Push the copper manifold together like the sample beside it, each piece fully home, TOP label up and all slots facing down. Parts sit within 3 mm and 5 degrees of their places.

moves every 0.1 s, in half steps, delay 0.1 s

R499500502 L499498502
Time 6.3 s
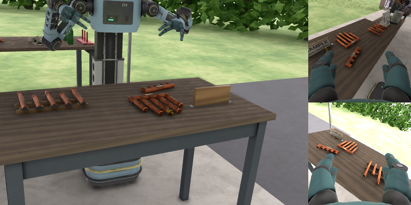C520 R405549671569535437444470423112t519434631i519566631m481566631r481434631e348591748 L527563714461549422409492540112t519566631i519434631m481434631r481566631e555563828

B502498501
B509491503
B517482507
L494502493 B526474510
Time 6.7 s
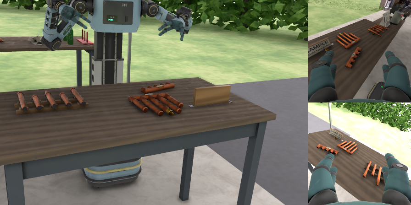C520 R405548668570534437445469422112t519434631i519566631m481566631r481434631e346591742 L527563712462548421408492539112t519566631i519434631m481434631r481566631e553563825

B533467513
R495504491 B539461515
B543457517
B545455518
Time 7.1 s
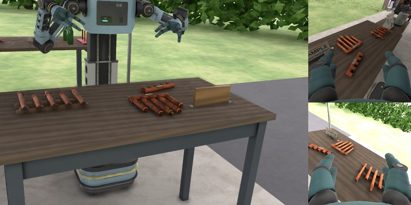C520 R401549644572535440448470420112t519434631i519566631m481566631r481434631e340591717 L521563693466549420407492535112t519566631i519434631m481434631r481566631e543563809

B545455518
B544456517
B541458516
B537463515
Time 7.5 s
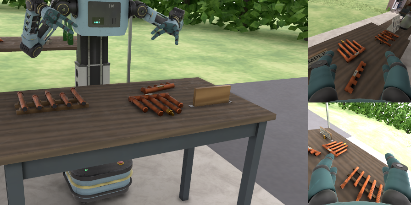C520 R400549620575535444452470417112t519434631i519566631m481566631r481434631e336591694 L517563674469549418405492531112t519566631i519434631m481434631r481566631e535563794

B531469512
B523477509
B514485506
B506494503
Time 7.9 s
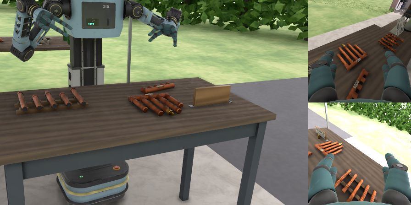C520 R399549601577535447455470416112t519434631i519566631m481566631r481434631e332591670 L515563660472549418404492527112t519566631i519434631m481434631r481566631e527563778

hold
hold
hold
hold
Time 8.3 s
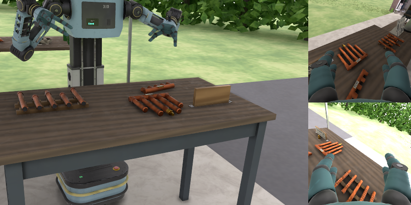C520 R400548603577535447455469416112t519434631i519566631m481566631r481434631e332591670 L515563662472549417404492527112t519566631i519434631m481434631r481566631e527563778

hold
hold
hold
hold
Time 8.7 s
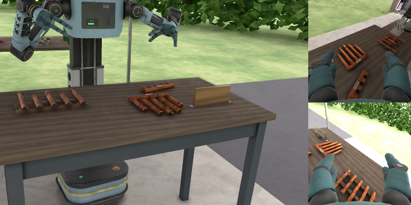C520 R399549602577535447455470416112t519434631i519566631m481566631r481434631e332591670 L515563661472549417404492527112t519566631i519434631m481434631r481566631e527563778

hold
hold
hold
R499498502
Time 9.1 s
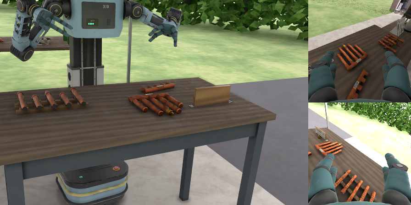C520 R400549602577535447455470416112t519434631i519566631m481566631r481434631e332591670 L515563661472549417404492527112t519566631i519434631m481434631r481566631e527563778

R508494506500496496500
R525486512501490489500e499498493
R548474520503480479500e498494486
R569460528506472468500e496490480
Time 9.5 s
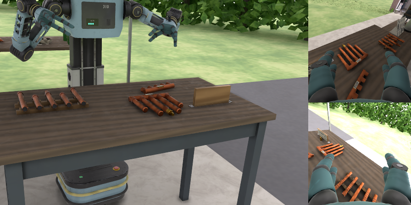C520 R404547603582531451458473413112t519434631i519566631m481566631r481434631e332590668 L515563661472549417404492527112t519566631i519434631m481434631r481566631e527563778

R585448540512464455500e499488475
R595436552521458446500e498486471
R598424560532454438500e501482465
R595418561546452431500e500478462
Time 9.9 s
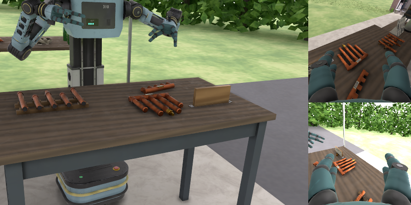C520 R420536611596509474475493404112t519434631i519566631m481566631r481434631e331587663 L515563661472549417404492527112t519566631i519434631m481434631r481566631e527563778

R585414549562452425500e499476460
R573420528581456423500e498472457
R562438492601466426500e496468456
R553468450618480434500e496466458
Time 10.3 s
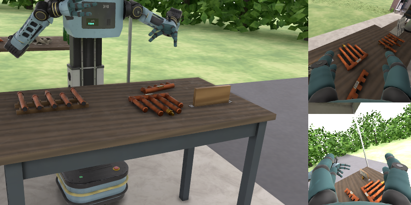C520 R434521617596471495507540409112t519434631i519566631m481566631r481434631e331582655 L515563661472549417404492527112t519566631i519434631m481434631r481566631e527563778

R544500406627496443500e500466458
R535526375622516452500e510468456
R523540358609536461500e520472452
R511550359595552472500e531474448
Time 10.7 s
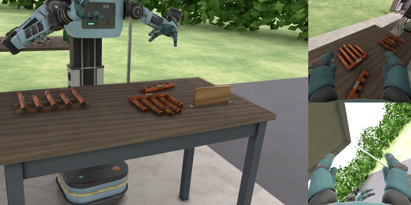C520 R441522598582456464526585454112t519434631i519566631m481566631r481434631e332577648 L515563661472549417404492527112t519566631i519434631m481434631r481566631e527563778

R503566371586562486500
R497594386587566499500e544468445
R488630404593566513500e544460444
R474674419608566525500e542446440
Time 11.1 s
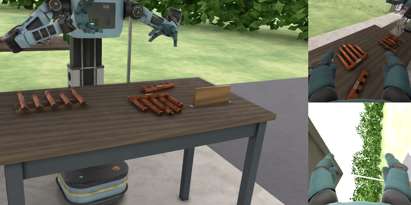C520 R441534578562476425523597488112t519434631i519566631m481566631r481434631e337574641 L515563661472549417404492527112t519566631i519434631m481434631r481566631e527563778

R449708440621564529500e534434443
R420714462625566526500e523428451
R399692485621566515500e512426461
R388656502611568504500e502432472
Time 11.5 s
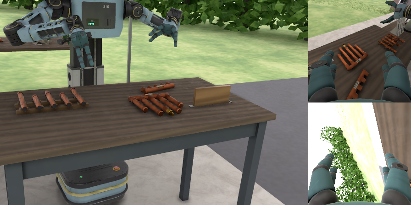C520 R429574567524549417519582554112t519434631i519566631m481566631r481434631e342560630 L515563661472549417404492527112t519566631i519434631m481434631r481566631e527563778

R387622515601572492500e493440481
R395592526591574486500e490446489
R406566531581574483500e488450492
R417544536573572481500e486460498
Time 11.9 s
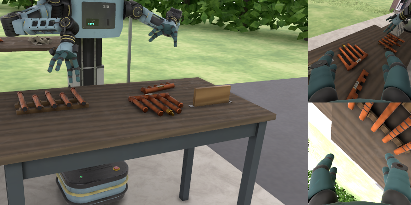C520 R410594571500587451552542575112t519434631i519566631m481566631r481434631e340550628 L515563661472549417404492527112t519566631i519434631m481434631r481566631e527563778

R429526537563568483500e487464498
R444512535554562484500e486470502
R456502532546554486500e491474500
R467498527538544489500e493478501
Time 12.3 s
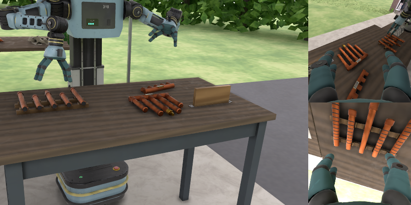C520 R399598577497599484581512558112t519434631i519566631m481566631r481434631e337545629 L515563661472549417404492527112t519566631i519434631m481434631r481566631e527563778

R475494521528534491500
R483494516520524494500
R490496511512514497500
R496498505505508498500
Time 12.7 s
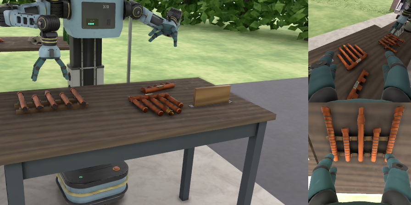C520 R396597581500600499590501544112t519434631i519566631m481566631r481434631e336543629 L515563661472549417404492527112t519566631i519434631m481434631r481566631e527563778

hold
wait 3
R498498504
hold
R498498504
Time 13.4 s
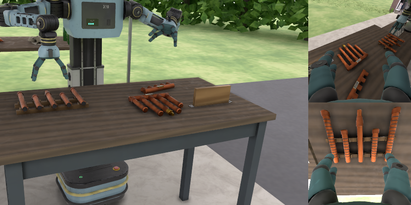C520 R396597581500600500590500543112t519434631i519566631m481566631r481434631e336543629 L515563661472549417404492527112t519566631i519434631m481434631r481566631e527563778

R498498504
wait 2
R499514502t500502500i500498500m500498500r500502500 L500510504506504496500t500498500i500503500m500503500r500497500
R499532502t500512500i500488500m500488500r500512500 L500522504513510495500t500488500i500512500m500512500r500488500
R499554502t500512500 L500540504524516491500t500488500i500512500m500512500r500488500
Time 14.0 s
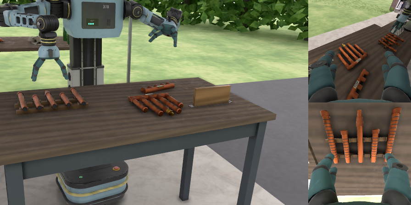C520 R396599581500600500590500543108t519438632i519562632m481562632r481438632e336544629 L515565661471552420405493529108t519562631i519438631m481438631r481562631e528562777

R499568502t500511500i500489500m500489500r500511500 L500550504530520488500t500489500i500511500m500511500r500489500
R499566502t500511500i500489500m500489500r500510500 L501558507534522485500t500489500i500511500m500511500r500489500
R499552502t500511500i500489500m500489500r500511500 L502560510536524484500t500489500i500511500m500511500r500489500
R498530504t500511500i500489500m500489500r500511500 L502562510538524485500t500489500i500511500m500511500r500489500
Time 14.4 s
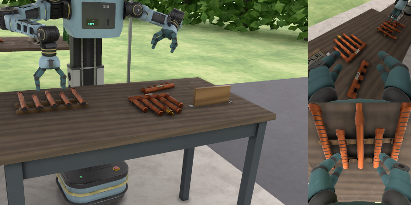C520 R396609581500600500590500543082t519452632i519550632m481550632r481450632e336546629 L515573662467566433408493538082t519548631i519450631m481450631r481550631e532555774

Rt500511500i500489500m500490500r500510500 L502562510538524485500t500489500i500511500m500511500r500489500
Rt500511500i500489500m500489500r500511500 L500562509538524485500t500489500i500511500m500511500r500489500
Rt500511500i500489500m500489500r500511500 L499562506536526484500t500489500i500511500m500511500r500489500
Ri500489500m500489500r500511500 L499562506536526484500t500495500i500511500m500511500r500489500
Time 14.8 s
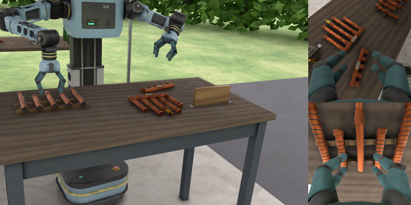C520 R396612581500600500590500543055t519466632i519537632m481537632r481462632e336547629 L516585663465582454414491550055t519534631i519463632m481463632r481537632e534559764

Rt500506499i500495499m500495499r500506499 L497562505536524484500t500495500i500505500m500505500r500495500
Ri500494499m500494499r500506499 L499562506536524484500t500498499
Rt500504499i500494499m500494499r500506499 L499564506536524484500t500491498i500510497m500510497r500490497
R499498502t500511497i500482495m500482495r500518495 L500564504536524484500t500499499i500502499m500502499r500498499
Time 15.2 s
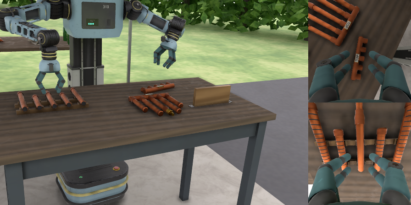C520 R396612581500600500590500543039t519473631i519529631m481529631r481471631e336547630 L516596664468592479421487560042t519528631i519470631m481470631r481530631e534564752

Rt500504500i500494499m500494499r500507499 L498564504536524484500t500494499i500510498m500510498r500490498
Rt500497501i500503501m500503501r500497501 L498562504536524484500t500503501i500498501m500498501r500502501
L497560501535524486500
L497552501530520488500e488500441
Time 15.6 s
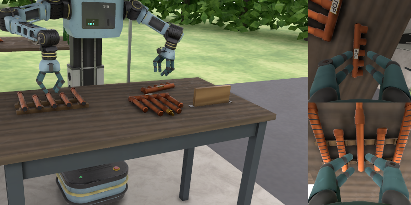C520 R396612581500600500590500543030t519476631i519522630m481523630r481478630e336547630 L516608665475597504429479567033t519525631i519476630m481476630r481524630e532567741

L499540502523514489500e493494455
L500522504512508493500
hold
L498502504501502498500
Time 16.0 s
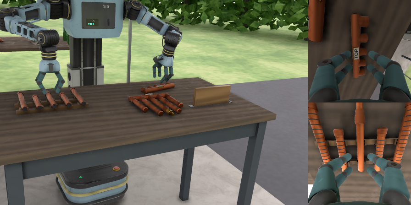C520 R395612581500600500590500543036t519474631i519526631m481526631r481474631e336547630 L516615666482597519434474570038t519528631i519473631m481473631r481527631e530567732

hold
hold
hold
hold
hold
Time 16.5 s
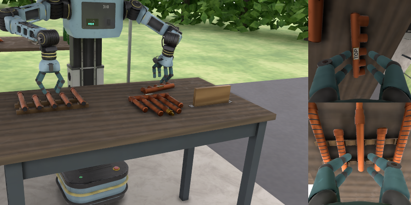C520 R396612581500600500590500543036t519474631i519526631m481526631r481474631e336547630 L516615666482597519434474570038t519528631i519473631m481473631r481527631e530567732

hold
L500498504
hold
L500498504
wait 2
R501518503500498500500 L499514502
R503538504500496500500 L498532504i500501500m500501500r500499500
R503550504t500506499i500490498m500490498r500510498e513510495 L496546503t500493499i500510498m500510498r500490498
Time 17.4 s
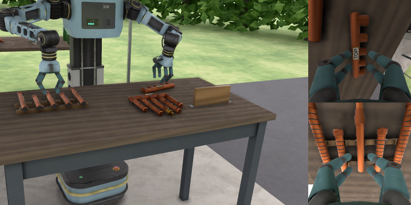C520 R396615581500600500590500544036t519474631i519526631m481526631r481474631e337548629 L516617666482597519434474570038t519528631i519473631m481473631r481527631e530567732

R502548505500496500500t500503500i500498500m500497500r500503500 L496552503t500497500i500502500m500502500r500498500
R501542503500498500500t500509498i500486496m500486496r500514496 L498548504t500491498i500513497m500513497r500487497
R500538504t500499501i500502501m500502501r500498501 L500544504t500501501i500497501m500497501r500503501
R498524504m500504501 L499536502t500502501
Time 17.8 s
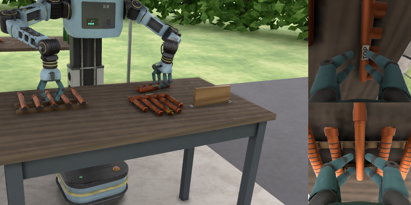C520 R396623581500600500589500545020t519480630i519517629m481517629r481483629e338550629 L515625666482597519434474570023t519521630i519482630m481482630r481518630e529569733

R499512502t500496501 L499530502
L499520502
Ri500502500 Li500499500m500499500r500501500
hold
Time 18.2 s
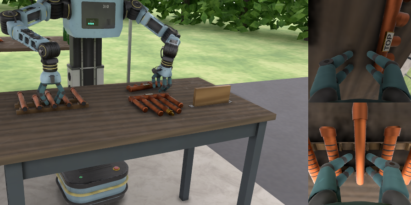C520 R396625581500600500589500545030t519477631i519523631m481523631r481477631e339550629 L516629666483597518434475570031t519524631i519477631m481477631r481524631e528570732

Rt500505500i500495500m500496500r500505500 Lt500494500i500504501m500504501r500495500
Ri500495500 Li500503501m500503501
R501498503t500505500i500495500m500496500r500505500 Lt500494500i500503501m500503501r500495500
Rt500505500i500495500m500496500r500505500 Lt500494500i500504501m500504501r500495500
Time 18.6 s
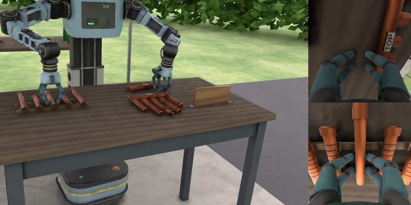C520 R396625581500600500589500545023t519481631i519520631m481520631r481481631e339551629 L516629666483597518434475571023t519519631i519480631m481480631r481521631e528570732

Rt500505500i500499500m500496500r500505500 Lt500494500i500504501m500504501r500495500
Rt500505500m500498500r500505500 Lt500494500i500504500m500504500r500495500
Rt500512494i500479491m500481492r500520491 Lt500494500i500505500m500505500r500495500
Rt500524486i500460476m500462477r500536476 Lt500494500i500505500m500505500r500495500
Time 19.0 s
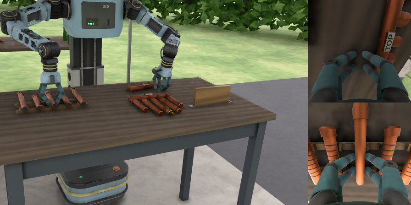C520 R396625581500600500589500545018t519485631i519519631m481519631r481484632e339550629 L516629666483597518434475570010t519512631i519486631m481485631r481515631e528570733

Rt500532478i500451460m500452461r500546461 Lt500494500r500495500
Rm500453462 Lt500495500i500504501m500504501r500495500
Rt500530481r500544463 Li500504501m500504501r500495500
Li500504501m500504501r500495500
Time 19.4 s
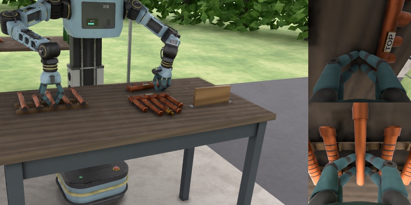C520 R396625581500600500589500545014t519487629i519517631m481517631r481487630e339551629 L516629666483597518434475570000t519505632i519491631m481491631r481509631e528571733

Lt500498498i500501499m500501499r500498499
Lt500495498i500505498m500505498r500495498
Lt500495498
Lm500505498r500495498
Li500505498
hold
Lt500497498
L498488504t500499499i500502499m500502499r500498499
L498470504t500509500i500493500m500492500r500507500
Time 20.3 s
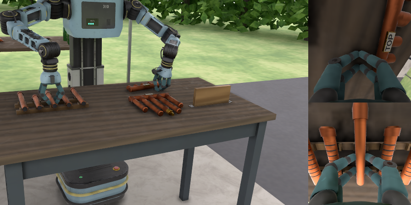C520 R396625581500600500589500545014t519487629i519517631m481517630r481487630e339550629 L515629666482597519434474570000t519505631i519492631m481494631r481507631e528570733

L494448504t500520500i500483500m500482500r500518500
L480432504500502500500t500521500i500481500m500480500r500520500
L456436508500504500500
L422452514502508501500e504488491
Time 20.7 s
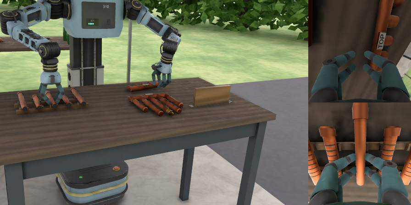C520 R396625581500600500589500545014t519487629i519517631m481517630r481487630e339550629 L514622666483597518434475571026t519522631i519480631m481480631r481520631e529569733

L408472516502510501500e499496488
L415484515e498496486
L439492511501506503500e499498488
hold
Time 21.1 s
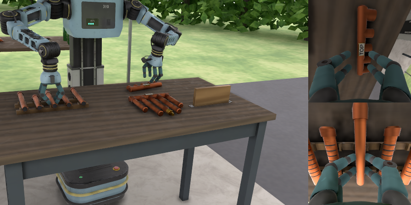C520 R396625581500600500589500545014t519487629i519517631m481517630r481487630e339551629 L499616669484597520437475574039t519528631i519472631m481472631r481528631e530567731

hold
L498498504
hold
hold
hold
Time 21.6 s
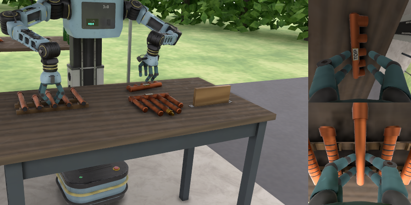C520 R396625581500600500589500545014t519487629i519517631m481517630r481487630e339551629 L497615669483596520439474574039t519528631i519472631m481472631r481528631e530567731

hold
L501524503
L501546503t500499500
L500558504498498499500t500492498i500512497m500512497r500488497
L501556503t500497500i500503500m500503500r500497500
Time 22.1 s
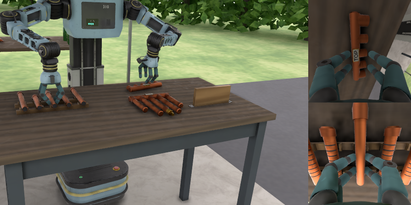C520 R396625581500600500589500545014t519487629i519517631m481517630r481487630e339551629 L497619669483596520439473574039t519528631i519472631m481472631r481528631e529568731

L498550504t500489497i500516496m500516496r500484496
Rt500529482m500453461 L499544502t500502500i500497501m500497501r500503501
L499528502t500503501
L501516503i500492502m500492502r500507502
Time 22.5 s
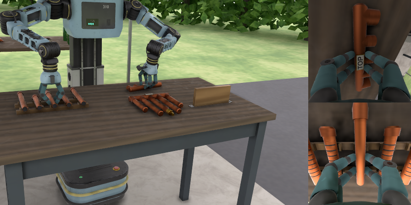C520 R396625581500600500589500545014t519487629i519517631m481517630r481487630e339551629 L497628669483597520438474574025t519522630i519480630m481480630r481521630e528571732

Lt500503502
Lt500497501i500501502m500501502r500498501
Lt500495500r500496500
Lt500494499i500502501m500502501r500499500
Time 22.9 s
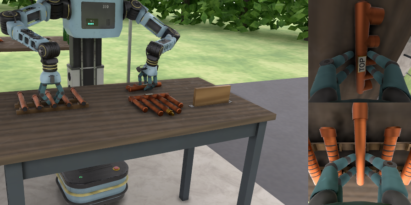C520 R396625582500600500589500545014t519487629i519517631m481517630r481487630e339551629 L497629669483597519438475574029t519525632i519480630m481480630r481524631e528571732

Lt500499499i500504501m500503501r500501500
Lm500499500
Lt500485495i500518493m500518493r500480493
Lt500471487i500534480m500535480r500460479
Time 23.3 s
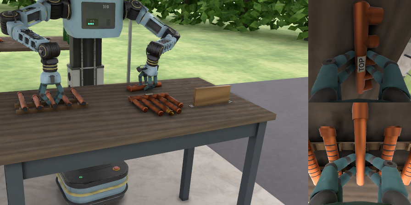C520 R396625581500600500589500545014t519487629i519517631m481517630r481487630e339551629 L497629669484597519438475574024t519523631i519483631m481483630r481524631e528571732

Lt499463478i500545464m500545465r500451464
Lt499465479r500452465
hold
Lt500466481
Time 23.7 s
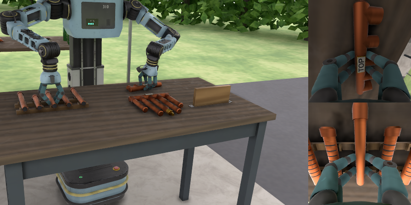C520 R396625581500600500589500545014t519487629i519517631m481517630r481487630e339551629 L497629669484597519438475574019t519520630i519484630m481484630r481520630e528571732

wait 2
R503478504 L498486504503500504500
R504456506504504500500 L498470504503496508500
R512430512513510495500 L499458502504490520500
R518412522523518493500 L501458503506484529500
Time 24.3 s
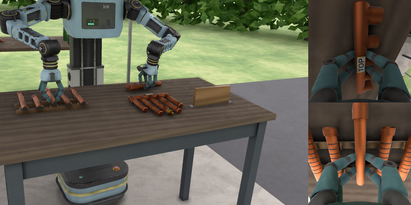C520 R397619582501600503590498543014t519487629i519517631m481517630r481487630e338549629 L497626669479596520437471572019t519520630i519484630m481484630r481520630e528570732

R533404533531524490500 L502462501509478537500
R544404543534526489500 L500466500510476540500
R554410550536528488500 L499466497510476540500
R559416557536528488500e524486487 L497468496510478540500
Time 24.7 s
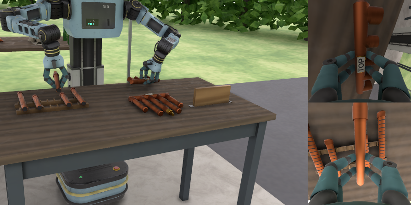C520 R402605587507598518594487530014t519487629i519517631m481517630r481487630e339547628 L496620669458588521437455563019t519519630i519484630m481484630r481520630e529570733

R562422560536528488500t500528483i500452460m500453460e527488486 L496468498510478540500
R563426563538528489500e522492491 L494470499509476542500
R566430567538528489500e522494491 L494470499509476542500
R568432567538528489500 L495470497510476540500
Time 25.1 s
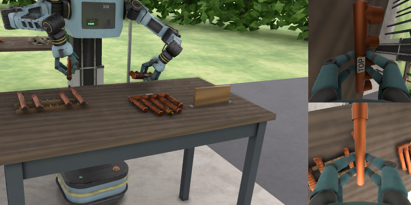C520 R415590599520590538597476507014t519486629i519517631m481517630r481487630e343545626 L495614668432571517443434550019t519519630i519484630m481484630r481520630e528571735

R569436568536530488500 L495470497508476539500
R571438569537530487500 L495470497508476539500
R573440570537530487500 L494470499510476540500
R572442572537528487500 L492470498510478540500
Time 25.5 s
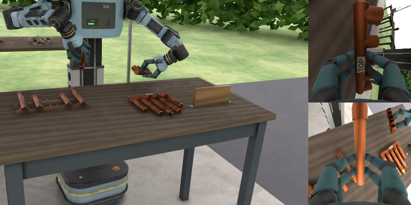C520 R426580609532581550595470488014t519486629i519517631m481517630r481487630e345545625 L494609667417555511453421540019t519519630i519484630m481484630r481520630e528573737

R574444573537528487500 L492470498509478542500i500545463m500544464r500454466
R574448573537528487500 L492472498509476542500
R575450575539528488500e510510498 L492470498509476542500
R575452575539530488500e507510499 L492472498510476540500
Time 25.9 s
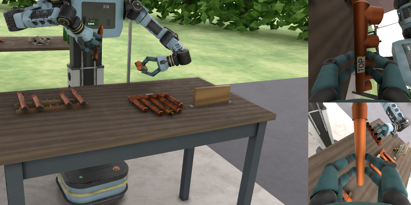C520 R441570623548564560588469463014t519486629i519517631m481517630r481487630e347547625 L492603666404529499472408528019t519519630i519484630m481484630r481520630e526576740

R577454576537530487500e509514500 L489472499510476540500
R577458576537530487500e512514499 L489472499510476540500
R579460577537528487500 L489470499510476540500
R580464578537528487500 L490470498507476541500
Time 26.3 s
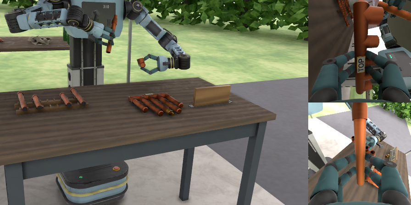C520 R453563634560549562579473445014t519486630i519517631m481517630r481487630e348548625 L491598665401509488489403520019t519519630i519484630m481484630r481520630e525579744

R582468579536530488500 L487470498507478541500
R582474579537530487500 L487472498509478542500
R582480579537530487500 L487472498510478540500
R582490579537530487500e538526498 L487472498510478540500
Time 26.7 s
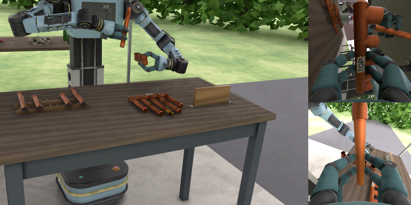C520 R468558647574532560567482428014t519486629i519517631m481517630r481487630e351551624 L489593664404486474510402515019t519519630i519484630m481484630r481520630e522582749

R581504576536530488500e545528499 L491474500509480533500
R578520570536528488500e547536503 L493480501505484527500
R564528557529524490500e544538505 L496488500
R547530540524520491500e534534507 L496494500501496507500t499467482i500545462
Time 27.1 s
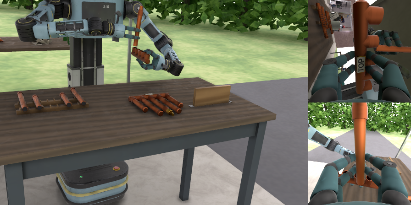C520 R484559660585513551551496414014t519486629i519517631m481517630r481487630e361558624 L488589663413469462528405512019t519519630i519484630m481484630r481520630e518585756

R526522524e522522506
Re510512502
hold
hold
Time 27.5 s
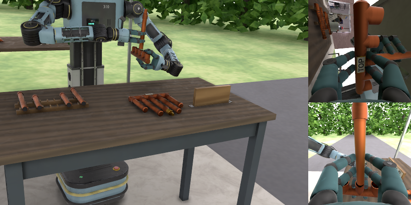C520 R487562663588508547547500412014t519486629i519517631m481517630r481487630e363560625 L488588663413468462529405512019t518520630i519484630m481484630r481520630e518586756

hold
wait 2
R497498501501500498500
hold
Rt500528484i500453459 L496498500
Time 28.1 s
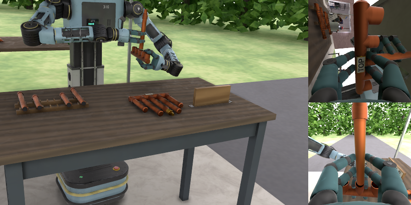C520 R487562663588508547547500412014t519486629i519517631m481517630r481487630e363561625 L488588663413469462529405512019t518520630i519484630m481484630r481520630e518586756

hold
L496498500
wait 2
R496504505
R497510505501500503500
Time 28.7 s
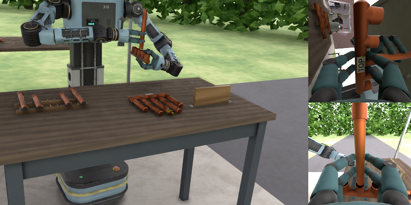C520 R487562663588508547547500412014t518486630i519517630m481517630r481487630e363561625 L488588663413469462529405512019t518520630i519484630m481484630r481520630e518586756

R497514505
R496514503
R496512503
hold
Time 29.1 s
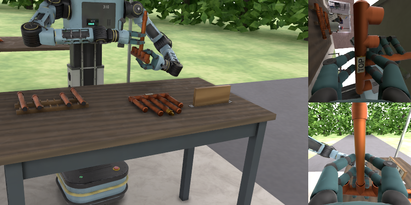C520 R487564663588508547547501412014t518486630i519517630m481517630r481487630e363562625 L488588663413469462529405512019t518520630i519484630m481484630r481520630e518586756

hold
hold
R497510501
R496522500
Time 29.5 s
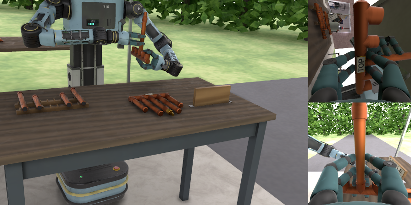C520 R487565663588509547547501412014t518486630i519517630m481517630r481487630e363563626 L488588663413469462529405512019t518520630i519484630m481484630r481520630e518586756

R496526500 L497492501t500467483i500545461m500545463
R495522502 L496484503
R495518502 L498480504
R495522502 L499476502
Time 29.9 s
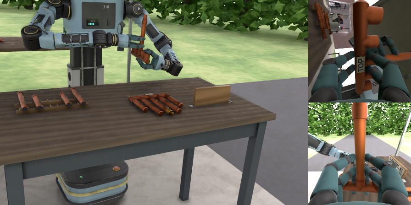C520 R487568663588508547547501412014t519486630i519517630m481517630r481486630e363566627 L488588663413469462529405512019t519518630i519483630m481483630r481518630e518586756

Rt500531479i500454462m500454463r500544462 L497476501t500468480i500546463m500546463
hold
R495518502 Lt500471482r500459468
R495516502
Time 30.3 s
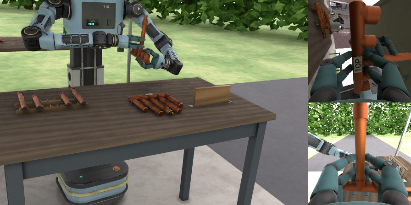C520 R487569663588508547547501412014t519487629i519517631m481517630r481486630e363567627 L488587663413470461528405511019t519513628i519478631m481478631r481513629e519585757

R495510502 L497488501
R496504503 L497494501
R496498503 L497500501
R496494503 L497504501
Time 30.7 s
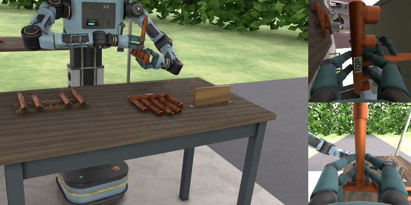C520 R487569663588509547547501412014t519487629i519517631m481517630r481486630e363566627 L488587663413470462528405512019t519513628i519478631m481478631r481514629e519585757

R496492503 L497506501
hold
hold
Lt499471482i500548464m500548464r500458466
hold
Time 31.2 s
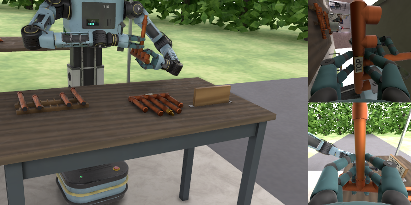C520 R487569663588509547547501412014t519487629i519517631m481517630r481487630e363565627 L488588663413469462528405512019t519515629i519480630m481480631r481516629e518586756

hold
R497496501 L497504501t500484493i500528487m500528487r500475487
Lt501500500i500499500m500499500r500499500
Lt500502500i500498500m500498500r500502500
Lt500503500i500496500m500496500r500503500
Lt500506500i500493500m500493500r500508500
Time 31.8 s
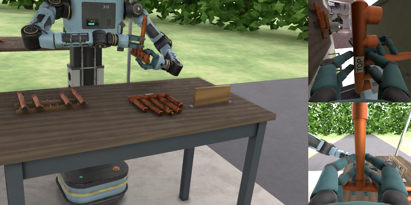C520 R487569663588509547547501412014t519486629i519517631m481517630r481487630e362566627 L488588663413469462529405512025t519520629i519478631m481478631r481520630e518586756

Lt499508501r500509500
Lt499509501r500510500
Lt499508501r500509501
Lt499506501r500507501
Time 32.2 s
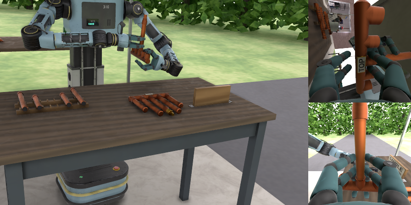C520 R487568663588509547547501412014t519487629i519517631m481517630r481487630e363566627 L488588663413468462529405512040t519528630i519472631m481472631r481528630e518586756

Lt499505501r500506501
Lt500498500i500505499m500505499r500497500
Lt500491498i500513497m500514497r500487497
L508502506t500485496i500521494m500522494r500478494
L526510515t500487497i500516495m500516495
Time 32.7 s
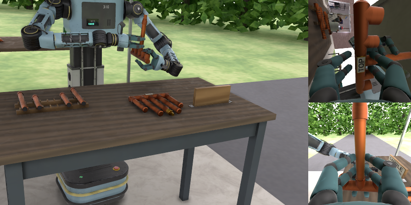C520 R487569663588509547547501412014t519486629i519517631m481517630r481487630e363566627 L488588663413468462529405512030t518525630i519479629m481480629r481524630e518586756

L547516522500498496500t500493499i500509498m500509498r500489498
L562520527502496490500t500497500i500504499m500504499r500493499
R497506501 L567518523502492481500t500499501i500500501m500500501
R498526504499500502500e502508505 L566514516506488469500t500511503i500483504m500483504r500515504
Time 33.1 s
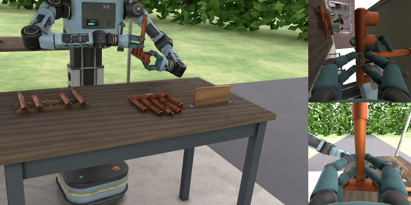C520 R487569663588508547547501412014t519487629i519517631m481517630r481487630e362566627 L496591666413472460526404512013t518517629i519488627m481488627r481513628e520583758

R498548504498500504500 L564510506505484461500r500515503
R499566502497500505500 L562506500507482457500
R499576502497500505500 L561504493507480457500
R501580503497500507500 L561502489508480455500
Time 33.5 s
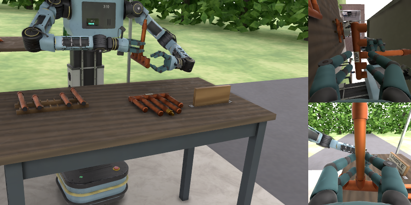C520 R487578663588511547547502412014t519487629i519517631m481517630r481487630e363571630 L508594667413493451503401510038t518527631i519473631m481473631r481527631e525576761

R500582504497500507500 L558502485508480455500t500501500
R498582504497500507500 L559502484508482455500
R499584502497502507500t500530481 L558502481507482457500
R499584502497502507500e509530522 L557500478507482457500
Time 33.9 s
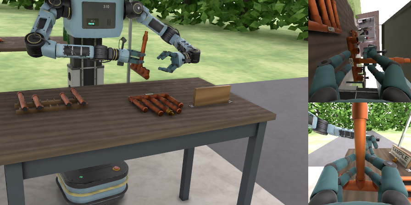C520 R488592664587515546547502412014t519487629i519517631m481517630r481487630e364578634 L519595664420518442476403504040t518528631i519472631m481472631r481528631e529570763

R499576502497500507500e510526520 L555502477508480455500
R499566502497500505500e509522518 L555502477506480454500
R497550501 L554504475506480454500
R496536503 L552506474508480455500
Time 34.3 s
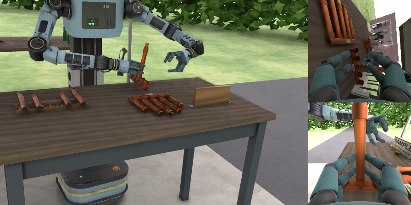C520 R489606664587519546546502411014t519486629i519517630m481517630r481487630e365582638 L529596659435539435451413496040t518528631i519472631m481472631r481528631e532564764

R497526501 L553506472508480455500
R497520501 L551506471508480455500
R497514501 L551508471505480456500
R496508500499500502500 L549510470506480454500
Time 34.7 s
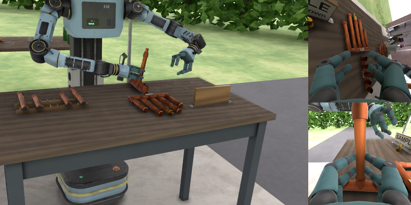C520 R489611664587519546546502411014t519486629i519517630m481517630r481487630e366585640 L539599654456557431431429486040t518528631i519472631m481472631r481528631e534561762

L548512469508480455500
R496500500 L546514469508480455500
L547518467508480455500
L545522466508480455500
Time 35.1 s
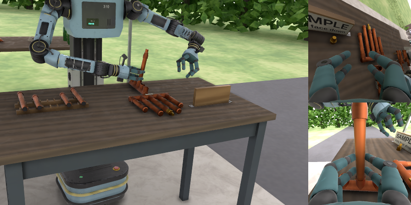C520 R489611664587520546546502411014t519486629i519517630m481517630r481487630e366584640 L549601649481569430417450474040t518528631i519472631m481472631r481528631e535560759

L540526466508480455500
L539530465508480455500
L534534465506480454500
L530538465506480454500
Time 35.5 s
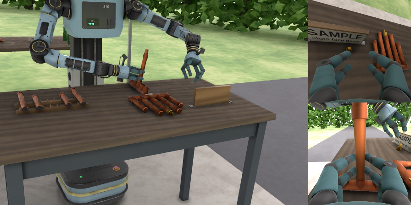C520 R489611664587520546546502411014t519486629i519517630m481517630r481487630e366584640 L556606643504573432411472464040t518528631i519472631m481472631r481528631e535561755

L523538471506482459500
L514534476505486467500
L508524484504490478500
hold
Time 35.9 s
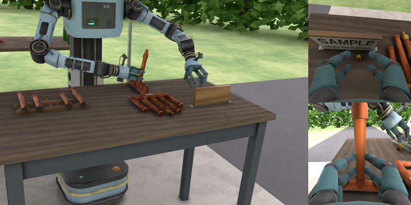C520 R488611664587520546546502411014t519486629i519517630m481517630r481487630e366584640 L562612637530571437411496454040t518528631i519472631m481472631r481528631e532567747

hold
hold
hold
hold
hold
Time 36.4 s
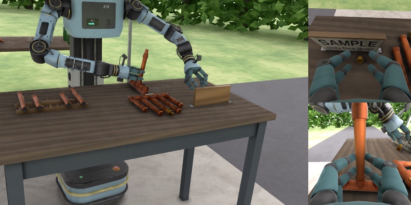C520 R488611664587520546546502411014t519486629i519517630m481517630r481487630e366584640 L563614637534571438412500452040t518528631i519472631m481472631r481528631e532567747

hold
L502510490
L505520480t500494500i500506500m500506500r500495500
L508528473499500497500t500498500i500502500m500503500r500498500
L508528473t500493498i500511498m500511497r500489498
L507526477t500495500i500505500m500505500r500496500
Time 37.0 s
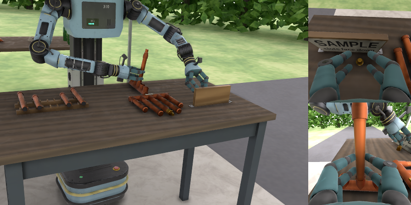C520 R488611664587520546546502411014t519486629i519517630m481517630r481487630e366584640 L564617633534571438412500452034t518525631i519475631m481475631r481525631e531570742

L507522481m500504500r500496500
Ri499454463m499454462r499544463 L506512487t500497501i500503501m500502501r500498501
L501504494t500499500i500502500m500502500r500499500
Lt500492497i500512496m500512496r500488496
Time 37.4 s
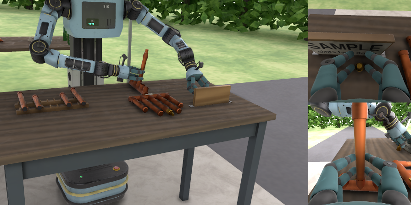C520 R488611664587520546546502411014t519486629i519517630m481517630r481487630e366584640 L566621630534570438412500452022t518519631i519481631m481481631r481520631e529571738

Lt500498500i500501500m500501500r500498500
Lt500495499i500508498m500507498r500493498
Lt500493498i500511496m500511496r500489497
Lt500487494i500519491m500519491r500482492
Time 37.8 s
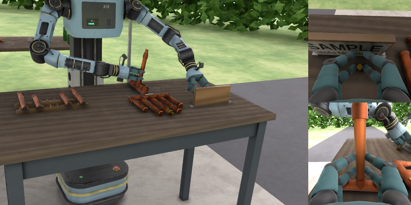C520 R488611664587520546546502411014t519486629i519517630m481517630r481487630e366584640 L566621630534570438412500452010t518514630i519488629m481487629r481514629e529571738

Lt500488495i500517492m500520491r500481491
Lm500520490r500481490
Lt500498500i500502500m500511496r500489496
Lt500505502i500493503m500501500r500499500
Lt500507502i500490503m500499500r500501500
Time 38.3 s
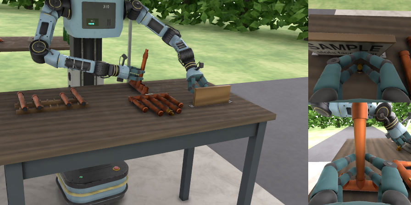C520 R488611664587520546546502411014t519486629i519517630m481517630r481487630e366584640 L566621630534570438412500452000t518508628i519496627m481488629r481513629e529571738

Li500492503r500501500
Lt500497499i500504498m500509496r500491497
Rt501530482i499453463m499453462r499544463 Lt500488496i500516493m500518492r500482492
Ri499453463m499453462r499544463 Lt500487494i500519490m500521490r500479490
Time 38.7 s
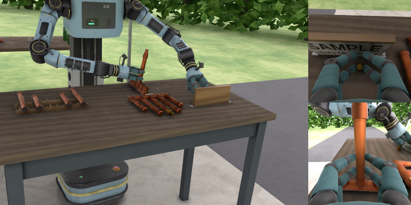C520 R488611664587520546546502411014t519486629i519517630m481517630r481487630e366584640 L566621630534570438412500452004t518511629i519491628m481488629r481513629e529571738

Ri499453463m499454462r499544463 Lt500492496i500513493m500520490
Ri499453463m499454462r499544463 Lt500499499i500503498m500511495r500489495
Ri499453463m499454462r499544463 Lt500506503i500493503m500501500r500499500
Ri499453463m499454462r499544463 Lt500507503i500490504m500499501r500501501
Ri499453463m499454462r499544463 Lr500501500
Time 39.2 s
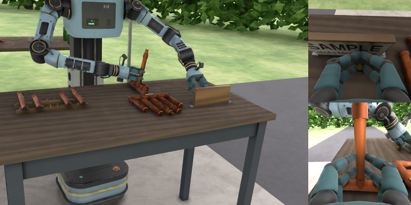C520 R488611664587520546546502411014t519486629i519517631m481517630r481487630e366584640 L566621630534570438412500452000t518509628i519495627m481488629r481513629e529571738

Ri499453463m499454462r499544463 Lt500497498i500504498m500509496r500491496
Ri499453463m499454462r499544463 Lt500489495i500516492m500518491r500482491
Ri499453463m499454462r499544463 Lt500487494i500519490m500521489r500479490
Ri499453463m499454462r499544463 Li500513493
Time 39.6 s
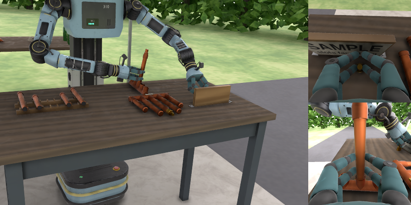C520 R488611664587520546546502411014t519486629i519517631m481517630r481487630e366584640 L566621630534570438412500452000t518509628i519494627m481488629r481513629e529571738

Ri499453463m499454462r499544463 Lt500499499i500502499m500511495r500489495
Ri499453463m499454462r499544463 Lt500506502i500492503m500502500r500499500
Ri499453463m499454462r499544463 Lt500507503i500490504m500499501r500501501
Rt500530482i499453463m499454462r499544463
Ri499453463m499453462r499544463 Lt500497499i500504498m500509496r500491496
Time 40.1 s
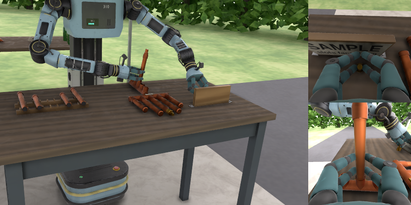C520 R488611664587520546546502411014t519486629i519517631m481517630r481487630e366584640 L566621630534570438412500452008t518513630i519490629m481487630r481514630e529571738

Ri499453463m499453462r499544463 Lt500489495i500516492m500518491r500482491
Ri499453463m499454461r499544463 Lt500487494i500519490m500521489r500479490
Li500513493m500520490
Lt500499500i500502499m500511495r500489495
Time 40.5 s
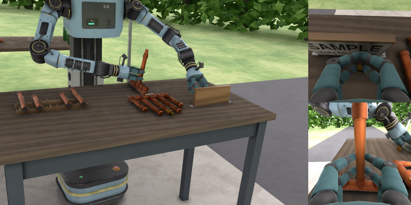C520 R488611664587520546546502411014t519486629i519517631m481517630r481487630e366584640 L566621630534570438412500452000t518508627i519496626m481489629r481513629e529571738

Lt500506503i500492504m500502500r500499500
Lt500507503i500490504m500499501r500501501
Lm500499500
Lt500497498i500504498m500509496r500491496
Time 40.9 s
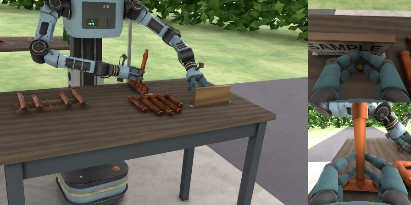C520 R488611664587520546546502411014t519486629i519517631m481517630r481487630e366584640 L566621630534570438412500452005t518512630i519491628m481487630r481514630e529571738

Lt500489495i500516492m500518491r500482491
Lt500487494i500519490m500521489r500479489
Li500513493m500520490r500480490
Lt500499500i500502499m500511495r500489496
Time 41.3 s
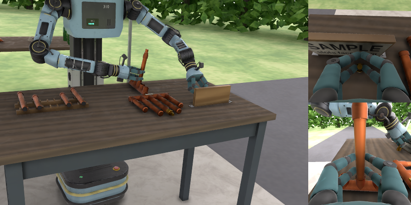C520 R488611664587520546546502411014t519486629i519517631m481517630r481487630e366584640 L566621630534570438412500452000t518508627i519497625m481489629r481512629e529571738

Lt500506503i500492504m500501500r500499500
Lt500508503i500490504m500499501r500501501
Lt500506502
Lt500497498i500504498m500509496r500491496
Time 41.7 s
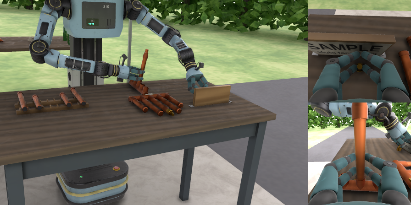C520 R488611664587520546546502411014t519486629i519517631m481517630r481487630e366584640 L566621630534570438412500452008t518514630i519490629m481487630r481514630e529571738

Lt500488495i500516492m500518491r500482491
Lt500487494i500519490m500521489r500479490
Lt500492496i500513493
Lt500499500i500502499m500511495r500489496
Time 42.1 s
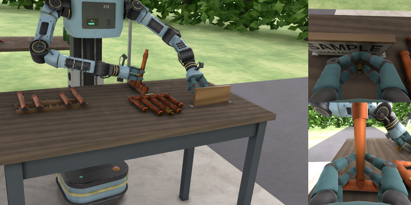C520 R488611664587520546546502411014t519486629i519517631m481517630r481487630e366584640 L566621630534570438412500452000t518508627i519497626m481489629r481512629e529571738

Lt500506503i500492504m500502500r500499500
Lt500508503i500490504m500499501r500502501
Lt500506502r500501500
Lt500497498i500504498m500509496r500491496
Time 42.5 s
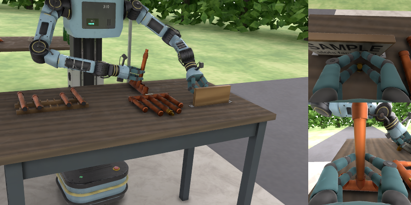C520 R488611664587520546546502411014t519486629i519517631m481517630r481487630e366584640 L566621630534570438412500452005t518513629i519491628m481487630r481514630e529571738

Lt500488495i500516492m500518491r500482491
Lt500487494i500519490m500520489r500480490
Lt500492497i500513494
Lt500499500i500502499m500511495r500489496
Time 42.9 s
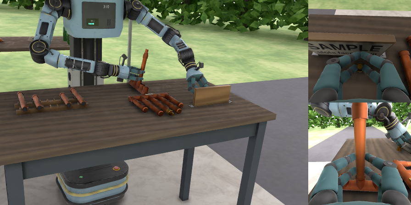C520 R488611664587520546546502411014t519486629i519517631m481517630r481487630e366584640 L566621630534570438412500452000t518508627i519497626m481489629r481512629e529571738

Lt500506503i500492503m500501500r500499500
Lt500507503i500490504m500498501r500501501
hold
Lt500497499i500504499m500509497r500492497
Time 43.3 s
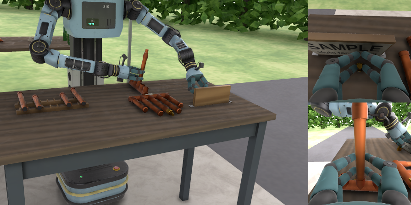C520 R488611664587520546546502411014t519486629i519517631m481517630r481487630e366584640 L566621630534570438412500452008t518514630i519490629m481487630r481514630e529571738

Lt500489495i500516492m500518491r500482492
Lt500487494i500519490m500521489r500480490
Li500513493m500519490
Lt500497498i500505497m500514493r500486493
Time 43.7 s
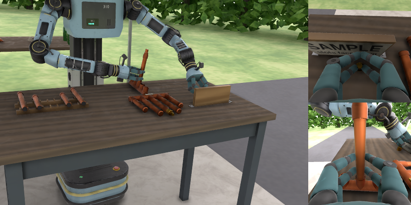C520 R488611664587520546546502411014t519486629i519517631m481517630r481487630e366584640 L566621630534570438412500452000t518508627i519497626m481489629r481512629e529571738

Lt500503501i500496501m500505498r500495498
Lt500508503i500489504m500498501r500502501
hold
Lt500498500i500502500m500508497r500492497
Lt500489495i500515492m500518491r500482491
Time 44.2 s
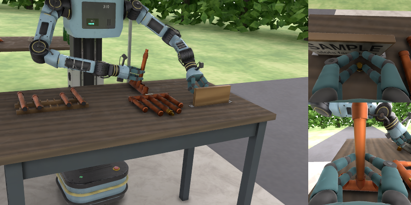C520 R488611664587520546546502411014t519486629i519517631m481517630r481487630e366584640 L566621630534570438412500452011t518515630i519488629m481487630r481514630e529571738

Lt500487494i500519491m500520490r500480490
Li500513493m500519490
Lt500499500i500502500m500510496r500490496
Lt500506503i500492504m500501500r500499500
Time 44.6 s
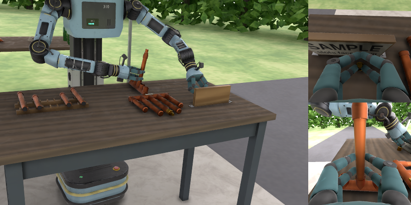C520 R488611664587520546546502411014t519486629i519517631m481517630r481487630e366584640 L566621630534570438412500452000t518508627i519497625m481490629r481512629e529571738

Lt500508503i500490504m500498501r500502501
L497492501t500505502i500493503m500500499r500499500
L496476503500502500500t500495497i500506496m500511495r500489495
L494454508499508502500t500487494i500518490m500520490r500480490
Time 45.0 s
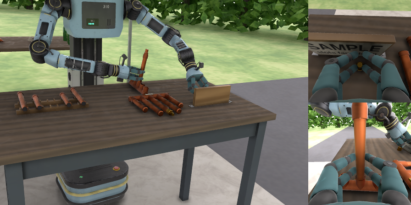C520 R488611664587520546546502411014t519486629i519517631m481517630r481487630e366584640 L566621630534570438412500452010t518514630i519489629m481488629r481513630e530570739

L487434518497520501500t500487494i500519490m500519490r500481490
L477424529496530503500t500493497i500511495m500512494r500488494
L468422540495538502500t500505504i500493505m500495504r500504504
L460426547494542504500i500493505r500505504
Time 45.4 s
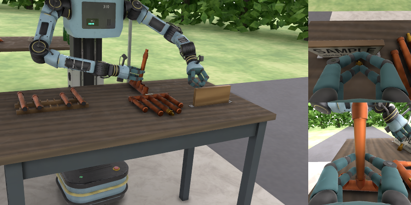C520 R488611664587520546546502411014t519486629i519517631m481517630r481487630e366584640 L564612633528570434408499460000t518508627i519497625m481495627r481506627e532566744

L454432556494546504500t500503503r500503503
L450436558494546504500t500499501i500499502m500500502r500499501
L449438562494546504500t500497500m500502501
L446440563494546504500t500496501i500502501m500503501r500497501
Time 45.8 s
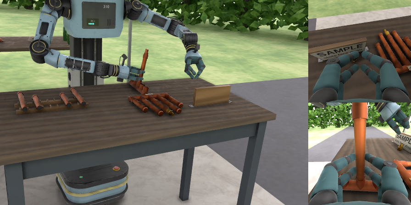C520 R488611664587520546546502411014t519486629i519517631m481517630r481487630e366584640 L557600641509568427401497485005t518512631i519491630m481491630r481510631e536558757

Ri499454463r499544463 L443442564494546504500t500496500i500503500m500504500r500497500
Ri499454463r499544463 L443446564494546504500t500495500i500504500r500496500
Ri499453463r499544463 L443448564494546504500t500495497i500507497m500508496r500492496
Ri499453463m499453460r499544463 L441448563494546504500t500489494i500516492m500518491r500482491
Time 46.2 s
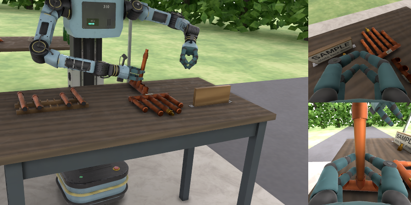C520 R488611664587520546546502411014t519486629i519517631m481517630r481487630e366584640 L546589654486565425401495514000t518507631i519493631m481493632r481507631e535546770

L439450564494548504500t500492496i500513494m500514494r500487494
L439450564493548506500t500498499i500504498m500505498r500495498
L439452564493546506500t500499500r500496498
L437452563493546506500i500503499
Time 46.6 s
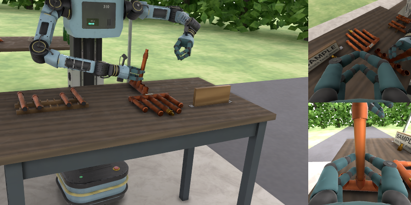C520 R488611664587520546546502411014t519486629i519517631m481517630r481487630e366584640 L536580665465562429409494541000t518506630i519494631m481494631r481506631e533537777

L435454562494546504500
L432456559494546504500t500498499m500505498
L430458553494546504500
L432464545494542504500i500504498m500504498r500496498
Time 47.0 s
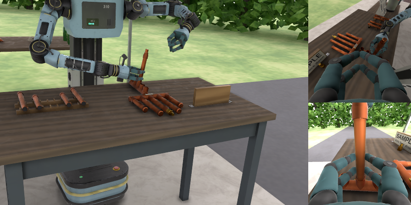C520 R488611664587520546546502411014t519486629i519517631m481517630r481487630e366584640 L527573674449559437420495560000t518507631i519494631m481494631r481507631e532530781

L442470534494536504500
L456480523496526503500
L473488514
hold
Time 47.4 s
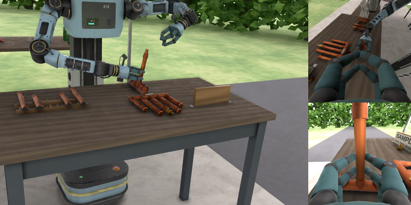C520 R488611664587520546546502411014t519486629i519517631m481517630r481487630e366585640 L516568681435556448435496576000t518507631i519494630m481494631r481507631e530528782

hold
L497498501500502500500
Lm500504498
hold
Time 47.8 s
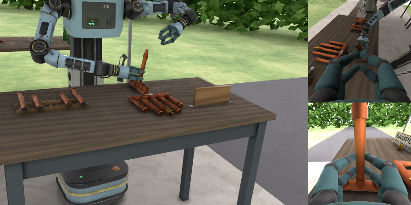C520 R488611664587520546546502411014t519486629i519517631m481517630r481487630e366584640 L515568682434555450437496578000t518507631i519494630m481494631r481507631e530528782

hold
L506508492504492500500t500499499i500502498m500503498r500497498
L517518482508484497500t500505500i500495500m500495500r500504500
L533530467514472493500t500513501i500487501m500486501r500513501
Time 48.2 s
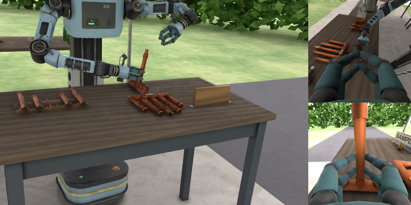C520 R488611664587520546546502411014t519486629i519517631m481517630r481487630e366584640 L517569680435557449435494576000t518508630i519493630m481493631r481508630e531529782

L544540459519464492500t500515501i500484501m500483501r500517501
L549542452521460492500r500513500
L553544450521458492500
L556542447519456492500r500502500
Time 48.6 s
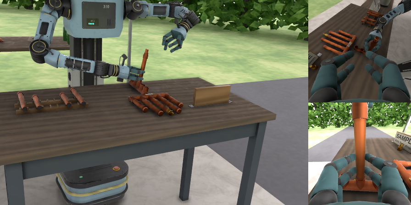C520 R488611664587520546546502411014t519486629i519517631m481517630r481487630e366584640 L525576672449566444420489559028t518522631i519478631m481477632r481523631e534537777

L556544447519454492500i500499500m500500499
L556544447519454493500
L553544448517452492500i500501500r500499500
L553546448516452494500t500499500m500501500
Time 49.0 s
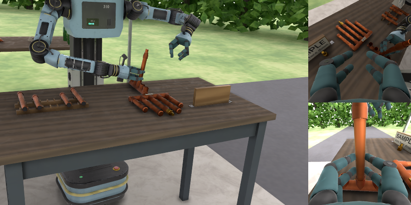C520 R489611664587520546546502411014t519486629i519517631m481517630r481487630e366584640 L536585663467574441407486534030t518523631i519477631m481477631r481523631e536547770

L551546449516452494500r500499500
L551550449516452494500
L551550449514452493500
L548554450514452493500
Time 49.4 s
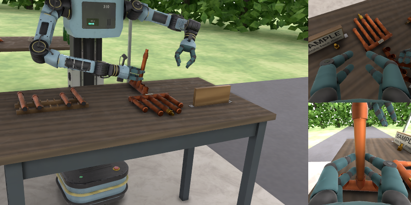C520 R489611664587520546546502411014t519486629i519517631m481517630r481487630e366584640 L546594654485580442401486506028t518522631i519478631m481478631r481522631e536554761

L547556452512452493500
L543560452513452491500
L539564454511454490500
L534568456512454488500
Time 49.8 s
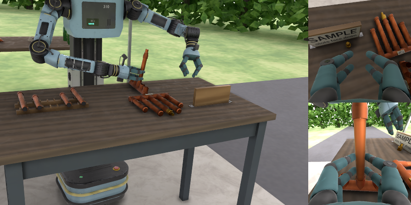C520 R488611664587520546546502411014t519486629i519517631m481517630r481487630e366584640 L554604646504585447403491478028t518522631i519478631m481478631r481522631e535560750

Rt500529483r499544463 L529570463510454487500
L521560470508460488500
L513548477505470489500
L506528487503482493500
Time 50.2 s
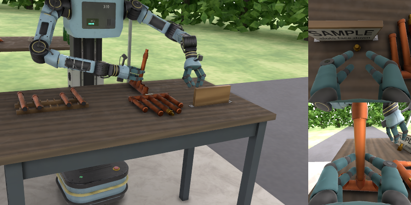C520 R488611664587520546546502411014t519486629i519517631m481517630r481487630e366584640 L560615640521587455411498455028t518522631i519478631m481478631r481522631e533565740

hold
L498502499
hold
hold
hold
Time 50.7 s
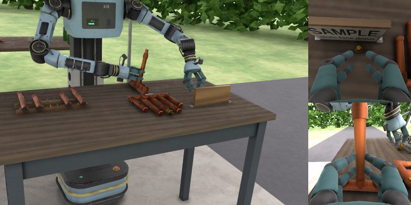C520 R488611664587520546546502411014t519486629i519517631m481517630r481487630e366584640 L560617639524587456412500452028t518522631i519478631m481478631r481522631e532566739

hold
L503512495
L507526490t500496500i500504500m500504500r500495500
L510536485t500495498i500507498m500507498r500493498
L510536485499500497500t500497500i500504500m500504500r500496500
L510532485t500494499i500508498m500508498r500492498
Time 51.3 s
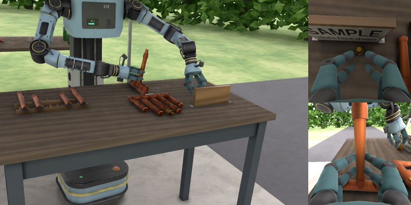C520 R488611664587520546546502411014t519486629i519517631m481517630r481487630e366584640 L562622637524587456412500452020t518518630i519482630m481482630r481518631e530568735

L506526487t500501501i500499501m500499501r500501501
L502516492t500501501i500499501m500498501r500501501
Li500497501m500497501r500503501
hold
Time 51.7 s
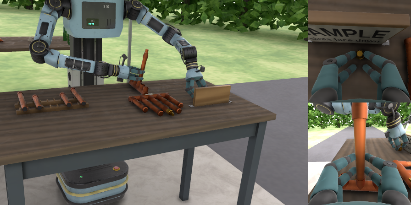C520 R488611664587520546546502411014t519486629i519517631m481517630r481487630e366584640 L563626635524586456412500452018t518518631i519484631m481483631r481517631e529569733

hold
hold
hold
Lt500500499
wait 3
L500498500
Lt500496500i500505500m500505500r500495500
L500496500
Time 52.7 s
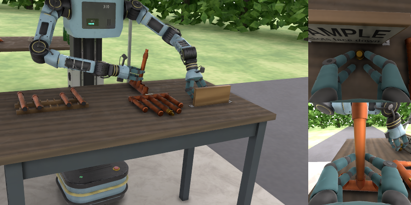C520 R488611664587520546546502411014t519486629i519517631m481517630r481487630e366584640 L563627635525586456412500452019t518518631i519482631m481483631r481518631e529569733

Lt500496500i500505500m500505500r500495500
Lt500496500i500505500m500505500r500495500
Lt500501500i500501500m500505500r500495500
Lm500505500r500495500
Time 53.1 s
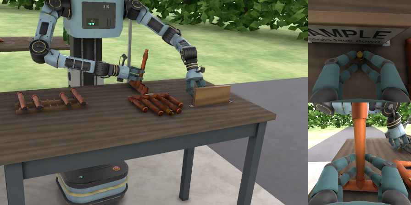C520 R488611664587520546546502411014t519486629i519517631m481517630r481487630e366584640 L563626635525586456412500452011t518514631i519487632m481489631r481511631e529569733

Li500500499m500505500r500495500
Lm500505500r500495500
Lt500493498i500511496m500508496r500491496
Lt500487495i500520491m500517490r500483490
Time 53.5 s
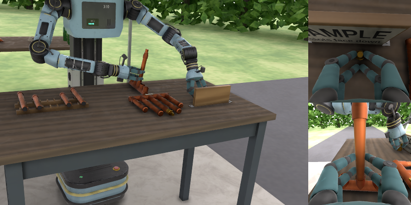C520 R488611664587520546546502411014t519486629i519517631m481517630r481487630e366584640 L563626635525586456412500452013t518516631i519486631m481493631r481507632e529569733

Lt500485494i500523489m500520488r500480487
Ri499454463m499453459
Lt500486494i500522489r500480488
Lm500520488
Lt500485494
Lt500485493i500523488r500479487
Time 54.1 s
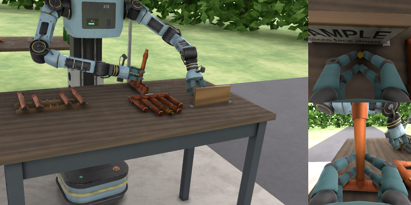C520 R488611664587520546546502411014t519486629i519517630m481517630r481487630e366584640 L563626635525586456412500452007t518513630i519490630m481495630r481505630e529569733

Lm500521487
L497494501t500485493i500524487r500478487
L497488501i500525487m500522487
L497486501
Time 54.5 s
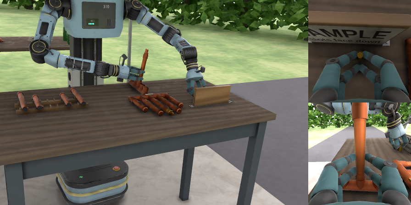C520 R488611664587520546546502411014t519486629i519517630m481517630r481487630e366584640 L563626635525586456412500452007t518513630i519489631m481495630r481505630e529568733

hold
hold
L497496501
hold
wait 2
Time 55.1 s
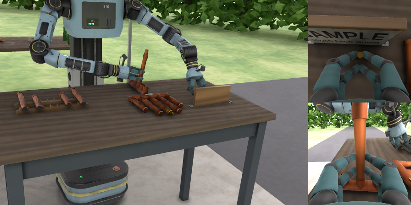C520 R488611664587520546546502411014t519486629i519517630m481517630r481487630e366584640 L563625635525586456412500452007t518513630i519490631m481495630r481505630e530568733

L496480503500502500500
L493460506500506500500
L485438513497516501500
L477428520496528503500
L468424531494536504500
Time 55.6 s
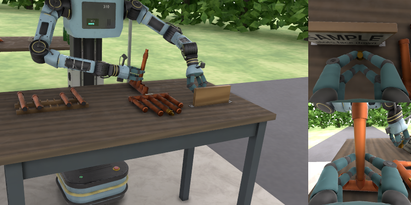C520 R488611664587520546546502411014t519486629i519517630m481517630r481486630e366584640 L562618636522586454410500457007t518513630i519490631m481495630r481505630e532565737

L460426538494542504500
L453430544494544504500
L446434548494546504500
L444438549494546504500
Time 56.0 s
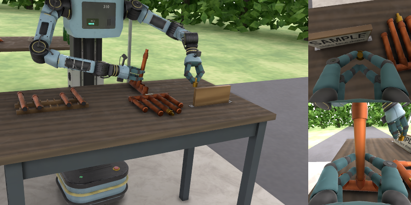C520 R488611664587520546546502411014t519486629i519517630m481517630r481487630e366584640 L555606642509585447402497480007t518513630i519490631m481495630r481505630e535560748

L441442550494546504500
L440444551494546504500
L439444553494546504500
L437446554496546505500
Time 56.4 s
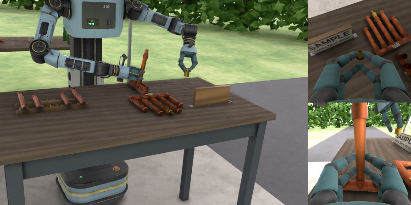C520 R488611664587520546546502411014t519486629i519517630m481517630r481487630e366584640 L545596651493582444400496507007t518513630i519490631m481495630r481505630e537554759

L435448553496546505500
L435450553496546505500
L436452551494544504500
L436452551493544506500
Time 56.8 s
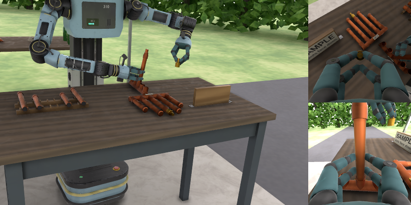C520 R488611664587520546546502411014t519486629i519517630m481517630r481487630e366584640 L535587660477581446406495533007t518513630i519490631m481495630r481505630e536548767

L433454552493546506500
L431452552494546504500
L430456551494546504500
L428456545496546505500
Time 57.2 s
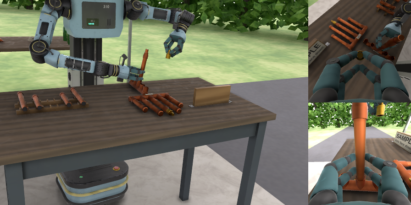C520 R489611664587520546546502411014t519486629i519517630m481517630r481487630e366584640 L523579669461578451418495556007t518513630i519490631m481495630r481505630e535542773

L428460539496544505500
L439466531496536505500
L451476523496528503500
L469484514496518503500
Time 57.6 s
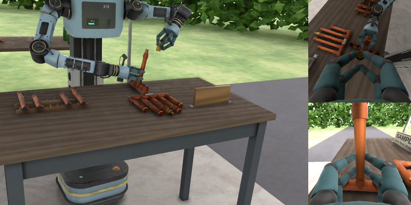C520 R488611664587520546546502411014t519486629i519517630m481517630r481487630e366584640 L512573676449576459433495574007t518513630i519490631m481495630r481505630e535539774

hold
hold
Li500525486
hold
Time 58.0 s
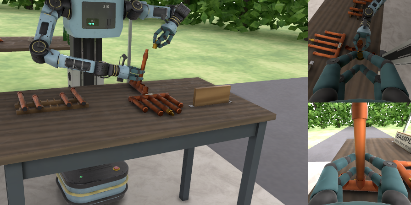C520 R489611664587520546546502411014t519486629i519517630m481517630r481487630e366584640 L510571677446575461438496578007t518513630i519490631m481495630r481505630e535539774

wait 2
L484496492
L471494482
L458490471501498498500
L454490467
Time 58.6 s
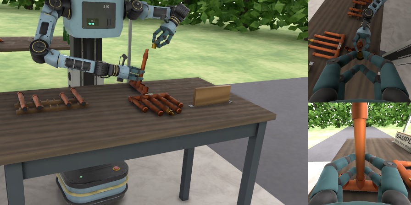C520 R489611664587520546546502411014t519486629i519517630m481517630r481487630e366584640 L507571675446575461438495578007t518513630i519490631m481495630r481505630e536543771

L458494471
L469502481498500499500
L483504490
hold
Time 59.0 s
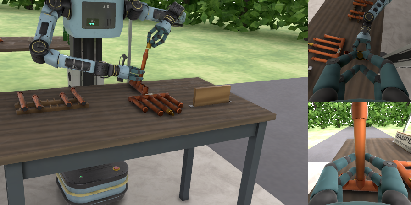C520 R488611664587520546546502411014t519486629i519517630m481517630r481486630e366584640 L501570670447575461437496578007t518513630i519490631m481495630r481505630e537547766

hold
hold
L496504500
L494508499
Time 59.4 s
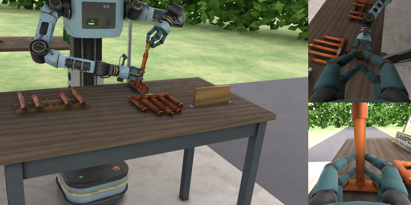C520 R488611664587520546546502411014t519486629i519517630m481517630r481487630e366584640 L501571670447575461437496578007t518513630i519490631m481495630r481505630e537547766

L493512501
L494512499
L496508500
hold
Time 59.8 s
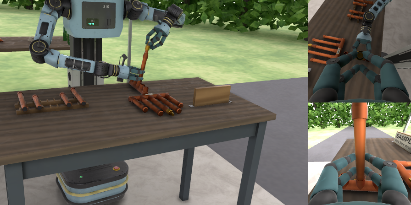C520 R488611664587520546546502411014t519486629i519517630m481517630r481487630e366584640 L500573670447575461437496578007t518513630i519490631m481495630r481505630e537548766

hold
hold
Rt500529484m500453458 L496510500
L494520499
L492528498t500486494i500526485
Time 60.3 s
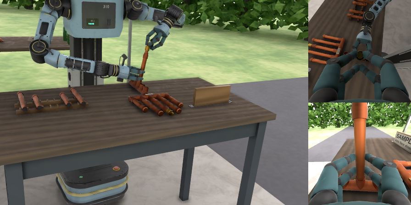C520 R488611664587520546546502411014t519486629i519517630m481517630r481486630e366584640 L500574670447575461437496578007t518513630i519490631m481495630r481505630e536548766

L489528499
L491530500
L489536499
L492534498t500484493i500524487
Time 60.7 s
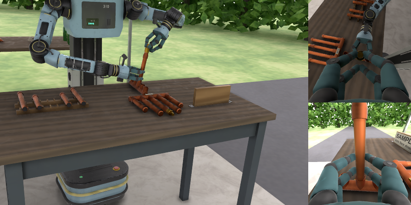C520 R488611664587520546546502411014t519486629i519517630m481517630r481486630e366584640 L499577669447574460437497578007t519513630i519490630m481495630r481505630e536548767

hold
R498500499500500500500 L498500499500500500500
hold
hold
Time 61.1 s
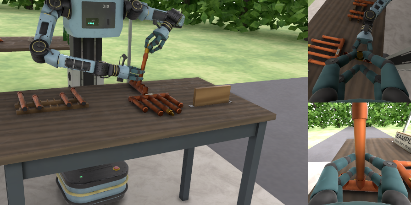C520 R489611664587520546546502411014t519486629i519517630m481517630r481486630e366585640 L499577669446573459437497578007t520512629i519489630m481495630r481505630e536548767

hold
hold
L499496502504500495500
L501490503507500494500
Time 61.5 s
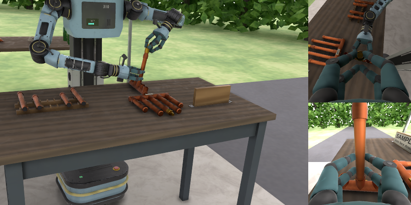C520 R489611664587520546546502411014t519486629i519517630m481517630r481486630e366585640 L499577669446573459437497578007t519513630i519489630m481495630r481505630e536548767

L499490502
hold
hold
hold
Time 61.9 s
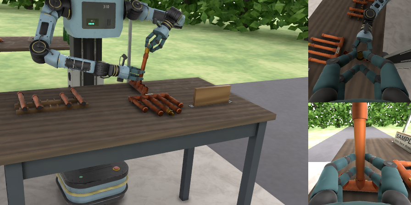C520 R489611664587520546546502411014t519486630i519516630m481517630r481486630e366585640 L500576669448576461437496578007t519513630i519489631m481495630r481505630e536549765

L497498501t500492497i500513494m500511494r500488494
L497500501t500501500i500500499m500499500r500499500
Lt500502500i500498500m500498500r500502500
L497500501t500504500i500496500m500497500r500504500
Lt500510500i500490500m500486500r500515500
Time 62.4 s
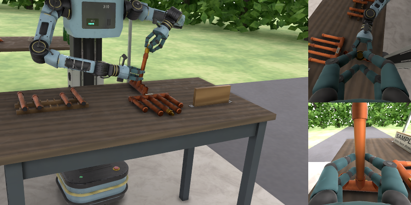C520 R489611664587520546546502411014t519486630i519517630m481517630r481486630e366585640 L500576669448576461437497578012t519515630i519487631m481492631r481507631e536549765

L499498502t500511500i500490500m500486500
L507484508t500505500i500493500m500488500r500512500
L517472515504500502500t500503500i500494500m500491500r500509500
L523468517511496505500
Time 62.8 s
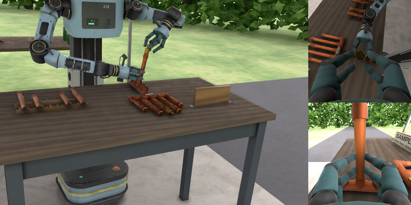C520 R489611664587520546546502411014t519486630i519517630m481517630r481486630e366585640 L501575670448576461437496578031t519524630i519478631m481479631r481521631e536548766

L523474517519492511500t500501501
L518484513529490518500
L515490510534488521500
L514496509538486522500
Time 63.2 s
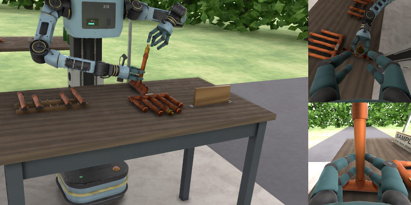C520 R489611664587520546546502411014t519486630i519517630m481517630r481486630e366585640 L505571673443576468434482573035t519526631i519474631m481475631r481526631e537548764

L514498509538486522500
L514502507538486522500
L514504507538486522500
L513506506538486522500
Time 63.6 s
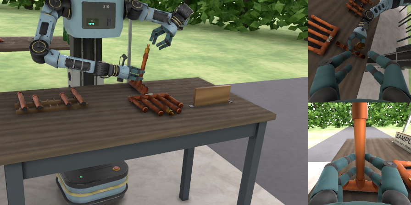C520 R489611664587520546546502411014t519486630i519517630m481517630r481486630e366585640 L508571674435573480433457561035t519526631i519474631m481474631r481526631e537551758

L511506505538484522500
L511510505538486522500
L511512505538486522500
L509514504538486522500
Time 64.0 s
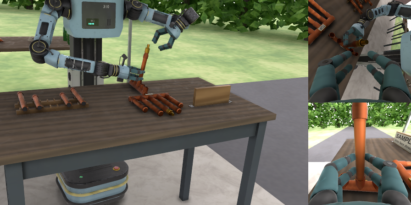C520 R489611664587520546546502411014t519486630i519517630m481517630r481486630e366585640 L510572675427567490436436542035t519526631i519474631m481474631r481526631e537553753

L505516503538486522500
L504518502538486522500
L502518501538486522500
L502518501538484522500
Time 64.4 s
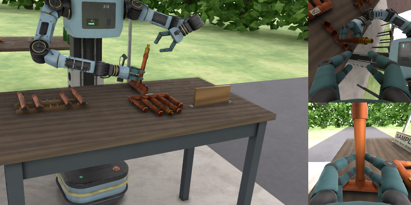C520 R489611664587520546546502411014t519486630i519517630m481517630r481486630e366585640 L512575676418557498443420520035t519526631i519474631m481474631r481526631e537556749

L500518500538484522500
L498518499538486522500
L496518498538486522500
L496518498538486522500
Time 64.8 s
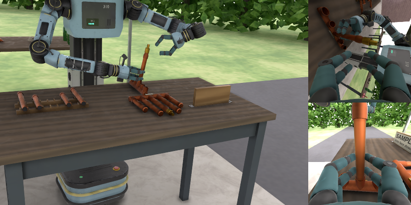C520 R489611664587520546546502411014t519486630i519517630m481517630r481486630e366585640 L512578676411545502455411496035t519526631i519474631m481474631r481526631e536559746

L496518498536486522500
L495520497536486522500
L495520497538486522500
L495518497538486522500
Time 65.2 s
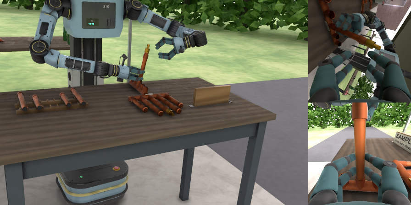C520 R489611664587520546546502411014t519486630i519517630m481517630r481486630e366585640 L512581675405532503468409472035t519526631i519474631m481474631r481526631e535562744

L492518498538486522500
L492518498538484522500
L492518498538484522500e495510497
L490518498538486522500
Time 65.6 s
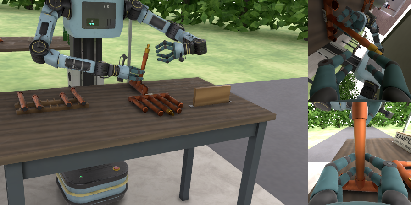C520 R489611664587520546546502411014t519486630i519517630m481517630r481486630e366585640 L511585674402518500484415449035t519526631i519474631m481474631r481526631e533564744

Rt500530482i499454464r499544462 L491516496538486522500
L491516496538486522500
L490516498538484522500
L488516497538484522500
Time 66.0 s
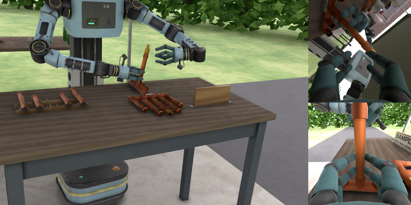C520 R489611664587520546546502411014t519486629i519517630m481517630r481486630e366584641 L510587674400506495499427432035t519526631i519474631m481474631r481526631e533566744

L487516498538486522500
L488516497538486522500
L488516497537486524500
L486514496537484524500
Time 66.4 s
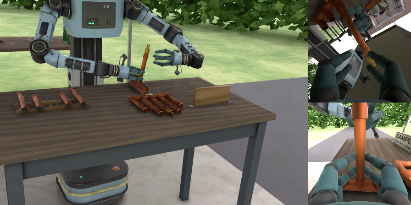C520 R489611664587520546546502411014t519486629i519517630m481517630r481486630e366584641 L509590673401495487514445418035t519526631i519474631m481474631r481526631e531568746

L486514498538484522500
L486512498538484522500
L486512496538486522500
L485510495535486523500
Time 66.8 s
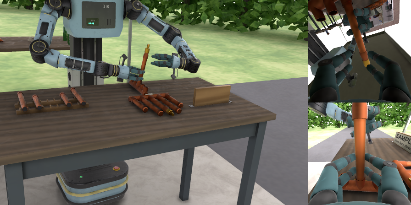C520 R489611664587520546546502411014t519486629i519517630m481517630r481486630e366584641 L507592672405484474530471409035t519526631i519474631m481474631r481526631e530570751

L484512497536486522500
L486508498531488519500
L489506499524490514500
L494504499514494509500
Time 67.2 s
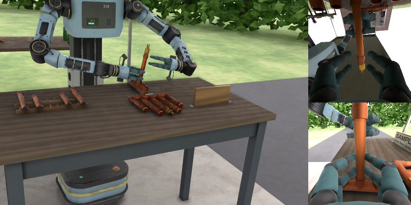C520 R489611664587520546546502411014t519486629i519517630m481517630r481486630e366584641 L504594671410479463539495408035t519526631i519474631m481474631r481526631e530570755

L496500500
hold
hold
hold
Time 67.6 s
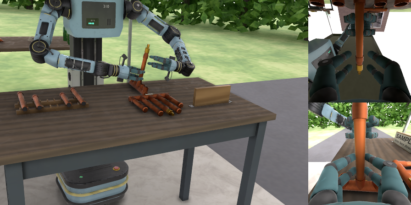C520 R489611664587520546546502411014t519486629i519517630m481517630r481486630e366584641 L504595670411478460541499409035t519526631i519474631m481474631r481526631e530570756

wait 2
Rt500529484i499455466m499454460r499543464 L483496494
Rt500528484i499456467m499455461r499543465 L470492488501502498500t500499500
Ri499456468m499455462r499542466 L460490486t500494498i500508498m500507498r500492498
L461490484t500498500i500502500m500502500r500498500
Rt500527485i499457469m499456463r499542467 L462490487t500494498i500510498m500509498r500490498
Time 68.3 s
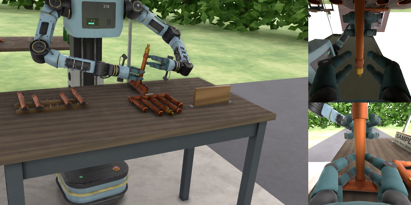C520 R489611664587520546546502411014t519486629i519517631m481517630r481486630e366584641 L500594668410479461540499408029t519522630i519477630m481477630r481523630e530570756

L468492487t500502501i500498501m500499501r500502501
L479494492
Ri499457470m499456464r499541468 L488496497i500496501e504494495
Ri499457470m499456464r499541468 Le504494495
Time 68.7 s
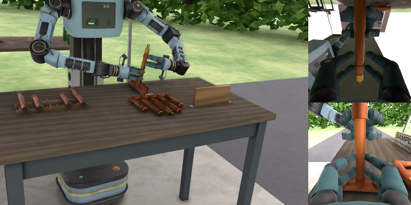C520 R489611664587520546546502411014t519486629i519517630m481517630r481486630e366584641 L495593666410479461540500408029t519523631i519478631m481478631r481522631e530571755

Ri499457470m499456464r499541468
Ri499457470m499456464r499541468
hold
Lt500494500i500505500m500504500r500495500
hold
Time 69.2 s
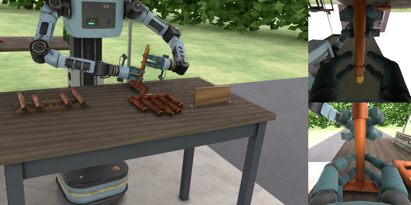C520 R489611664587520546546502411014t519486629i519517631m481517630r481486630e366584641 L495592666410479461540500408029t519523631i519478631m481478631r481523631e530570755

Lt500494500i500505500m500504500r500495500
Lt500494500i500505500m500499500r500495500
Lt500494500i500505500m500499500r500500499
Lt500494498i500509497m500511497r500490497
Lt500482491i500528486m500529487r500472486
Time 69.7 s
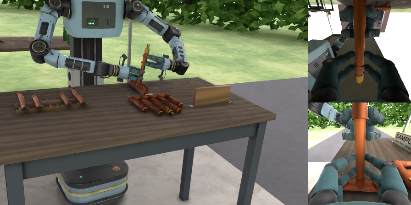C520 R489611664587520546546502411014t519486630i519517631m481517630r481486630e366584641 L495592666411479461540500408018t519516632i519482632m481479631r481519631e530570755

Lt500472483i500542471m500542474r500458473
Lt500470480i500544467m500544469r500456468
Lt500471482m500543470r500457469
Rt500514494i499475488m499474486r499524487
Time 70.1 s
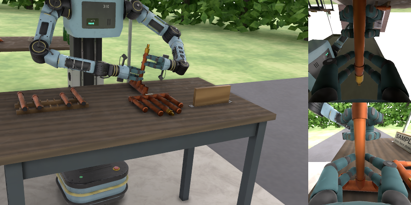C520 R489611664587520546546502411015t519486630i519517631m481517630r481486630e366584641 L495592666410479461540499408015t519514630i519484631m481482630r481517630e530570755

R498500499t500499500i500499500m500499500r500499500 L497498501501500498500
Rt500498500i500502500m500502500r500498500
Rt500496500i500504500m500504500r500497500
Ri500504500r500497500
hold
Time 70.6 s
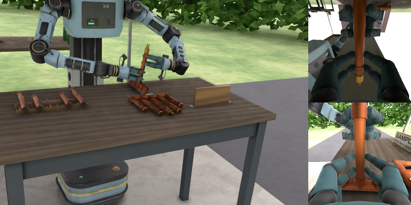C520 R488612664587520546546502411023t519482630i519521631m481521630r481482631e366584640 L495592666410479461540499408015t519514630i519484631m481482630r481517630e530570755

Ri500501500m500500499
Rt500498501i500501500m500501500r500497500
Rt500497501m500501501r500496500
Rt500497501i500501500m500502501
hold
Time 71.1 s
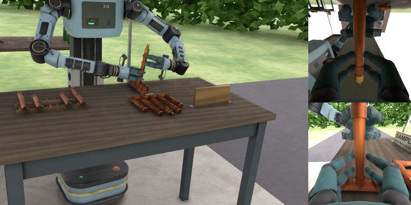C520 R489611664587520546546502411027t519479631i519522631m481522631r481478631e366584640 L495592666410479461540499408015t519514630i519484631m481482630r481517630e530570755

hold
R488496497t500499500
R473492487
R456490477496496503500t500497500i500502500m500502500r500498500
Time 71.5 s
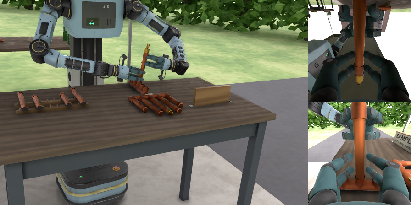C520 R488611663587520545546502411029t519477631i519523631m481523631r481477631e365584640 L495592666410479461540499408015t519514630i519484631m481482630r481517630e530570755

R447486471489488504500
R446486465483480508500i500502500m500502500
R448484460475474510500
R450486456472470513500
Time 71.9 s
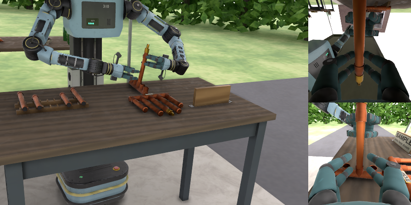C520 R478609657581528551554496416034t519475631i519525631m481525631r481475631e359578636 L495592666410479461540499408015t519514630i519484631m481482630r481517630e530570755

R451486455471468515500
R453486454471468515500e504446464
R454486452469468514500
R455488450468468516500
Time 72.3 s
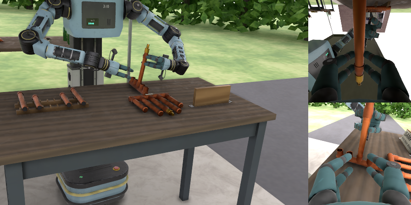C520 R470607649568544559569487429034t519475631i519525631m481525631r481475631e358569630 L495592666410479461540499408015t519514630i519484631m481482630r481517630e530570755

R455488450468468516500
R457488451468468516500
R457488451469466514500
R458490449471466515500
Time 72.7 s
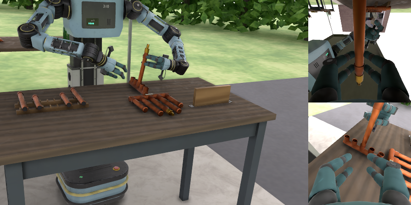C520 R463606641554558560581483444034t519475631i519525631m481525631r481475631e359564627 L495592666410479461540499408015t519514630i519484631m481482630r481517630e530570755

R458490449470468517500
R460490450470468517500
R460492450468468516500
R460492450468468516500
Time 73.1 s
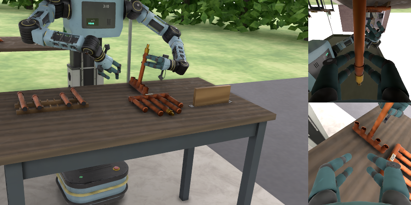C520 R455605632537573557591482463034t519475631i519525631m481525631r481475631e362558624 L495592666410479461540499408015t519514630i519484631m481482630r481517630e530570755

R460494450468468516500
R460494450468468516500e521462488
R460496450468466516500
R460496450468466516500 Lt499472483i500543466m500543469
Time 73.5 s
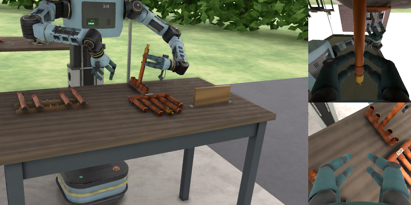C520 R448604623520586548598486485034t519475631i519525631m481525631r481475631e364553622 L495592666410479461540499408015t519514630i519484631m481482630r481517630e530570755

R460498450468468516500
R460500450469468514500
R460504450471468515500
R460504450469468514500
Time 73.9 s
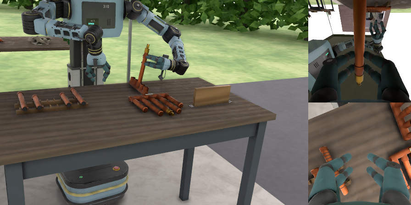C520 R440605613502595532600495508034t519475631i519525631m481525631r481475631e367547621 L495592666410479461540500408014t518514630i519484630m481482630r481517630e530570755

R461508453468468516500
R461510453468468516500
R461516455468468516500
R462522458469468514500
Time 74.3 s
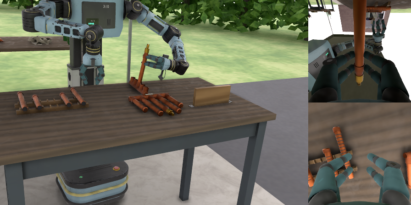C520 R434606605490598515597506525034t519475631i519525631m481525631r481475631e367545621 L495592666410479461540500408014t518514630i519484630m481482630r481517630e530570755

R464530463469470514500
R470532470472472513500
R476530480477478511500
R484522488485484508500
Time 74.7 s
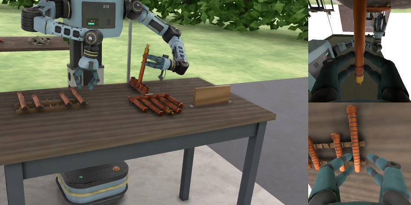C520 R428612597481598494589520541034t519475631i519525631m481525631r481475631e365545621 L495592666410479461540500408014t518514630i519484630m481482630r481517630e530570755

hold
hold
hold
hold
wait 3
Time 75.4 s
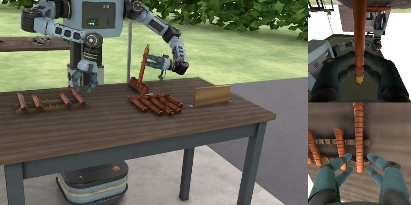C520 R427614597479597490587523543034t519475631i519525631m481525631r481475631e365545621 L495592666410479461540500408014t518514630i519484630m481482630r481517630e530570755

R494516499498500499500
R489532499e497504501
R487544498
R487542498 Lt500472484r500458470
R489540499500498500500
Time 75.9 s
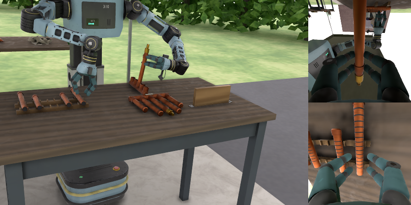C520 R426618596479597489587524543034t519475631i519525631m481525631r481475631e365546621 L495592666410479461540500408014t518514630i519484630m481482630r481517630e530570755

R489534499
R493522501
R496510500
hold
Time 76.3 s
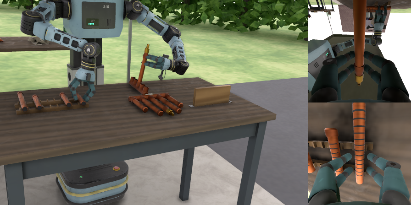C520 R424624596479597489587524544034t519475631i519525631m481525631r481475631e365549621 L495592666410479461540500408014t519514630i519484630m481482630r481517630e530570755

hold
Rt500505500i500495500m500495500r500504500
hold
Rt500505500i500495500r500504500
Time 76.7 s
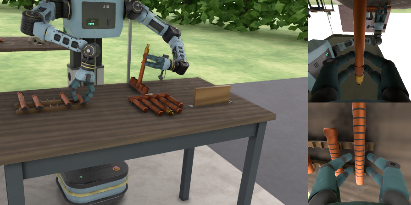C520 R424625596479597489587524544027t519478631i519522631m481522631r481478631e365549621 L495592666410479461540500408014t519514630i519484630m481482630r481517630e530570755

Rt500505500i500495500m500495500r500504500
Rt500505500i500495500r500504500
Rt500505500i500495500m500495500r500504500
Rt499500500i500499500m500495500r500504500
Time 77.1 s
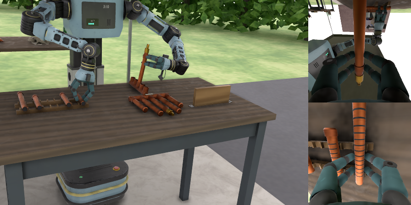C520 R424625596479597489587524544019t519483631i519518632m481518631r481482631e365549621 L495592666410479461540500408014t519514630i519484630m481482630r481517630e530570755

Rt500501500i500498500m500499500r500501500
Rt500515494i500478490m500480491r500520491
Rt500528485i500461475m500463476r500538476
Rt500535477i500453461m500454462r500546463
hold
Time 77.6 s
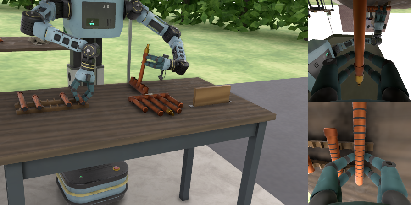C520 R424625596479597489587524544014t519485630i519516631m481515630r481484630e365549621 L495592666410479461540500408014t519514630i519484630m481482630r481517630e530570755

Rt500533479
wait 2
R501478503501502498500
R503460504504506497500
R510444507511514492500
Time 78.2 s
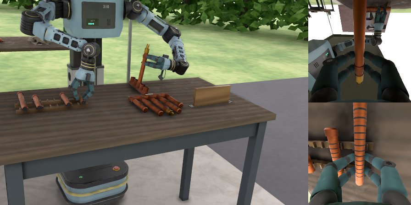C520 R424622596480597490587523543014t519485630i519516631m481515630r481485630e364548621 L495592666410479461540500408014t519514630i519484630m481482630r481517630e530570755

R515442510518522486500
R526446515522530482500
R533452518525532481500
R540458523525534481500
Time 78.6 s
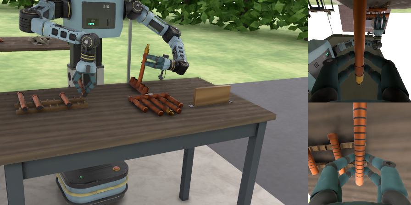C520 R429613598488599504595510531014t519485630i519516631m481515630r481485630e363546621 L495592666410479461540500408014t519514630i519484630m481482630r481517630e530570755

R545462526525534479500
R547468527525534479500
R549472528525532479500
R548474529525532479500
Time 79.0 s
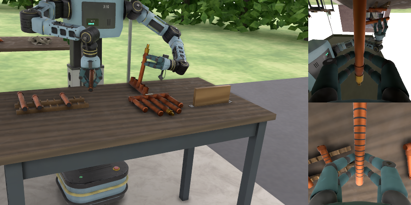C520 R437607603503598519599495511014t519485630i519516631m481515630r481485630e365547621 L495592666410479461540500408014t519514630i519484630m481482630r481517630e530570755

R550476530525534479500e509506500
R552480531527534480500e508508502
R552482531527534480500
R552482531525532479500
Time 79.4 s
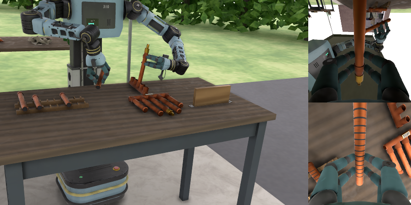C520 R446604607518593531598484492014t519485630i519516631m481515630r481485630e365548621 L495592666410479461540500408014t519514630i519484630m481482630r481517630e530570755

R552484531525534479500
R551486533525534479500 Lt500473485i499543466r499458470
R551488533525534479500
R553488534525534479500
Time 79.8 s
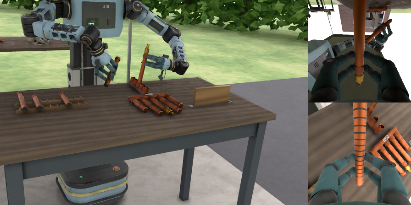C520 R457601613538584540591475467014t519485630i519516631m481515630r481485630e365552622 L495592666410479461540500408014t519514630i519484630m481482630r481517630e530570755

R553490534525534479500
R553490534524534478500
R553494534524534478500e494524508
R553494534525534479500e494524508
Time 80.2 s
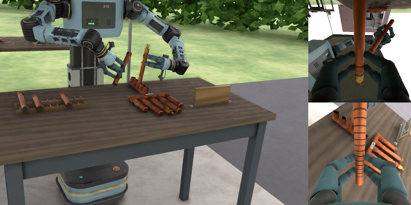C520 R467599619556572541578471445014t519485630i519516631m481515630r481485630e364556623 L495592666410479461540500408014t519514630i519484630m481482630r481517630e530570755

R552496536526532477500e496526509
R552498536526532477500
R552498536525534479500
R552500536524534478500
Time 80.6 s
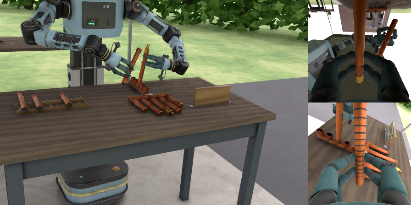C520 R477598625572557539562472427014t519485630i519516631m481515630r481485630e364561625 L495592666410479461540500408014t519514630i519484630m481482630r481517630e530570755

R553502538524534478500
R552504540524534478500
R552506540525534479500
R552508540525534479500
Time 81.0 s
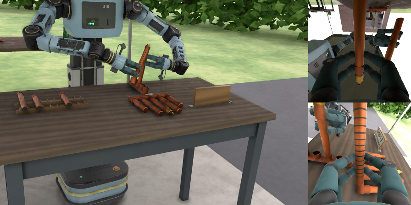C520 R487599631585543530542478412014t519485630i519516631m481515630r481485630e365567628 L495592666410479461540500408014t519514630i519484630m481482630r481517630e530570755

R552512540524534478500
R550516539524534478500e530522512
R547520540524532478500e537502502
R539518539520526481500e545478488
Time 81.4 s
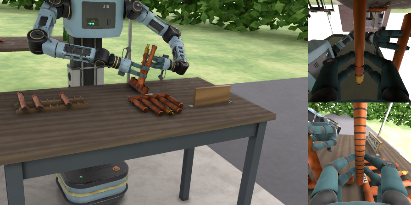C520 R497601636595528517521488403014t519485630i519516631m481515630r481485630e369570629 L495592666410479461540500408014t519514630i519484630m481482630r481517630e530570755

R528516529515520487500e546462482
R512510517508512493500e534466485
R502504505
hold
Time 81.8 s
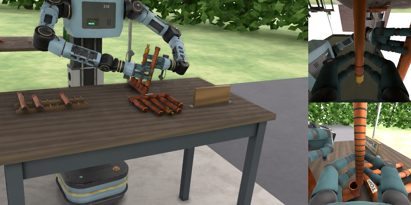C520 R501603640597521510511494401014t519485630i519516631m481515630r481485630e375565627 L495592666410479461540500408014t519514630i519484630m481482630r481517630e530570755

L496498503
Rt500532480i500453460m500455462 Li499544465m499544468r499458470
hold
hold
hold
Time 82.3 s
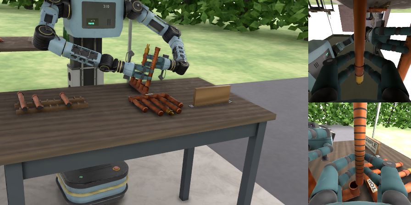C520 R501604639597521510511494401014t519485630i519516631m481515630r481485630e376565627 L495592666410479461540500408014t519515630i519484630m481482630r481517630e530570755

hold
R496496503
hold
R496496503
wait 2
R498498513502494501500e487546523
R494496517503486499500e473586547
R487498523504476500500e472604564
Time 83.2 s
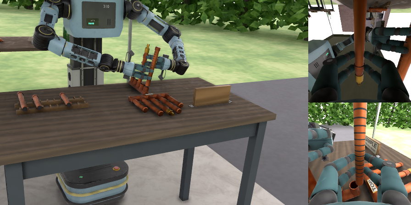C520 R501603641597522512513495401014t519485630i519516631m481515630r481485630e374570630 L495592666410479461540500408014t519515630i519484630m481482630r481517630e530570755

R481494526505466498500e482586562
R481496531505462498500e499560548
R483498532508460497500e512536530
R484496534508460497500e523518517
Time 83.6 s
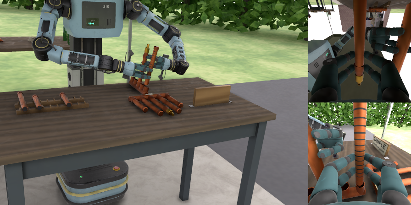C520 R498603645593521531532497405014t519485630i519516631m481515630r481485630e372582638 L495592666410479461540499408014t519515630i519484630m481482630r481517630e530570755

R484498534507460499500
R483502536505470498500
R481508535503480499500
R485508526
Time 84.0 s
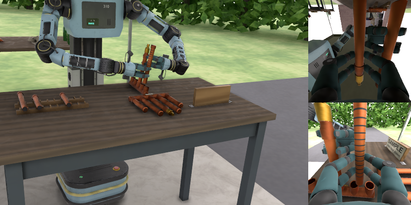C520 R496603651585519549550500413014t519485630i519516631m481515630r481485630e375583639 L495592666410479461540500408014t519515630i519484630m481482630r481517630e530570755

R490504513
hold
hold
hold
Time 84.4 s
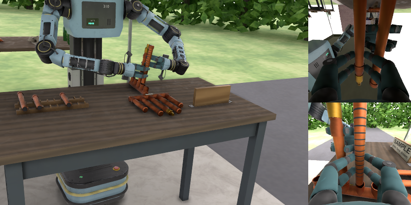C520 R494605654583518553554501416014t519485630i519516631m481515630r481485630e374584640 L495592666410479461540500408014t519515630i519484630m481482630r481517630e530570755

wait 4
R497500501
hold
hold
R497498501
hold
hold
R498502499
R498506499499498502500
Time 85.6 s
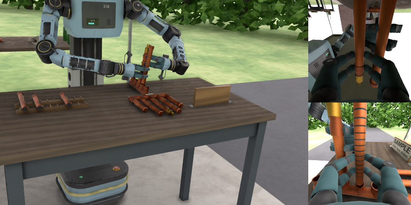C520 R495605654583518553554501416014t519485630i519516631m481515630r481485630e374584640 L495592666410479461540500408014t519515630i519484630m481482630r481517630e530570755

R498510499
R497510501
R496510500
R496508500 Lt500473486i499544464m499544468r499458470
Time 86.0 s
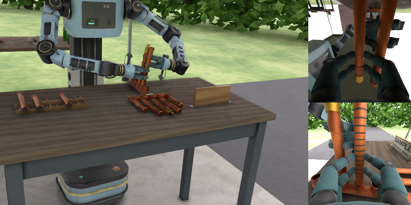C520 R495607653582519553554501416014t519485630i519516631m481515630r481485630e375584641 L495592666410479461540500408014t519515630i519484630m481482630r481517630e530570755

R496506500
hold
Li499543465m499543469r499458470
Li499543465m499543469r499458470
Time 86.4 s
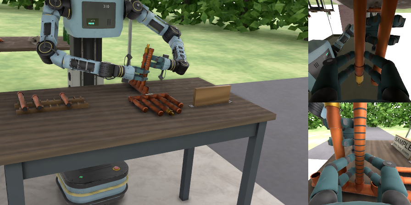C520 R494608653582519553554501416014t519485630i519516631m481515630r481485630e375585641 L495592666410479461540500408014t519515630i519484630m481482630r481517630e530570755

Li499543465m499543469r499458470
Li499543465m499543468r499458470
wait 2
R496506500t500531481r500544465
R494516499
R494522499
R494524499
R493524501
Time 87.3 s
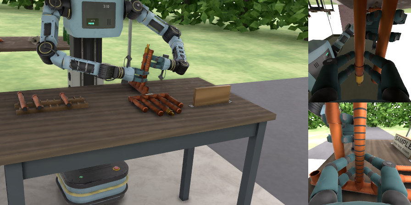C520 R494611653582519553554501416014t519485630i519515631m481515630r481484630e376586642 L495592666410479461540500408014t519515630i519484630m481482630r481517630e530570755

R491526500
R492528498 Li499543465m499543469r499457470
Rt499533479i500454462m500455463r500545464 Li499543465m499543469r499457470
hold
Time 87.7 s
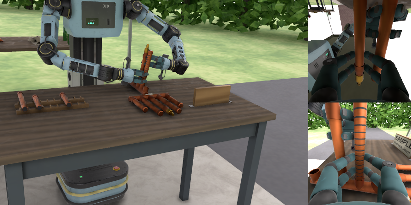C520 R494611653583518554554501416014t519485630i519516631m481515630r481484630e376586643 L495592666410480461540500408014t519515630i519484630m481482630r481517630e530570755

R495522497
R498508499 Li499543465m499543468r499457469
R500494500 Li499543465m499543468r499457469
R500492500 Li499543465m499543468r499457469
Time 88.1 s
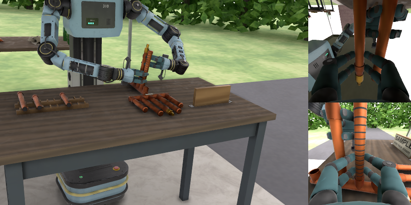C520 R494611653582518554554501416014t519485630i519516631m481515630r481484630e376586643 L495592666410480461540500408014t519515630i519484630m481482630r481517630e530570755

R500492500
hold
Li499543465m499543468r499457469
Li499543465m499543468r499457469
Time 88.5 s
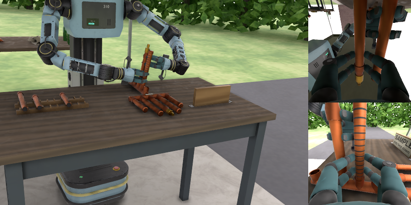C520 R494611653582519553554501416014t518485630i519515631m481515630r481485630e375586642 L495592666410479461540500408014t519515630i519484630m481482630r481517630e530570756

Li499543465m499543468r499457469
Li499543465m499543468r499457469
Li499543465m499543468r499457469
Li499543465m499543468r499457469
Li499543465m499543468r499457469
Rt500518491i500472485m500473485r500527486 Li499543465m499543468r499457469
R497498501t501500500i500501500m500499500r500499500 Li499543465m499543468r499457469
Rt500498500i500502500m500502500r500498500 Li499543465m499543468r499457469
Rt500496500i500504500m500504500r500496500 Li499543465m499543468r499457469
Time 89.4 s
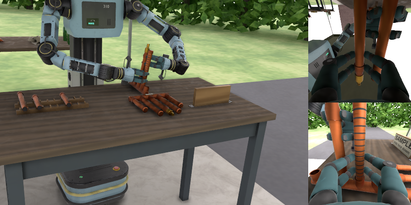C520 R494611653582519553554501416019t519483630i519518631m481518631r481482630e375586642 L495592666410479461540499409014t519515630i519484630m481482630r481517630e530570756

Rt500496500i500503500r500497500 Li499543465m499543468r499457469
Rm500503500 Li499543465m499543468r499457469
R487498494t500498500i500503500r500498500 Li499543465m499543468r499457469
R472494485t500498500m500502500r500498500 Li499543465m499543468r499457469
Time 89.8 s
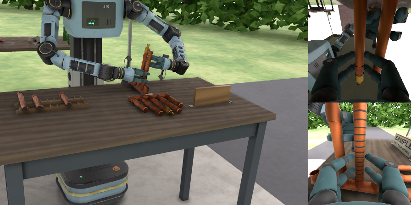C520 R494610653582519553554501416026t518479630i519521631m481521631r481480630e375586642 L495592666410479461540500408014t519515630i519484630m481482630r481517630e530570755

R454490471495498502500t500496500i500504500m500504500r500496500 Li499543465m499543468r499457469
R438486462490492502500e458476471 Li499543465m499543468r499457469
R426480452482484505500 Li499543465m499543468r499457469
R412478443474478508500t500499501r500498501 Li499543465m499543468r499457469
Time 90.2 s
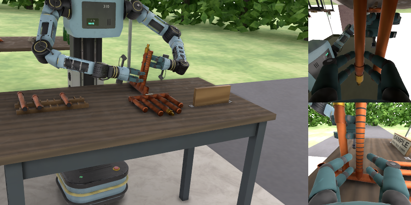C520 R486609648581522555556498417032t518476630i519524631m481524631r481476630e370584640 L495592666410479461540500408014t519515630i519484630m481482630r481517630e530570755

R405476435469472510500 Li499543465m499543468r499457469
R401476433469470510500 Li499543465m499543468r499457469
R399476432468468511500 Li499543465m499543468r499457469
R397478432466468511500 Li499543465m499543468r499457469
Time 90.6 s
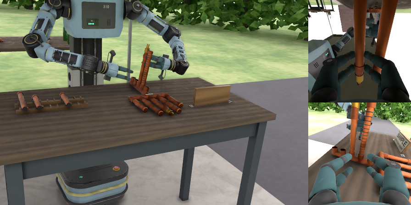C520 R468605636569539562570487430034t518475631i519525631m481525631r481475631e360574632 L495592666410480461540500408014t519515630i519484630m481482630r481517630e530570756

R398478430466468511500e473444474 Li499543465m499543468r499457469
R398478430466468511500 Li499543465m499543468r499457469
R400480431465470512500 Li499543465m499543468r499457469
R399482432465470512500 Li499543465m499543468r499457469
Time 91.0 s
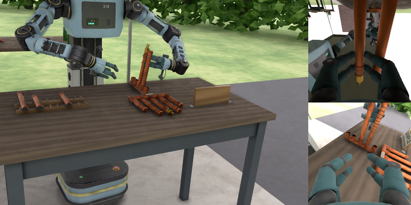C520 R452602625556553563581480445034t518475631i519525631m481525631r481475631e356567629 L495592666410480461540500408014t519515630i519484630m481482630r481517630e530570755

R399482432465470512500 Li499543465m499543468r499457469
R399482432466468511500 Li499543465m499543468r499457469
R399484432466468511500 Li499543465m499543468r499457469
R399486432467468513500 Li499543465m499543468r499457469
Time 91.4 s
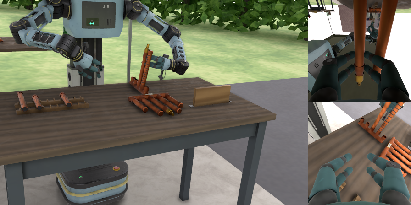C520 R433599611540571558591476467034t518475631i519525631m481525631r481475631e350558627 L495592666410480461540500408014t519515630i519484630m481482630r481517630e530570755

R399488432467468513500e483462494 Li499543465m499543468r499457469
R399490432465468512500e483462494 Li499543465m499543468r499457469
R397492433465470512500 Li499543465m499543468r499457469
R397494433465470512500 Li499543465m499543468r499457469
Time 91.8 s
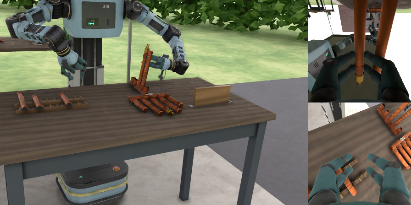C520 R415598599525584549597478489034t518475631i519525631m481525631r481475631e346552626 L495592666410480461540500408014t519515630i519484630m481482630r481517630e530570756

R398496434465470512500 Li499543465m499543468r499457469
R399500432465468512500 Li499543465m499543468r499457469
R398502434465468512500 Li499543465m499543468r499457469
R398508434465468512500 Li499543465m499543468r499457469
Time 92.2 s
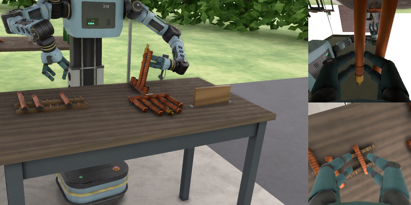C520 R398598587511593534598484511034t518475631i519525631m481525631r481475631e342549627 L495592666410480461540500408014t519515630i519484630m481482630r481517630e530570755

R400516435465470512500 Li499543465m499543468r499457469
R402524436465470512500 Li499543465m499543468r499457469
R407536440465470512500 Li499543465m499543468r499457469
R415552446465470512500 Li499543465m499543468r499457469
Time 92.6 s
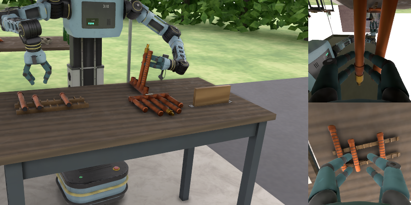C520 R383601577502598518596493528034t518475631i519525631m481525631r481475631e337547629 L495592666410480461540500408014t519515630i519484630m481482630r481517630e530570755

R429558458469472510500 Li499543465m499543468r499457469
R449558472474478508500 Li499543465m499543468r499457469
R470544484480484506500 Li499543465m499543468r499457469
R486526493 Li499543465m499543468r499457469
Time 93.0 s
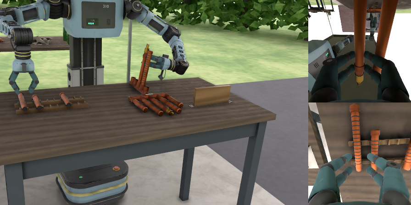C520 R371612569495600500590505543034t518475631i519525631m481525631r481475631e331548633 L495592666410480461540500408015t519515630i519484630m481482630r481517630e530570755

Li499543465m499543468r499457469
Li499543465m499543468r499457469
Li499543465m499543468r499457469
Li499543465m499543468r499457469
Li499543465m499543468r499457469
Li499543466m499543469r499457469
Li499543466m499543469r499457469
Li499543465m499543468r499457469
Li499543465m499543468r499457469
Li499543466m499543469r499457469
Li499543466m499543469r499457469
Li499543466m499543469r499457469
Li499543466m499543469r499457469
R500498504 Li499543466m499543469r499457469
Li499543466m499543469r499457469
Li499543466m499543469r499457469
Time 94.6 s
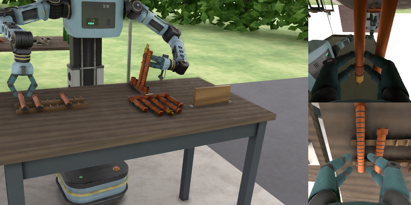C520 R370613568494600497589507544034t518475631i519525631m481525631r481475631e331548633 L495592666410480461540500408015t519515630i519484630m481482630r481517630e530570755

Li499543466m499543469r499457469
Li499543466m499543469r499457469
Li499543466m499543469r499457469
R501502503 Li499543466m499543469r499457469
R501516503 Li499543466m499543469r499457469
R501530503500498500500e510504494 Li499543466m499543469r499457469
R501540503 Li499543466m499543469r499457469
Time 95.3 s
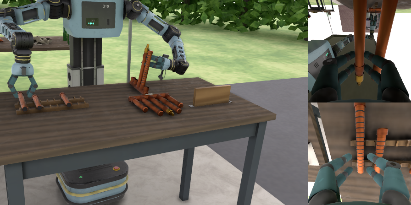C520 R370616569494600497589507545034t518475631i519525631m481525631r481475631e331549633 L495592666410480461540500408015t519515630i519484630m481482630r481517630e530570755

R501542503 Li499543466m499543469r498457469
R498540504 Li499543466m499543469r498457469
R496534503 Lt501473486i499543466m499543469r498457469
R496522503 Li499543466m499543469r498457469
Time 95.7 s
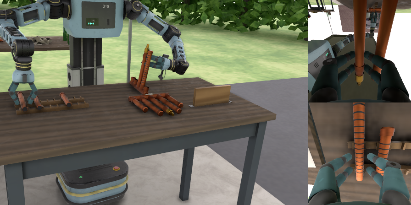C520 R370623568494600497589507545034t518475631i519525631m481525631r481475631e333550633 L495592666410480461540500408015t519515630i519484630m481482630r481517630e530570755

Li499543466m499543469r498457469
Lt500473486i499543466m499543469r498457469
Li499543466m499543469r499457469
Rt500506500i500495500m500496500r500506500 Li499543466m499543469r499457469
L499500502i499543466m499543469r499457469
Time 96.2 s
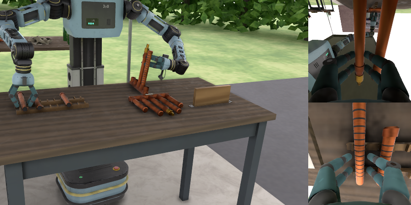C520 R370624569494600497589507545033t518475631i519525631m481525631r481475631e333551633 L495592666410480461540500408015t519515630i519484630m481482630r481517630e530570755

Rt500506500i500495500m500496500r500506500 Li499543466m499543469r499457469
Rt500506500i500495500m500496500r500506500 Li499543466m499543469r499457469
Rt500506500i500495500m500496500r500506500 Li499543466m499543469r499457469
Rt500501500i500495500m500496501r500506500 Li499543466m499543469r499457469
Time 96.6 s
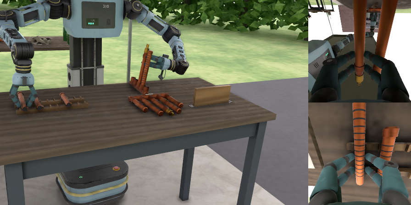C520 R370624569494600497589507545020t518483632i519519631m481520631r481482631e333551633 L495592666410480461540500408015t519515630i519484630m481482630r481517630e530570755

Ri500500499m500496500r500501499 Li499543466m499543469r499457469
Rt500515493i500480491m500481492r500521490 Li499543466m499543469r499457469
Rt500529485i500462477m500464478r500538476 Li499543466m499543469r499457469
Rt500536476i500453462m500454463r500548460 Li499543466m499543469r499457469
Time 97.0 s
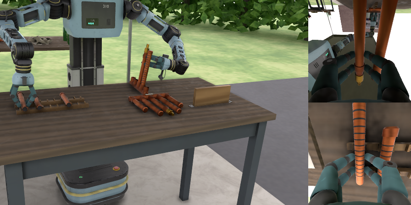C520 R370624569494600497589507545016t518485631i519517630m481517631r481485631e333551633 L495592666410480461540500408015t519515630i519484630m481482630r481517630e530570755

Rt500535477 Li499543466m499543469r499457469
Rt500534478r500546461 Li499543466m499543469r499457469
Rm500455463 Li499543466m499543469r499457469
Li499543466m499543469r499457469
Li499543466m499543469r499457469
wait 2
R503478504501502498500
R506456507504504497500
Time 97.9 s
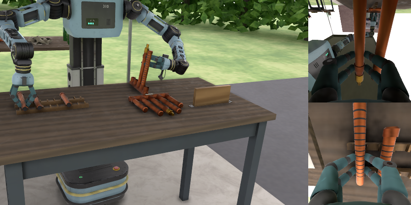C520 R370624569494600497589507545014t518486630i519516630m481516631r481486631e333551633 L495592666410480461540500408015t519515630i519484630m481482630r481517630e530570755

R517426521512510497500
R527408537521518497500
R542404560529522496500
R556414578533526496500
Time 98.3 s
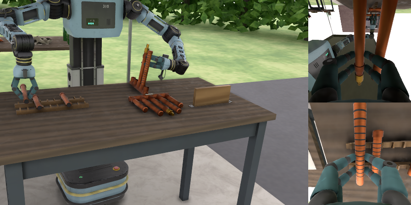C520 R374612573496600505592501539014t518486630i519516630m481516631r481486631e332547632 L495592666410480461540500408015t519515630i519484630m481482630r481517630e530570755

R566428593534526494500
R575440599537526493500t500533479m500454462
R577452605537526493500
R578460606537526493500e510498494
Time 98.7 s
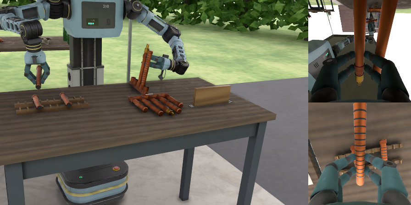C520 R384601586501598522596493526014t518486630i519516630m481516631r481486631e332546632 L495592666410480461540500408015t519515630i519484630m481482630r481517630e530570755

R579466608536526495500
R579470608537528493500
R581476609537528493500
R581480609537528493500
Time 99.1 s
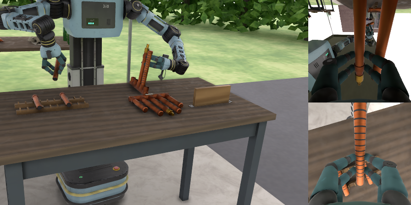C520 R398595604510591540599486509014t518486630i519516630m481516631r481486631e333546631 L495592666410480461540500408015t519515630i519484630m481482630r481517630e530570755

R584484608535526492500
R584486608535526492500
R586488609537526493500
R586492609537528493500e512520497
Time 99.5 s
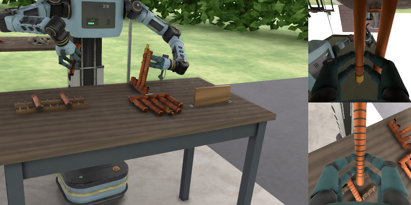C520 R414592625522580556598482487014t518486630i519516630m481516631r481486631e335550631 L495592666410480461540500408015t519515630i519484630m481482630r481517630e530570755

R586494609537528493500e514524498
R586498609535528492500e516528499
R588500608535528492500e521532499
R589502606535528492500e525536499
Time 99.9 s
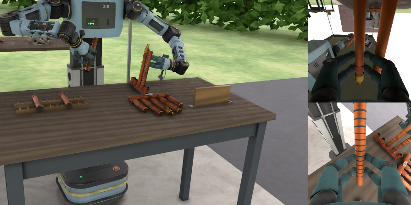C520 R428591642533568566594483471014t518486630i519516630m481516631r481486631e337553631 L495592666410480461540500408015t519515630i519484630m481482630r481517630e530570755

R589504606535528492500t500532480m500454461e531540499
R590508605535528492500e537548502
R591512603536528490500e544554505
R592516601536528490500e549560510
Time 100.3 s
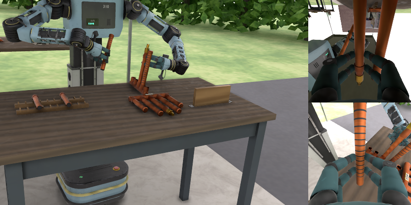C520 R446591662548551572586487451014t518486630i519516630m481516631r481486631e344562630 L495592666410480461540500408015t519515630i519484630m481482630r481517630e530570755

R594522600535528492500e555564515
R596528596535528492500e561568520
R598538586535528492500
R596544577532528493500
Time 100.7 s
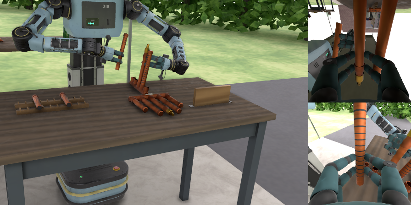C520 R461594677560535572578494438014t518486630i519516630m481516631r481486631e352570632 L495592666410480461540500408015t519515630i519484630m481482630r481517630e530570755

R583544559527524495500
R564538542520520496500
R537526524512512497500
R516514512
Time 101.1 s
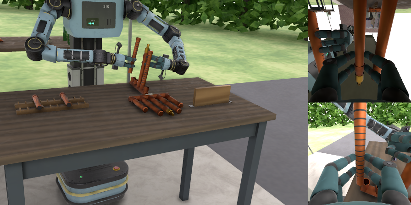C520 R476601687570521568569504428014t518486630i519516630m481516631r481486631e362582639 L495592666410479461540500408015t519515630i519484630m481482630r481517630e530570755

hold
hold
hold
hold
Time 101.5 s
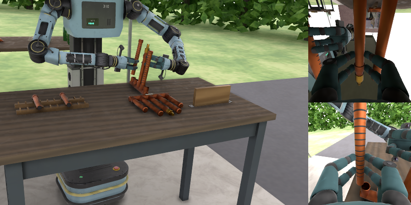C520 R479603689572519567567505426014t518486630i519516630m481516631r481486631e364584641 L495592666410479461540500408015t519515630i519484630m481482630r481517630e530570755

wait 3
R496498498
hold
hold
Rt500532481m500454460r500546462
hold
hold
R500500496499506497500
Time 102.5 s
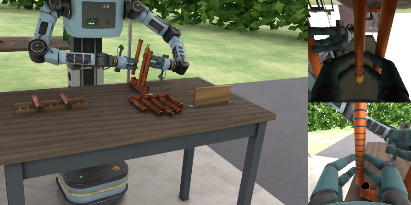C520 R479603688572519567567505426014t518486630i519516630m481516630r481486631e363584641 L495592666410479461540500408015t519515630i519484630m481482630r481517630e530570755

R502500490499514497500
R506498483497526496500
R508498477495532496500
R511498472494538493500e489480481
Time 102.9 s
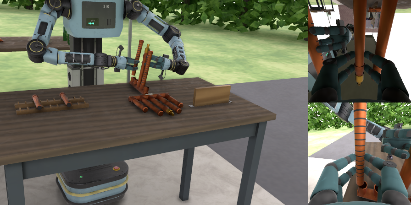C520 R480603685580519557557503418014t518486630i519516630m481516630r481486631e361584640 L495592666410479461540500408015t519515630i519484630m481482630r481517630e530570755

R513496473494540493500e506454459
R514494476495538491500e539414428
R512496470495536491500e552404427
R509508462495530496500e539434454
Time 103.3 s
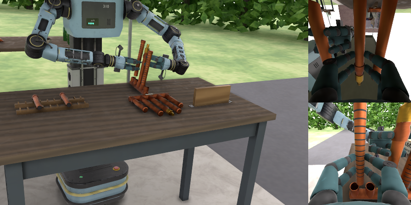C520 R483603681590516540540499408014t518486630i519516630m481516630r481486631e363577634 L495592666410479461540500408015t519515630i519484630m481482630r481517630e530570755

R508516460496520500500e517476484
R504512473e504498497
R502504487500504500500e499504502
Re499502502
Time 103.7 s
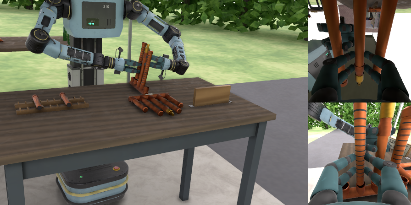C520 R485605675594516528529497404014t518486630i519516630m481516630r481486631e367570629 L495592666410479461540500408015t519515630i519484630m481482630r481517630e530570755

hold
R497500501
hold
Rt500531482m500454459
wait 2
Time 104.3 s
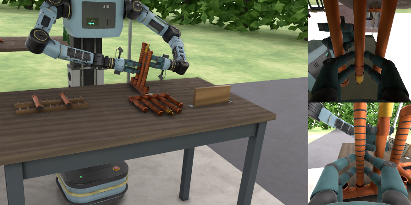C520 R485605675595516528529497404014t518486630i519516630m481516630r481486631e367570629 L495592666410479461540500408015t519515630i519484630m481482630r481517630e530570755

R499500502499500502500
R499502502498500504500
R499506502
R497508501
R496512500
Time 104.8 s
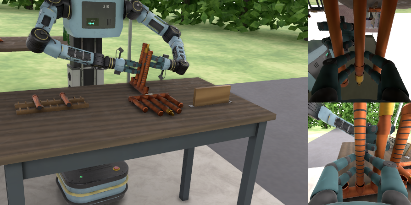C520 R485606675594518528529497404014t518486630i519516630m481516630r481486631e368569629 L495592666410479461540500408015t519515630i519484630m481482630r481517630e530570755

R496512500
R496508500
hold
hold
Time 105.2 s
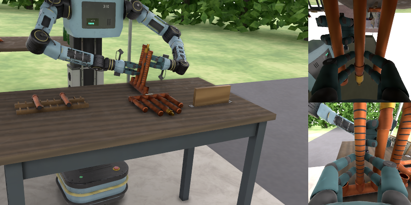C520 R485608675594518528529497404014t518486630i519516630m481516630r481486631e368571630 L495592666410479461540500408015t519515630i519484630m481482630r481517630e530570755

hold
R496506500
R494516499
R494522499
R494524499
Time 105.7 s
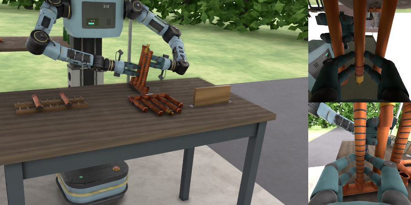C520 R484609675594518528529497404014t518486630i519516630m481516630r481486631e367572630 L495592666410479461540500408015t519515630i519484630m481482630r481517630e530570755

R493524501
R491528500
R492528498t500534478m500455463r500546461
hold
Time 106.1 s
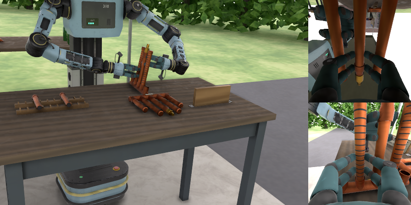C520 R484611674595516528529496404014t519486630i519516630m481516630r481486631e365575633 L495592666410480461540499408015t519515630i519484630m481482630r481517631e530570755

hold
R500500500500500500500 L501500498
hold
hold
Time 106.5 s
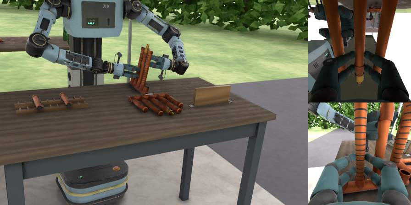C520 R484611674595516528529496404014t519486630i519516630m481516630r481486631e365576633 L495592666410479461540499408015t519515630i519484630m481482630r481517630e530570755

hold
hold
R500500500500500504500
R502498501499502506500
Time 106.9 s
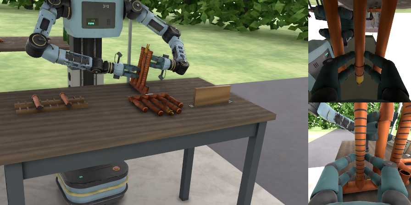C520 R484611674595516528529496404014t519486630i519516630m481516630r481486631e365576633 L495592666410479461540500408015t519515630i519484630m481482630r481517630e530570755

R502496501
hold
hold
hold
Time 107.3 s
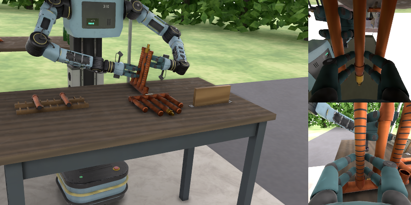C520 R484611674595518527528497404014t519486630i519516630m481516630r481486631e366574632 L495592666410479461540500408015t519515630i519484630m481482630r481517630e530570755

hold
R499496502
R499494502
hold
L495500502
R499494502500498500500
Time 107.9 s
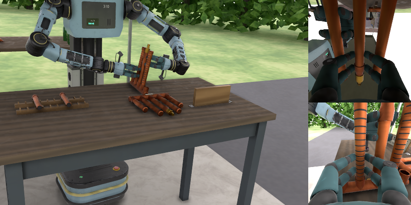C520 R484611674595518527528497404014t519486630i519516630m481516630r481486631e366574632 L495592666410479461540500408015t519515630i519484630m481482630r481517631e530570755

hold
hold
hold
hold
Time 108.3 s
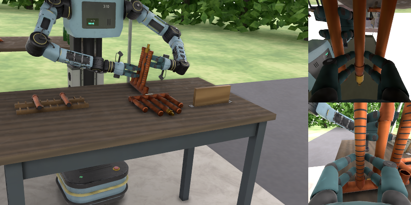C520 R484611674594518528529497404014t519486630i519516630m481516630r481486631e366574632 L495592666410479461540500408015t519515630i519484630m481482630r481517631e530570755

R500498500t500518491i500472486m500473486r500528485
R500500500t500501500i500501500m500501500r500501500
Rt500498500i500502500m500502500r500498500
Rt500496500i500504500m500504500r500496500
Rt500494500i500505500m500505500r500494500 Lt499473486r500457468
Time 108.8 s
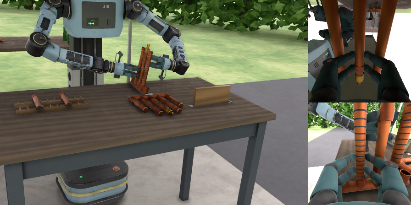C520 R484611674594518528529497404019t519483630i519519631m481519631r481483631e366574632 L495592666410479461540500408015t519515630i519484630m481482630r481517631e530570755

R496500498t500494500i500505500m500505500r500493499
R478498494i500502500m500502500r500496499
R457492488497498501500t500496500i500502500m500503500r500496500
R439486480492492503500m500502500
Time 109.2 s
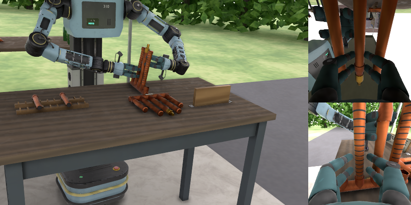C520 R482610673594519528529497404031t519477630i519523631m481523631r481477631e363574632 L495592666410479461540500408015t519515630i519484630m481482630r481517630e530570755

R432484470484486506500e443448480
R430482460476478509500i500501500e476388449
R430482451473472511500
R429482444469468514500
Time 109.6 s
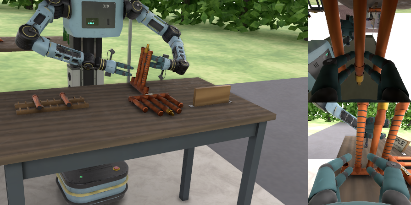C520 R470608667590526535539487409034t519475630i519525631m481525631r481475631e356559625 L495592666410480461540500408015t519515630i519484630m481482630r481517630e530570755

R430482438468466516500t500500501
R433484431465466517500e536328484
R435484427465466517500e520362500
R437484428466466515500e493404510
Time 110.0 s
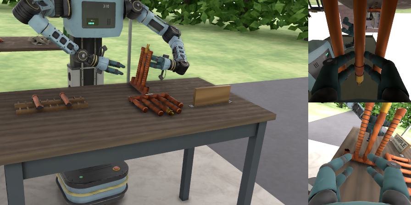C520 R458605656579541545557474422034t519475631i519525631m481525631r481475631e360530621 L495592666410480461540500408015t519515630i519484630m481482630r481517630e530570755

R437486428466468515500e472438513
R439488427465468517500e467462513
R440490425465468517500e470468512
R441492423465468517500e477472511
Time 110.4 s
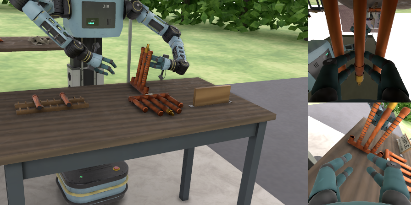C520 R448603644566556549573466441034t519475631i519525631m481525631r481475631e354521623 L495592666410480461540500408015t519515630i519484630m481482630r481517630e530570755

R441492423465466517500e484474510
R443492424464466516500e487480509
R446492423464466516500e486490507
R446492423465468517500e487496505
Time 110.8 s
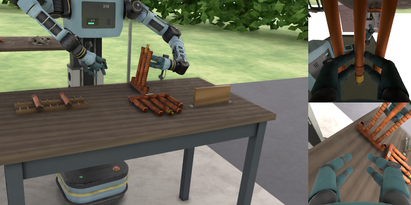C520 R438602631551571548586463464034t519475631i519525631m481525631r481475631e351518625 L495592666410480461540500408015t519515630i519484630m481482630r481517630e530570755

R446494423465468517500e488502503
R446496423466468515500e490504502
R446498423466468515500e491510500
R448498422466468515500e492516498
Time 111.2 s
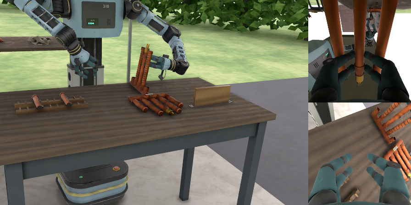C520 R429602618536584541593466488034t519475631i519525631m481525631r481475631e348519626 L495592666410480461540500408015t519515630i519484630m481482630r481517630e530570755

R448502422464468516500e493522497
R448506422464468516500e495524496
R447508424464466516500e495522497
R449514425466466515500e497526496
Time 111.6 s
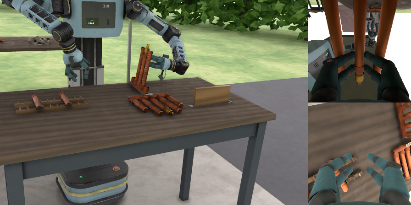C520 R420603604522594528596474513034t519475631i519525631m481525631r481475631e346522625 L495592666410480461540500408015t519515630i519484630m481482630r481517630e530570755

R452522429466468515500e497528496
R458534434466468515500e500530496
R463544443466470515500
R471546458470474512500
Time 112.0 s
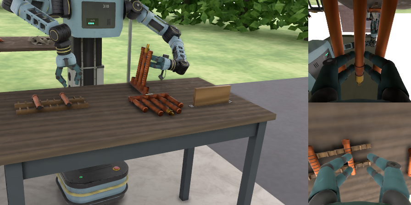C520 R412608592510599512593486535034t519475631i519525631m481525631r481475631e346527625 L495592666410480461540500408015t519515630i519484630m481482630r481517630e530570755

R481540471476478509500
R489526486484486506500
hold
hold
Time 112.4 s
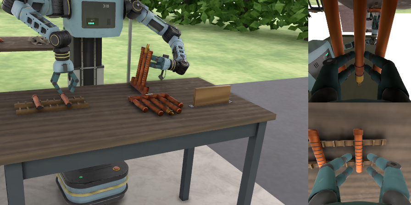C520 R409613588505600503589494545034t519475631i519525631m481525631r481475631e346528624 L495592666410480461540500408015t519515630i519484630m481482630r481517630e530570755

hold
hold
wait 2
R497516501
R497532501
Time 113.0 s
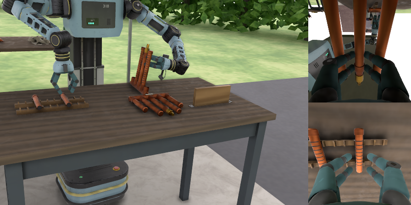C520 R409614588505600502589495545034t519475631i519525631m481525631r481475631e347529624 L495592666410480461540500408015t519515630i519484630m481482630r481517630e530570755

R497542501502500501500
R497542501
R499538502
R498534504
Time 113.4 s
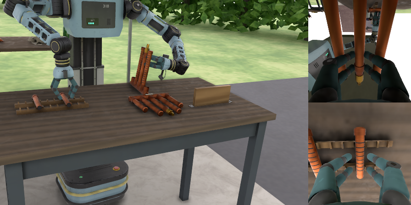C520 R409622588504600503589495545034t519475631i519525631m481525631r481475631e349532623 L495592666410480461540500408015t519515630i519484630m481482630r481517630e530570755

R499522502
hold
R499502502
hold
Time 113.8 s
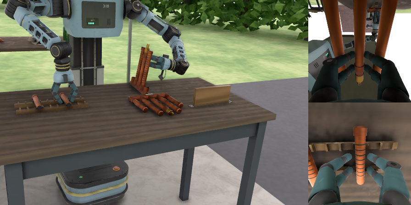C520 R409624588504600503589495545034t519475631i519525631m481525631r481475631e350533623 L495592666410480461540500408015t519515630i519484630m481482630r481517630e530570755

Rt500506500i500496500m500495500r500505500
hold
Rt500506500i500496500r500505500
Rt500506500i500496500m500495500r500505500
Rt500506500i500496500r500505500
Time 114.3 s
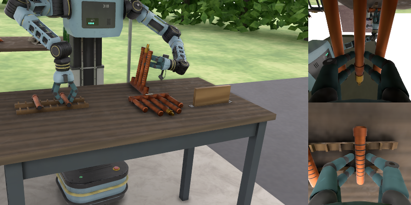C520 R409624588505600503589495545023t519481631i519521631m481521631r481480631e350533623 L495592666410480461540500408015t519515630i519484630m481482630r481517630e530570755

Rt500506499i500496500m500495500r500505500
Rt500501499i500501500m500501500r500505500
Rr500505500
Rt500514494i500479491m500479491r500519491
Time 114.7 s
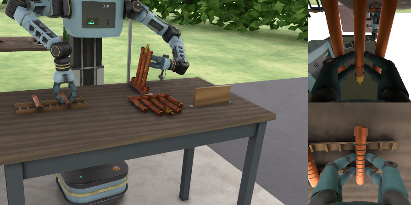C520 R409624588505600503589495545020t519485631i519521631m481520632r481484631e350533623 L495592666410480461540500408015t519515630i519484630m481482630r481517630e530570755

Rt500527486i500461478m500460477r500536477
Rt500534477i500452462m500450461r500545460
Rt500533478i500452463r500544462
Rm500452462
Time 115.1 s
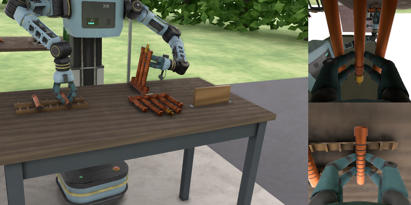C520 R409624588505600503589495545014t519488629i519518630m481518631r481488630e350533623 L495592666410480461540500408015t519515630i519484630m481482630r481517630e530570755

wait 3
R501480503501502498500
R503460504504504497500
R512442508512512494500
R523436513519520489500 Lr500456467
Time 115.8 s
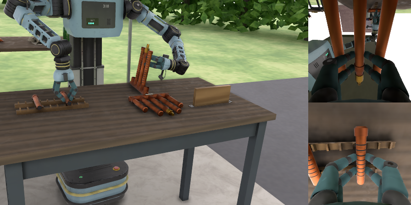C520 R410622588505600503590494544014t519488629i519518630m481518631r481488630e349532623 L495592666410480461540500408015t519515630i519484630m481482630r481517630e530570755

R535436519527528486500
R546442524529530485500
R554452530529532485500
R560460533529532485500
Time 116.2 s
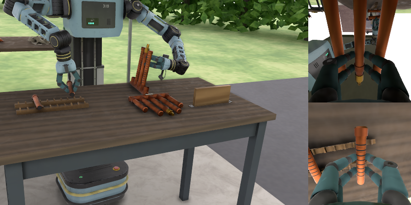C520 R416610592515597517594481527014t519488629i519518630m481518631r481488630e349530623 L495592666410480461540500408015t519515630i519484630m481482630r481517630e530570755

R563464534530532483500
R565468535530532483500
R567472536530532483500
R568476539530532483500
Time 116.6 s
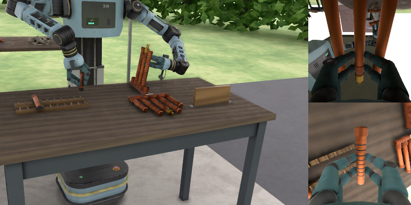C520 R428604598528591529595469504014t519488629i519518630m481518631r481488630e352531622 L495592666410480461540500408015t519515630i519484630m481482630r481517630e530570755

R568480539530532483500
R567482541530532483500
R567484541528532482500t500531480i500453462m500452461r500543463
R567486541528532482500
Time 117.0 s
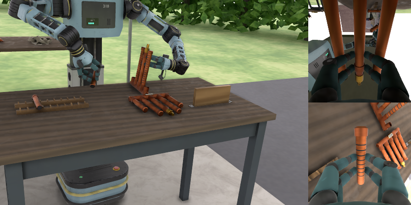C520 R441600604543582538590462479014t519488629i519518630m481518631r481488630e354533622 L495592666410480461540500408015t519515630i519484630m481482630r481517630e530570755

R569488541528532482500
R570488540530532483500
R569492541530532483500
R569492541530532483500
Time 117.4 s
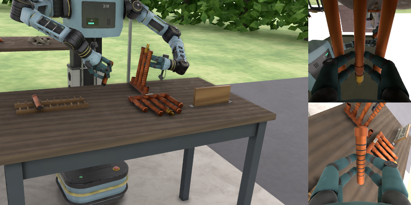C520 R453598611558570542580460456014t519488629i519518630m481518631r481488630e356537621 L495592666410480461540500408015t519515630i519484630m481482630r481517630e530570755

R568494543528532482500
R568496543528532482500
R570498544528532482500e521528499
R570500544528532482500e528520498
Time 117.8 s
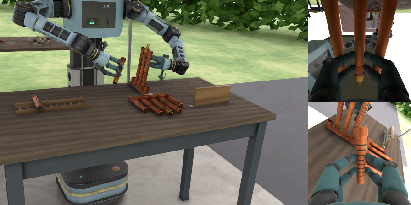C520 R464597618570558541568462437014t519488629i519518630m481518631r481488630e358540621 L495592666410480461540500408015t519515630i519484630m481482630r481517630e530570755

R569502546528532482500e532518498
R567504545530534483500e531524499
R567506545530534483500e532538502
R567510545530534483500e531548506
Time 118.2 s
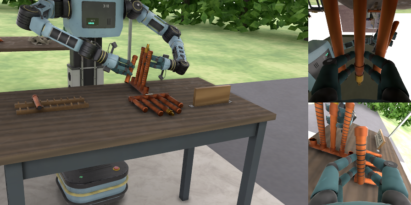C520 R478596625583544535551469420014t519488629i519518630m481518631r481488630e362543621 L495592666410480461540500408015t519515630i519484630m481482630r481517630e530570755

R566514547528532482500e532570513
R565518549527532484500e529592523
R564522548527532484500
R558526545527532484500
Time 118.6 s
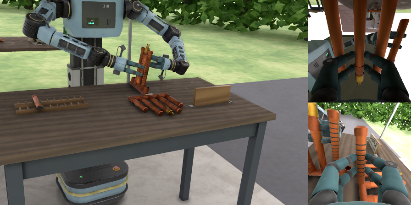C520 R492599633593528523529482406014t519488629i519518630m481518631r481488630e369558624 L495592666410480461540500408015t519515630i519484630m481482630r481517630e530570755

R546526537524528487500
R533522529519522489500
R518514517
hold
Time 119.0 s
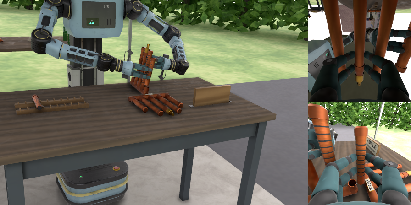C520 R500603639597519512514494401014t519488629i519518630m481518631r481488630e372574632 L495592666410480461540500408015t519515630i519484630m481482630r481517630e530570755

R500502504501502498500
hold
hold
hold
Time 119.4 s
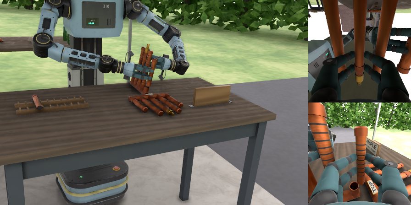C520 R501603639598518511512495401014t519488629i519518630m481518631r481488630e372575633 L495592666410480461540500408015t519515630i519484630m481482630r481517630e530570755

hold
R496500503500494500500
R495500506503488499500
R492502507503478499500
R491504509504470500500
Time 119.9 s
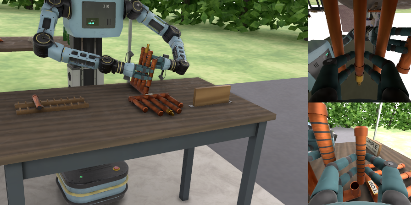C520 R501603640597518514515495401014t519488629i519518630m481518631r481488630e373574632 L495592666410480461540500408015t519515630i519484630m481482630r481517630e530570755

R490506513506464501500
R490506513506462501500
R491504509504468500500
R492502507504476502500
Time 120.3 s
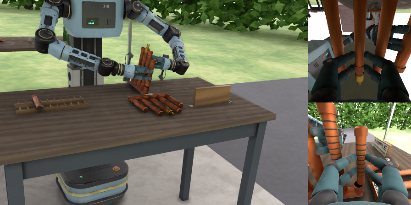C520 R499605643592517535536499407014t519488629i519518630m481518631r481488630e378567628 L495592666410480461540500408015t519515630i519484630m481482630r481517630e530570755

hold
hold
R497498501500498500500i500452461m500452460r500543464
hold
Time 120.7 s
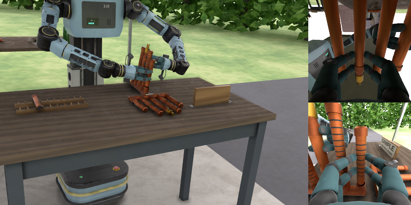C520 R499605643589517543543500410014t519488629i519518630m481518631r481488630e379566628 L495592666410480461540500408015t519515630i519484630m481482630r481517630e530570755

hold
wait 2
R497504501498500499500
R496510500
R496514500
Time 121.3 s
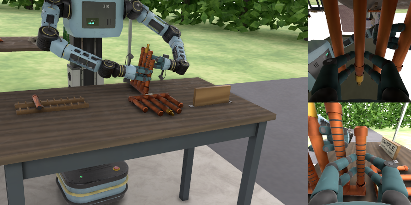C520 R499606643589517543544500410014t519488629i519518630m481518631r481488630e380566628 L495592666410480461540500408015t519515630i519484630m481482630r481517630e530570755

R494514499
hold
hold
hold
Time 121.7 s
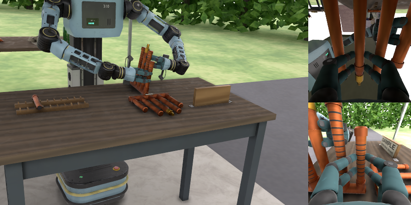C520 R498608643589517543544499410014t519488629i519518630m481518631r481488630e380567629 L495592666410480461540500408015t519515630i519484630m481482630r481517630e530570755

hold
R496508498
R496516498
R494522499 Lt501473486i499543467m499543469r499456467
R494524499 Li499543467m499543469r499456467
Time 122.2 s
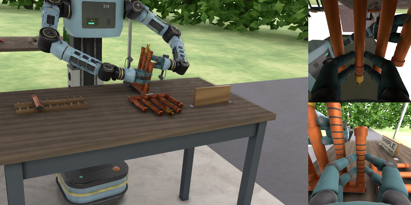C520 R498609643589517543544499410014t519488629i519518630m481518631r481488630e380568629 L495592666410480461540500408015t519515630i519484630m481482630r481517630e530570755

R492524498 Li499543467m499543469r499456467
R492526498 Li499543467m499543469r499456467
R494526499 Li499543467m499543469r499456467
R494524499t500532479i500453463m500452462r500543463
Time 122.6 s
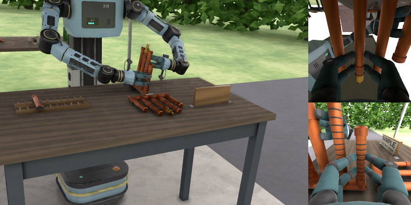C520 R498611643589516543544499410014t519488629i519518630m481518631r481488630e381570630 L495592666410480461540499408015t519515630i519484630m481482630r481517631e530570755

hold
R494520499
R496506500
R499492502
R499490502
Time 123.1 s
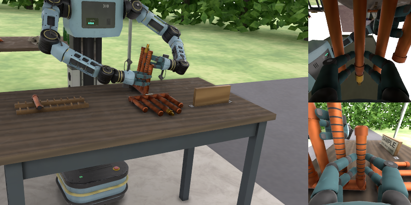C520 R498611643589516543544499410014t519488629i519518631m481518631r481488630e380569630 L495592666410480461540500408015t519515630i519484630m481482630r481517630e530570755

hold
hold
hold
hold
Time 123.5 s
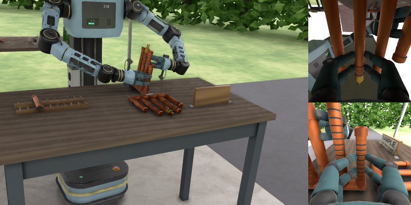C520 R498611643589517543543499410014t519488629i519518630m481518631r481488630e380569630 L495592666410479461540500408015t519515630i519484630m481482630r481517630e530570755

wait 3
R497496501t500518491i500472486m500471485r500526485
R497498501t501500500i500501500m500499500r500499500
Rt500498500i500502500m500502500r500498500
Rt500496500i500504500m500504500r500496500
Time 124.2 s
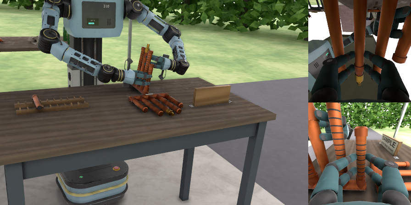C520 R498611643589517543544499410017t519487630i519520631m481520631r481486630e380569630 L495592666410479461540499408015t519515630i519484630m481482630r481517630e530570755

Rt500493500i500505500m500505499r500492500
R494500499t500492501i500505500m500505500r500492501
R479498492i500502500m500501500
R461494484498502499500t500495501m500501500r500495500
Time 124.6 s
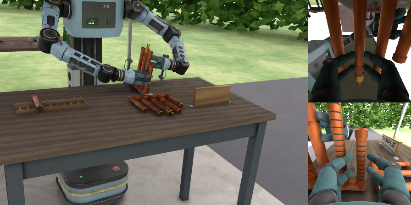C520 R497610643589517543544499410031t519478631i519525631m481525631r481478631e379569629 L495592666410480461540500408015t519515630i519484630m481482630r481517630e530570755

R445490476491506496500r500497500
R438486473481512493500
R436488472472518489500
R438488473466522488500
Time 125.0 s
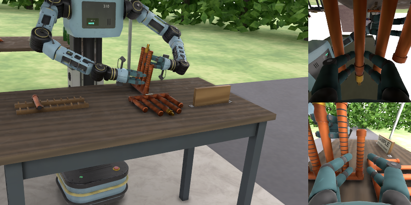C520 R488609638592518535538489408033t519476631i519525631m481525631r481476631e367568628 L495592666410480461540500408015t519515630i519484630m481482630r481517630e530570755

R439488471462524491500
R439488471460522492500
R439488471458520496500
R439488471458520500500
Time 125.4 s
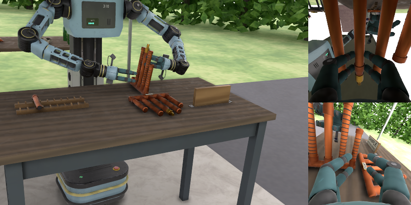C520 R479607633596519520525469408034t519476631i519525631m481525631r481476631e356569630 L495592666410480461540500408015t519515630i519484630m481482630r481517630e530570755

R441488470458518504500
R441488470456516508500
R441488470455514510500
R441490470456512513500
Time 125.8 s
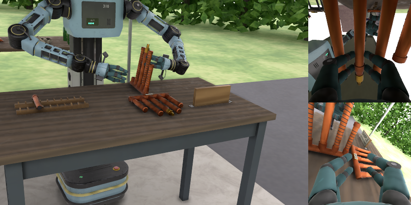C520 R467605626596527502517444419034t519476631i519525631m481525631r481476631e342565633 L495592666410480461540500408015t519515630i519484630m481482630r481517630e530570755

R441490470457510515500
R442490468458508518500
R442490468457508520500
R442490468458506522500
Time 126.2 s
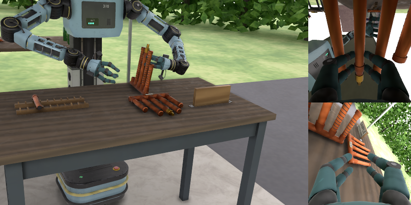C520 R457604621593535489520427435034t519476631i519525631m481525631r481476631e335557633 L495592666410480461540500408015t519515630i519484630m481482630r481517630e530570755

R442490468459504525500
R442490468461502526500
R442490468460500528500
R444492469462498529500
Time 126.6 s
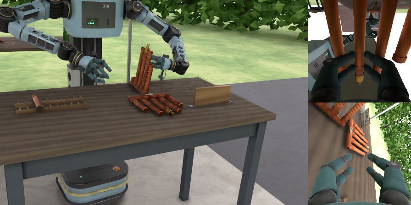C520 R447602615587544477530417454034t519476631i519525631m481525631r481476631e330546634 L495592666410480461540500408015t519515630i519484630m481482630r481517630e530570755

R444492469463498531500e482444505
R444492469465496532500e480456510
R442492468465496532500e475464515
R444494469467494533500e475482521
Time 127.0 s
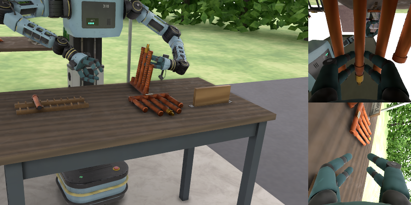C520 R438601609579553469545415471034t519476631i519525631m481525631r481476631e327539635 L495592666410480461540500408015t519515630i519484630m481482630r481517630e530570755

R444494469468492536500e472490522
R444494469469492536500e474496523
R444494469471490537500e476502526
R443494466472490540500e478504523
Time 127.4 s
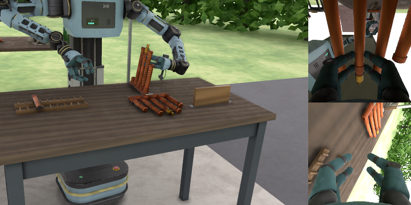C520 R427600603568562460564424491034t519476631i519525631m481525631r481476631e321537640 L495592666410480461540500408015t519515630i519484630m481482630r481517630e530570755

R443496466474488541500
R443494466476488542500
R445494467479486541500
R445496467480486542500
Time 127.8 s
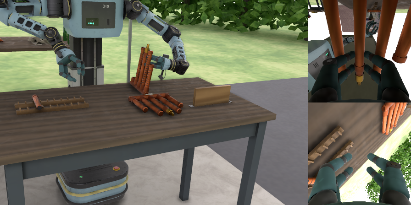C520 R417600597554571455581442506034t519476631i519525631m481525631r481476631e317537644 L495592666410480461540500408015t519515630i519484630m481482630r481517630e530570755

R443498466484486543500
R443498466486484544500
R443498466490484544500
R444500465495482544500
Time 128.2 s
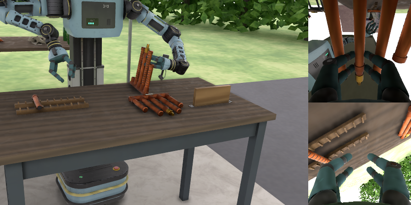C520 R408600591541578453591462517034t519476631i519525631m481525631r481476631e317537645 L495592666410480461540500408015t519515630i519484630m481482630r481517630e530570755

R444502465499482544500
R444504465504480544500
R444506465510480540500
R442508464517480539500
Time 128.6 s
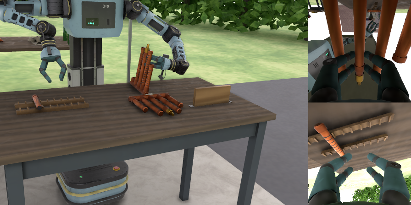C520 R397601584523588458595489530034t519476631i519525631m481525631r481476631e318536643 L495592666410480461540500408015t519515630i519484630m481482630r481517630e530570755

R443510462525480532500
R441514461532480526500
R445522463539482516500
R449530467541484506500e540490466
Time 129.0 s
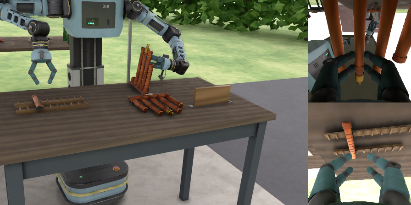C520 R386604578512597477592498540034t519476631i519525631m481525631r481476631e322534639 L495592666410480461540500408015t519515630i519484630m481482630r481517630e530570755

R459538474544486496500e544492463
R466542477542488491500
R476538484535492488500
R485532489525494490500
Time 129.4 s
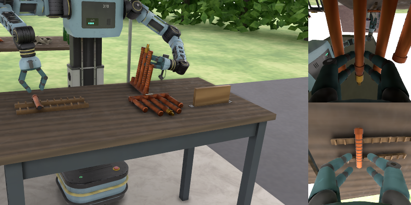C520 R380611574516599503588484545033t519476631i519525631m481525631r481476631e330534633 L495592666410480461540500408015t519515630i519484630m481482630r481517630e530570755

R492518494514498493500
R496508498
hold
R498500504500500500500
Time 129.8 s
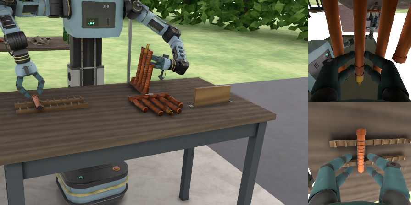C520 R379613573519598510587478544034t519476631i519525631m481525631r481476631e332535631 L495592666410480461540500408015t519515630i519484630m481482630r481517630e530570755

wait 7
R506516507
R509532509 Lt499474486r500456466
R514542509
R512542508
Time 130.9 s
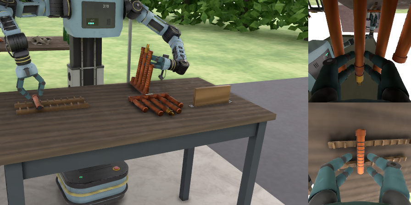C520 R380616574519598510587478544034t519476631i519525631m481525631r481476631e333536630 L495592666410480461540500408015t519515630i519484630m481482630r481517630e530570755

R508540506
R506536505
R505524504
hold
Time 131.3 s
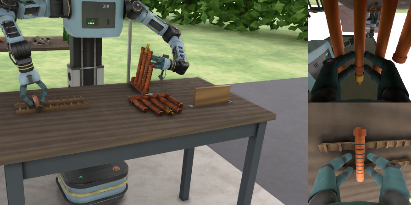C520 R382624575519598510587478544034t519476631i519525631m481525631r481476631e336538629 L495592666410480461540500408015t519515630i519484630m481482630r481517630e530570755

hold
hold
Rt500505500i500495500m500495500r500505500
hold
Rt500505500i500495500r500505500
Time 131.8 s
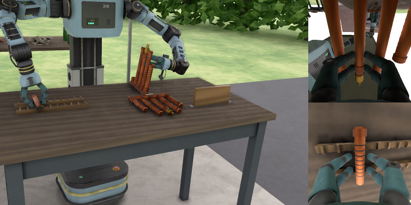C520 R382625575519598510587478544029t519478631i519523631m481523631r481478631e336538629 L495592666410480461540500408015t519515630i519484630m481482630r481517630e530570755

Rt500505500i500495500m500495500r500505500
Rt500505500i500495500m500495500r500505500
Rt500505500i500495500m500495500r500505500
Rt500501500i500499500m500499500r500501500
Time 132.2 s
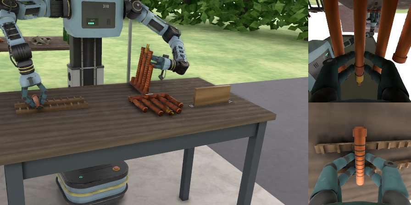C520 R382625575519598510587478544019t519483631i519519631m481519631r481483631e336538629 L495592666410480461540500408015t519515630i519484630m481482630r481517630e530570755

Rt500514494i500479491m500479491r500520491
Rt499526485i500462476m500462476r500537476
Rt499534477i500452461m500453461r500546461
Rt500532479m500454462r500545463
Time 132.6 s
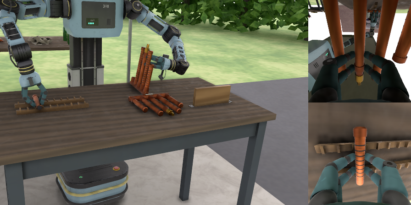C520 R382625575519598510587478544015t519486630i519517631m481517631r481486630e336538629 L495592666410480461540500408015t519515630i519484630m481482630r481517630e530570755

Rr500544464
hold
hold
R500478504
R503456508504502500500
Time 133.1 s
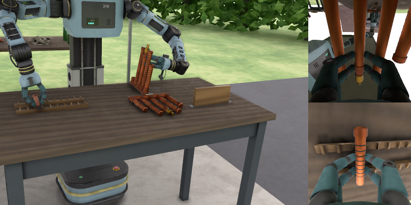C520 R382625575519598510587478544014t519487630i519517631m481517631r481486630e335538629 L495592666410480461540500408015t519515630i519484630m481482630r481517630e530570755

R514428522513508500500
R526410539522516500500e494472504 Le499502497
R543408563531520499500e496472503
R555416581536522499500e496478503
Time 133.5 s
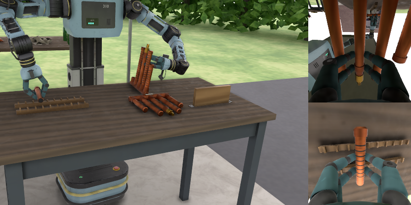C520 R385613579520596517589475537014t519487630i519517631m481517631r481486630e333534630 L495592666410480461540500408015t519515630i519484630m481482630r481517630e530570755

R566432595538524498500e499482502
R570444604538524498500
R573454608538524498500
R575462608538524498500
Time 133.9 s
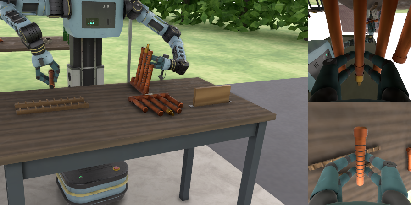C520 R397601595524591534593468518014t519487630i519517631m481517631r481486630e332532631 L495592666410480461540500408015t519515630i519484630m481482630r481517630e530570755

R576468611539524496500
R578472612539524496500t500530481i500453460m500454461r500543465
R579476613539524496500e512502493
R579480613538524498500e519500489
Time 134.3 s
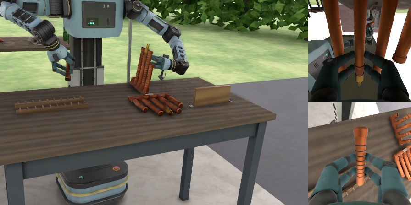C520 R410596614531582548594466497014t519487630i519517631m481516631r481486630e333532631 L495592666410480461540500408015t519515630i519484630m481482630r481517630e530570755

R579484613538524498500e519502489
R580486611539524496500e519506489
R582490612539524496500e525512485
R582494612539524496500e532512484
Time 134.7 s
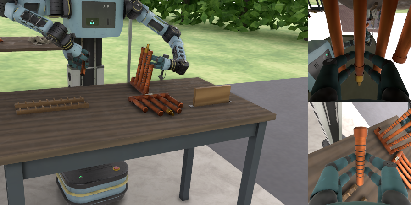C520 R425593633540569560592468477014t519487630i519517631m481516631r481486630e336533629 L495592666410480461540500408015t519515630i519484630m481482630r481517630e530570755

R583496610538524498500
R583500610538526498500
R586502609538526498500e539542483
R586506607538526498500e544564486
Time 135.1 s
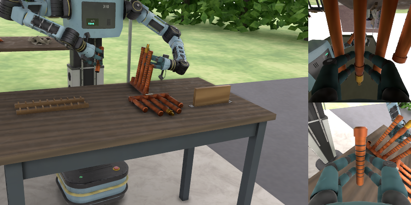C520 R440592652549555568587475458014t519487630i519517631m481516631r481486630e342536625 L495592666410480461540500408015t519515630i519484630m481482630r481517630e530570755

R587508605537524497500e546584491
R590512605537524496500e553594496
R591518603537526496500e557602505
R595524598539526496500e567604512
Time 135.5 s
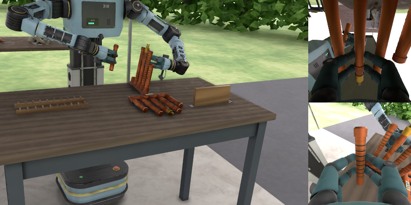C520 R455594670559539571580485442014t519487630i519517631m481516631r481486630e352551624 L495592666410480461540500408015t519515630i519484630m481482630r481517630e530570755

R597532590538526498500e570612524
R597538581537526497500
R584540562530524497500
R564536543523518498500e541586548
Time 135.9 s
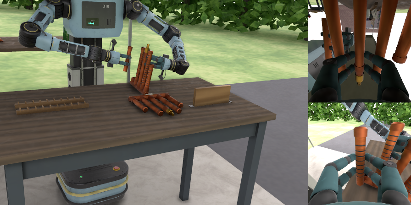C520 R470598683568525569572497431014t519487630i519517631m481516631r481486630e361565627 L495592666410480461540500408015t519515630i519484630m481482630r481517630e530570755

R537524524514512498500
hold
hold
R499500502502502501500
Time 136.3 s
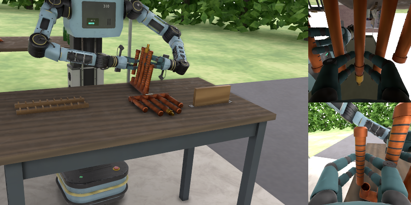C520 R479603688573517566566504425014t519487630i519517631m481516631r481486630e367576634 L495592666410480461540500408015t519515630i519484630m481482630r481517630e530570755

hold
hold
hold
R498500499498506499500
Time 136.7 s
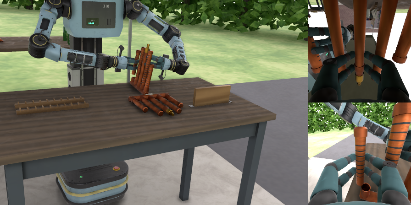C520 R480603689574517565566505425014t519487630i519517631m481516631r481486630e367576633 L495592666410480461540500408015t519515630i519484630m481482630r481517630e530570755

R498502499496514498500
R497504496495524497500t499530482i500453459r500543466
R497504496495530497500
R499502493493536497500
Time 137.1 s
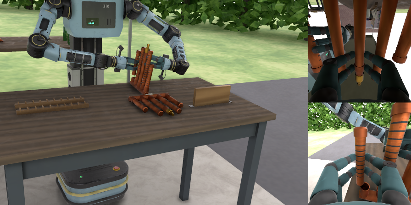C520 R480604688581517556556503417014t518486630i519517631m481516631r481486630e364576634 L495592666410480461540500408015t519515630i519484630m481482630r481517630e530570755

R500504496493538497500
R501502494493538497500
R500504496493536497500
R498502495495530497500
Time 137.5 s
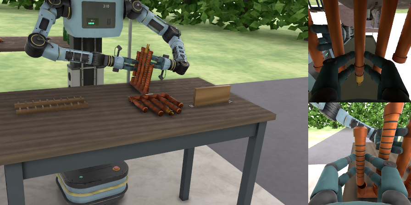C520 R481605686592518536537498407014t518486630i519517631m481516631r481486630e364576633 L495592666410480461540500408015t519515630i519484630m481482630r481517630e530570755

R497502496496522498500
R496500498498514499500
R497500501
hold
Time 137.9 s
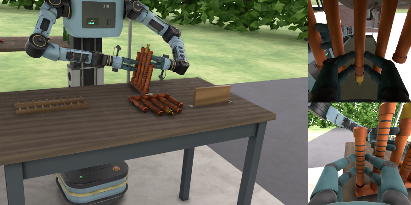C520 R481605685595518525527496404014t518486630i519517631m481516631r481486630e364576634 L495592666410480461540500408015t519515630i519484630m481482630r481517630e530570755

hold
Rm500453460r500543467
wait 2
R497504501
R496510500501500498500
R496514500
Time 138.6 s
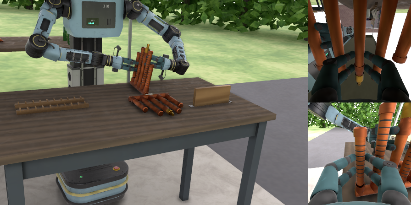C520 R481606685595518525526496404014t518486630i519517631m481516631r481486630e364577634 L495592666410480461540500408015t519515630i519484630m481482630r481517630e530570755

R494516499t501529483
hold
hold
hold
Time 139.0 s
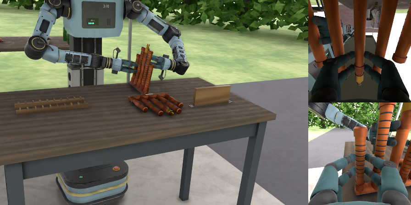C520 R480608685595517525526496404014t519486630i519517631m481516630r481486630e362579636 L495592666410480461540500408015t519515630i519484630m481482630r481517630e530570755

hold
R497508501
R496516500
R494522499
R494524499
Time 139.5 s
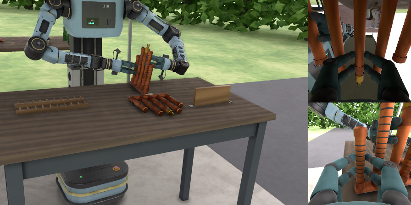C520 R480610685595517525526496404014t519486630i519517631m481516630r481486630e361581638 L495592666410480461540500408015t519515630i519484630m481482630r481517630e530570755

R494524499
R494526499500500500500
R492528498t499531480i500454463m500454463r500544464
hold
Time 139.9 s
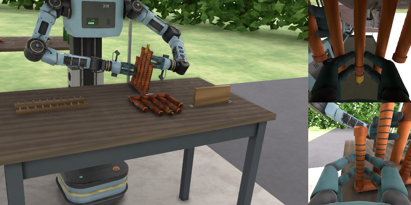C520 R480611685595516526527496404014t520487630i519517631m481516630r481486630e360584641 L495592666410480461540500408015t519515630i519484630m481482630r481517630e530570755

L497500501
R496522500
R497508501
R499494502 Lt501473486i499542467m499543469r499456465
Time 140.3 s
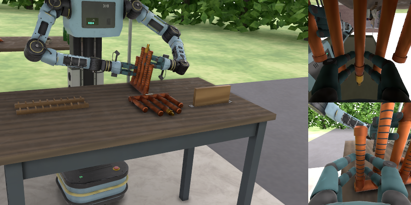C520 R480611685595516526527495404014t519487629i519517631m481516631r481486630e359584641 L495592666410480461540500408015t519515630i519484630m481482630r481517630e530570754

R499492502
R499492502
hold
hold
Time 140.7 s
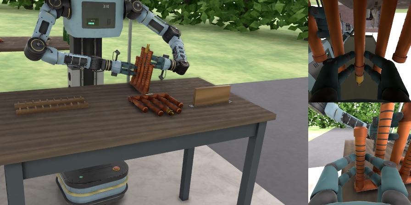C520 R480611685595517525526496404014t519487630i519517631m481516631r481486630e361582638 L495592666410479461540500408015t519515630i519484630m481482630r481517630e530570755

hold
R497496501t500517492i500472486m500472486r500526486
R497498501t501500500i500499500m500501500r500501500
Rt500498500i500502500m500502500r500498500
Rt500496500i500504500m500504500r500496500
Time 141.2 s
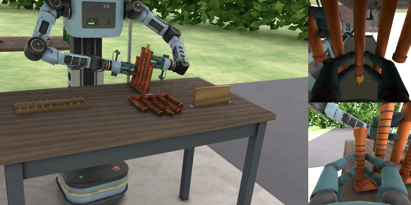C520 R480611685595517526527496404019t519484630i519519631m481519631r481484630e361582639 L495592666410479461540500408015t519515630i519484630m481482630r481517630e530570755

Rt500497500i500503500m500503500r500496500
R496500500
R479498497t500497500r500498500
R459494489t500497501i500501500m500501500r500497501 L496500500501500498500
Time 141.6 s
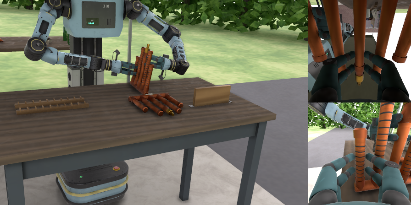C520 R479611685595517526527496404024t519481630i519522631m481522631r481480630e360581639 L495592666410479461540500408015t519515630i519484630m481482630r481517630e530570755

R438490477t500497501m500501500 L486498498504500491500
R424486464t500498501i500501500m500501500 L471496491508498484500
R416484445498500504500t500498500r500498500 L457494484511498472500
R410484424498502510500 L444494478515500463500
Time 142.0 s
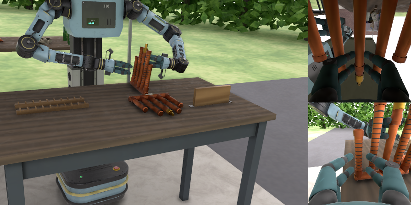C520 R467609679595518525526496404028t519478631i519523631m481522631r481478631e345578640 L492592664409488460540500409015t519515630i519484630m481482630r481517630e531567756

R413482408499506517500 L437496475518500458500
R417482399498510523500 L435500474519500456500
R427482392498512528500 L435506474521500457500
R431484388496512531500 L437510475521500457500
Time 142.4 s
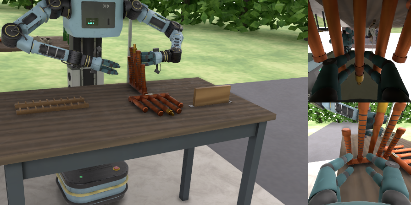C520 R453606662593530521523498403030t519477631i519523631m481523631r481477631e332561637 L480592659410517461540500408015t519515630i519484630m481482630r481517630e534562755

R436484383498514532500 L439514475519500456500
R437484381498514532500 L440518476519500456500
R437484380498514532500 L442522477519500456500
R440484379497514534500 L444526478519500456500
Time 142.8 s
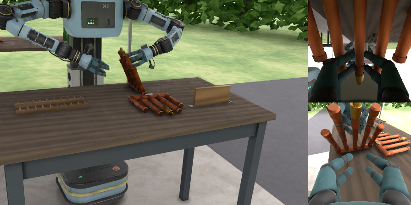C520 R441604642587547514515500401030t519477631i519523631m481523631r481477631e327541635 L470595655418545465540500408015t519515630i519484630m481482630r481517630e536558747

R440486379497514534500e474448517 L447530477518498458500
R441486377494514535500e473480520 L447532477518498458500
R439488381494514535500e478498518 L449536478518498458500
R440488383495514533500e486502511 L450538479518500458500
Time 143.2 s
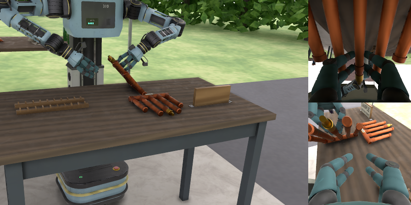C520 R431602622577563507508501400030t519477631i519523631m481523631r481477631e322535639 L461602651433569471540501408015t519515630i519484630m481482630r481517630e535554733

R449488403497512530500 L454540480518500458500
R460490426498510523500 L458542482518500458500
R477492456 L461544484518500458500e452478400
Re501502498 L464546487518500458500e467484434
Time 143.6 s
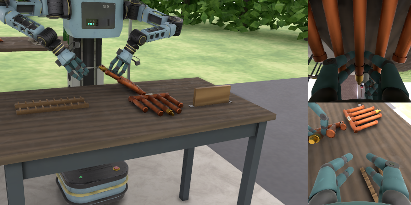C520 R423601607568573502502500400030t519477631i519523631m481523631r481477631e321535639 L454610647454587481540501408015t519515630i519484630m481482630r481517630e529551715

L468548489517500459500e436488410
L471550491517500459500e430490414
L476546491515500463500
L481540493513500468500
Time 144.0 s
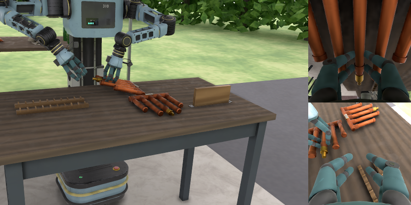C520 R423601606567574501502500400030t519477631i519523631m481523631r481477631e321536640 L449619645474596490540501408015t519515630i519484630m481482630r481517630e520550703

L486534496510500474500
L489530499510500478500
L493526501509500480500
L495520502508500484500
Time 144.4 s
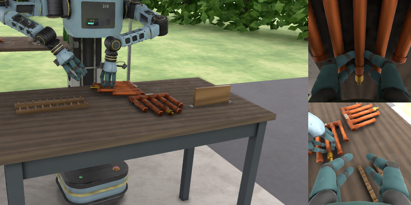C520 R423601606567574501502500400030t519477631i519523631m481523631r481477631e321536640 L447626644492600498541501409015t519515630i519484630m481482630r481517630e508550693

L496512503503500488500
hold
hold
hold
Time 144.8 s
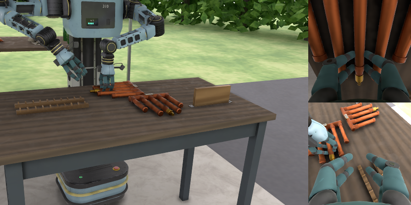C520 R423601606567574501502500400030t519477631i519523631m481523631r481477631e321536640 L447628644497600499541501409015t519515630i519484630m481482630r481517630e505550691

hold
hold
L503496504
hold
R502498505
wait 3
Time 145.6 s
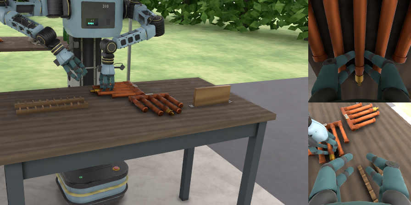C520 R423601606567574501502500400030t519477631i519523631m481523631r481477631e321536640 L447628644497600499541501409015t519515630i519484630m481482630r481517630e505550691

R501498503
L503500504t499480491i500535478m500535479r500464476
Lt500493498i500513495m500513495r500486495
Lt500501500i500499500m500499500r500501500
Lt500503500i500497500m500497500r500503500
Lt500504500i500496500m500496500r500504500
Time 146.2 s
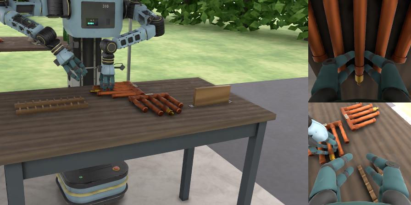C520 R423600606567574501502500400030t519477631i519523631m481523631r481477631e321536640 L447628644497600499541501409019t519517631i519482631m481480631r481519631e505550691

L501498503
Lt500503500
Lt500503500i500498500m500501500
Lm500501500
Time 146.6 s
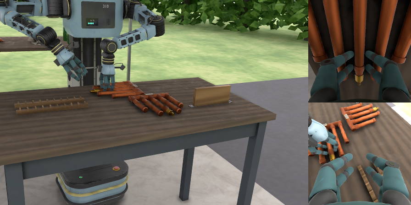C520 R423601606567574501502500400030t519477631i519523631m481523631r481477631e321536640 L447628644497600499541501409026t519521631i519479631m481477631r481522631e505550691

Lm500500501r500501500
Li500499500m500499500
Lm500499500
L501496503
L503478504
L505458504499500502500
L519442511497500507500
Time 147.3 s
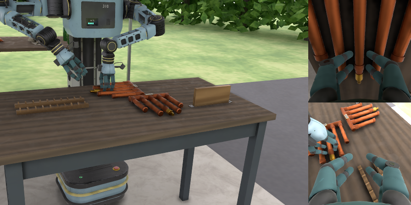C520 R423601606567574501502500400030t519477631i519523631m481523631r481477631e321536640 L447626644497600499541500409029t519523631i519478631m481477631r481523631e506550691

L537436520494500513500
L567436532491500524500
L590440545486500535500
L607440550483500541500
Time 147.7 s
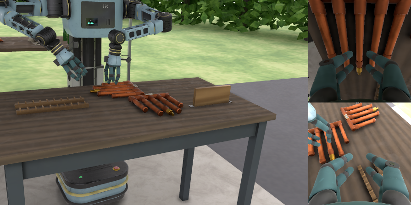C520 R423601606567574501502500400030t519477631i519523631m481523631r481477631e321536640 L456614648484599494541501409029t519523631i519477631m481477631r481523631e521545703

L609442554479500543500
L609442554481500544500
L606446552482500542500
L590454543484500534500
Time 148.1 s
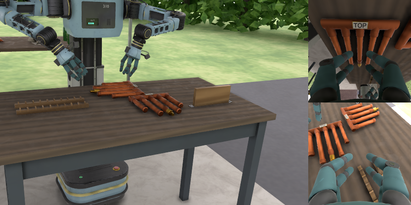C520 R423600606567574501502500400030t519477631i519523631m481523631r481477631e321536640 L475604657460590483541501409029t519523631i519477631m481477631r481523631e537545731

L571466533487500527500
L542480520
L520492509
L505496503
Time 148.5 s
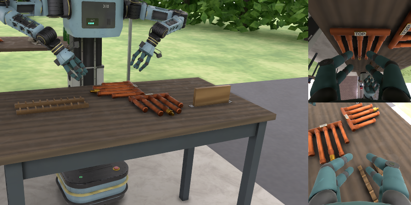C520 R423600607567574501502500400030t519477631i519523631m481523631r481477631e321536640 L484599661449583478541500409029t519523631i519477631m481477631r481523631e539544744

hold
hold
hold
hold
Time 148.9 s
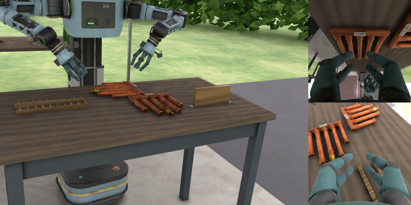C520 R423600606567574501502500400030t519477631i519523631m481523631r481477631e321536640 L484599661449583478541500409029t519523631i519477631m481477631r481523631e539544744

hold
hold
hold
hold
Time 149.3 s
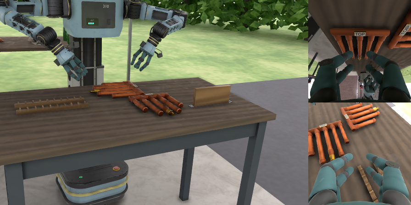C520 R423600606567574501502500400030t519477631i519523631m481523631r481477631e321536640 L484599661449583478541501409029t519523631i519477631m481477631r481523631e539544744

hold
hold
hold
hold
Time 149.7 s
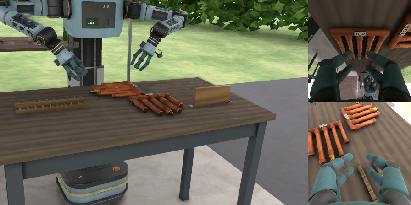C520 R423600606567574501502500400030t519477631i519523631m481523631r481477631e321536640 L484599661449583478541501409029t519523631i519477631m481477631r481523631e539544744

done
